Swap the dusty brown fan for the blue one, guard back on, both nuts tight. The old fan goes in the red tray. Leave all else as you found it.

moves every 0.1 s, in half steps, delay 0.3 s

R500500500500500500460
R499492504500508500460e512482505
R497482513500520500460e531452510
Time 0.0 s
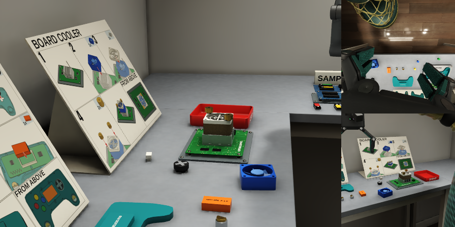C516 R556523390500600500450500414112e586486505

R491478534499544502460e541442526
R479480560500572500475e543450545
R471488582498594499500e546456558
R468494593500604500500
R469498591500604500500
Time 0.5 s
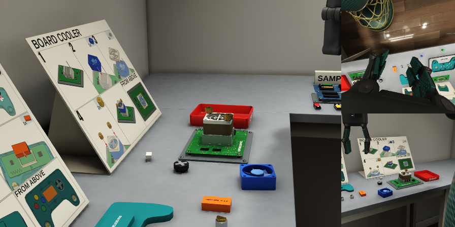C516 R554519397500600500424500435046e593476511

R470498587500602500500
R469500588500600500500e539476550
R468498590500604500500e540476549
R467500594500608500500
R467498594500610500500
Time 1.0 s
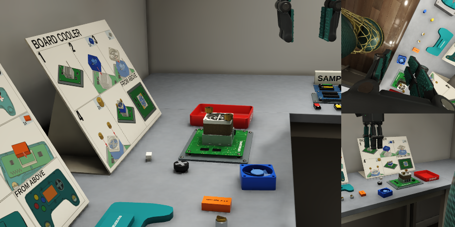C516 R545519422500600500403500526046e606466527

R467498594501610498500
R466498596501610498500
R466500596502610501500
R468500596502610501500
R468498596503610500500
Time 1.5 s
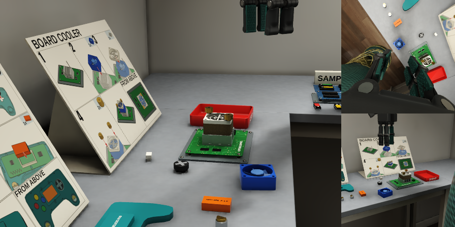C516 R536519449501600499474501597046e620457535

R466500596503610500500
R465500593502608501500
R468498590500604500500e529474480
R473500581500594500500e517486488
R478506565503578500500e499512520
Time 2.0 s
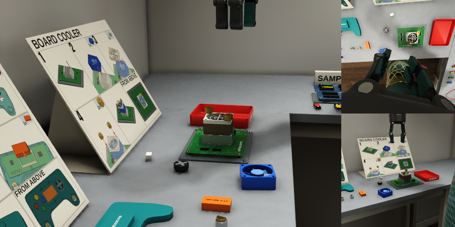C516 R527519475500600500571500571046e631449535

R480518553503566500500e491518526
R482534544502564501500e489520530
R489546532502568501500e490514518
R491562526500576500500
R492576522500586500500
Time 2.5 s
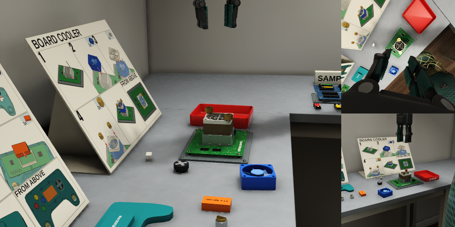C516 R520522493500600500600500504046e631451539

R494588513500598500500
R495592509501600498500
R498584506501594498500
R500572503502574501500
R502552501502538501500
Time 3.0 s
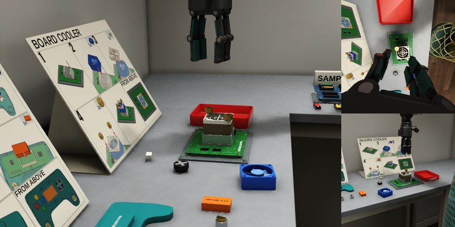C516 R518544498501600500569499428046e628449531

R500532500
R500514500500500500500
hold
hold
hold
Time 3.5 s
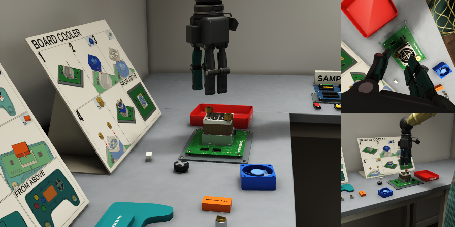C516 R518557499500600500541500409046e625449525

hold
R499512504500500500488
R499526507
R499544507
R499550504
R499540502499500502500
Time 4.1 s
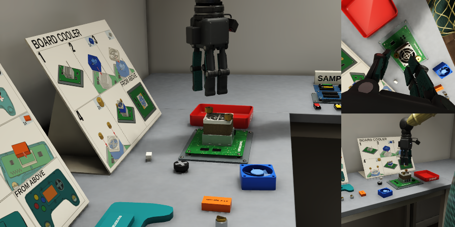C516 R518558499500600500541500409046e624450526

R500524500
hold
R501502498
R501500498500500500466
hold
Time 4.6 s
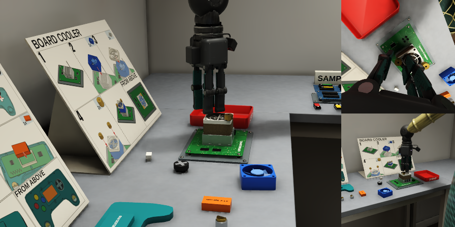C516 R518568500500600500541500409034e621453527

hold
hold
R500500500500494500500
R500498500500462500500
R500498500500426500500
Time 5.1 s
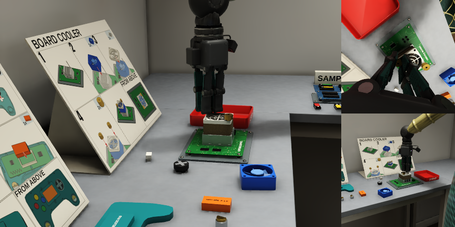C516 R518568500500600500541500409014e621453527

R500498500500404500500
R500498500499394502500
R500498500499390502500
R500498500499390502500
R500498500499392502500
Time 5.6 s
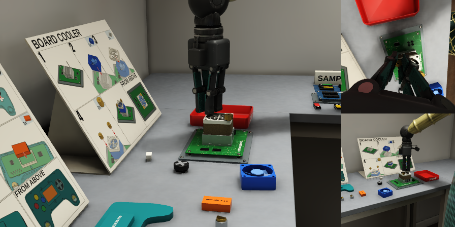C516 R518568500500600500585500447014e620460540

R500498500499392502500
R500498500499390502500e494544549
R500498500499390502500
R500498500500390500500
R500498500500390500500
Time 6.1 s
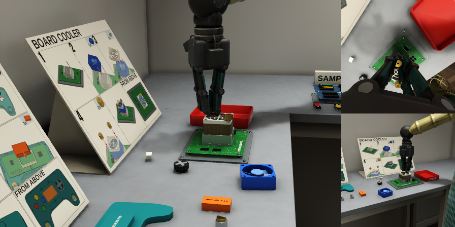C516 R518568500500600500589500546014e618473556

R500498500499390502500
R500498500499390502500
R500498500500392500500
R502498501500394500500
R502498501500396500500
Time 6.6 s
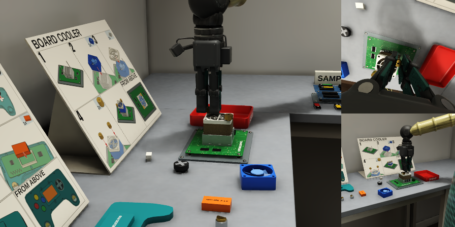C516 R518568500500600500505500600014e616485566

R502498501500396500500
R502498501500396500500
R502498501500396500500
R502498501500396500500
R502498501500394500500
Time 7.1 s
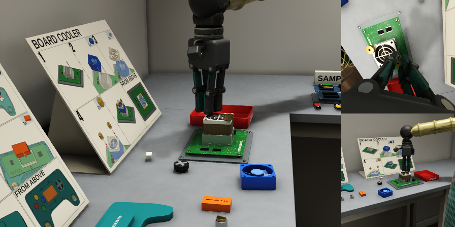C516 R518568500500600500419500558014e614496572

R502498501500394500500
R502498501500396500500
R500498503500396500500
R500498503500396500500
R500498503500396500500
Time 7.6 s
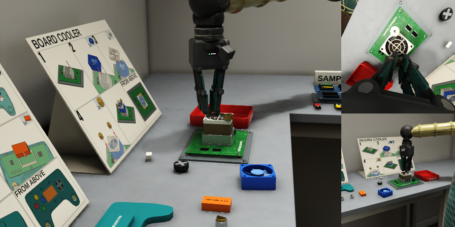C516 R518568500500600500407500463014e612505576

R500498503500396500500
R500498503500394500500
R500498503502394501500
R500498503502400501500e493528505
R500498503500410500500
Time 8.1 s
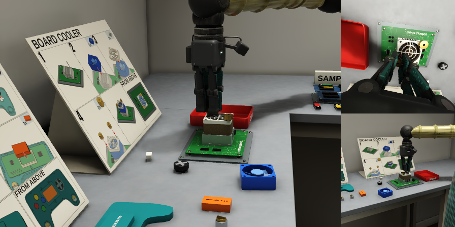C516 R518568500500600500480500402014e611513578

R500496503500430500500
R500496503500462500500
hold
hold
R500498503500502500512
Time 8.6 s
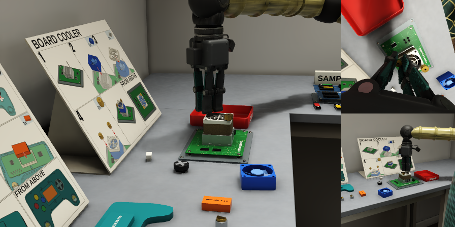C516 R518568500500600500556500417014e609518579

R500498503500508500500
R500498503500540500500
R500498497500574500500
R501498496500594500500
R501500498500602500500
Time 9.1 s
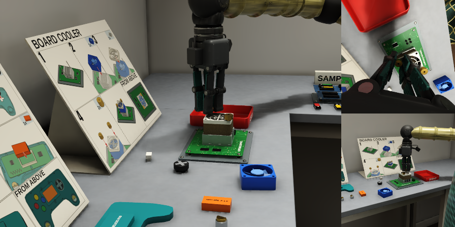C516 R518568501500600500553500415026e610517579

R501500498500604500500
R500500497500604500500e505478494
R500500497500604500500
R500500500498606499500
R500498500500606500500
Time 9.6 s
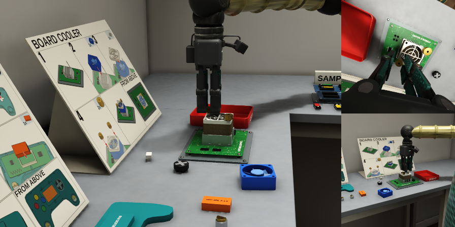C516 R518568500500600500465500406026e611510577

R501500498500604500500
R501498498500604500500
R500498500500604500500
R500498500498604499500
R498500499498604499500
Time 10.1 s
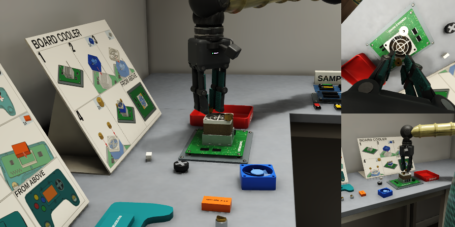C516 R518568500500600500402500478026e613502575

R500500500500604500500e506470487
R501498498502604501500
R500500500500606500500
R500498500500606500500
R500500500500606500500
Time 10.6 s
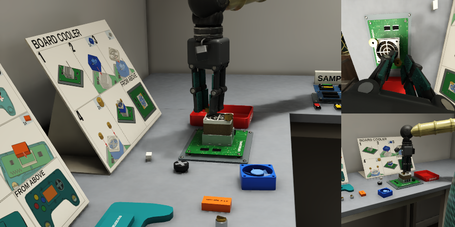C516 R518568500500600500428500570026e615493571

R501498498500606500500
R501498498500608500500
R501500498500610500500
R500500497500610500500
R498498499500610500500
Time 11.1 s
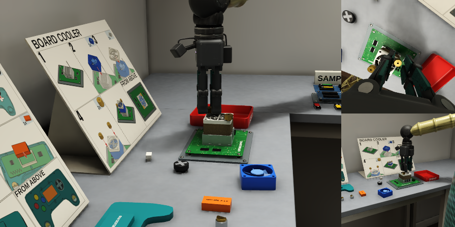C516 R518568500500600500521500598026e617481563

R500498500500608500500
R500500500500608500500
R500500500500610500500
R501498498500610500500
R501498498500610500500
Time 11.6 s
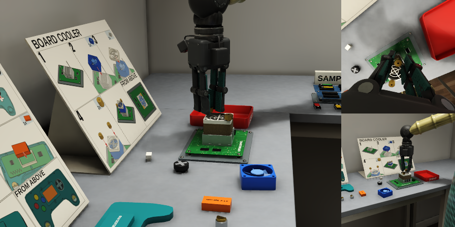C516 R518568500500600500595500531026e619469552

R500498500501610498500
R498500499501606498500
R498500499500592500500
R500498500500570500500e503470440
R502498501500538500500
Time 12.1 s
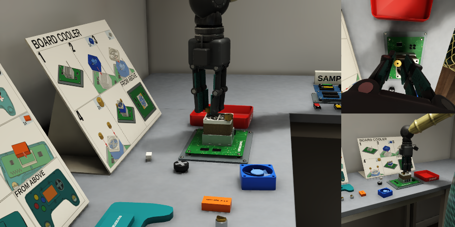C516 R518568500500600500575500434026e620457535

hold
hold
hold
R500500497500500500474
R501500498500494500500
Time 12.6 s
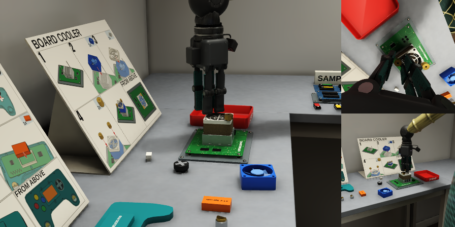C516 R518568500500600500540500409026e621453527

R500500500500460500500
R501500498500424500500
R500500500499404502500
R500500500499394502500
R500500500500390500500
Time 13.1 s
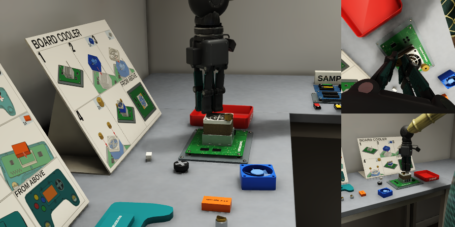C516 R518568500500600500558500419014e620455533

R501500498500390500500
R501500498497390500500e495546560
R500500500497390500500
R501500498500390500500
R500500500500390500500
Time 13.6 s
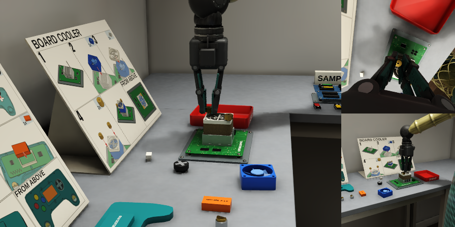C516 R518568500500600501600500506014e619467550

R500500500498390499500
R500500500498390499500
R500500500499390502500
R500500500499390502500
R500500500500394500500
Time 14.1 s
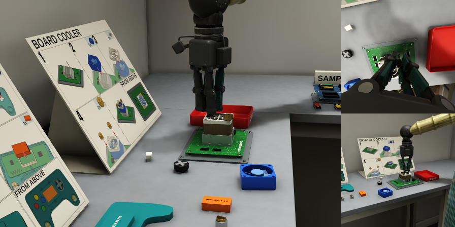C516 R518568500500600501545499589014e617480563

R500500500500396500500
R500500500500394500500
R500500500500394500500
R500500500500396500500
R500500500500396500500
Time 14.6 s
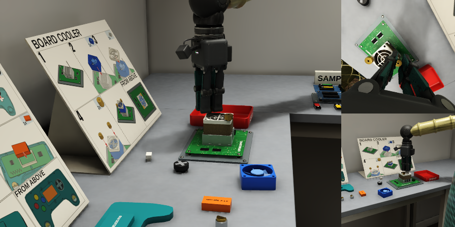C516 R518568500500600500448499585014e615492570

R500500500500396500500
R500500500500396500500
R500500500500394500500
R500500500500394500500
R500500500500396500500
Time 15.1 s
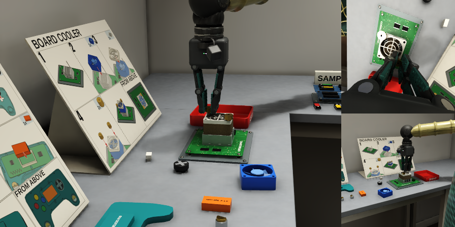C516 R518568500500600500400500503014e613502575

R500500500500396500500
R500500500500396500500
R500500500502396501500
R500500500502396501500
R500500500500394500500
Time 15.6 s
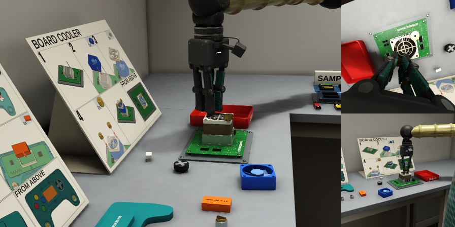C516 R518568500500600500443500418014e611510577

R500500500500398500500
R500500500500410500500e495524503
R500500500500430500500
R500500500500462500500
hold
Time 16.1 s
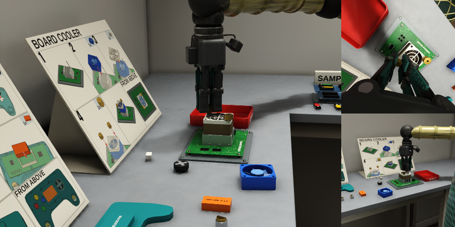C516 R518568500500600500536500407014e610517578

hold
R500500500500500500512
R500500500500506500500
R500500500500538500500
R501500498500574500500
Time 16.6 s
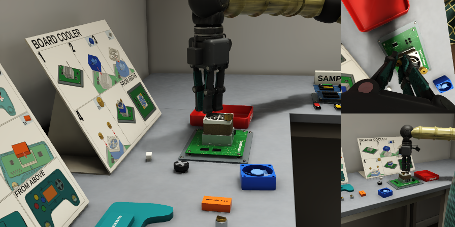C516 R518568500500600500557500418014e609518579

R501500498500594500500e504482498
R500500500500602500500
R500500500500604500500
R501498498500604500500
R500498500500606500500
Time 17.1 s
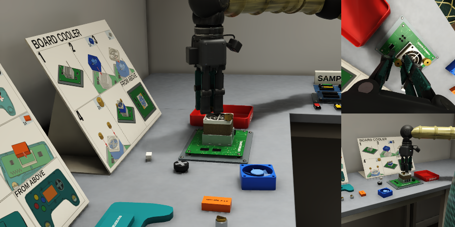C516 R518568500500600500504500400026e610514578

R500500500500606500500
R500498500500604500500
R500498497500604500500e506476492
R500498500500604500500
R500500500500604500500
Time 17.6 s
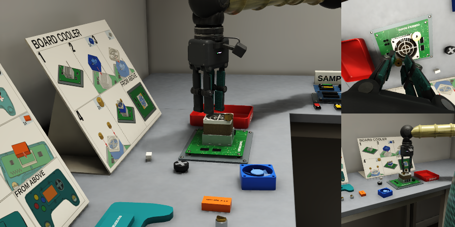C516 R518568500500600500418500442026e612505576

R501498498500606500500
R501500498500604500500
R500500500499604502500
R500498500500604500500
R500498500500606500500
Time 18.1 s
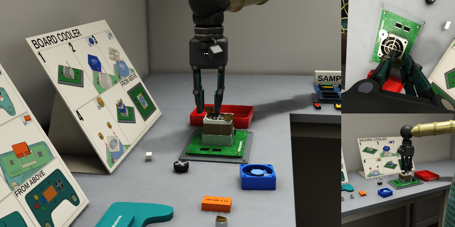C516 R518568500500600500407500537026e614497572

R498498499500604500500
R501500498500604500500
R501500498500608500500
R500498500500610500500
R500498500500610500500
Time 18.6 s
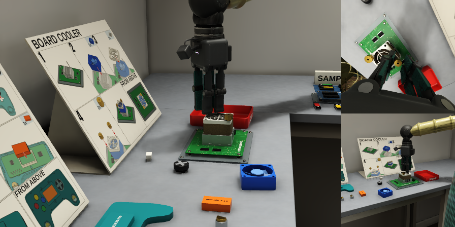C516 R518568500500600500480500598026e616486567

R501500498500610500500
R500498500500610500500
R498498499500608500500
R498500499500608500500
R501500498500610500500
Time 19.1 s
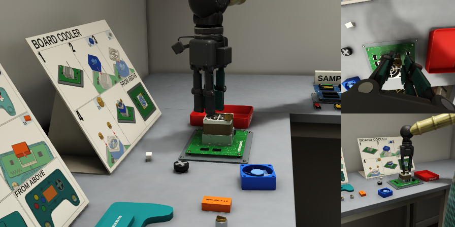C516 R518568500500600500574500567026e618474557

R501498498500610500500
R500498500500610500500
R500500500501610498500
R500500500501606498500
R500498500500592500500
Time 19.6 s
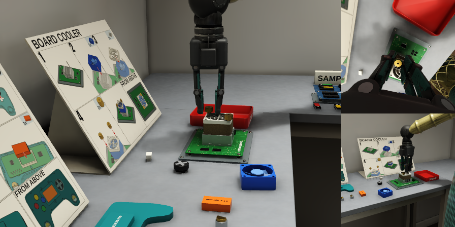C516 R518568500500600500595500470026e620461542

R500498500500570500500e504470439
R500498500500538500500
hold
hold
R502502501500498500475
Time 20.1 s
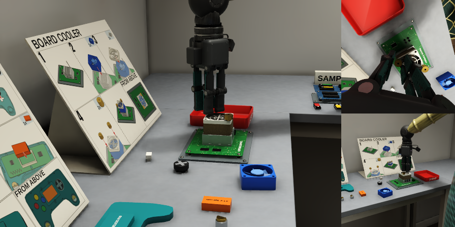C516 R518568500500600500542500409026e621453527

R501502498500492500500
R501500498500462500500
R500500500500426500500
R501500498500402500500
R501498498499394502500
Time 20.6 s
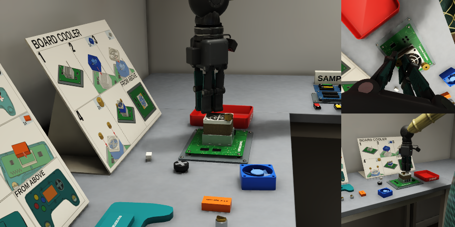C516 R518568500500600500546500411014e621454529

R501498498499390502500
R501498498497388500500
R501498498498390499500
R501498498500390500500
R501498498499390502500
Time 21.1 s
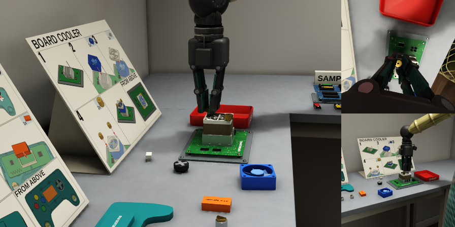C516 R518568500500600501599500485014e619465548

R500498500497390500500e493546546
R500498500498390499500
R500498500500390500500
R500496500499390502500
R500496500499392502500
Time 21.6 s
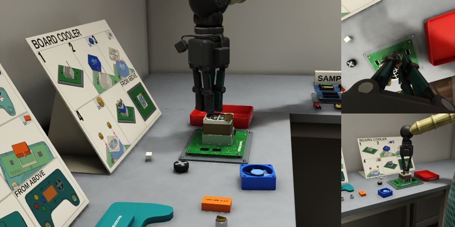C516 R518568500500600500563500578014e617477560

R500496500500392500500
R500496500500394500500
R500496500500396500500
R500496500500396500500
R500496500500394500500
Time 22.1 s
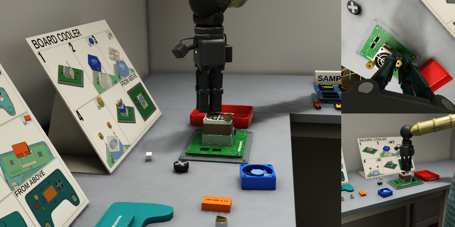C516 R518568500500600501465499594014e615490569

R500496500500396500500
R500496500500396500500
R500496500500396500500
R500496500500396500500
R500496500500394500500
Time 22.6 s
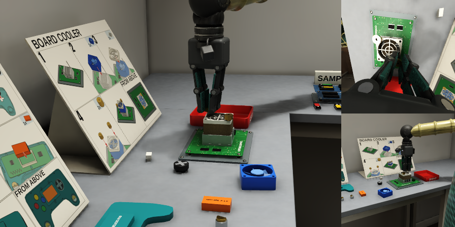C516 R518568500500600500402500522014e613500574

R500496500500396500500
R500496500500396500500
R500496500500396500500
R500494500500394500500
R500494500500394500500
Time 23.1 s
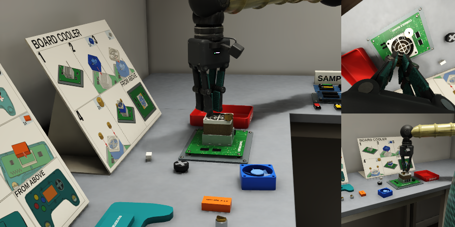C516 R518568500500600500428500431014e611508577

R500494500502396501500
R500494500502400501500e493528505
R500494500500410500500
R500494500500428500500
R500494500500462500500
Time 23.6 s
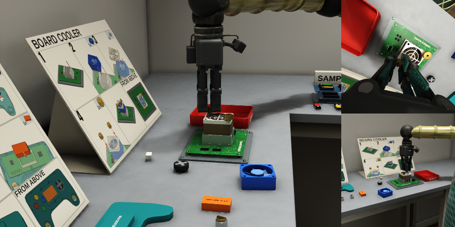C516 R518568500500600500519500402014e610516578

hold
hold
R500494500500500500512
R500494500499506502500
R501496498499540502500
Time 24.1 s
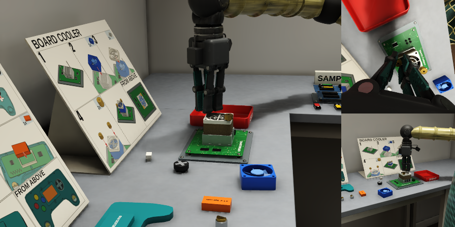C516 R518568500500600500557500418014e609518579

R501502498500574500500
R500502497500594500500
R500500500498602499500
R500500500498604499500
R500500500500604500500
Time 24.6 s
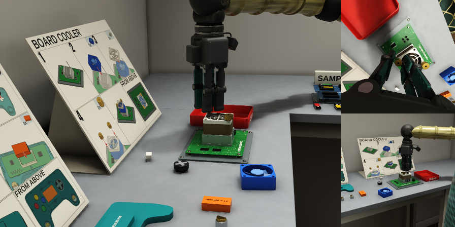C516 R518567500499600500523500403026e610514578

R501500498500604500500e505476494
R501498498498606499500
R500500500498606499500
R500500500500604500500
R501498498500604500500
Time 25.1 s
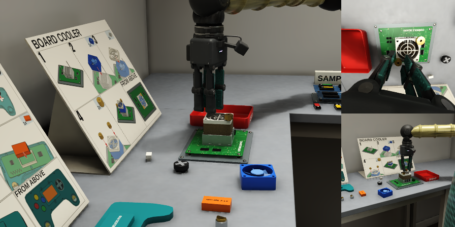C516 R518567500500600500432500427026e612507577

R501498498500604500500
R500500500500604500500
R498500499498604499500
R500500500498606499500e504470485
R500498500500606500500
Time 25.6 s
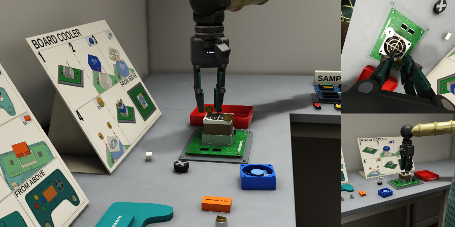C516 R518568500500600500402500517026e614498573

R500500500501604498500
R501498498500604500500
R501500498500606500500
R501498498500606500500
R498498499500608500500
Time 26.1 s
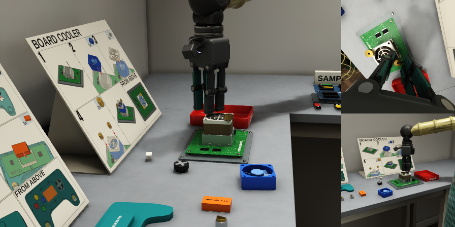C516 R518568500500600500461500592026e615488568

R500500500500610500500
R500500500500610500500
R500498500500610500500
R500498500500610500500
R501500498501610498500
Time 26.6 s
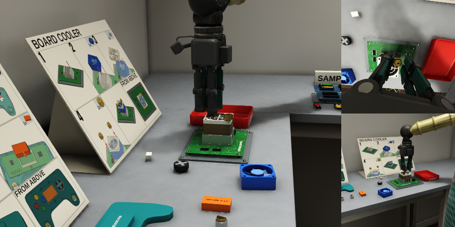C516 R518568500500600500559500581026e618476560

R501500498501610498500
R500500497500610500500
R500498500500608500500
R500498500500608500500
R500500500500606500500
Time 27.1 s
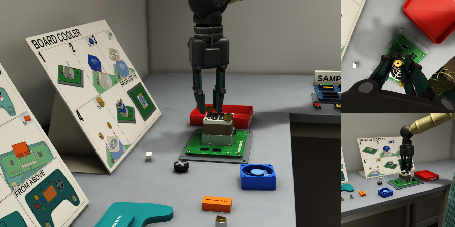C516 R518568500500600500599500490026e620463546

R501500498501594498500
R500500500501570498500e502470437
R499500502500538500500
R500498500
hold
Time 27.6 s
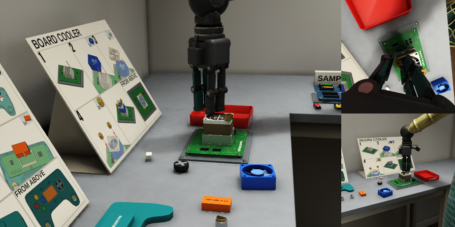C516 R518568500500600500550500413026e621453528

hold
hold
hold
R501502498
hold
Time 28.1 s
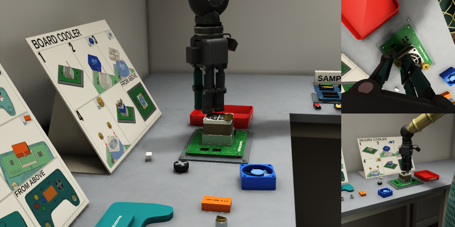C516 R518568500500600500540500409026e621453527

R500500497
hold
hold
R500500500500500500474
R500500500500494500500
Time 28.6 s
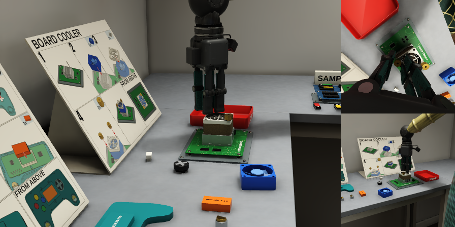C516 R518568500500600500541500409026e621453527

R500500500500460500500
R501498498500422500500
R501498498499400502500
R501498498499392502500
R501498498499390502500
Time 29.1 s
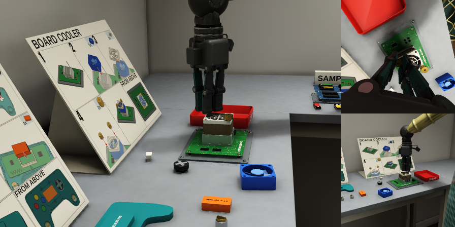C516 R518568500500600501566500425014e620455533

R501498498498390499500e495546563
R501498498498390499500
R501498498497390500500
R501496498497390500500
R501496498497390500500
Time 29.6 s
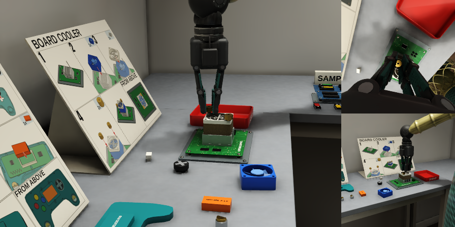C516 R518568500500600501598500518014e619467550

R501496498500390500500
R501496498500388500500
R501496498499390502500
R501496498497390500500
R501496498498392499500
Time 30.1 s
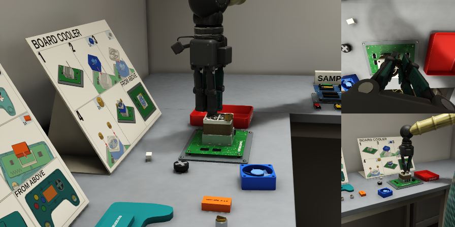C516 R518568500500600501534499594014e617481563

R501496498500394500500
R501496498500396500500
R501496498500396500500
R501496498500396500500
R501494498500396500500
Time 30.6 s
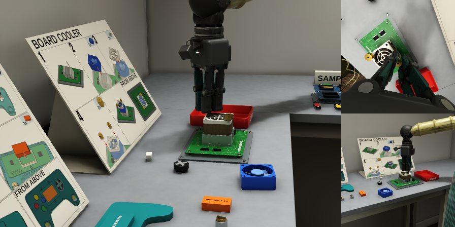C516 R518568500500600501438500578014e615492570

R501494498500396500500
R501494498500396500500
R501494498500394500500
R501494498500394500500
R501494498500394500500
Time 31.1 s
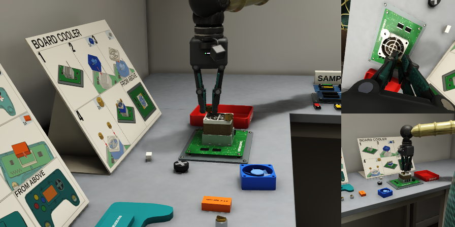C516 R518568500500600500400500491014e613502575

R501494498500396500500
R501494498500396500500
R501494498500396500500
R501494498500396500500
R501494498500396500500
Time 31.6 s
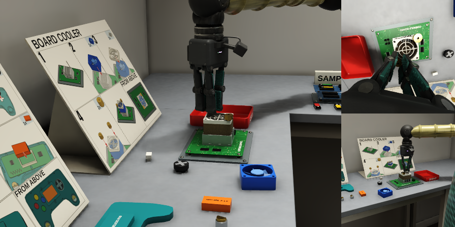C516 R518568500500600500453500412014e611510577

R501494498500398500500
R501498498500404500500
R500502500500422500500e492532504
R500502500500458500500
hold
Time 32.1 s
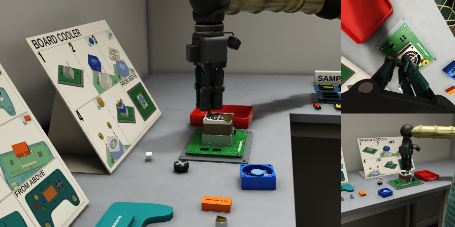C516 R518567500500600500546500411014e610516578

hold
hold
R497492500500516500500
R492484501500534500500
R479482504500560500500
R462486508500582500500e487484481
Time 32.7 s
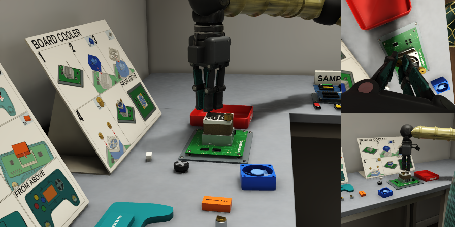C516 R518567500500600500560500420014e609519579

R453492510500594500500
R450498511500598500500
R453502510502600501500
R454510509502600501500
R460522508500600500500
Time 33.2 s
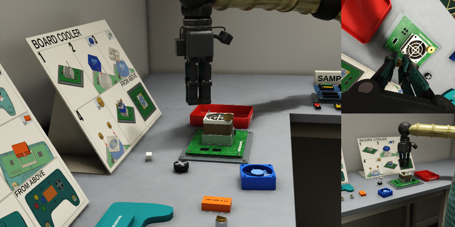C516 R509564502501600500495500400014e605514573

R468534507499600502500
R476542507500600503500
R483546505500600500500
R489548501500602500500
R493550499500600500500e495508496
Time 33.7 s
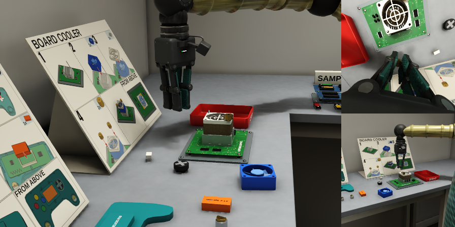C516 R499570504500600500416500446014e601512567

R497544500500588500500e497510500
R499536502500570500500
R500526500500542500500
R501520498
hold
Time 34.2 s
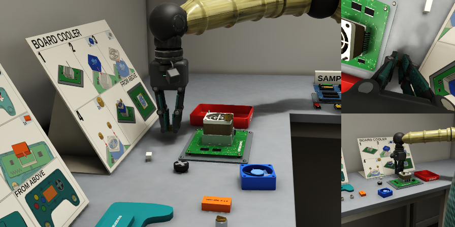C516 R496583505500600500405500532014e600514566

R500502500
hold
hold
R500502500500500500516
hold
hold
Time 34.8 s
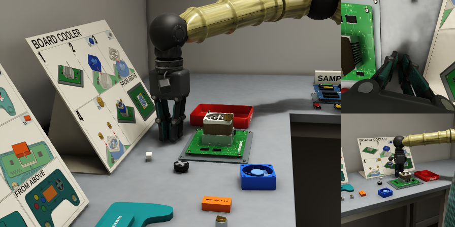C516 R496586505500600500410500543014e599514566

hold
R500490500500508500500
R500480500500522500500
R501466498500546500500
R504452498500578500500
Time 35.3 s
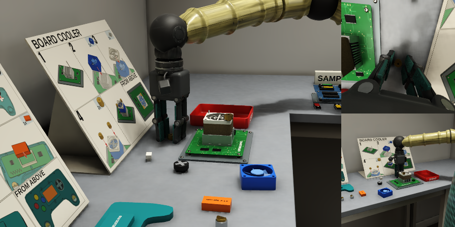C516 R496586505500600500411500545030e599514566

R505444497500596500504
R511444493500602500500
R516448490500602500500
R520450485500600500500
R525456482498600499500
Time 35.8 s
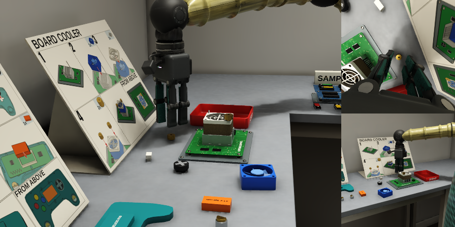C516 R498573504500600500463500593034e602502563

R533462478498598499500
R537468476501598498500
R540474473501600498500
R541480472498600499500
R544486471498598499500
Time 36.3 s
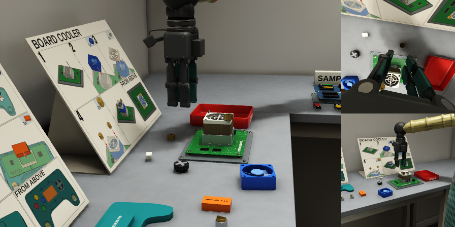C516 R505562499500600500553500585034e609486559

R546488473500598500500
R547492468500600500500
R547496468498602499500
R547504471498604499500
R544516471500606497500
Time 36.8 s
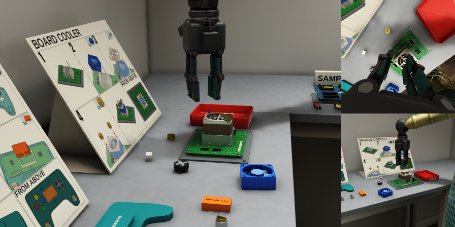C516 R517558491499600500600501507034e618468551

R535524477500596497500
R519528487500574500500
R508530494500560500500e506460423
R504528498498542499500e506458404
R500520497500520500500e499476438
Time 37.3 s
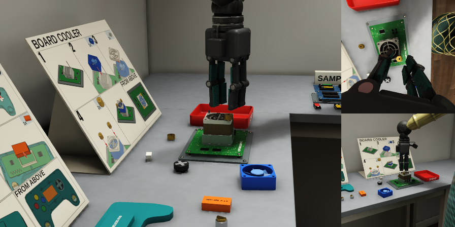C516 R527563485500600500568500426034e624454536

R500514500
hold
R500502500
hold
hold
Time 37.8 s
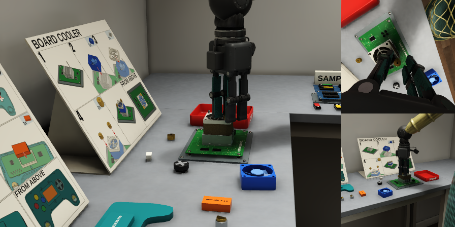C516 R528569485500600500552500414034e624449523

hold
hold
R500498500
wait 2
R500500500
hold
R500500500500500500466
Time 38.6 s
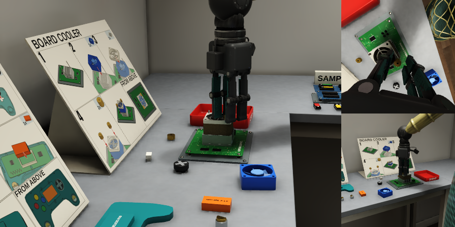C516 R528568485500600500552500415034e624449523

hold
hold
R500500500
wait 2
R501500498500494500500
R501500498500462500500
R501500498500426500500
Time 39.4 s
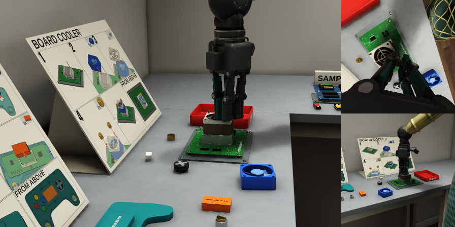C516 R527568485500600500552500415014e624449523

R501500498500402500500
R501500498500394500500
R501500498500390500500
R501500498498388499500
R501500498498388499500
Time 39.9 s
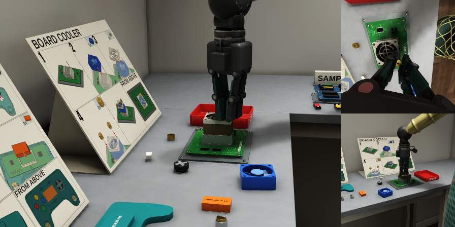C516 R527568485500600501590501457014e622456537

R501500498498390499500
R501500498498390499500
R501500498497388500500
R501500498497388500500
R501500498498390499500
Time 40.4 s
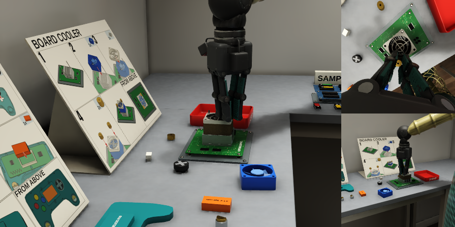C516 R527568485500600501583500556014e618471554

R501500498500390500500
R500500500500390500500
R502500501498392499500
R500500500498392499500
R500500500500394500500
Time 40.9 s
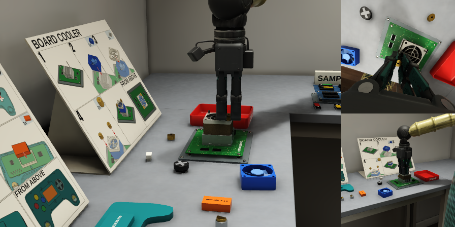C516 R527568485500600501493499600014e615485564

R500500500500396500500
R500500500500396500500
R500500500500396500500
R500500500500396500500
R500500500500394500500
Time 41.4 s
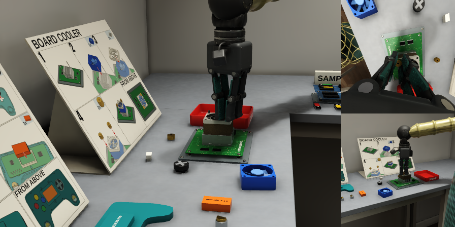C516 R527568485500600500412500548014e612497570

R500500500500394500500
R500500500500396500500
R500500500500396500500
R500500500500396500500
R500500500500396500500
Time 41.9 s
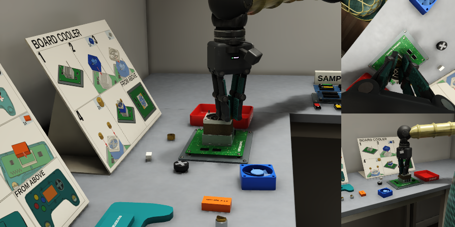C516 R527568485500600500412500452014e609506574

R500500500500394500500e494538511
R500500500500394500500
R500500500500396500500
R500500500500400500500
R500500500500410500500
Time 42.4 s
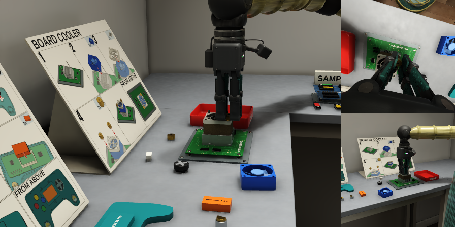C516 R527568485500600500492500400014e607515575

R500500500500428500500
R500500500500462500500
hold
hold
R500500500500500500512
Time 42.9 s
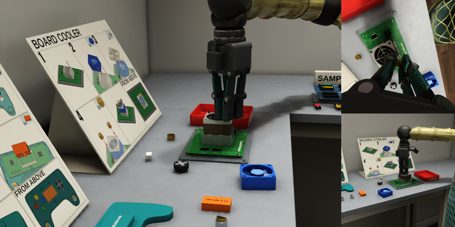C516 R527568485500600500566500425014e606520576

hold
hold
hold
hold
R501500498500528500500
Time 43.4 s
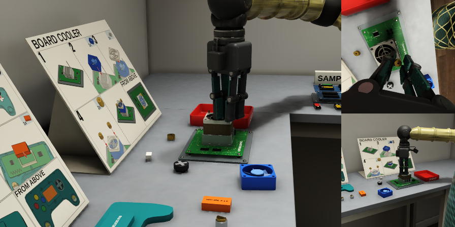C516 R527568485500600500567500426026e606520576

R501500498500566500500e504490501
R500500500500590500500
R500500500500600500500
R500498500500602500500
R500498500500604500500
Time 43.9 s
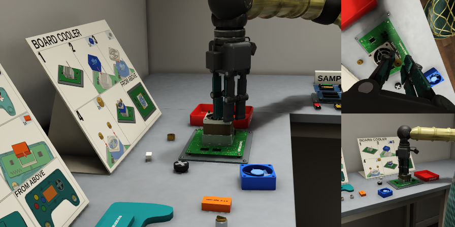C516 R527569485500600500531500405026e607518576

R500500500500604500500e507474495
R500500500500606500500
R501500498500606500500
R501498498500604500500
R500498500500604500500
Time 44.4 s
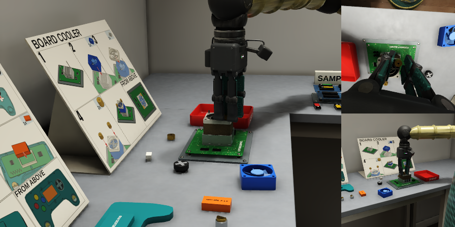C516 R527569485500600500438500422026e609509574

R500498500500604500500
R498500499499604502500e508472491
R501500498500604500500
R500500500498606499500
R500498500500606500500
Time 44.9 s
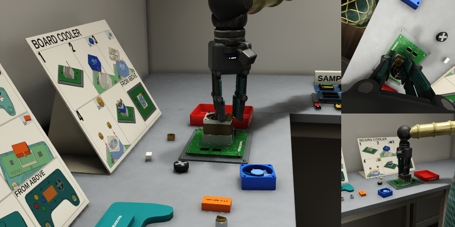C516 R527568485500600500400500509026e611500572

R500498500500604500500
R501498498500604500500
R500498500500604500500
R500500500500606500500
R500500500500608500500
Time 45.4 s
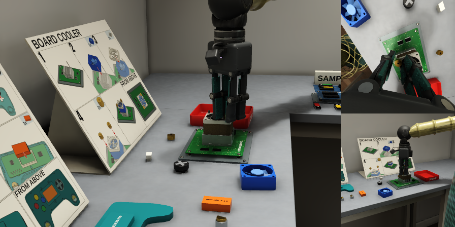C516 R527568485500600500454500589026e614489567

R501500498500610500500
R501498498500610500500
R500498500500610500500
R498498499500610500500
R498498499500610500500
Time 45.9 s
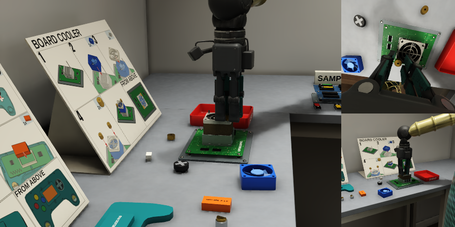C516 R528568485500600500552500586026e617476558

R500500500500610500500
R500500500500610500500
R501500498500610500500
R501498498501608498500
R500498500500606497500
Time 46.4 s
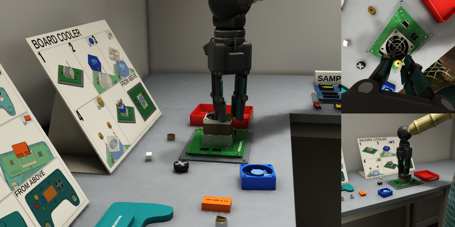C516 R527568485500600500600500498026e621461544

R500500500500596500500
R500500500500580500500
R500498500500548500500e507476454
R499498502500518500500
R500500500
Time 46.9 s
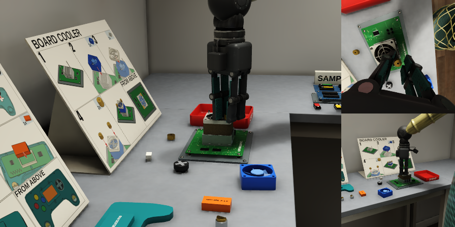C516 R527568485500600500558500419026e624450526

hold
R500500500500498500474
hold
hold
hold
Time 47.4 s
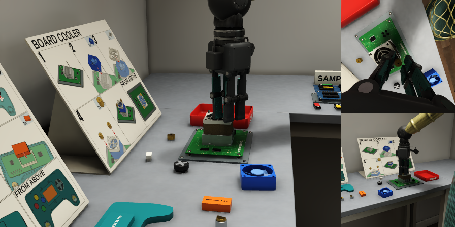C516 R527568485500600500552500414025e624449523

R501500498500496500500
R501500498500466500500
R501500498500428500500
R501500498500404500500
R501500498500394500500
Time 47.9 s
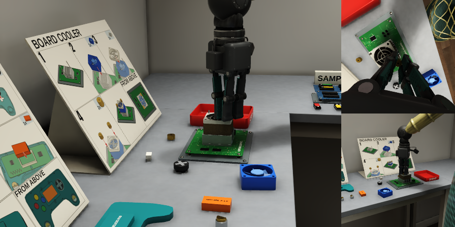C516 R527568485500600500561500420014e624450525

R501500498499390502500
R501500498497390500500
R501500498498390499500
R501500498500388500500
R500500500497388500500
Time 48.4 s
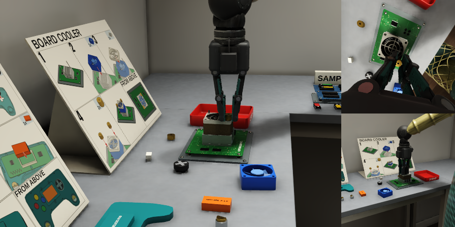C516 R527568485500600501600500505014e620462544

R500500500497390500500
R500500500500390500500
R500500500500390500500
R500500500500390500500
R500500500500390500500
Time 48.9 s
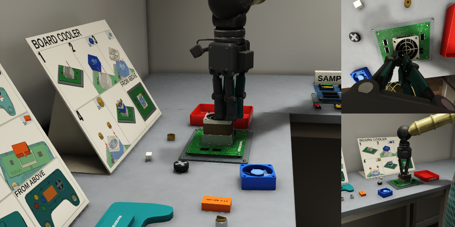C516 R527568485500600500545500589014e617477559

R500500500500392500500
R500500500500394500500
R500500500500396500500
R500500500500396500500
R500500500500396500500
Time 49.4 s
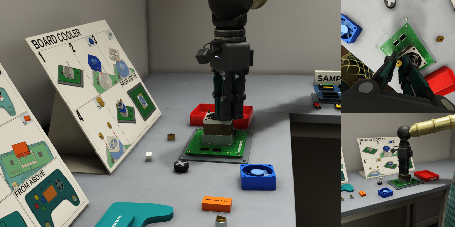C516 R527568485500600501447499585014e613490567

R500500500500396500500
R500500500500394500500
R500500500500394500500
R500500500500396500500
R500500500500396500500
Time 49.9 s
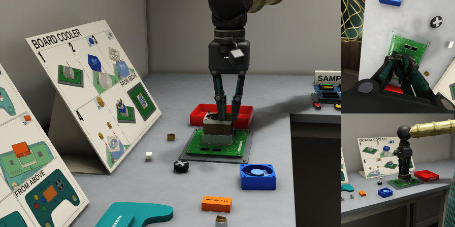C516 R527568485500600500400500502014e611500572

R500500500500394500500
R500500500500396500500
R500500500500396500500
R500502500500394500500e492538509
R500502500500396500500
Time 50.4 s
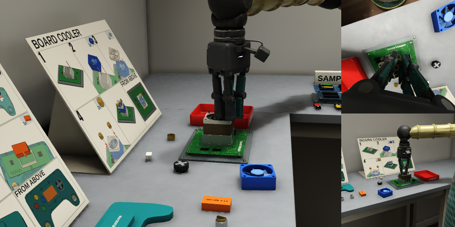C516 R527568485500600500444500417014e609509574

R500502500500396500500
R500502500500398500500
R500502500500408500500
R500502500500426500500
R500502500500458500500
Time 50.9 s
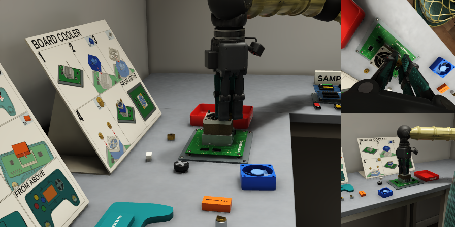C516 R527568485500600500538500407014e607518576

hold
hold
R500502500500500500512
hold
hold
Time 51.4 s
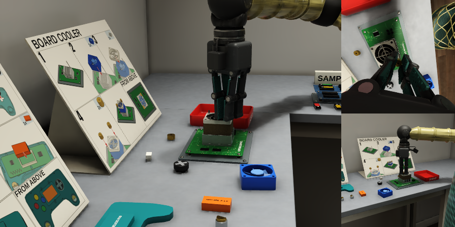C516 R527568485500600500567500426014e606520576

hold
hold
R500498500500526500500
R500498500500562500500e504492501
R501500498500588500500
R501502498500600500500
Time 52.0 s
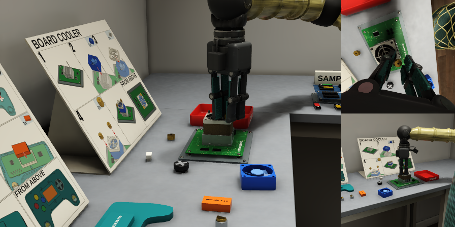C516 R527569485500600500566500425026e606519576

R498498499500604500500
R500498500500604500500
R500500500500604500500
R500498500500606500500e508474496
R501498498499606502500
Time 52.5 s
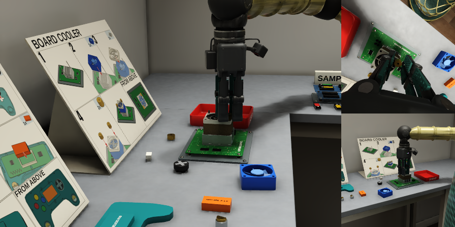C516 R527568485500600500485500401026e608512575

R500500500500604500500
R500498500500604500500
R501498498500604500500
R500500500500604500500
R500500500498604499500
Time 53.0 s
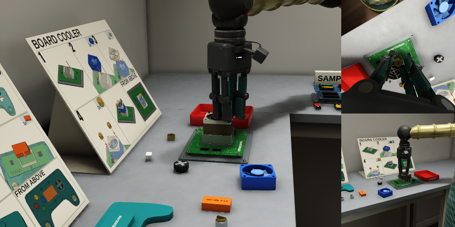C516 R527568485500600500409500459026e610504573

R498498499499604502500e509468489
R501498498500604500500
R501498498500606500500
R500500500500606500500
R500500500500604500500
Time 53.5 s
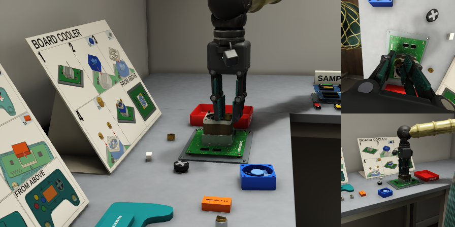C516 R527568485500600500416500554026e612494569

R500500500500606500500
R500498500500608500500
R501498498500610500500
R500498500500610500500
R500498500500610500500
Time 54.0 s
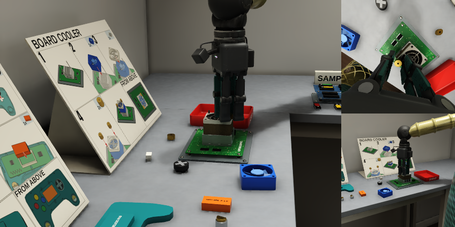C516 R527568485500600500500500600026e615481562

R500498497500610500500
R501500498500610500500
R500500500500608500500
R500498500500610500500
R500498500500610500500
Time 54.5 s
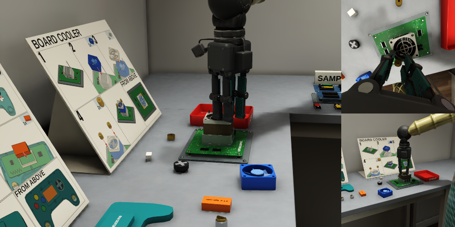C516 R527568485500600500587500550026e619467551

R500498500500610500500
R500500500500608500500
R500500497500596500500
R500500497500582500500
R499498502500552500500e506476451
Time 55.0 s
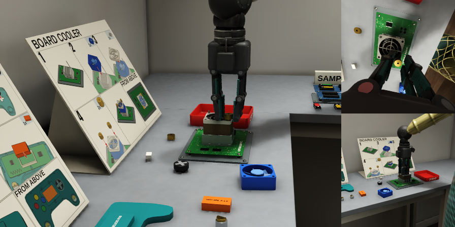C516 R527568485500600500587500450026e623454533

R500498503500520500500
hold
hold
R498500499500498500474
hold
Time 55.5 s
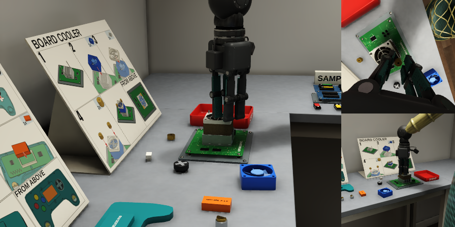C516 R527568485499600500551500414026e624449523

R500500500
hold
R500500500500498500500
R501500498500468500500
R501500498500432500500
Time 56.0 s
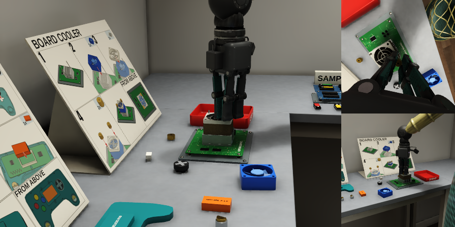C516 R527568485500600500552500414014e624449524

R501500498500406500500
R501500498500394500500
R500500500498390499500
R500500500498390499500
R500500500497390500500
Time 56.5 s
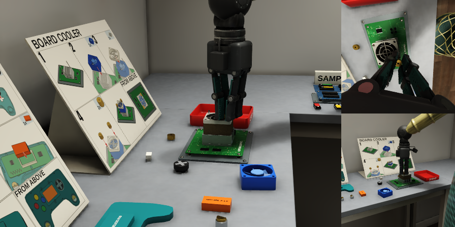C516 R527568485500600501589501454014e622456537

R501498498499390502500
R500498500500390500500
R500498500500390500500
R500498500498390499500
R500498500498390499500
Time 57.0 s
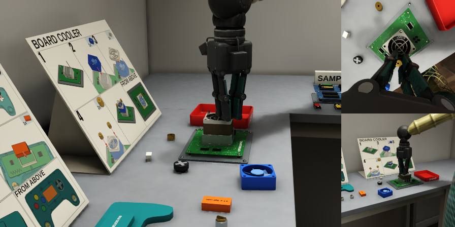C516 R527568485500600501585500553014e618471554

R500498500499390502500
R500498500499390502500
R500498500500392500500
R500498500500394500500
R500498500498394499500
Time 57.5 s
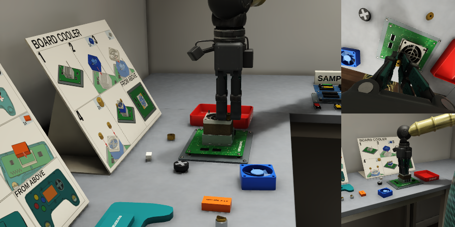C516 R527568485500600501497499600014e615485564

R500498500498396499500
R500498500500396500500
R500498500500396500500
R500496500500394500500
R500496500500394500500
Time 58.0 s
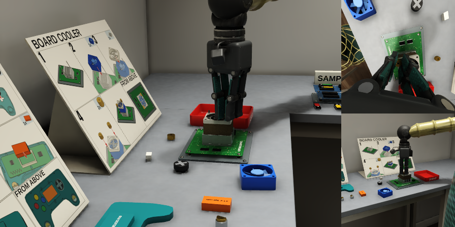C516 R527568485500600500414500551014e612496570

R500496500500396500500
R500496500500396500500
R500496500500396500500
R500496500500396500500
R500496500500394500500
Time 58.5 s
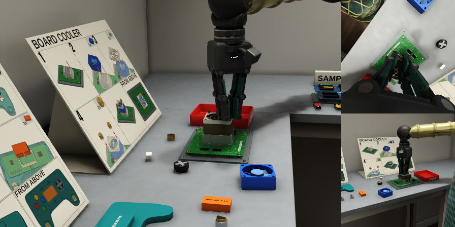C516 R527568485500600500410500456014e609506573

R500496500500394500500
R500496500499396502500
R500496500499396502500e492534506
R500496500500398500500
R500496500500408500500
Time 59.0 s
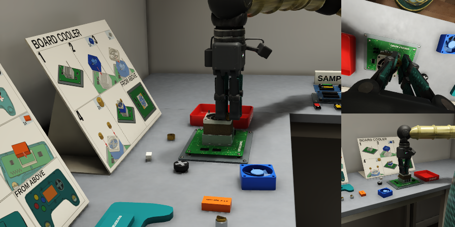C516 R527568485500600500488500401014e607514575

R500496500500424500500
R500496500500454500500
hold
hold
hold
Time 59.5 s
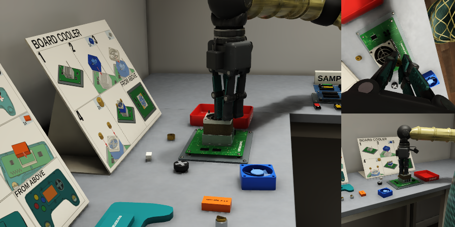C516 R527568485500600500565500424014e606520576

R500496500500500500512
hold
hold
hold
R500500497500522500500
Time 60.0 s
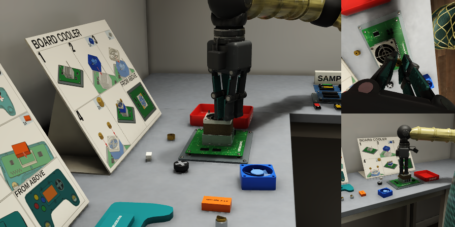C516 R527567485500600500568500426026e606520576

R501500498500558500500
R500500500500586500500e506484499
R500500500500600500500
R500500500500604500500
R501498498500604500500
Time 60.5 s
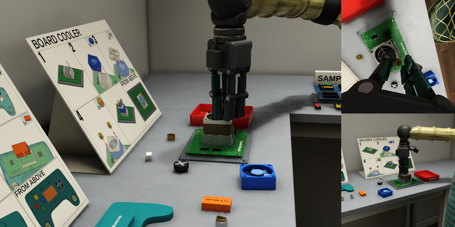C516 R527567485500600500544500410026e607517576

R501500498500604500500
R500500500500606500500e507474495
R500500500498606499500
R500500500498604499500
R500498500500604500500
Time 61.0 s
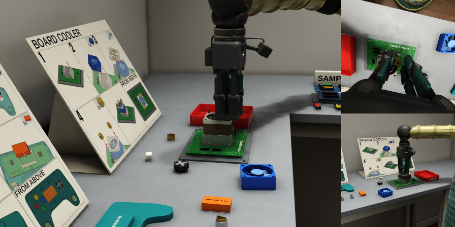C516 R527568485500600500449500414026e609509574

R501498498500604500500
R500498500500604500500
R500500500500604500500
R498500499500604500500
R501500498500604500500e509466486
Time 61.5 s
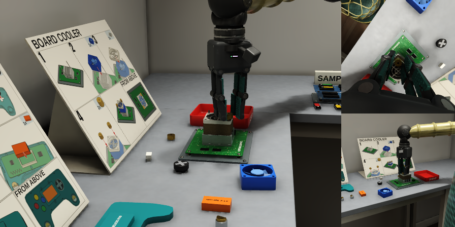C516 R527568485500600500400500495026e611500572

R500498500500606500500
R500500500500606500500
R500498500500604500500
R501500498500606500500
R500500500500608500500
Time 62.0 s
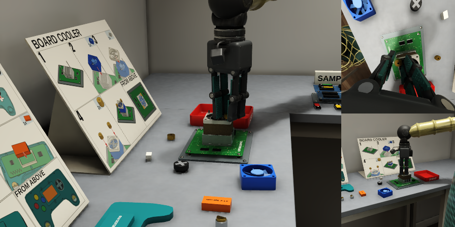C516 R527568485500600500442500581026e614489567

R498498499500608500500
R500498500500610500500
R501500498500610500500
R501500498500610500500
R500498500500610500500
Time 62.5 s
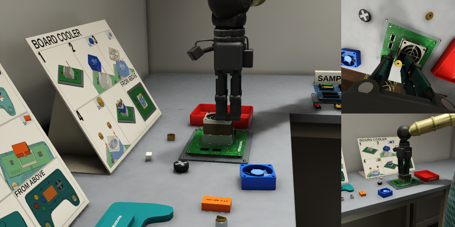C516 R527568485500600500539500592026e617476559

R500498500500608500500
R500500500500608500500
R501500498500610500500
R501498498500610500500
R500498500500610500500
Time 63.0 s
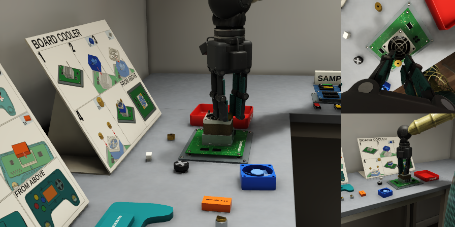C516 R527568485500600500599500513026e620462545

R498500499500600500500
R498500499500584500500
R500500500500554500500e507476447
R502500501500522500500
hold
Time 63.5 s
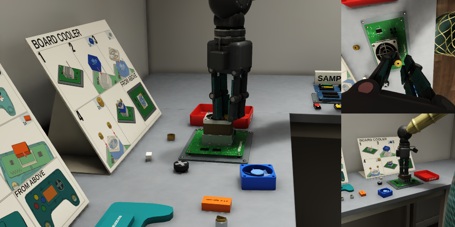C516 R527568485500600500565500424026e624450527

hold
R500500500500498500474
hold
hold
hold
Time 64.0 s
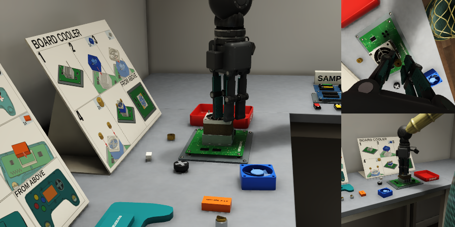C516 R527568485499600500552500414026e624449523

hold
R500500500500472500500
R501500498500430500500
R500498500500404500500
R500498500500394500500
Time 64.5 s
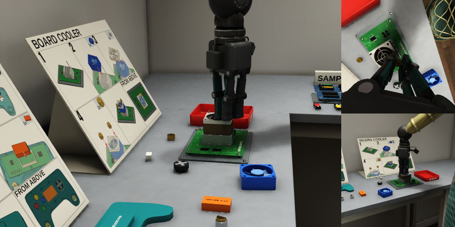C516 R527568485499600500554500416014e624450525

R501498498500390500500
R501498498498390499500
R501498498498390499500
R501498498497390500500
R500498500497390500500
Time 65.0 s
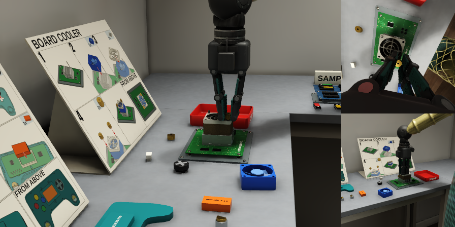C516 R527568485500600501600500494014e621462544

R500498500500390500500
R501498498500390500500
R501498498500390500500
R500496500500390500500
R500496500498392499500
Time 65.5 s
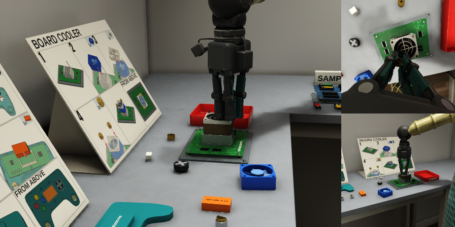C516 R527568485500600501556500583014e617477559

R500496500500392500500
R500496500500394500500
R500496500500396500500
R500496500499396502500
R500496500500394500500
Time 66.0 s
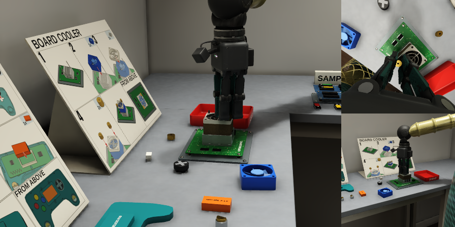C516 R527568485500600500457500590014e613490567

R500496500500396500500
R500496500500396500500
R500496500500396500500
R500496500500396500500
R500496500500394500500
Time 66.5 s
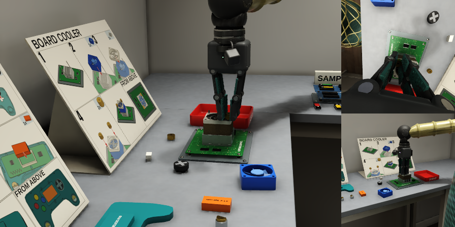C516 R527568485500600500401500514014e611501572

R500496500499394502500
R500496500499396502500
R500496500500396500500
R500494500502396501500
R500494500499396502500
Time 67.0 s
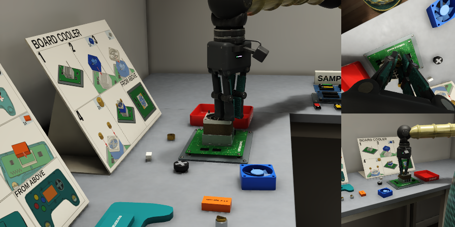C516 R527568485500600500435500424014e609510574

R500494500500394500500e492534506
R500498500502396501500
R500504497500402500500
R500502497500412500500
R500502500500446500500
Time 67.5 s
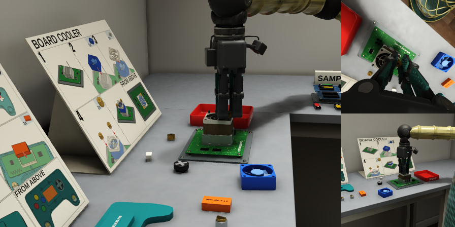C516 R527567485500600500528500404014e607518576

R500500500500480500500
hold
hold
R499488494502510501500
R496476486500522500500
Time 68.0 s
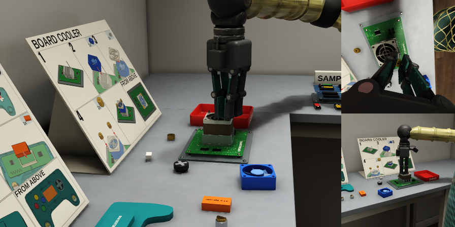C516 R527567485500600500572500431014e606521576

R487474466500538500500
R477480445500550500500
R470488432500558500500
R472496430500558500500
R475508439500554500500
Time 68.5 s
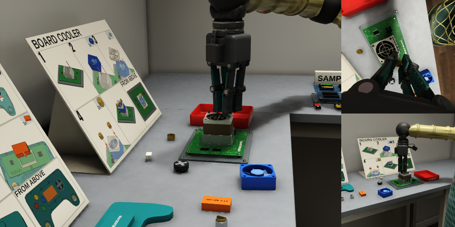C516 R525563480500600500555500417014e602515570

R479518449499548502500e472502462
R483530460499546502500
R485542467500546500500
R489556473500550500500
R492566481500554500500
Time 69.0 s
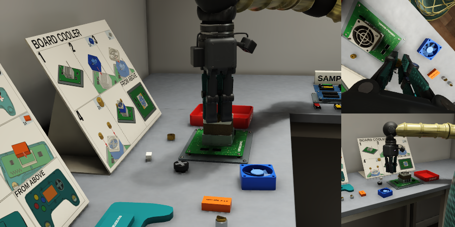C516 R518565464500600500508500400014e593513557

R496568489499554502500
R499560494499548502500
R501542498500530500500
R500524500
R500510500500502500500
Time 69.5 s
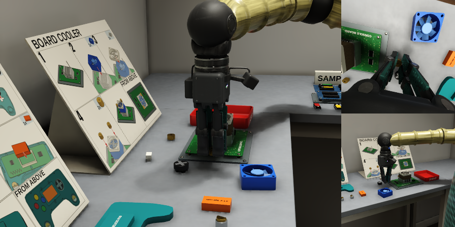C516 R516582458500600500460500408014e590517554

hold
hold
R500504500500500500516
hold
hold
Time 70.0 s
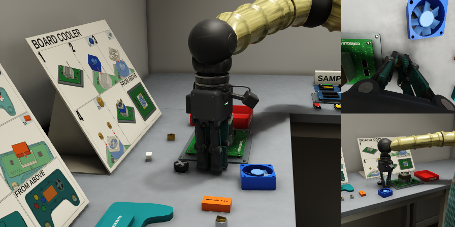C516 R516586458500600500452500412014e589518554

hold
R500488500500504500500
R500470500500514500500
R500446503500530500540
R502426507500548500540
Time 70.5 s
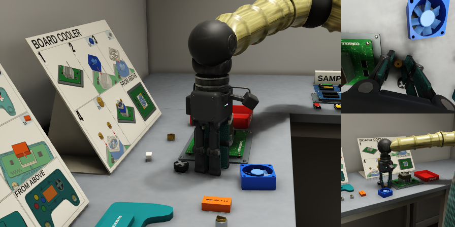C516 R516586458500600500450500413030e590518553

R503420515500558500540
R505428525500556500521
R508448538500550500500
R509468549500546500500
R514484565498550499500
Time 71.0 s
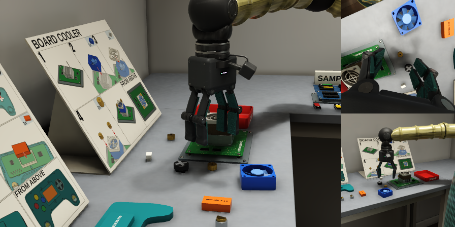C516 R517568462500600500419500442077e595505554

R517494584498560499500
R519502593500566500500
R519510590501566498500
R513518573501556498500
R509528546500538500500
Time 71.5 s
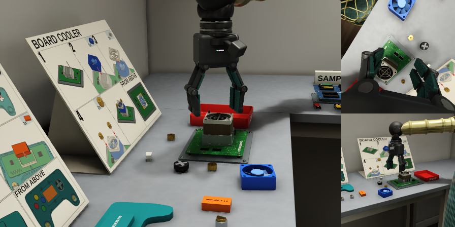C516 R521564481499600500400499491077e607499566

R505532522500520500500
R502528507
R500518500
hold
hold
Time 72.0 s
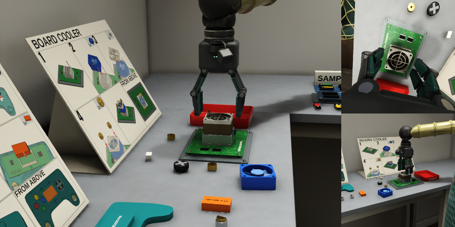C516 R523570493500600500403500523077e612500573

hold
R500500500500500500477
hold
hold
hold
R498492499
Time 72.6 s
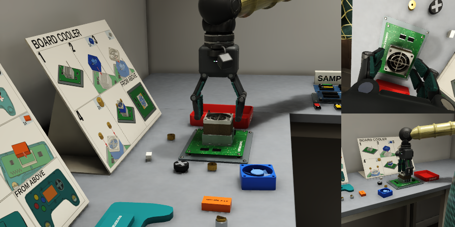C516 R523571493500600500403500523061e612500573

R498478499500500500492
R498466496e503492497
R498458490
R492458478
R485462462
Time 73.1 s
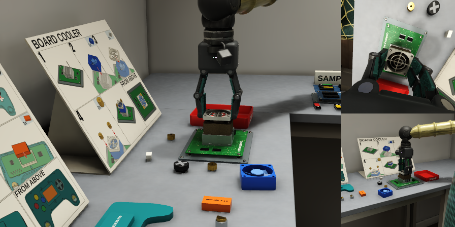C516 R523567492500600500403500523060e612499572

R479474444
R471484428
R466492415
R464496408
R463500410
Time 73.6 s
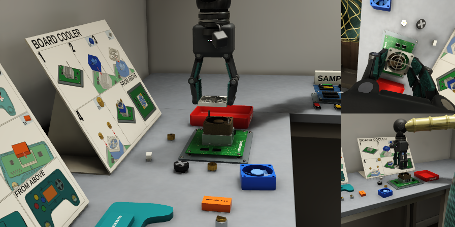C516 R518559480500600500403500523060e606495562

R466502415
R470506423
R473510432
R477520440
R479528449
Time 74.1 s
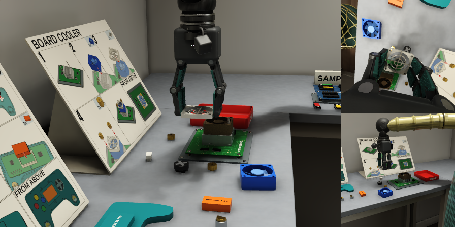C516 R508559457500600500403500523060e593495543

R483536458
R487546466
R489554473
R489560478
R495564483
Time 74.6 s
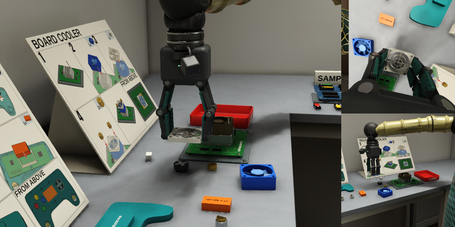C516 R503568443500600500403500522060e585500531

R498566490
R500556497
R500538500
R500518500
hold
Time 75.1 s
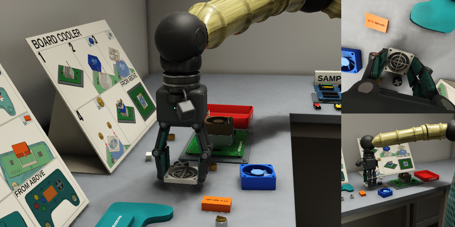C516 R501584440500600500403500522060e581508529

hold
R500502500500500500513
hold
R500500500
hold
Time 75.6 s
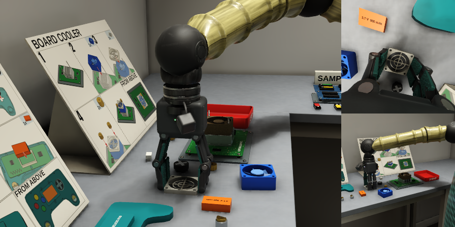C516 R501587440500600500403500522066e581509529

R500496500
R500482500
R502466501500500500504
R504452508
R507446516
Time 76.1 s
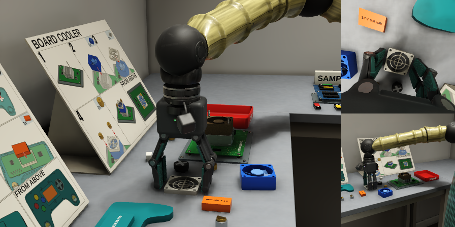C516 R501585440500600500403500522073e581508529

R510446526
R515452535
R519458544
R521464551
R524472559
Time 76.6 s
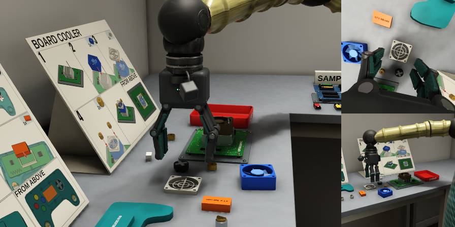C516 R504572445500600500403500522077e586502534

R528478567
R532482575
R533484579
R536490586
R535496590
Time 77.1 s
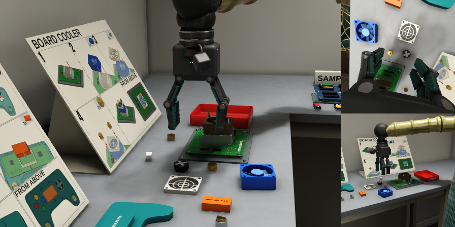C516 R511565463499600500403499522077e595497549

R536502592
R534508585
R528516564
R517526542
R506542521
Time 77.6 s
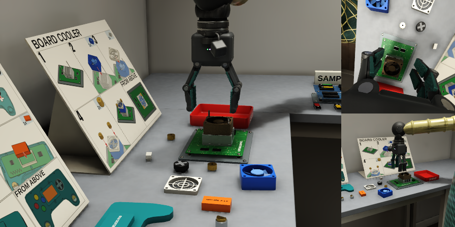C516 R520564487499600499403499522077e610497568

R502548507
R500540500
R501524498
R501510498
hold
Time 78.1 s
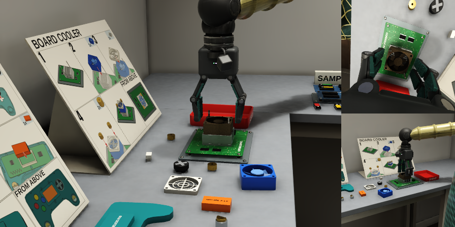C516 R523574493500600500403500522077e612502573

hold
R500500500500500500477
hold
hold
hold
hold
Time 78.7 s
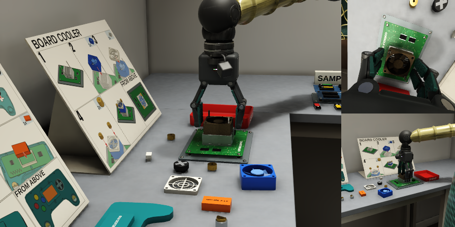C516 R523576493500600500403500522071e611502573

hold
R498492499500500500492
R498476499
R501462498
R501454498
R500448503
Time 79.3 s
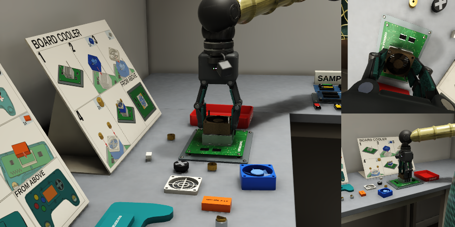C516 R523573493500600500403500523060e612501573

R501442506
R501442514500502500500
R504450527
R507464545
R509480562500502500500
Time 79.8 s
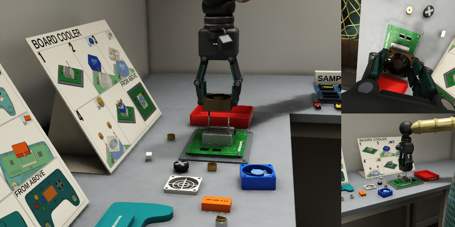C516 R523559494500600500403500523060e615495573

R511492579
R513500588501502498500
R513508591501502498500
R512514587
R511522579502502501500
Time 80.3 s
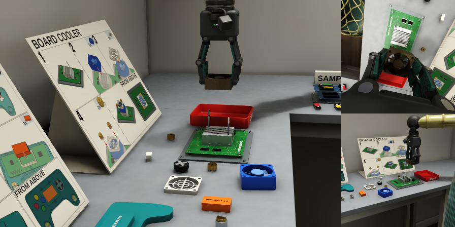C516 R526554512500600500403500525060e625495581

R511528569502504501500
R508534556e523528529
R506536543
R503542534
R502548523500502500500
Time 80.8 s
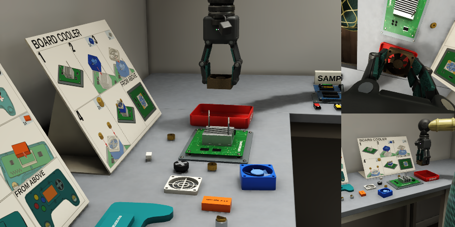C516 R528561533500600500404500527060e634501591

R503548513
R501542506
R500528500
R501512498
hold
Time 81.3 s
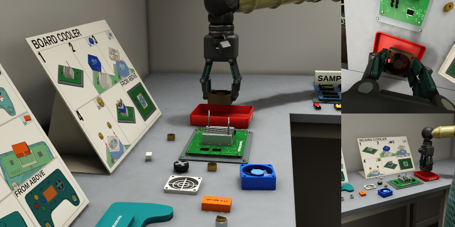C516 R529573539500600500404500528060e636507595

hold
hold
R500512500
R500524500
R498534499
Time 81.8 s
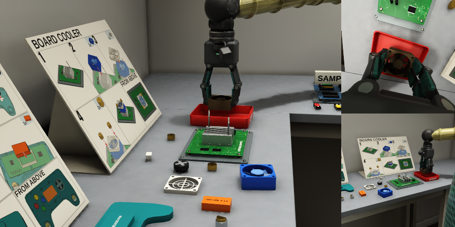C516 R529575539500600500404500528060e636508595

R498536499
R500530500
R500518500
R500506500
R501502498
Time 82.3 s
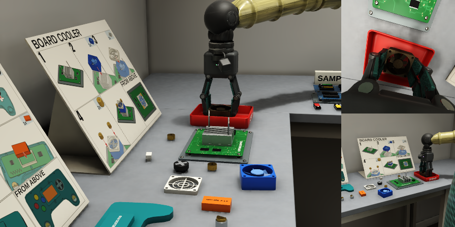C516 R529583539500600500404500527060e635511596

hold
hold
R498502499500500500513
hold
R500502500
hold
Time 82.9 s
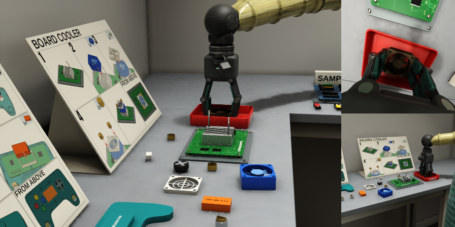C516 R529584539500600500404500528062e635511596

R500496500
R498480499
R500458497
R501430496
R501412493500498500504
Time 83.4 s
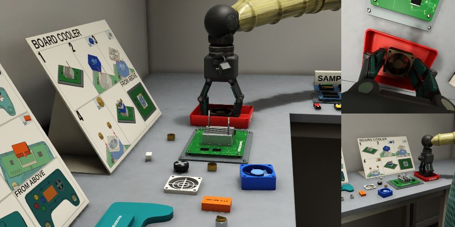C516 R529583539500600500404500528073e635511596

R501412486500496500500e503466487
R503422474501494498500e497470485
R502442463
R502458453500498500500
R503478440500496500500
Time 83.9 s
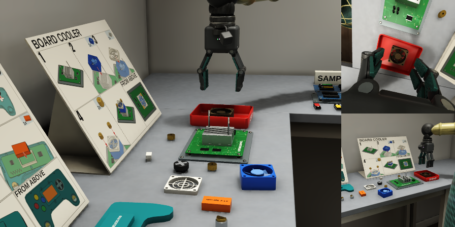C516 R530561536500600500403500525077e636502593

R504492426500496500500
R505498399500496500500
R508498377500494500500
R508498367500492500500
R508500364498494499500
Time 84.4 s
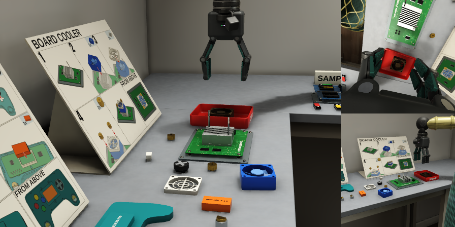C516 R531556517500600500402500522077e630496585

R508500364498494499500
R508500364500494500500e441488433
R509500363499494502500e440488428
R508502367497492500500
R508500380498494499500
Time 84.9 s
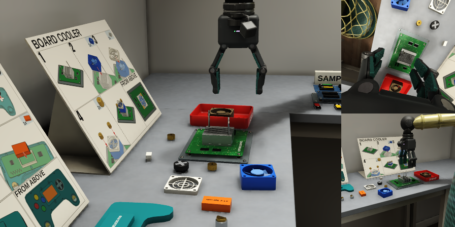C516 R533555480500600501401500516077e614490568

R507502397500496500500
R505512419499496502500
R504526439497496500500
R501544457498496499500
R501558470
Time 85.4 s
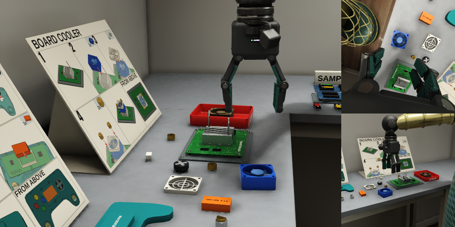C516 R535557449500600501401500510077e601487549

R501570483499498502500
R501572493499498502500
R500556500
R500532500
R502512501
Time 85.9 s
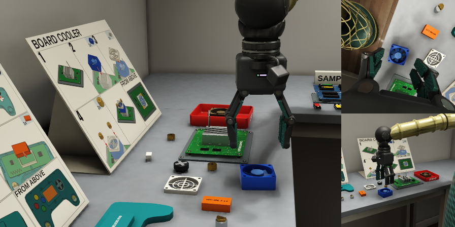C516 R535573441500600500400500508077e595493544

hold
hold
hold
R500516500500500500496
R500534500
R500536500
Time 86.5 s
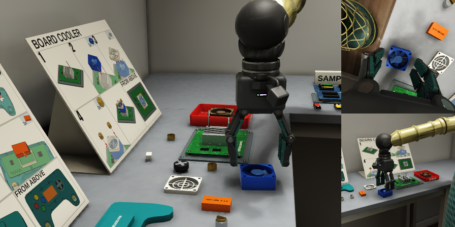C516 R535577442500600500400500508077e594495545

R502528501
R502514501
R500504500
hold
R500500500500500500481
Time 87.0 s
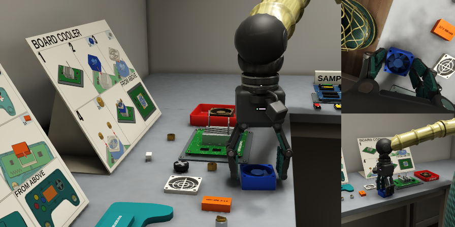C516 R535584442500600500400500508073e592499545

R500500500
hold
hold
R501488498
R500470500500500500492
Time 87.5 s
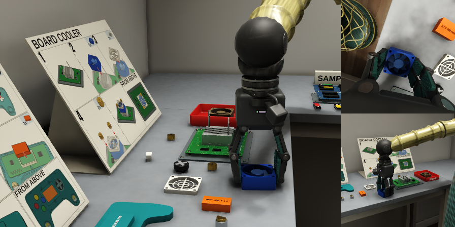C516 R535585442500600500400500508060e592499545

R499446502
R500422503500502500500
R498412509500504500500
R495420519500506500500
R492440532
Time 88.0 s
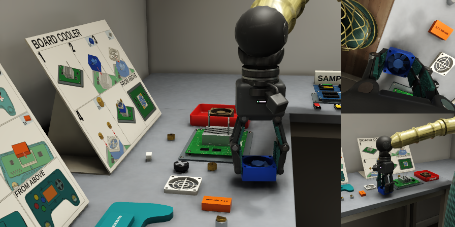C516 R535576442500600500400500508060e595494545

R488460547501504498500
R484478564501506498500
R480492584500506500500
R476500599500506500500
R475500603500508500500
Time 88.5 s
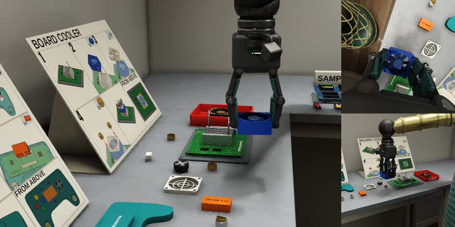C516 R533559451500600500401500512060e602489551

R475500603502508501500
R475500603502508501500
R477504595500508500500
R480512574
R488520547503502500500
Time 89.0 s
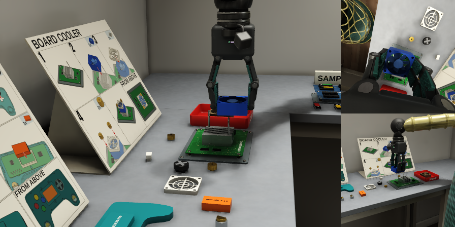C516 R526559478500600500402500519060e611493567

R494524521503502500500
R499518504
hold
hold
hold
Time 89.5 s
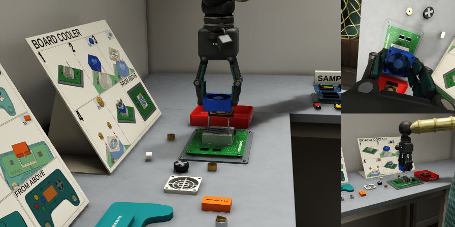C516 R523563493500600500403500523060e613496572

hold
R500504500
R500508500
R500508500
R500508500
R500508500
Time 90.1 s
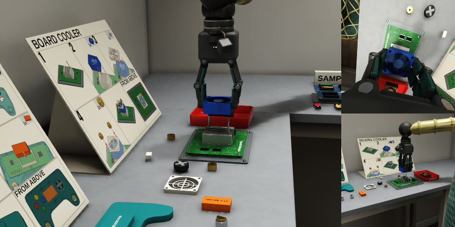C516 R523564493500600500403500523060e613497572

R500508500
hold
R500502500
hold
hold
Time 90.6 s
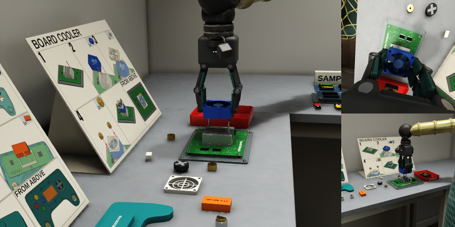C516 R523567493500600500403500523060e613497572

R501510498
R501522498
R500534500
R498536499
R500528497
R501518498
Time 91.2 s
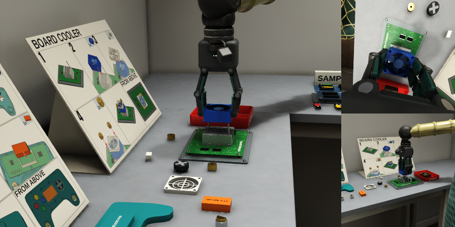C516 R523570493500600500403500523060e612499572

R500508500
hold
hold
hold
R500502500500500500513
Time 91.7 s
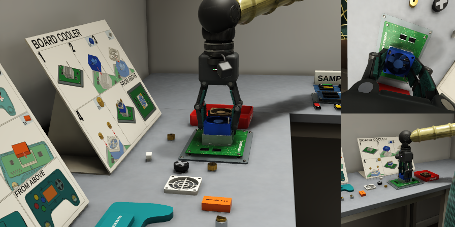C516 R523576493500600500403500523060e611501573

hold
hold
hold
R501488498
R500470500
R498454496
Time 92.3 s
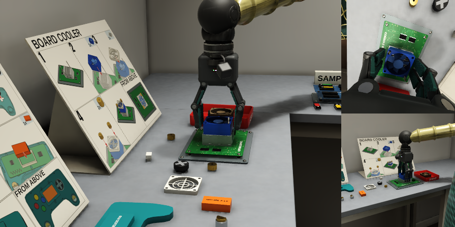C516 R523576493500600500403500523073e611501573

R496444492
R490450474500500500504
R481464451
R470480426
R464490408
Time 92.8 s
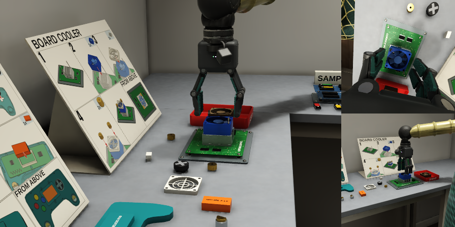C516 R522566491500600500403500523073e612496570

R460498400
R460500397
R460502400
R462500401
R465504410
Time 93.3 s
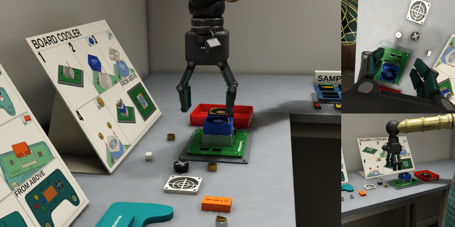C516 R513562469500600500403500523077e598494550

R471512425
R476528444
R482544459
R489560473
R495570483
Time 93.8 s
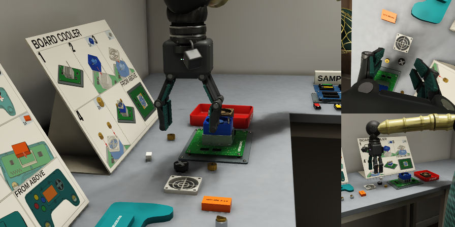C516 R504564445500600500403500523077e586497530

R498564493
R498544499
R500520500
hold
hold
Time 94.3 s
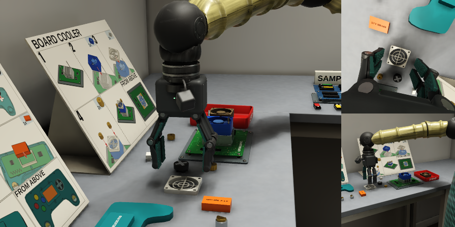C516 R501580440500600500403500523077e582505528

R500500500
hold
R500506500500500500496
R500518500
R500526500
R500522500
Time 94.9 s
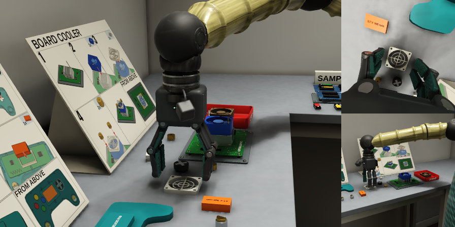C516 R501582440500600500403500523075e582506528

R501514498
hold
hold
R500498500500500500481
hold
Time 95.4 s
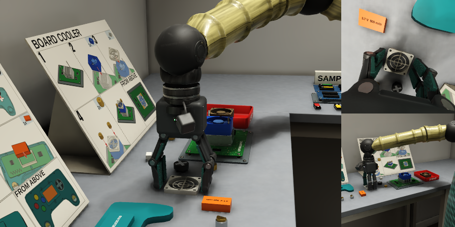C516 R501587439500600500403500523073e581508528

hold
hold
R500498500
R500482500500500500492
R502464501
R504450508
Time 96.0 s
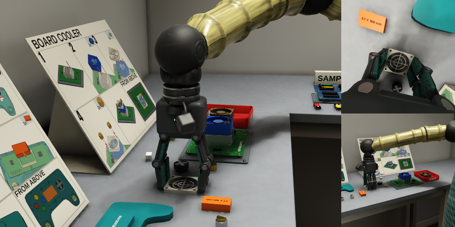C516 R501587440500600500403500523060e581508528

R506446515
R509446523
R513450531
R517456540
R519464546
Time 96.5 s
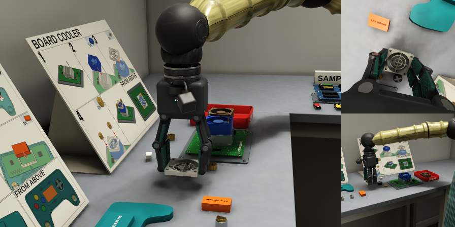C516 R502575442500600500403500523060e584502531

R523468555
R526470563
R530476571
R531482579
R534488588
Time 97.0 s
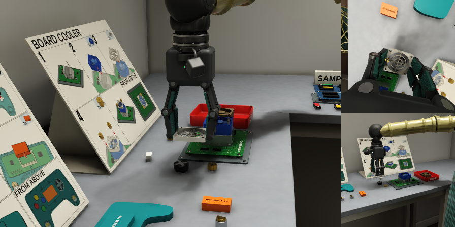C516 R507565454500600500403500523060e592496543

R537492590
R538496593
R536502592
R530510574
R522518552
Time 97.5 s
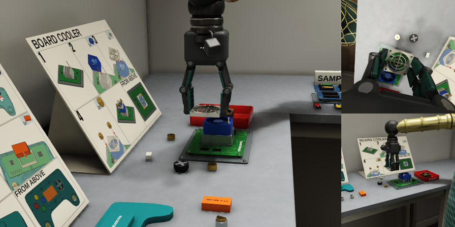C516 R517561477499600500403500522060e606495563

R511522524
R502520507
hold
R500504500
hold
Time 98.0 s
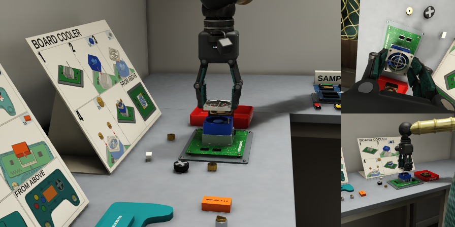C516 R523565492500600500403500522060e613497572

hold
R498502499
R500506497
R500508497
R500510500
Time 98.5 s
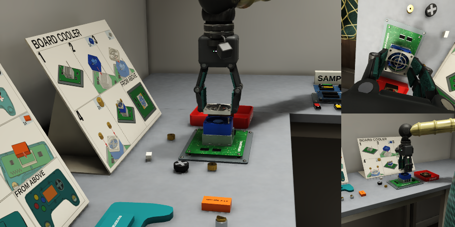C516 R523566492500600500403500523060e613497572

R500510500
R500508500
hold
hold
hold
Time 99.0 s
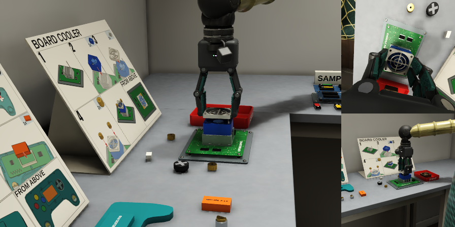C516 R523569492500600500403500523060e612498572

R501508498
R501514498
R500514500
R500510500
hold
hold
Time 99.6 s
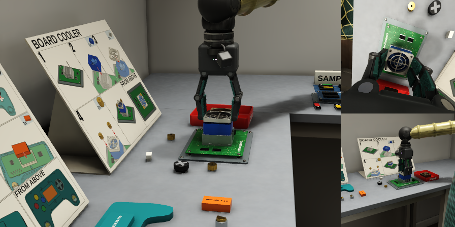C516 R523571492500600500403500523060e612499572

hold
R498502499500500500513
hold
R500502500
hold
R500496500
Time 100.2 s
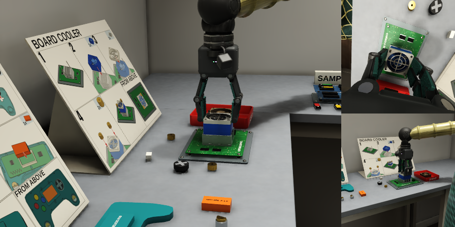C516 R523572492500600500403500523073e612500572

R498484499
R498472499500498500470
R489470504500486500500
R473476514500468500500
R447488527500446500500
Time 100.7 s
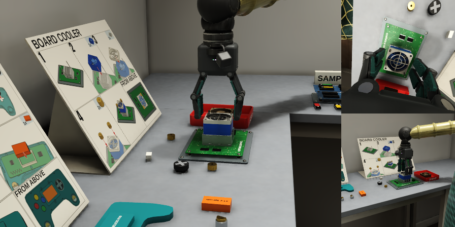C516 R522569492500600500402500522072e612498572

R428494531500428500500
R422502535502422501500
R427508533502424501500
R440516529500434503500
R454530522500442503500
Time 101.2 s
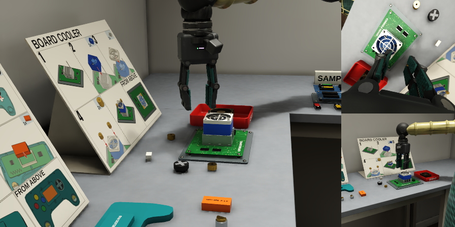C516 R508565499500600500405500470043e606505569

R469544513502444501500
R481552508502446501500
R490548502502462501500
R499532502502480501500
R501516498500492500500
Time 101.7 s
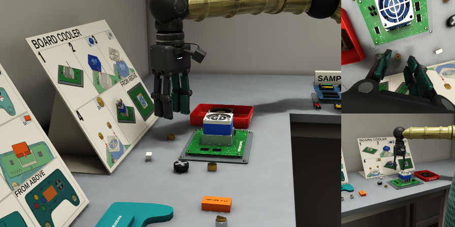C516 R496574504500600500437500423043e600516567

hold
hold
hold
hold
R500516500500500500492
R500530500
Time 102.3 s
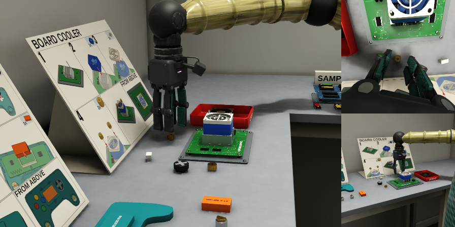C516 R496579505500600500444500417043e599518567

R500534500
R500526500500500500466
R503514500
hold
R500500500
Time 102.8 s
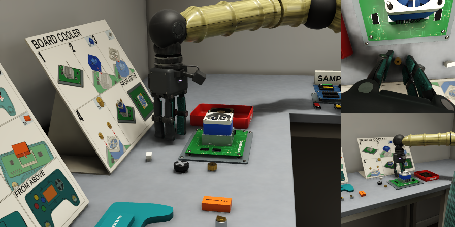C516 R496585505500600500444500417023e599521568

R500498500500498500500
R500484500500488500500
R500464500500472500500
R504438498500450500500
R508420496500434500500
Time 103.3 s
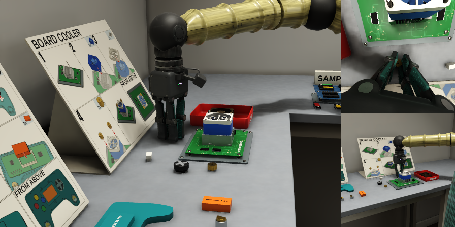C516 R496585505500600500447500415014e599521568

R514418496502432501500
R519430495500438500500
R531454494500448500500
R542476490500454500500
R560490487500446500500
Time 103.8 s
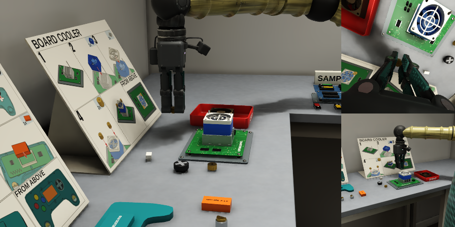C516 R499566504500600500500500400014e601514568

R572498484500436500500e531512538
R565504486500444497500e526518534
R550512489500460497500
R525516492500480497500
R508518496500494500500
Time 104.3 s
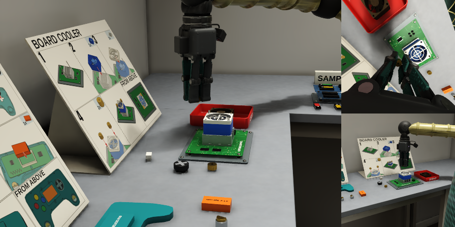C516 R515563501499600500550501413014e608515577

R500512500
R500504500500500500500
hold
hold
R500502500
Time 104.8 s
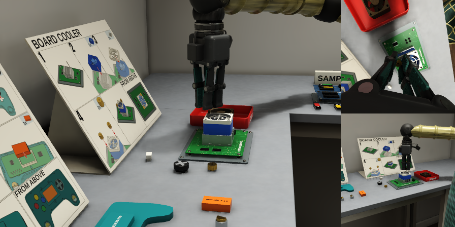C516 R518566500500600500558500418014e610517579

R500504500
R500506500
R500508500
R500508500
R500506500500506500500
R500502500500538500500
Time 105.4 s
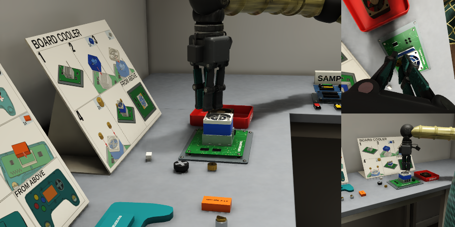C516 R518567500500600500558500418014e609518579

R500504500500574500500
R500502500500594500500
R500502500500602500500
R500502500498606499500
R500502500498606499500e504480495
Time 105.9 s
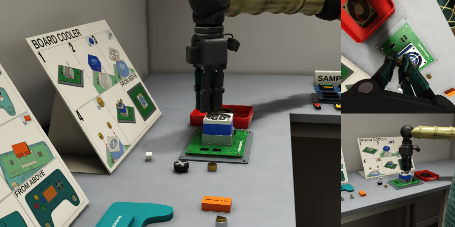C516 R518568500500600500514500401014e610515578

R501502498500604500500
R501502498500604500500
R501502498500604500500
R501502498500604500500
R501502498498606499500
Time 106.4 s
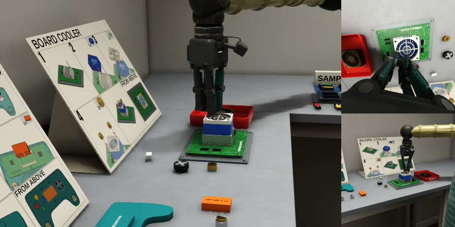C516 R518568500500600500425500434014e612507576

R500502497500606500500
R500502497500604500500
R501502498498604499500
R501502498500604500500e506472487
R501502498500604500500
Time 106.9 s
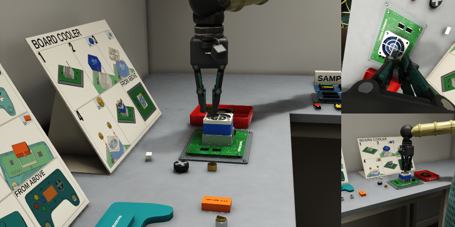C516 R518568500500600500404500528014e614498573

R501502498498604499500
R501502498498604499500
R501502498498606499500
R501502498498608499500
R501502498500610500500
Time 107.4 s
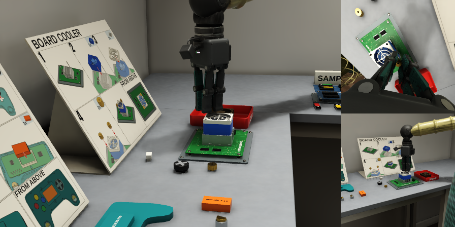C516 R518568500500600500470500595014e615489569

R501502498500610500500
R501502498498610499500
R501502498500610497500
R501502498501610498500
R501502498501608498500
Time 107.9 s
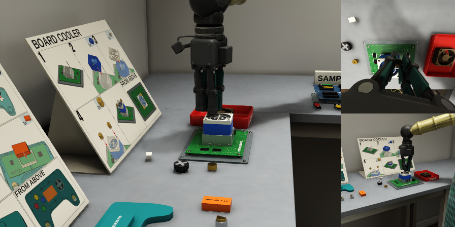C516 R518568500499600500567501574014e618477560

R501502498500610497500
R501502498500610497500
R501502498500610497500
R501502498500610497500
R501502498500604497500
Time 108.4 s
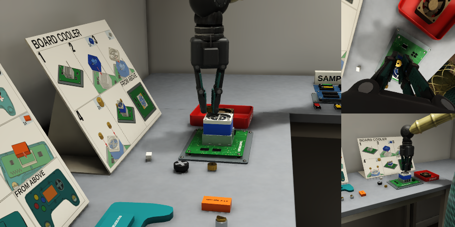C516 R518568500499600500598501480014e620464547

R501502498501592498500
R501502498501572498500e500466430
R500502500501538498500
hold
hold
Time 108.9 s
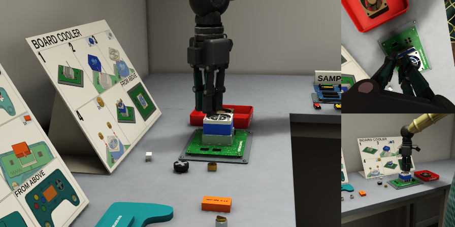C516 R518568500499600500545500411014e621453529

R500502500500500500512
hold
hold
hold
R500498497500486500500
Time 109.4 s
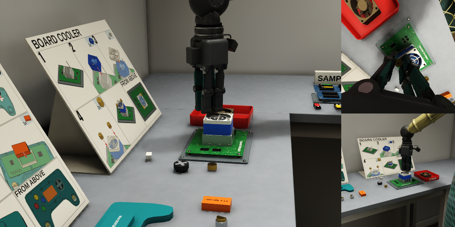C516 R518568500500600500540500408026e621453527

R501500498500452500500
R500500500500420500500
R500500500500402500500e496534561
R500500500500394500500
R501500498500390500500
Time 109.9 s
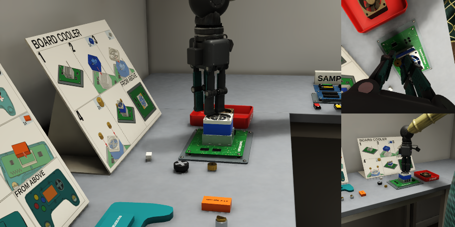C516 R518568500500600500568500427026e620456534

R500500500499390502500
R500500500499390502500
R500500500500390500500
R500500500502390501500
R500500500500392500500
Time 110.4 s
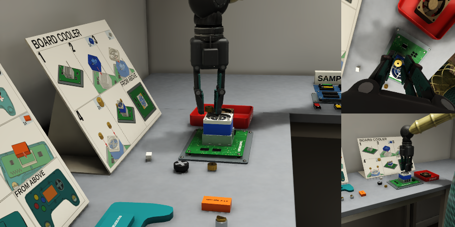C516 R518568500500600500598500521026e619468552

R501500498500392500500
R498502499500390500500
R500502500500390500500
R500500500500390500500
R501500498500392500500
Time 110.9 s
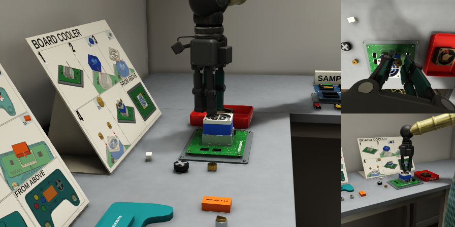C516 R518568500500600500532500595026e617481564

R501500498500396500500
R500500500500396500500
R498500499500396500500
R498502499500396500500
R500500500500396500500
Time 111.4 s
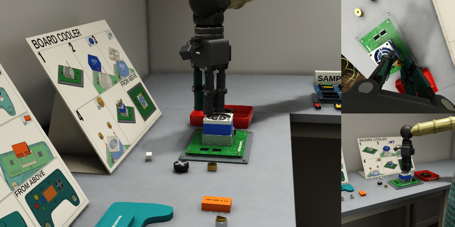C516 R518568500500600500436500577026e615493571

R500500500500396500500
R501500498500396500500
R501500498500394500500
R500500500500394500500
R500500500500396500500
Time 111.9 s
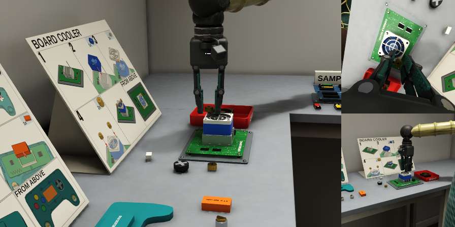C516 R518568500500600500401500489026e613503575

R500502500500396500500
R498500499500396500500
R500500500502396501500
R501500498502396501500
R501500498500396500500
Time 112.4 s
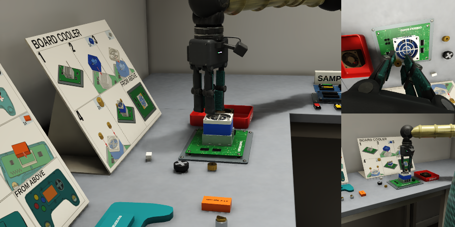C516 R518568500500600500455500411026e611511577

R500500500500400500500
R500500500500412500500
R500500500500436500500
R500500500500468500500
hold
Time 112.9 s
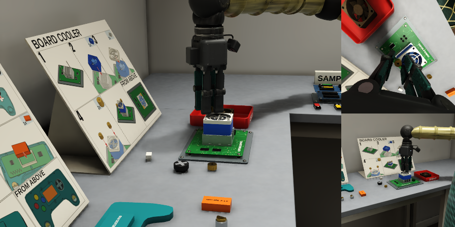C516 R518568500500600500545500411026e610517579

hold
hold
R498500499500500500474
hold
hold
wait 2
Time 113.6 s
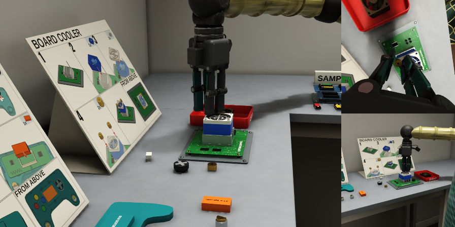C516 R518568500500600500558500418026e609518579

hold
R500498500500518500500
R500498500500554500500e501494498
R500498500500584500500
R500498500500598500500
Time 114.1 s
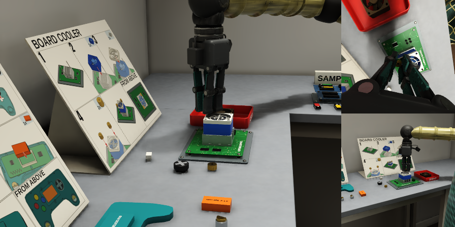C516 R518568500500600500553500415014e610517579

R500498500500604500500
R500498500500604500500
R500498500500604500500
R501498498500606500500
R501498498498606499500e504476493
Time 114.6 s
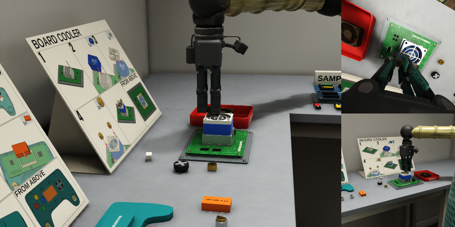C516 R518568500500600500467500406014e611511578

R501498498498604499500
R501498498498604499500
R501498498500606500500
R500498497500604500500
R500498497498604499500
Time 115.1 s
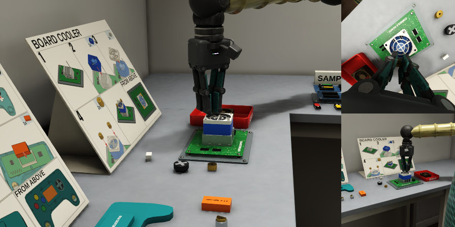C516 R518568500500600500403500476014e613503575

R501498498498604499500
R501498498498604499500
R501498498500604500500
R501498498500604500500
R501498498498606499500
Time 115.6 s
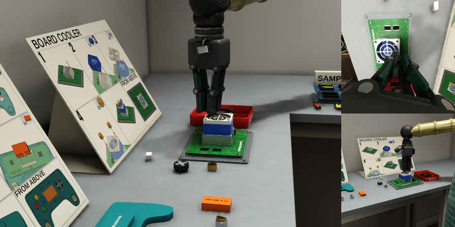C516 R518568500500600500427500568014e615494571

R501498498498606499500
R501498498500608497500
R501498498500610497500
R501498498500610500500e505460468
R501498498501610498500
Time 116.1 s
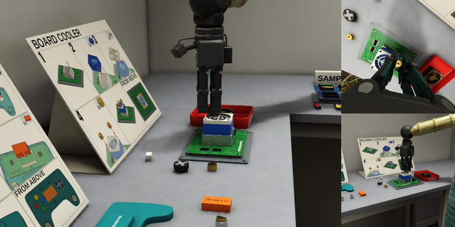C516 R518568500500600500519500598014e617482564

R501498498501610498500
R501498498501610498500
R501498498500610500500
R501498498500610500500
R501498498500610497500
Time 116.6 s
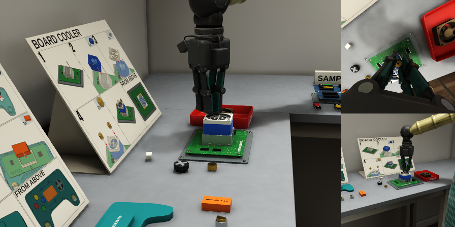C516 R518568500500600500594500533014e619471554

R501498498500610497500
R501498498501610498500
R501498498501600498500
R501498498501586498500e503464427
R501498498501558498500e501472436
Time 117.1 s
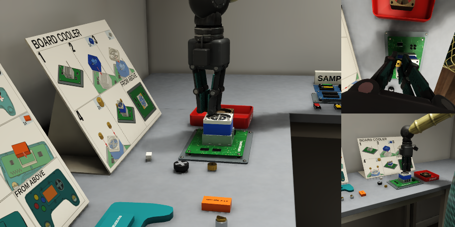C516 R518568500499600500576500435014e620458538

R500498500501526498500
hold
hold
R500498500500498500512
hold
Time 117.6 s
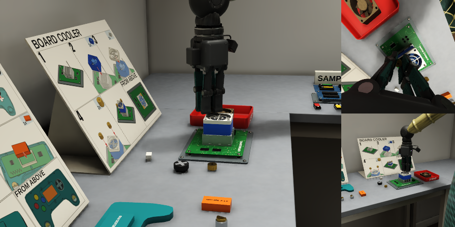C516 R518568500500600500540500408014e621453527

hold
hold
R501500498500492500500
R501500498500458500500
R501500498500422500500
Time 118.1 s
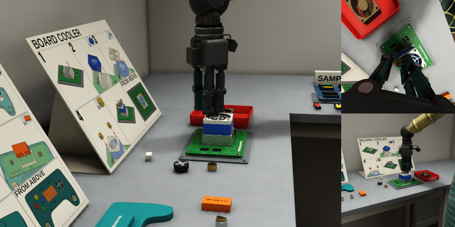C516 R518568500500600500541500409026e621453527

R499500502500402500500
R500500500500394500500
R500500500500392500500e493542562
R500500500500390500500
R500500500500390500500
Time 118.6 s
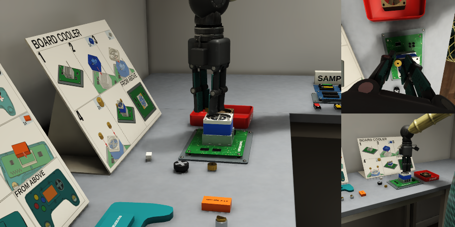C516 R518568500500600500590500457026e620460541

R500502500499390502500
R500502500499390502500
R500500500500392500500
R500500497500392500500
R500500497500390500500
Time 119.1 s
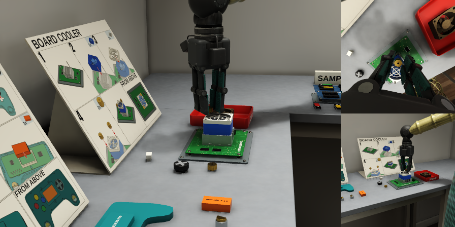C516 R518568500500600500582500557026e618473557

R500500500502390501500
R500500500500390500500
R501500498500392500500
R500502500500396500500
R500500500500396500500
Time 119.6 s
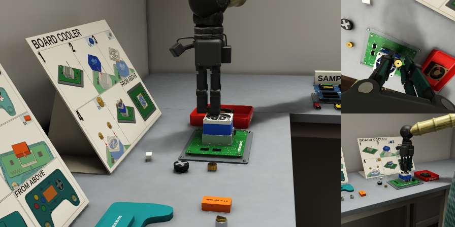C516 R518568500500600500493500600026e616486567

R498500499500396500500
R500500500500396500500
R500500500500396500500
R501500498500394500500
R501502498500396500500
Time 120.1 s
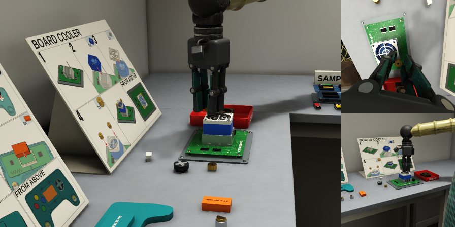C516 R518568500500600500412500548026e614497572

R500500500500396500500
R500500500500396500500
R498500499500394500500
R500502500500394500500
R500500500500396500500
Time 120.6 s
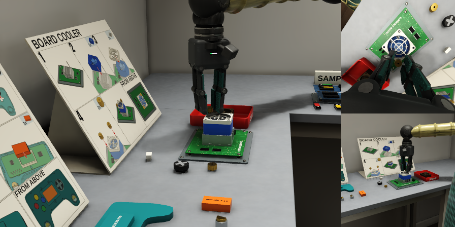C516 R518568500500600500412500453026e612506576

R500500500502396501500
R501500498502396501500
R501500498500396500500
R500500500500400500500
R500500500500412500500
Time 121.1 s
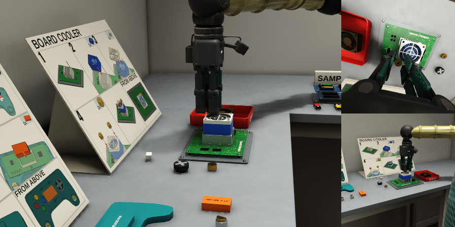C516 R518568500500600500491500400026e610513578

R500500500500432500500
R500500500500464500500
hold
hold
R498500499500502500474
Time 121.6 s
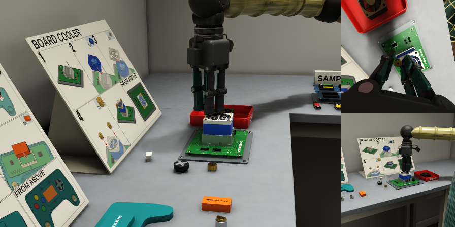C516 R518568500500600500557500418026e610518579

hold
R500500500
hold
R500498500500502500500
R500498500500530500500
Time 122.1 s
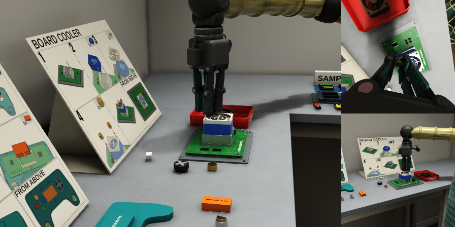C516 R518569500500600500557500418014e609518579

R500498500500568500500e501490498
R500498500500592500500
R501498498500600500500
R501498498500604500500
R501498498500604500500
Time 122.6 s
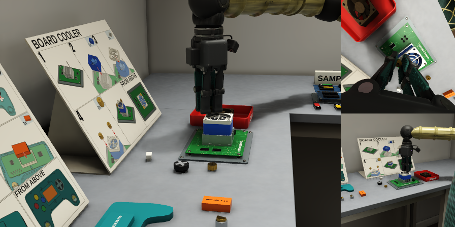C516 R518569500500600500517500402014e610516578

R501498498500604500500
R501498498500606500500
R501498498498606499500e505474491
R501498498498604499500
R501498498498604499500
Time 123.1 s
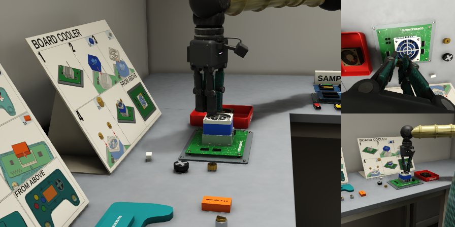C516 R518569500499600500427500431014e612507577

R500498497500604500500
R500498497500604500500
R500498497500606500500
R501498498498606499500
R501498498498604499500e504470485
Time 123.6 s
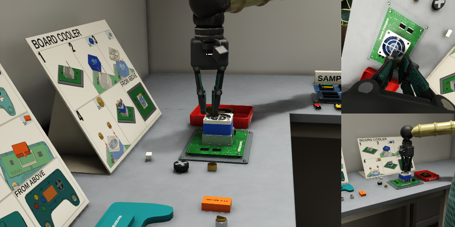C516 R518569500499600500403500523014e613499573

R501498498498604499500
R501498498498604499500
R501498498501606498500
R501498498501608498500
R501498498498608499500
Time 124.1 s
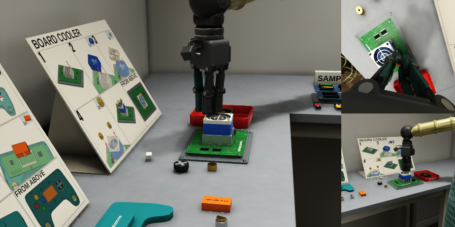C516 R518569500499600500466500594014e615489569

R501498498498610499500
R501498498500610497500
R500498497501610498500
R501498498501610498500
R501498498501610498500
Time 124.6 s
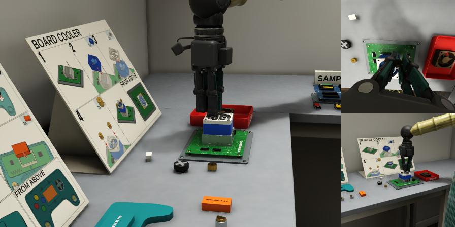C516 R518569500500600500564500577014e617477560

R501498498501608498500
R501498498501608498500
R501498498501610498500
R501498498501610498500
R501498498501608498500
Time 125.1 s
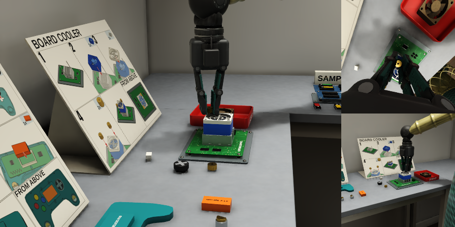C516 R518569500500600500599500484014e619464547

R501498498501596498500
R501498498501578498500e503466430
R501498498500544500500
R501498498500516500500
hold
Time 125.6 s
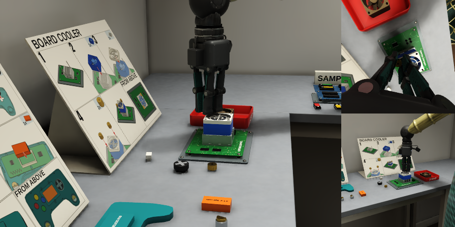C516 R518569500499600500547500412014e621454529

hold
R500498500500498500512
hold
hold
hold
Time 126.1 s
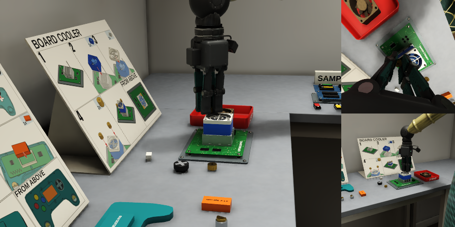C516 R518569500499600500540500408015e621453527

R501500498501494498500e498500496
R501500498501460498500e498510519
R500500497500424500500
R499500502499404502500
R500500503500396500500
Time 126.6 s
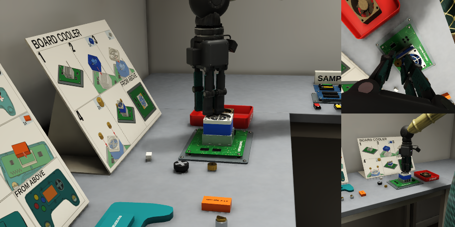C516 R518568500500600501552500414026e621454529

R500500500500392500500
R500500497500390500500
R500500500500390500500
R500500500500390500500
R500500500500390500500
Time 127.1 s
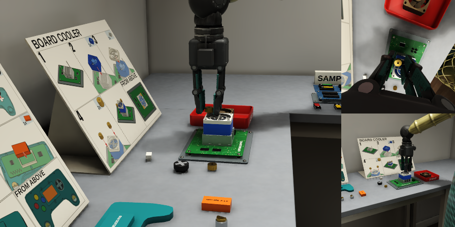C516 R518568500500600500600500495026e619465548

R500500500499390502500
R500502500499390502500
R500502500500390500500
R501500498500392500500
R500500497500392500500
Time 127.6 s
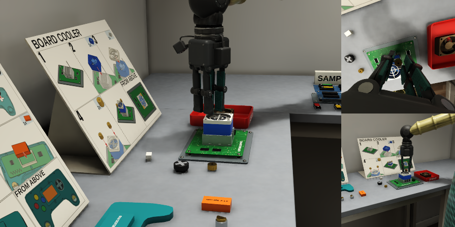C516 R518568500500600500554500584026e617479562

R500500500500392500500
R500500500500394500500
R500500500500396500500
R501500498502396501500
R500502500500394500500
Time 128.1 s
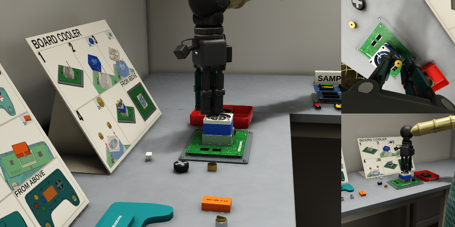C516 R518568500500600500456500590026e615491570

R500500500500394500500
R498500499500396500500
R501500498500396500500
R501500498500396500500
R500502500500396500500
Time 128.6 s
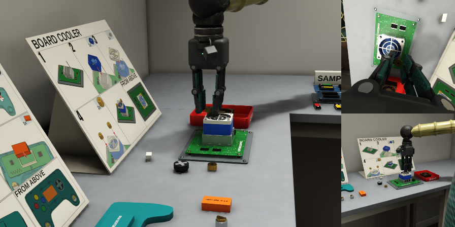C516 R518568500500600500401500512026e613501574

R498500499500396500500
R500500500502396501500
R500500500502396501500
R500500500500396500500
R498500499500394500500
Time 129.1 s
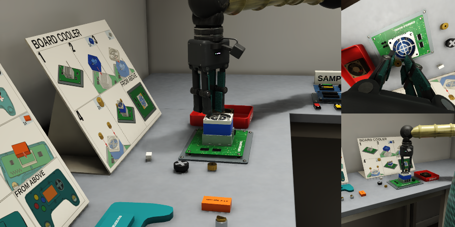C516 R518568500500600500435500424026e611509577

R500502500500394500500
R501500498500400500500
R500500500500410500500
R500500500500428500500
R500500500500462500500
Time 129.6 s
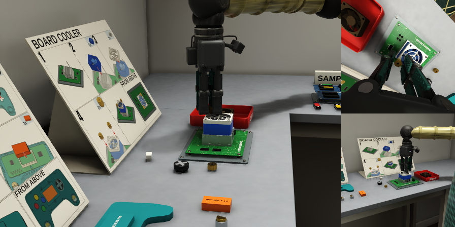C516 R518569500500600500528500404026e610516578

hold
hold
R500500500502500501474
hold
hold
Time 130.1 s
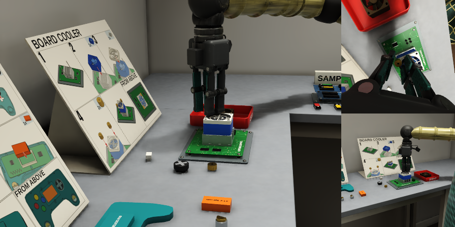C516 R518569500500600500558500418026e609518579

hold
R500498500500502500500
R500498500500532500500
R500498500498574499500e501492498
R500498500498598499500
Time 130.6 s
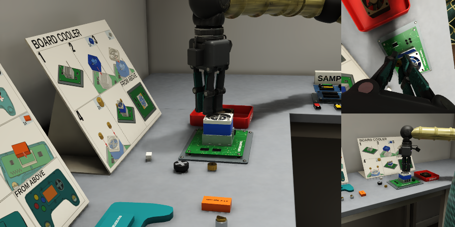C516 R518569500500600500557500418014e610518579

R500498500500604500500
R501498498500604500500
R501498498500604500500
R501498498500604500500
R501498498500604500500
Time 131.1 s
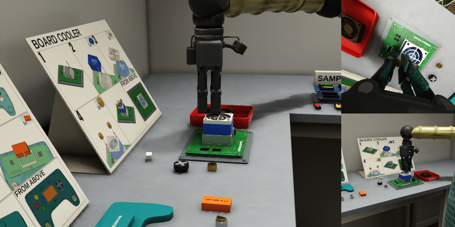C516 R518569500500600500476500403014e611512578

R501498498498604499500
R500498497498606499500
R500498497500606500500e505474491
R501498498500604500500
R501498498500604500500
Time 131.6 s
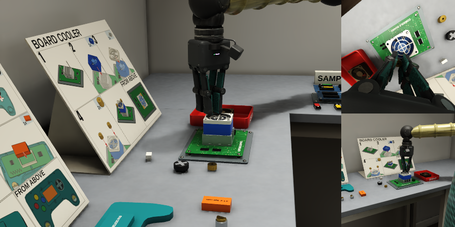C516 R518569500500600500405500467014e612504575

R501498498500604500500
R500498497498604499500
R500498497498604499500
R501498498500606500500
R501498498500606500500
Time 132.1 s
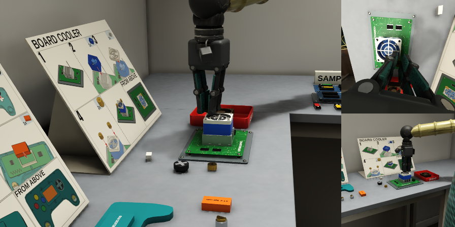C516 R518569500500600500421500561014e614495572

R501498498498604499500
R501498498498606499500
R501498498500608500500
R501498498500610500500
R500498497498610499500
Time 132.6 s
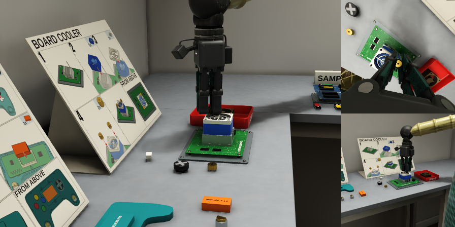C516 R518569500500600500509500600014e616484566

R500498497498610499500
R501498498500610500500
R501498498501610498500
R501498498500610497500
R501498498500610497500
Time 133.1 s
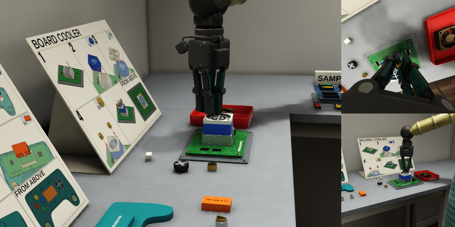C516 R518569500499600500590501543014e618472556

R501498498501610498500
R501498498501610498500
R501498498501608498500
R501498498501590498500
R501498498500570500500e504470439
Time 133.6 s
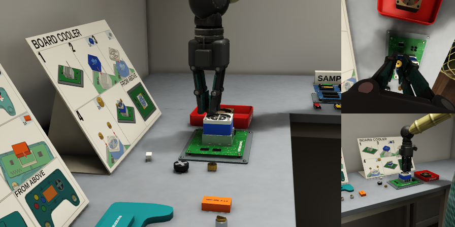C516 R518569500499600500583500444014e620459540

R503500497498560499500e503460402
R501498498501548498500e500460383
R500498497501526498500e500478425
hold
hold
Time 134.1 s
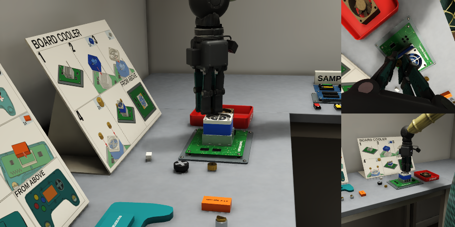C516 R518569500500600500533500405014e621450518

hold
hold
R501498498500502500517
hold
hold
hold
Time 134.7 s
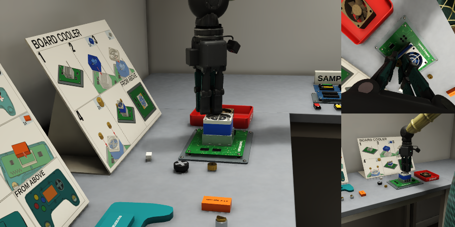C516 R518569500500600500529500404014e621449515

R500500500500498500500
R500490500500488500500
R500476500500472500500
R501464493500444500500
R500460482500418500512
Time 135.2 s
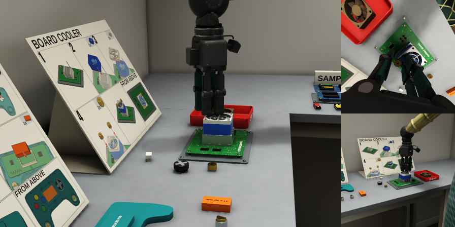C516 R518568500500600500531500405031e621449515

R498468467500402500500e500530585
R497478453500396500500e488540581
R496490448499396502500
R497496441500396500500
R497500441500394500500
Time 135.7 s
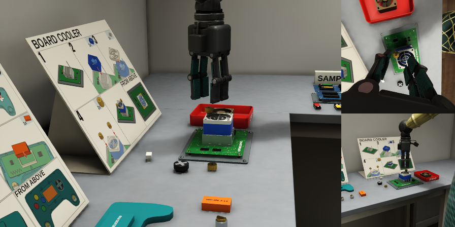C516 R518559495500600500584500446043e622454532

R496506445500394500500
R499508445500394500500
R498508442499394502500
R497512443497394500500
R497518446498394499500
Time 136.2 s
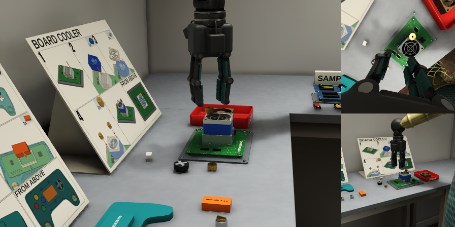C516 R517559480500600501591500542043e614465540

R498524449500394500500
R496530451500394500500
R497538459500396500500
R498544467499400502500
R499546479499402502500e473554511
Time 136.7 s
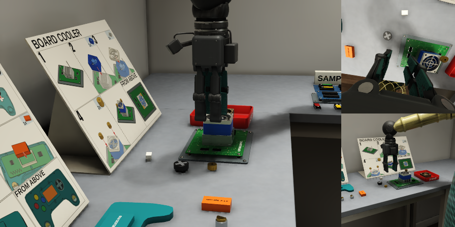C516 R516564465500600500512500599043e603480543

R500546487500410500500
R499540494500438500500e484534507
R500530497500468500500e494510501
R503514500500486500500e500498497
hold
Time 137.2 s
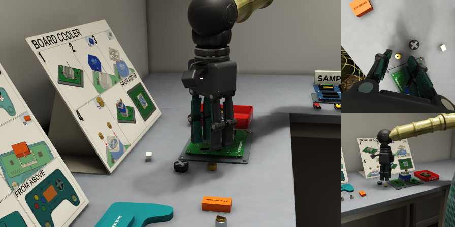C516 R516576458500600500430500572043e595494546

hold
hold
hold
R499516502500500500492
R499532502
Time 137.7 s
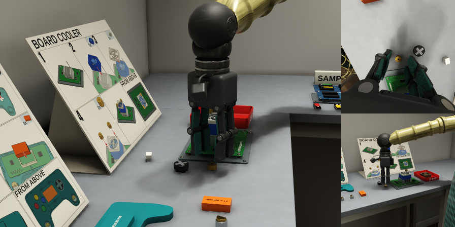C516 R516579458500600500424500565043e595494545

R500534500
R500524500499502502466
R500512500
R500504500500500500500
R500502500
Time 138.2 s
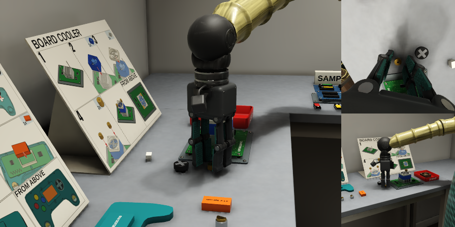C516 R516585458500600500424500565023e594497546

R500500500500496500500
R500490500500482500500
R500476500500462500500
R502460501500432500500
R502448504500408500500
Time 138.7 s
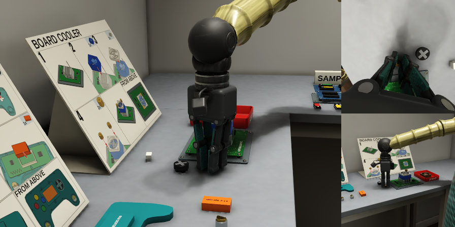C516 R516585458500600500420500560014e594497546

R504446511500400500500
R505446512502400501500
R509450518502400501500
R511454524500400500500
R513460531501400498500
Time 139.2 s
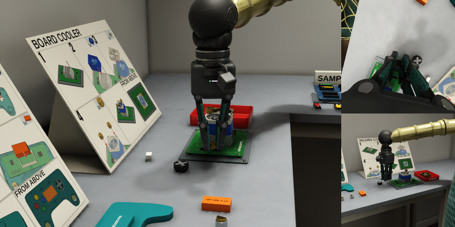C516 R517572460499600500401499484014e595500552

R515466538501400498500
R518474541500398500500
R520482548500400500500
R522488549502400501500
R520494548503400500500
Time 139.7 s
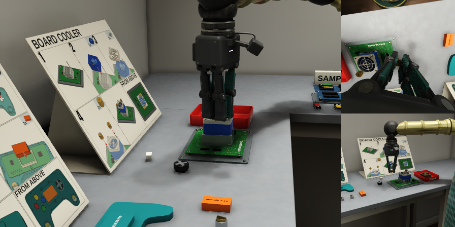C516 R521561469500600500457499410014e599506561

R520502548501400498500
R517514542501404498500
R515524533500414500500
R509528518500446500500
R503526505500478500500
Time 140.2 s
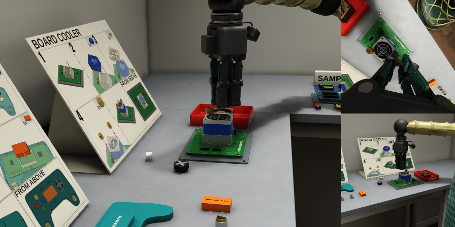C516 R526561482500600500547500412014e605514573

R500514500
hold
hold
R500502500
R500504500
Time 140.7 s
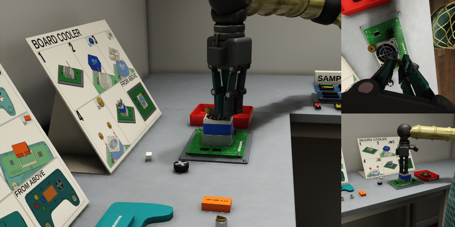C516 R527566485500600500567500426014e606519576

R500506500
R500506500
R500508500
R500508500500506500500
R498504499500538500500
R498504499500574500500
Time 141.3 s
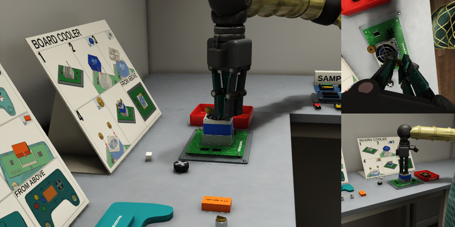C516 R527567485500600500567500426014e606519576

R498504499500596500500e504482498
R498504499500604500500
R498504499500606500500
R498504499500606500500
R498504499498606499500
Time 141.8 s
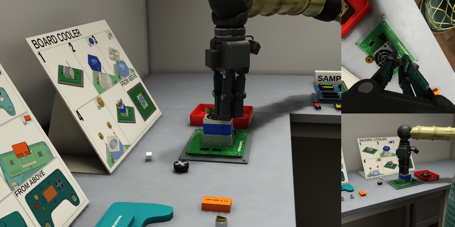C516 R527568485500600500517500401014e607515575

R498504499498606499500
R498504499500606500500e506474492
R498504499500606500500
R498504499500606500500
R500504497500606500500
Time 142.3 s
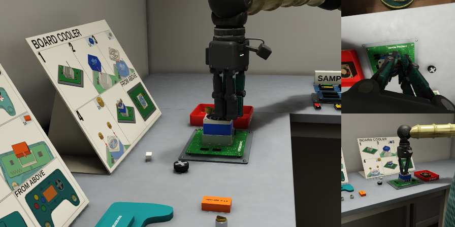C516 R527568485500600500427500432014e609506574

R500504497500606500500
R500504497500606500500
R498504499498606499500
R498504499498606499500
R500504497500606500500
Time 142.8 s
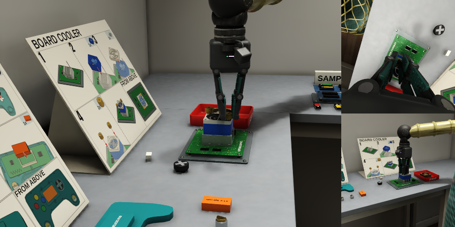C516 R527568485500600500403500525014e612496570

R500504497500608500500
R500504497500610500500
R500504497500612500500
R500504497500612500500
R500504497500610500500e509456466
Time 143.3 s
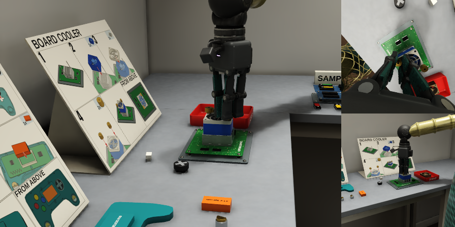C516 R527568485500600500469500595014e615484564

R500504497500610497500
R500502497500610497500
R500502497500610500500
R500502497500610500500
R500502497501610498500
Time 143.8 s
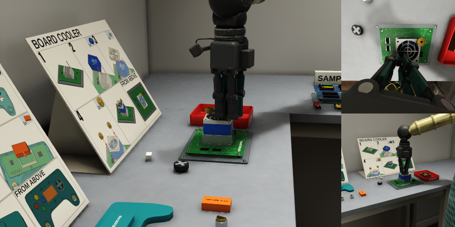C516 R527568485500600500567500575014e618471555

R500502497501610498500
R500504497501610498500
R500504497501610498500
R500504497501606498500
R500504497501592498500
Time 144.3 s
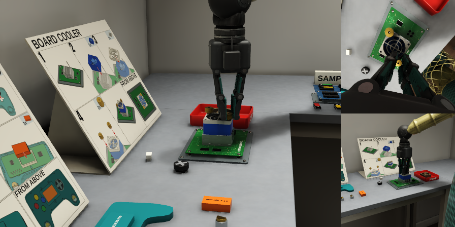C516 R527568485500600500598500480014e622457539

R500502497501568498500
R500502497501534498500
hold
R501502498500500500500
hold
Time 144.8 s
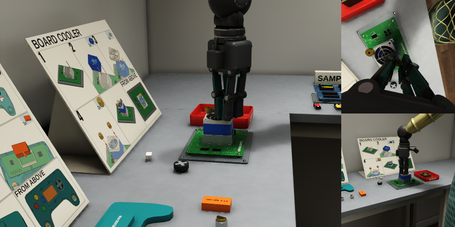C516 R527568485500600500553500415014e624449524

hold
R500502497500498500512
hold
hold
R500500500
R500500500500486500500
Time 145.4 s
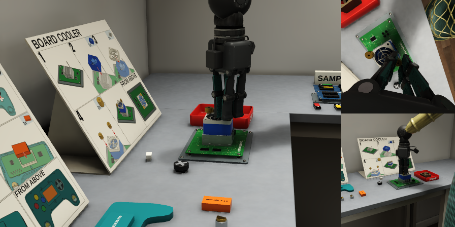C516 R527568485500600500552500414023e624449524

R500500500500450500500
R500500500500418500500
R500500503500400500500
R500500500500392500500e489542571
R500500500499390502500
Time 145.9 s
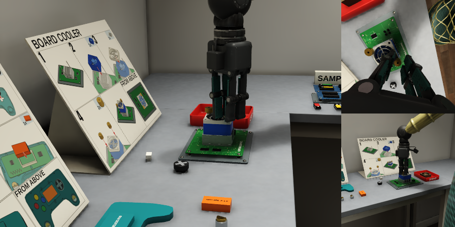C516 R527568485500600500572500430026e623453531

R500500500499392502500
R500502500500392500500
R500502497500390500500
R500500497500390500500
R500500500500390500500
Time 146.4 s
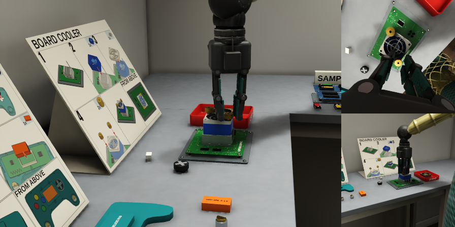C516 R527568485500600500597500524026e619466550

R500500500500390500500
R500500500500390500500
R500500500500390500500
R500500500499392502500
R500502500499394502500
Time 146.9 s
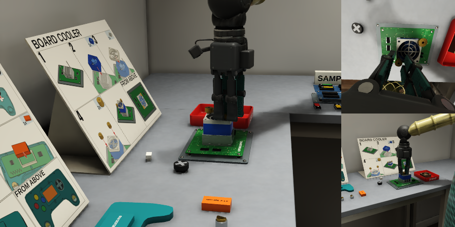C516 R527568485500600500527500596026e616481562

R501502498500394500500
R500500497500396500500
R498500499500396500500
R500500500502396501500
R500502500502396501500
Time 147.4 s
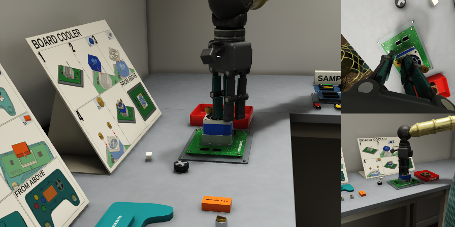C516 R527568485500600500432500574026e613493569

R501500498500396500500
R500500500500396500500
R500500500500396500500
R500500500500394500500
R500502500500394500500
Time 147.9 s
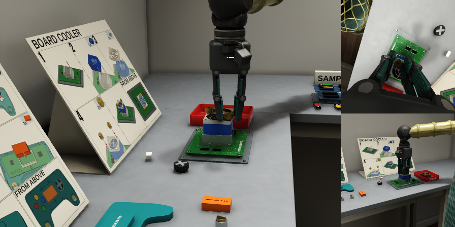C516 R527568485500600500401500484026e610503573

R500500500502396501500
R500500500502396501500
R501500498500396500500e491536505
R500502500500396500500
R500502500502396501500
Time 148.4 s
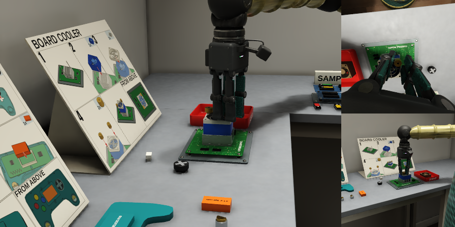C516 R527568485500600500460500408026e608512575

R501498498502402501500
R501498498500414500500
R500500500500440500500
R500502500500472500500
hold
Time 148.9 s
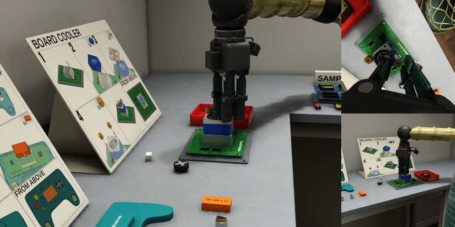C516 R527568485500600500551500414026e606519576

hold
hold
R500500500500500500474
hold
hold
hold
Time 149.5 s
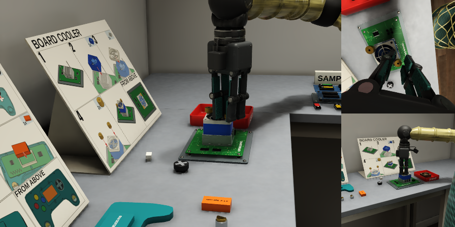C516 R527568485500600500567500426026e606520576

hold
hold
R498498499500522500500
R498498499500558500500e500492497
R498498499500586500500
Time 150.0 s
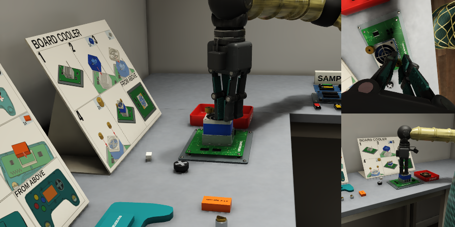C516 R527568485500600500567500426014e606520576

R498498499500600500500
R498498499500604500500
R498498499500604500500
R498498499498606499500
R498498499498606499500e505474494
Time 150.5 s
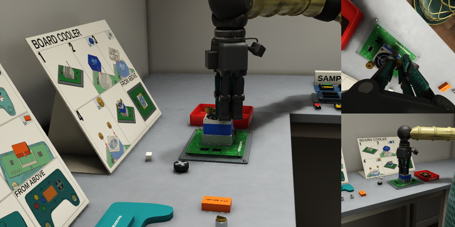C516 R527568485500600500497500400014e607515575

R498498499500604500500
R498498499500604500500
R498498499500606500500
R498498499500606500500
R500498497498604499500
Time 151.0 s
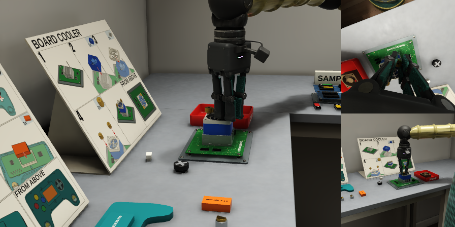C516 R527568485500600500415500448014e609506574

R500498497498604499500
R500498497500604500500e509466486
R500498497500604500500
R500498497500606500500
R500498497500606500500
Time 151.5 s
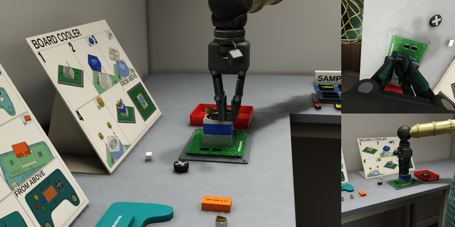C516 R527568485500600500410500543014e612496570

R500498497500604500500
R500498497498606499500
R500498497498608499500
R500498497500610500500
R500498497500610500500
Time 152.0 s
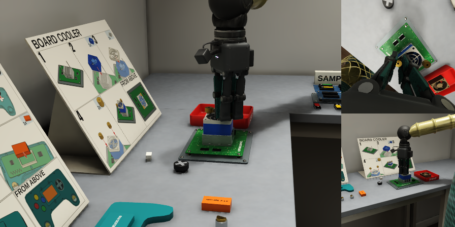C516 R527568485500600500488500599014e615485564

R500498497500610500500
R500498497500610500500
R500498497498610499500
R500498497498610499500
R500498497501610498500
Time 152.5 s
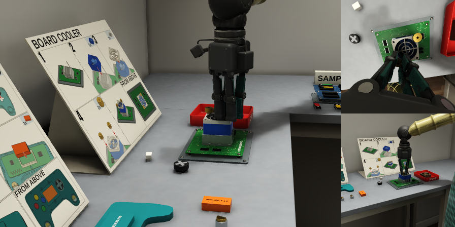C516 R527568485499600500580500561014e618471554

R500498497501610498500
R500498497500610500500
R500498497500608500500
R500498497501600498500
R500498497501586498500
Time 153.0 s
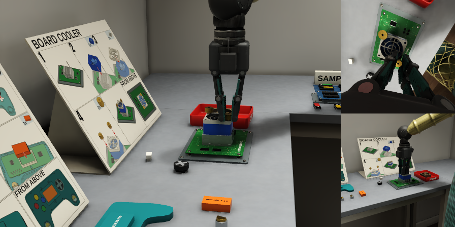C516 R527568485499600500592500462014e622457538

R500498500500554500500e509474445
R500498500500522500500
hold
hold
R498498499500498500513
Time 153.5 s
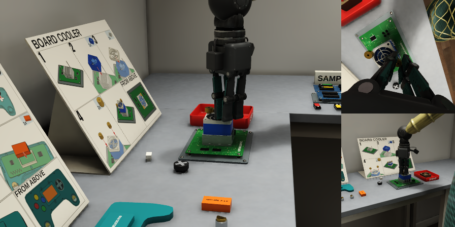C516 R527568485500600500551500414014e624449523

hold
hold
R501500498
R503500500500488500500
R501500498500454500500
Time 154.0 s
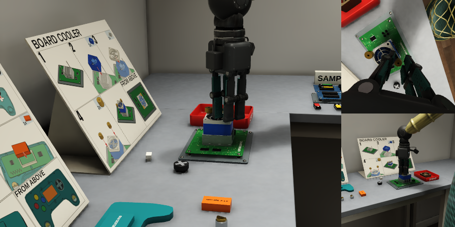C516 R527568485500600500552500414027e624449523

R500500500500420500500
R499502502500400500500
R500500500500394500500
R501500498500392500500
R500500500500390500500
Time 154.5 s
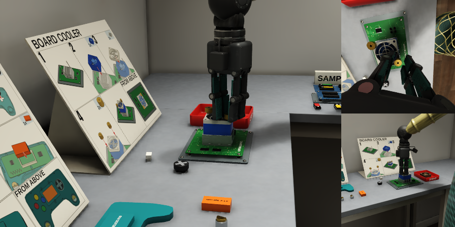C516 R527568485500600500588500452027e622455535

R500500500500390500500
R500500500500390500500
R500500500499390502500
R498500499499392502500
R501502498500392500500
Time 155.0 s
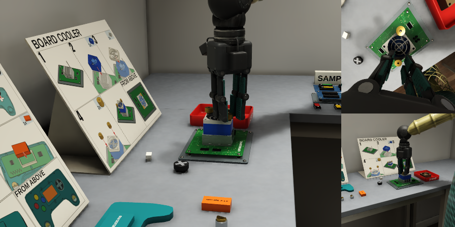C516 R527568485500600500586500552027e619469552

R501502498500390500500
R500500500500390500500
R500500500500390500500
R498500499500392500500
R498500499500396500500
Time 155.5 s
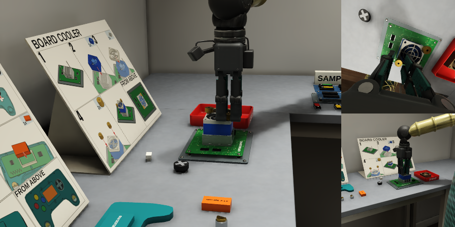C516 R527568485500600500499500600027e615483564

R500500500500396500500
R501500498500396500500
R500500500500396500500
R500502500500394500500
R500500500499394502500
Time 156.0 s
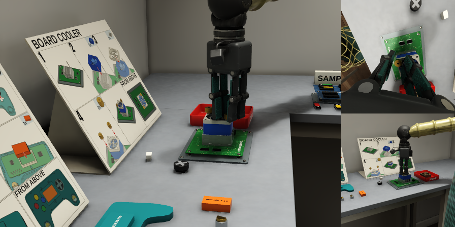C516 R527568485500600500415500553027e612495570

R501500498500396500500
R501500498502396501500
R500500497502396501500
R500502500500396500500
R500500500500396500500
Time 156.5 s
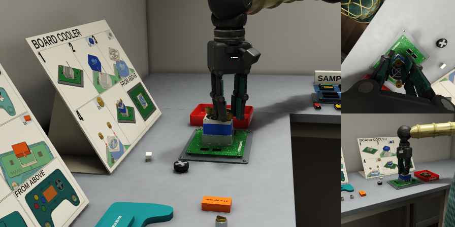C516 R527568485500600500410500457027e610505573

R500500500500396500500
R500500500500396500500
R500500500500396500500
R500500500502396501500
R498500499502400501500e492530504
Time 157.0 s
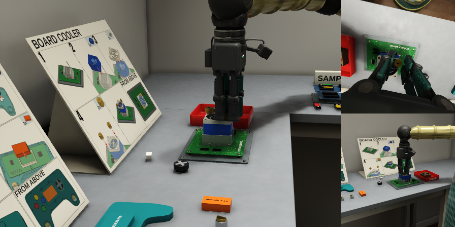C516 R527568485500600500486500401027e608514575

R500502500500412500500
R500502500500434500500
R500500500500468500500
hold
hold
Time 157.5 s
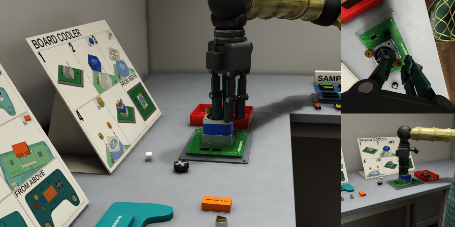C516 R527569485500600500565500424027e606520576

hold
R501500498500500500474
hold
hold
hold
hold
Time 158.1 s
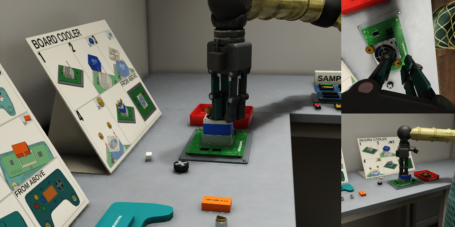C516 R527569485500600500567500426015e606521576

hold
R500498500500518500500
R500498500500554500500
R500498500500584500500
R500498500500598500500e504478495
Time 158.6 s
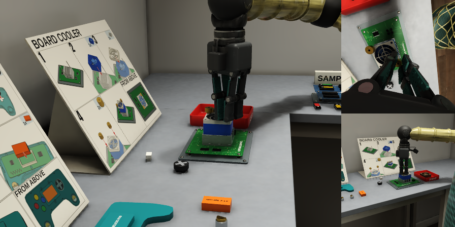C516 R527569485500600500563500423014e606520576

R498498499500602500500
R498498499500604500500
R498498499500606500500
R498498499498606499500
R498498499498604499500
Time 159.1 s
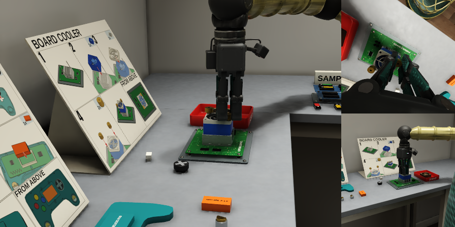C516 R527569485500600500479500402014e608513575

R498498499500604500500e506472492
R500498497500606500500
R500498497500604500500
R500498497500604500500
R500498497498604499500
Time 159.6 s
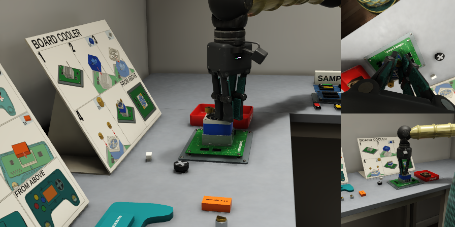C516 R527569485500600500407500464014e610505573

R500498497498606499500
R500498497500606500500
R500498497500604500500
R500498497498604499500
R500498497498604499500
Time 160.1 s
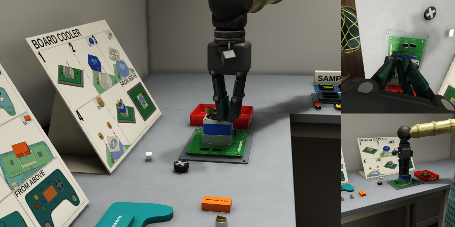C516 R527569485500600500419500559014e612494569

R500498497500606500500e509460476
R500498497500608500500
R500498497500610500500
R500498497498610499500
R500498497498610499500
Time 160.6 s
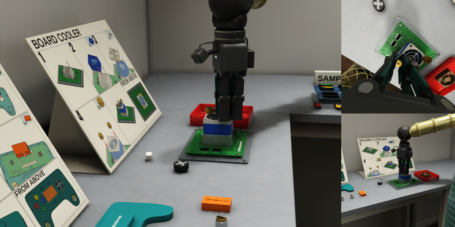C516 R527569485500600500506500600014e615483563

R500498497501610498500
R500498497501610498500
R500498497500610500500
R500498497500610500500
R500498497501610498500
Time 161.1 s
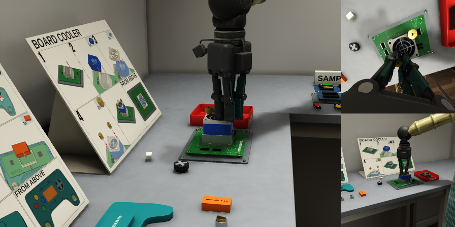C516 R527569485500600500589500545014e619469552

R500498497501610498500
R500498497500610500500
R501498498500600500500
R501498498500586500500e510460428
R501498498500558500500e508468437
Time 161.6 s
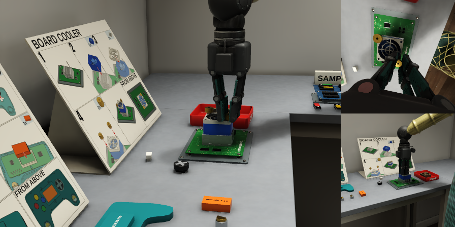C516 R527569485500600500584500445014e622455535

R500498497501526498500
hold
R500498500500498500500
hold
R500498500500498500512
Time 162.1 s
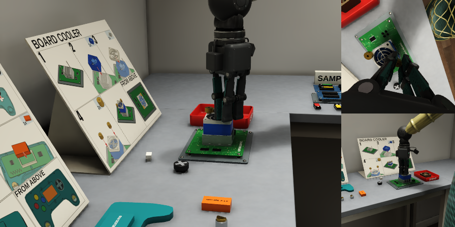C516 R527569485500600500551500414014e624449523

hold
R501498498
hold
R500500500
R500500500500476500500
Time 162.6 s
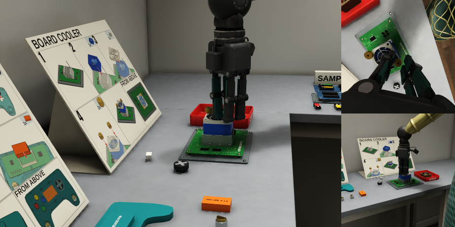C516 R527568485500600500552500414026e624449523

R500500500500438500500
R500502500500410500500
R500500500500398500500
R501500498500392500500
R500500500500390500500
R500500500500390500500
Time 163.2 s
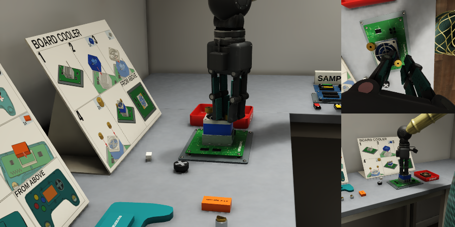C516 R527568485500600500587500450026e622456536

R500500500500392500500
R500500500499392502500
R498500499499390502500
R500500500500390500500
R501500498500390500500
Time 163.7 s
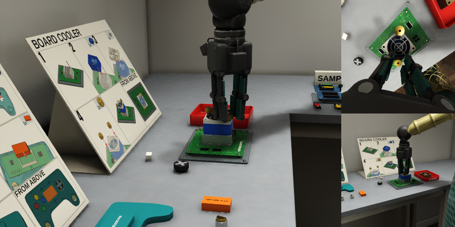C516 R527568485500600500587500549026e618470554

R501502498500390500500
R500502500500390500500
R498500499500392500500
R498500499500394500500
R500500500500396500500
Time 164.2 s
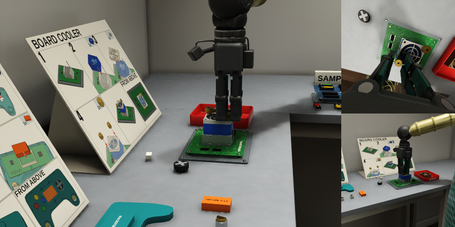C516 R527569485500600500501500600026e615485564

R500500500502396501500
R501500498500396500500
R501500498500396500500
R500502500500396500500
R500500500500396500500
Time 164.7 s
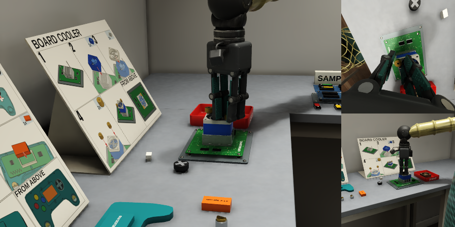C516 R527568485500600500416500554026e612496570

R498500499500396500500
R500502500500394500500
R500500500500396500500
R500500500502396501500
R500500500502396501500
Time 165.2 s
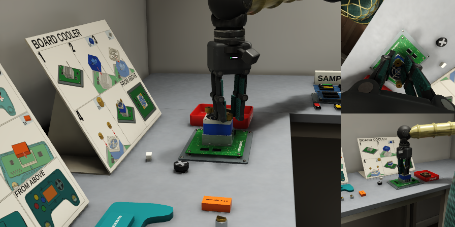C516 R527568485500600500409500460026e609506573

R501500498500396500500
R501500498500396500500
R500500500500394500500e492536506
R500500500500396500500
R500502500500406500500
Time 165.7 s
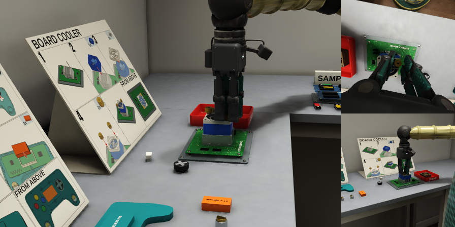C516 R527569485500600500484500401026e608514575

R500500500502420501500
R500500497500448500500
R500500500500480500500
R500500500
hold
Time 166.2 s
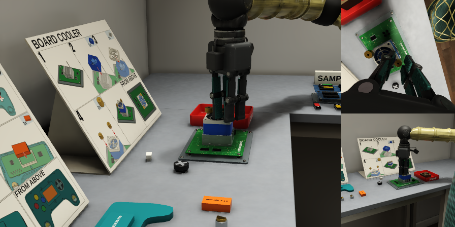C516 R527569485500600500564500423026e606520576

hold
hold
R500500500500500500474
hold
hold
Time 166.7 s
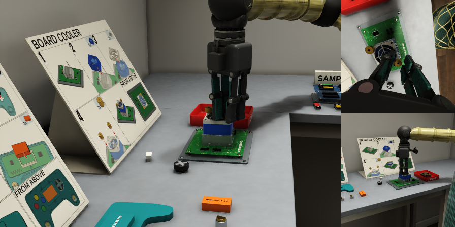C516 R527569485500600500567500426026e606520576

hold
R500498500500516500500
R500498500500558500500
R500498500500592500500e504482498
R500498500500602500500
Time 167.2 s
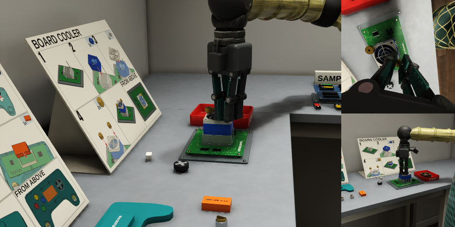C516 R527569485500600500564500423014e606520576

R500498500500604500500
R500498500500606500500
R501498498498606499500
R501498498498604499500
R501498498498604499500
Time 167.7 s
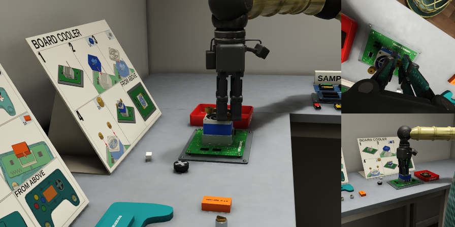C516 R527569485500600500476500403014e608513575

R501498498500604500500e506472492
R501498498500604500500
R500498497498604499500
R500498497498604499500
R500498497500606500500
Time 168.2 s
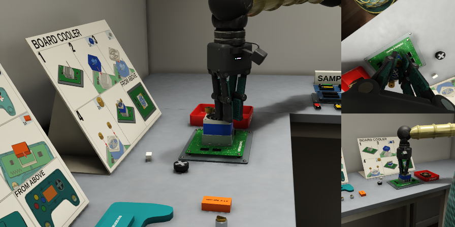C516 R527569485500600500405500467014e610504573

R500498497500604500500
R500498497500604500500
R500498497500604500500
R500498497500606500500
R500498497498608499500
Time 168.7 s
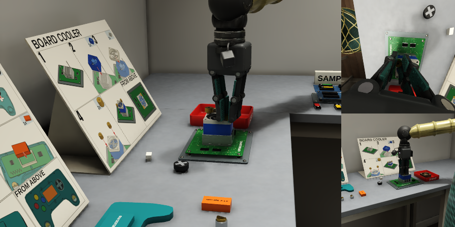C516 R527569485500600500421500561014e612494569

R500498497498610499500
R500498497500610500500e512458473
R500498497500610500500
R500498497498610499500
R500498497498610499500
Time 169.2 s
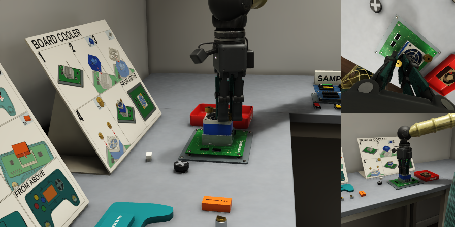C516 R527569485500600500511500599014e615482562

R500498497500610500500
R500498497500610500500
R500498497501610498500
R500498497500610497500
R500498497498610499500
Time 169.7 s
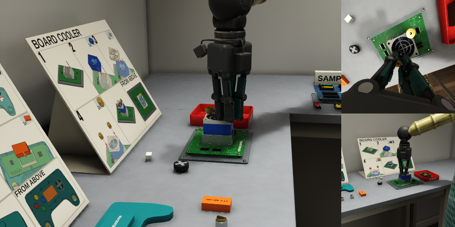C516 R527569485499600500592501540014e619468551

R501498498500610500500
R501498498501610498500
R501498498501598498500
R501498498501580498500e509462430
R503498497501566498500e512452391
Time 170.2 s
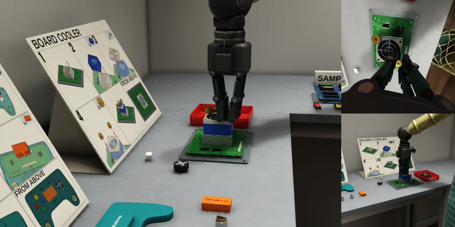C516 R527569485500600500581500442014e622455534

R500498497500554500500e512450368
R500498497502530501500
hold
R501498498500504500500
Re502498491
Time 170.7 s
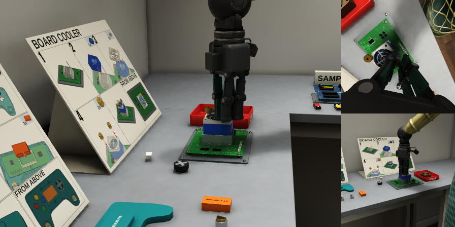C516 R527569485500600500540500408014e625445511

hold
hold
R501498498500500500512
hold
hold
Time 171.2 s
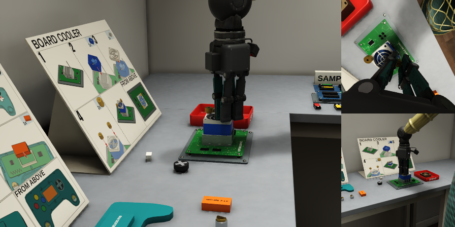C516 R527569485500600500539500408014e625444509

hold
R500500500500488500500
R498500499500452500500
R500500500500424500500
R499500502500414500500
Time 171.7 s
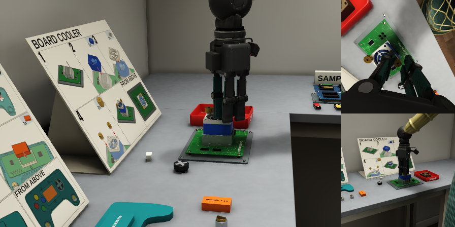C516 R527568485500600500543500409026e625445510

R500500500500426500500
R501500498500460500500
R501500498
hold
hold
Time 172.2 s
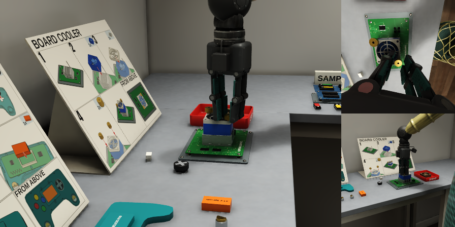C516 R527569485500600500588500452026e624450526

R500500500500500500474
R500500500
hold
hold
R501500498500512500500
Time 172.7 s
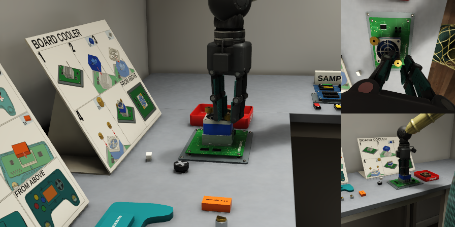C516 R527569485500600500588500452015e623450526

R501500498498538499500
R501500498498560499500
R501500498500570500500e508476437
R501500498500562500500
R501500498500536500500
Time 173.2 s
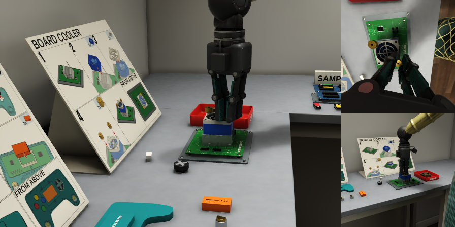C516 R527569485500600500574500433014e624448521

R501500498500516500500
hold
hold
R501500498500504500517
hold
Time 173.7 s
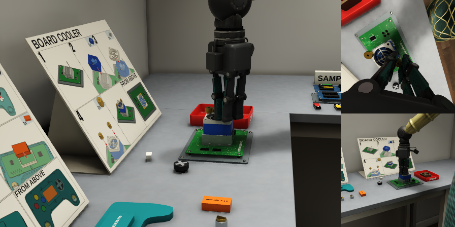C516 R527569485500600500553500415014e625446514

hold
hold
R500492500
R498478499
R500456500500500500540
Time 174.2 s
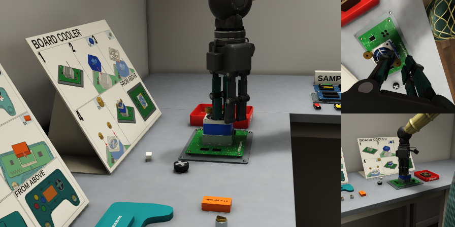C516 R527569485500600500552500415031e625445513

R499430502500500500540
R496412507500500500540
R493408512500500500540e527490533
R490418515500500500538e520498542
R492440516e512500523
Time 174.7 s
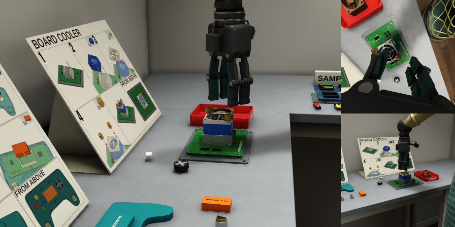C516 R527554486500600500552500414075e631442514

R494462511e506500508
hold
R499498502
hold
hold
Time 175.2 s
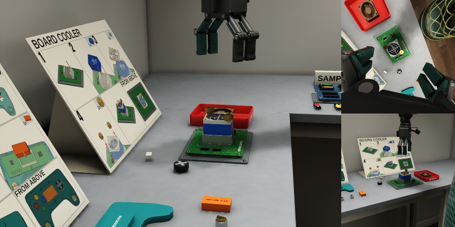C516 R525540489500600500552500414112e635441520

hold
hold
hold
hold
hold
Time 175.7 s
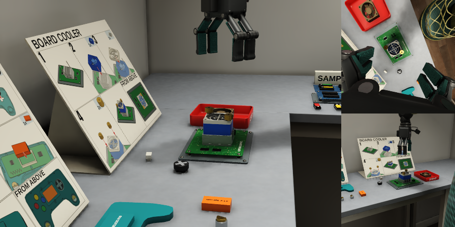C516 R525540489500600500552500414112e635441520

hold
hold
hold
hold
hold
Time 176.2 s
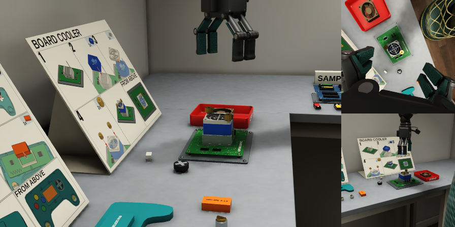C516 R525540489500600500552500414112e635441520

done
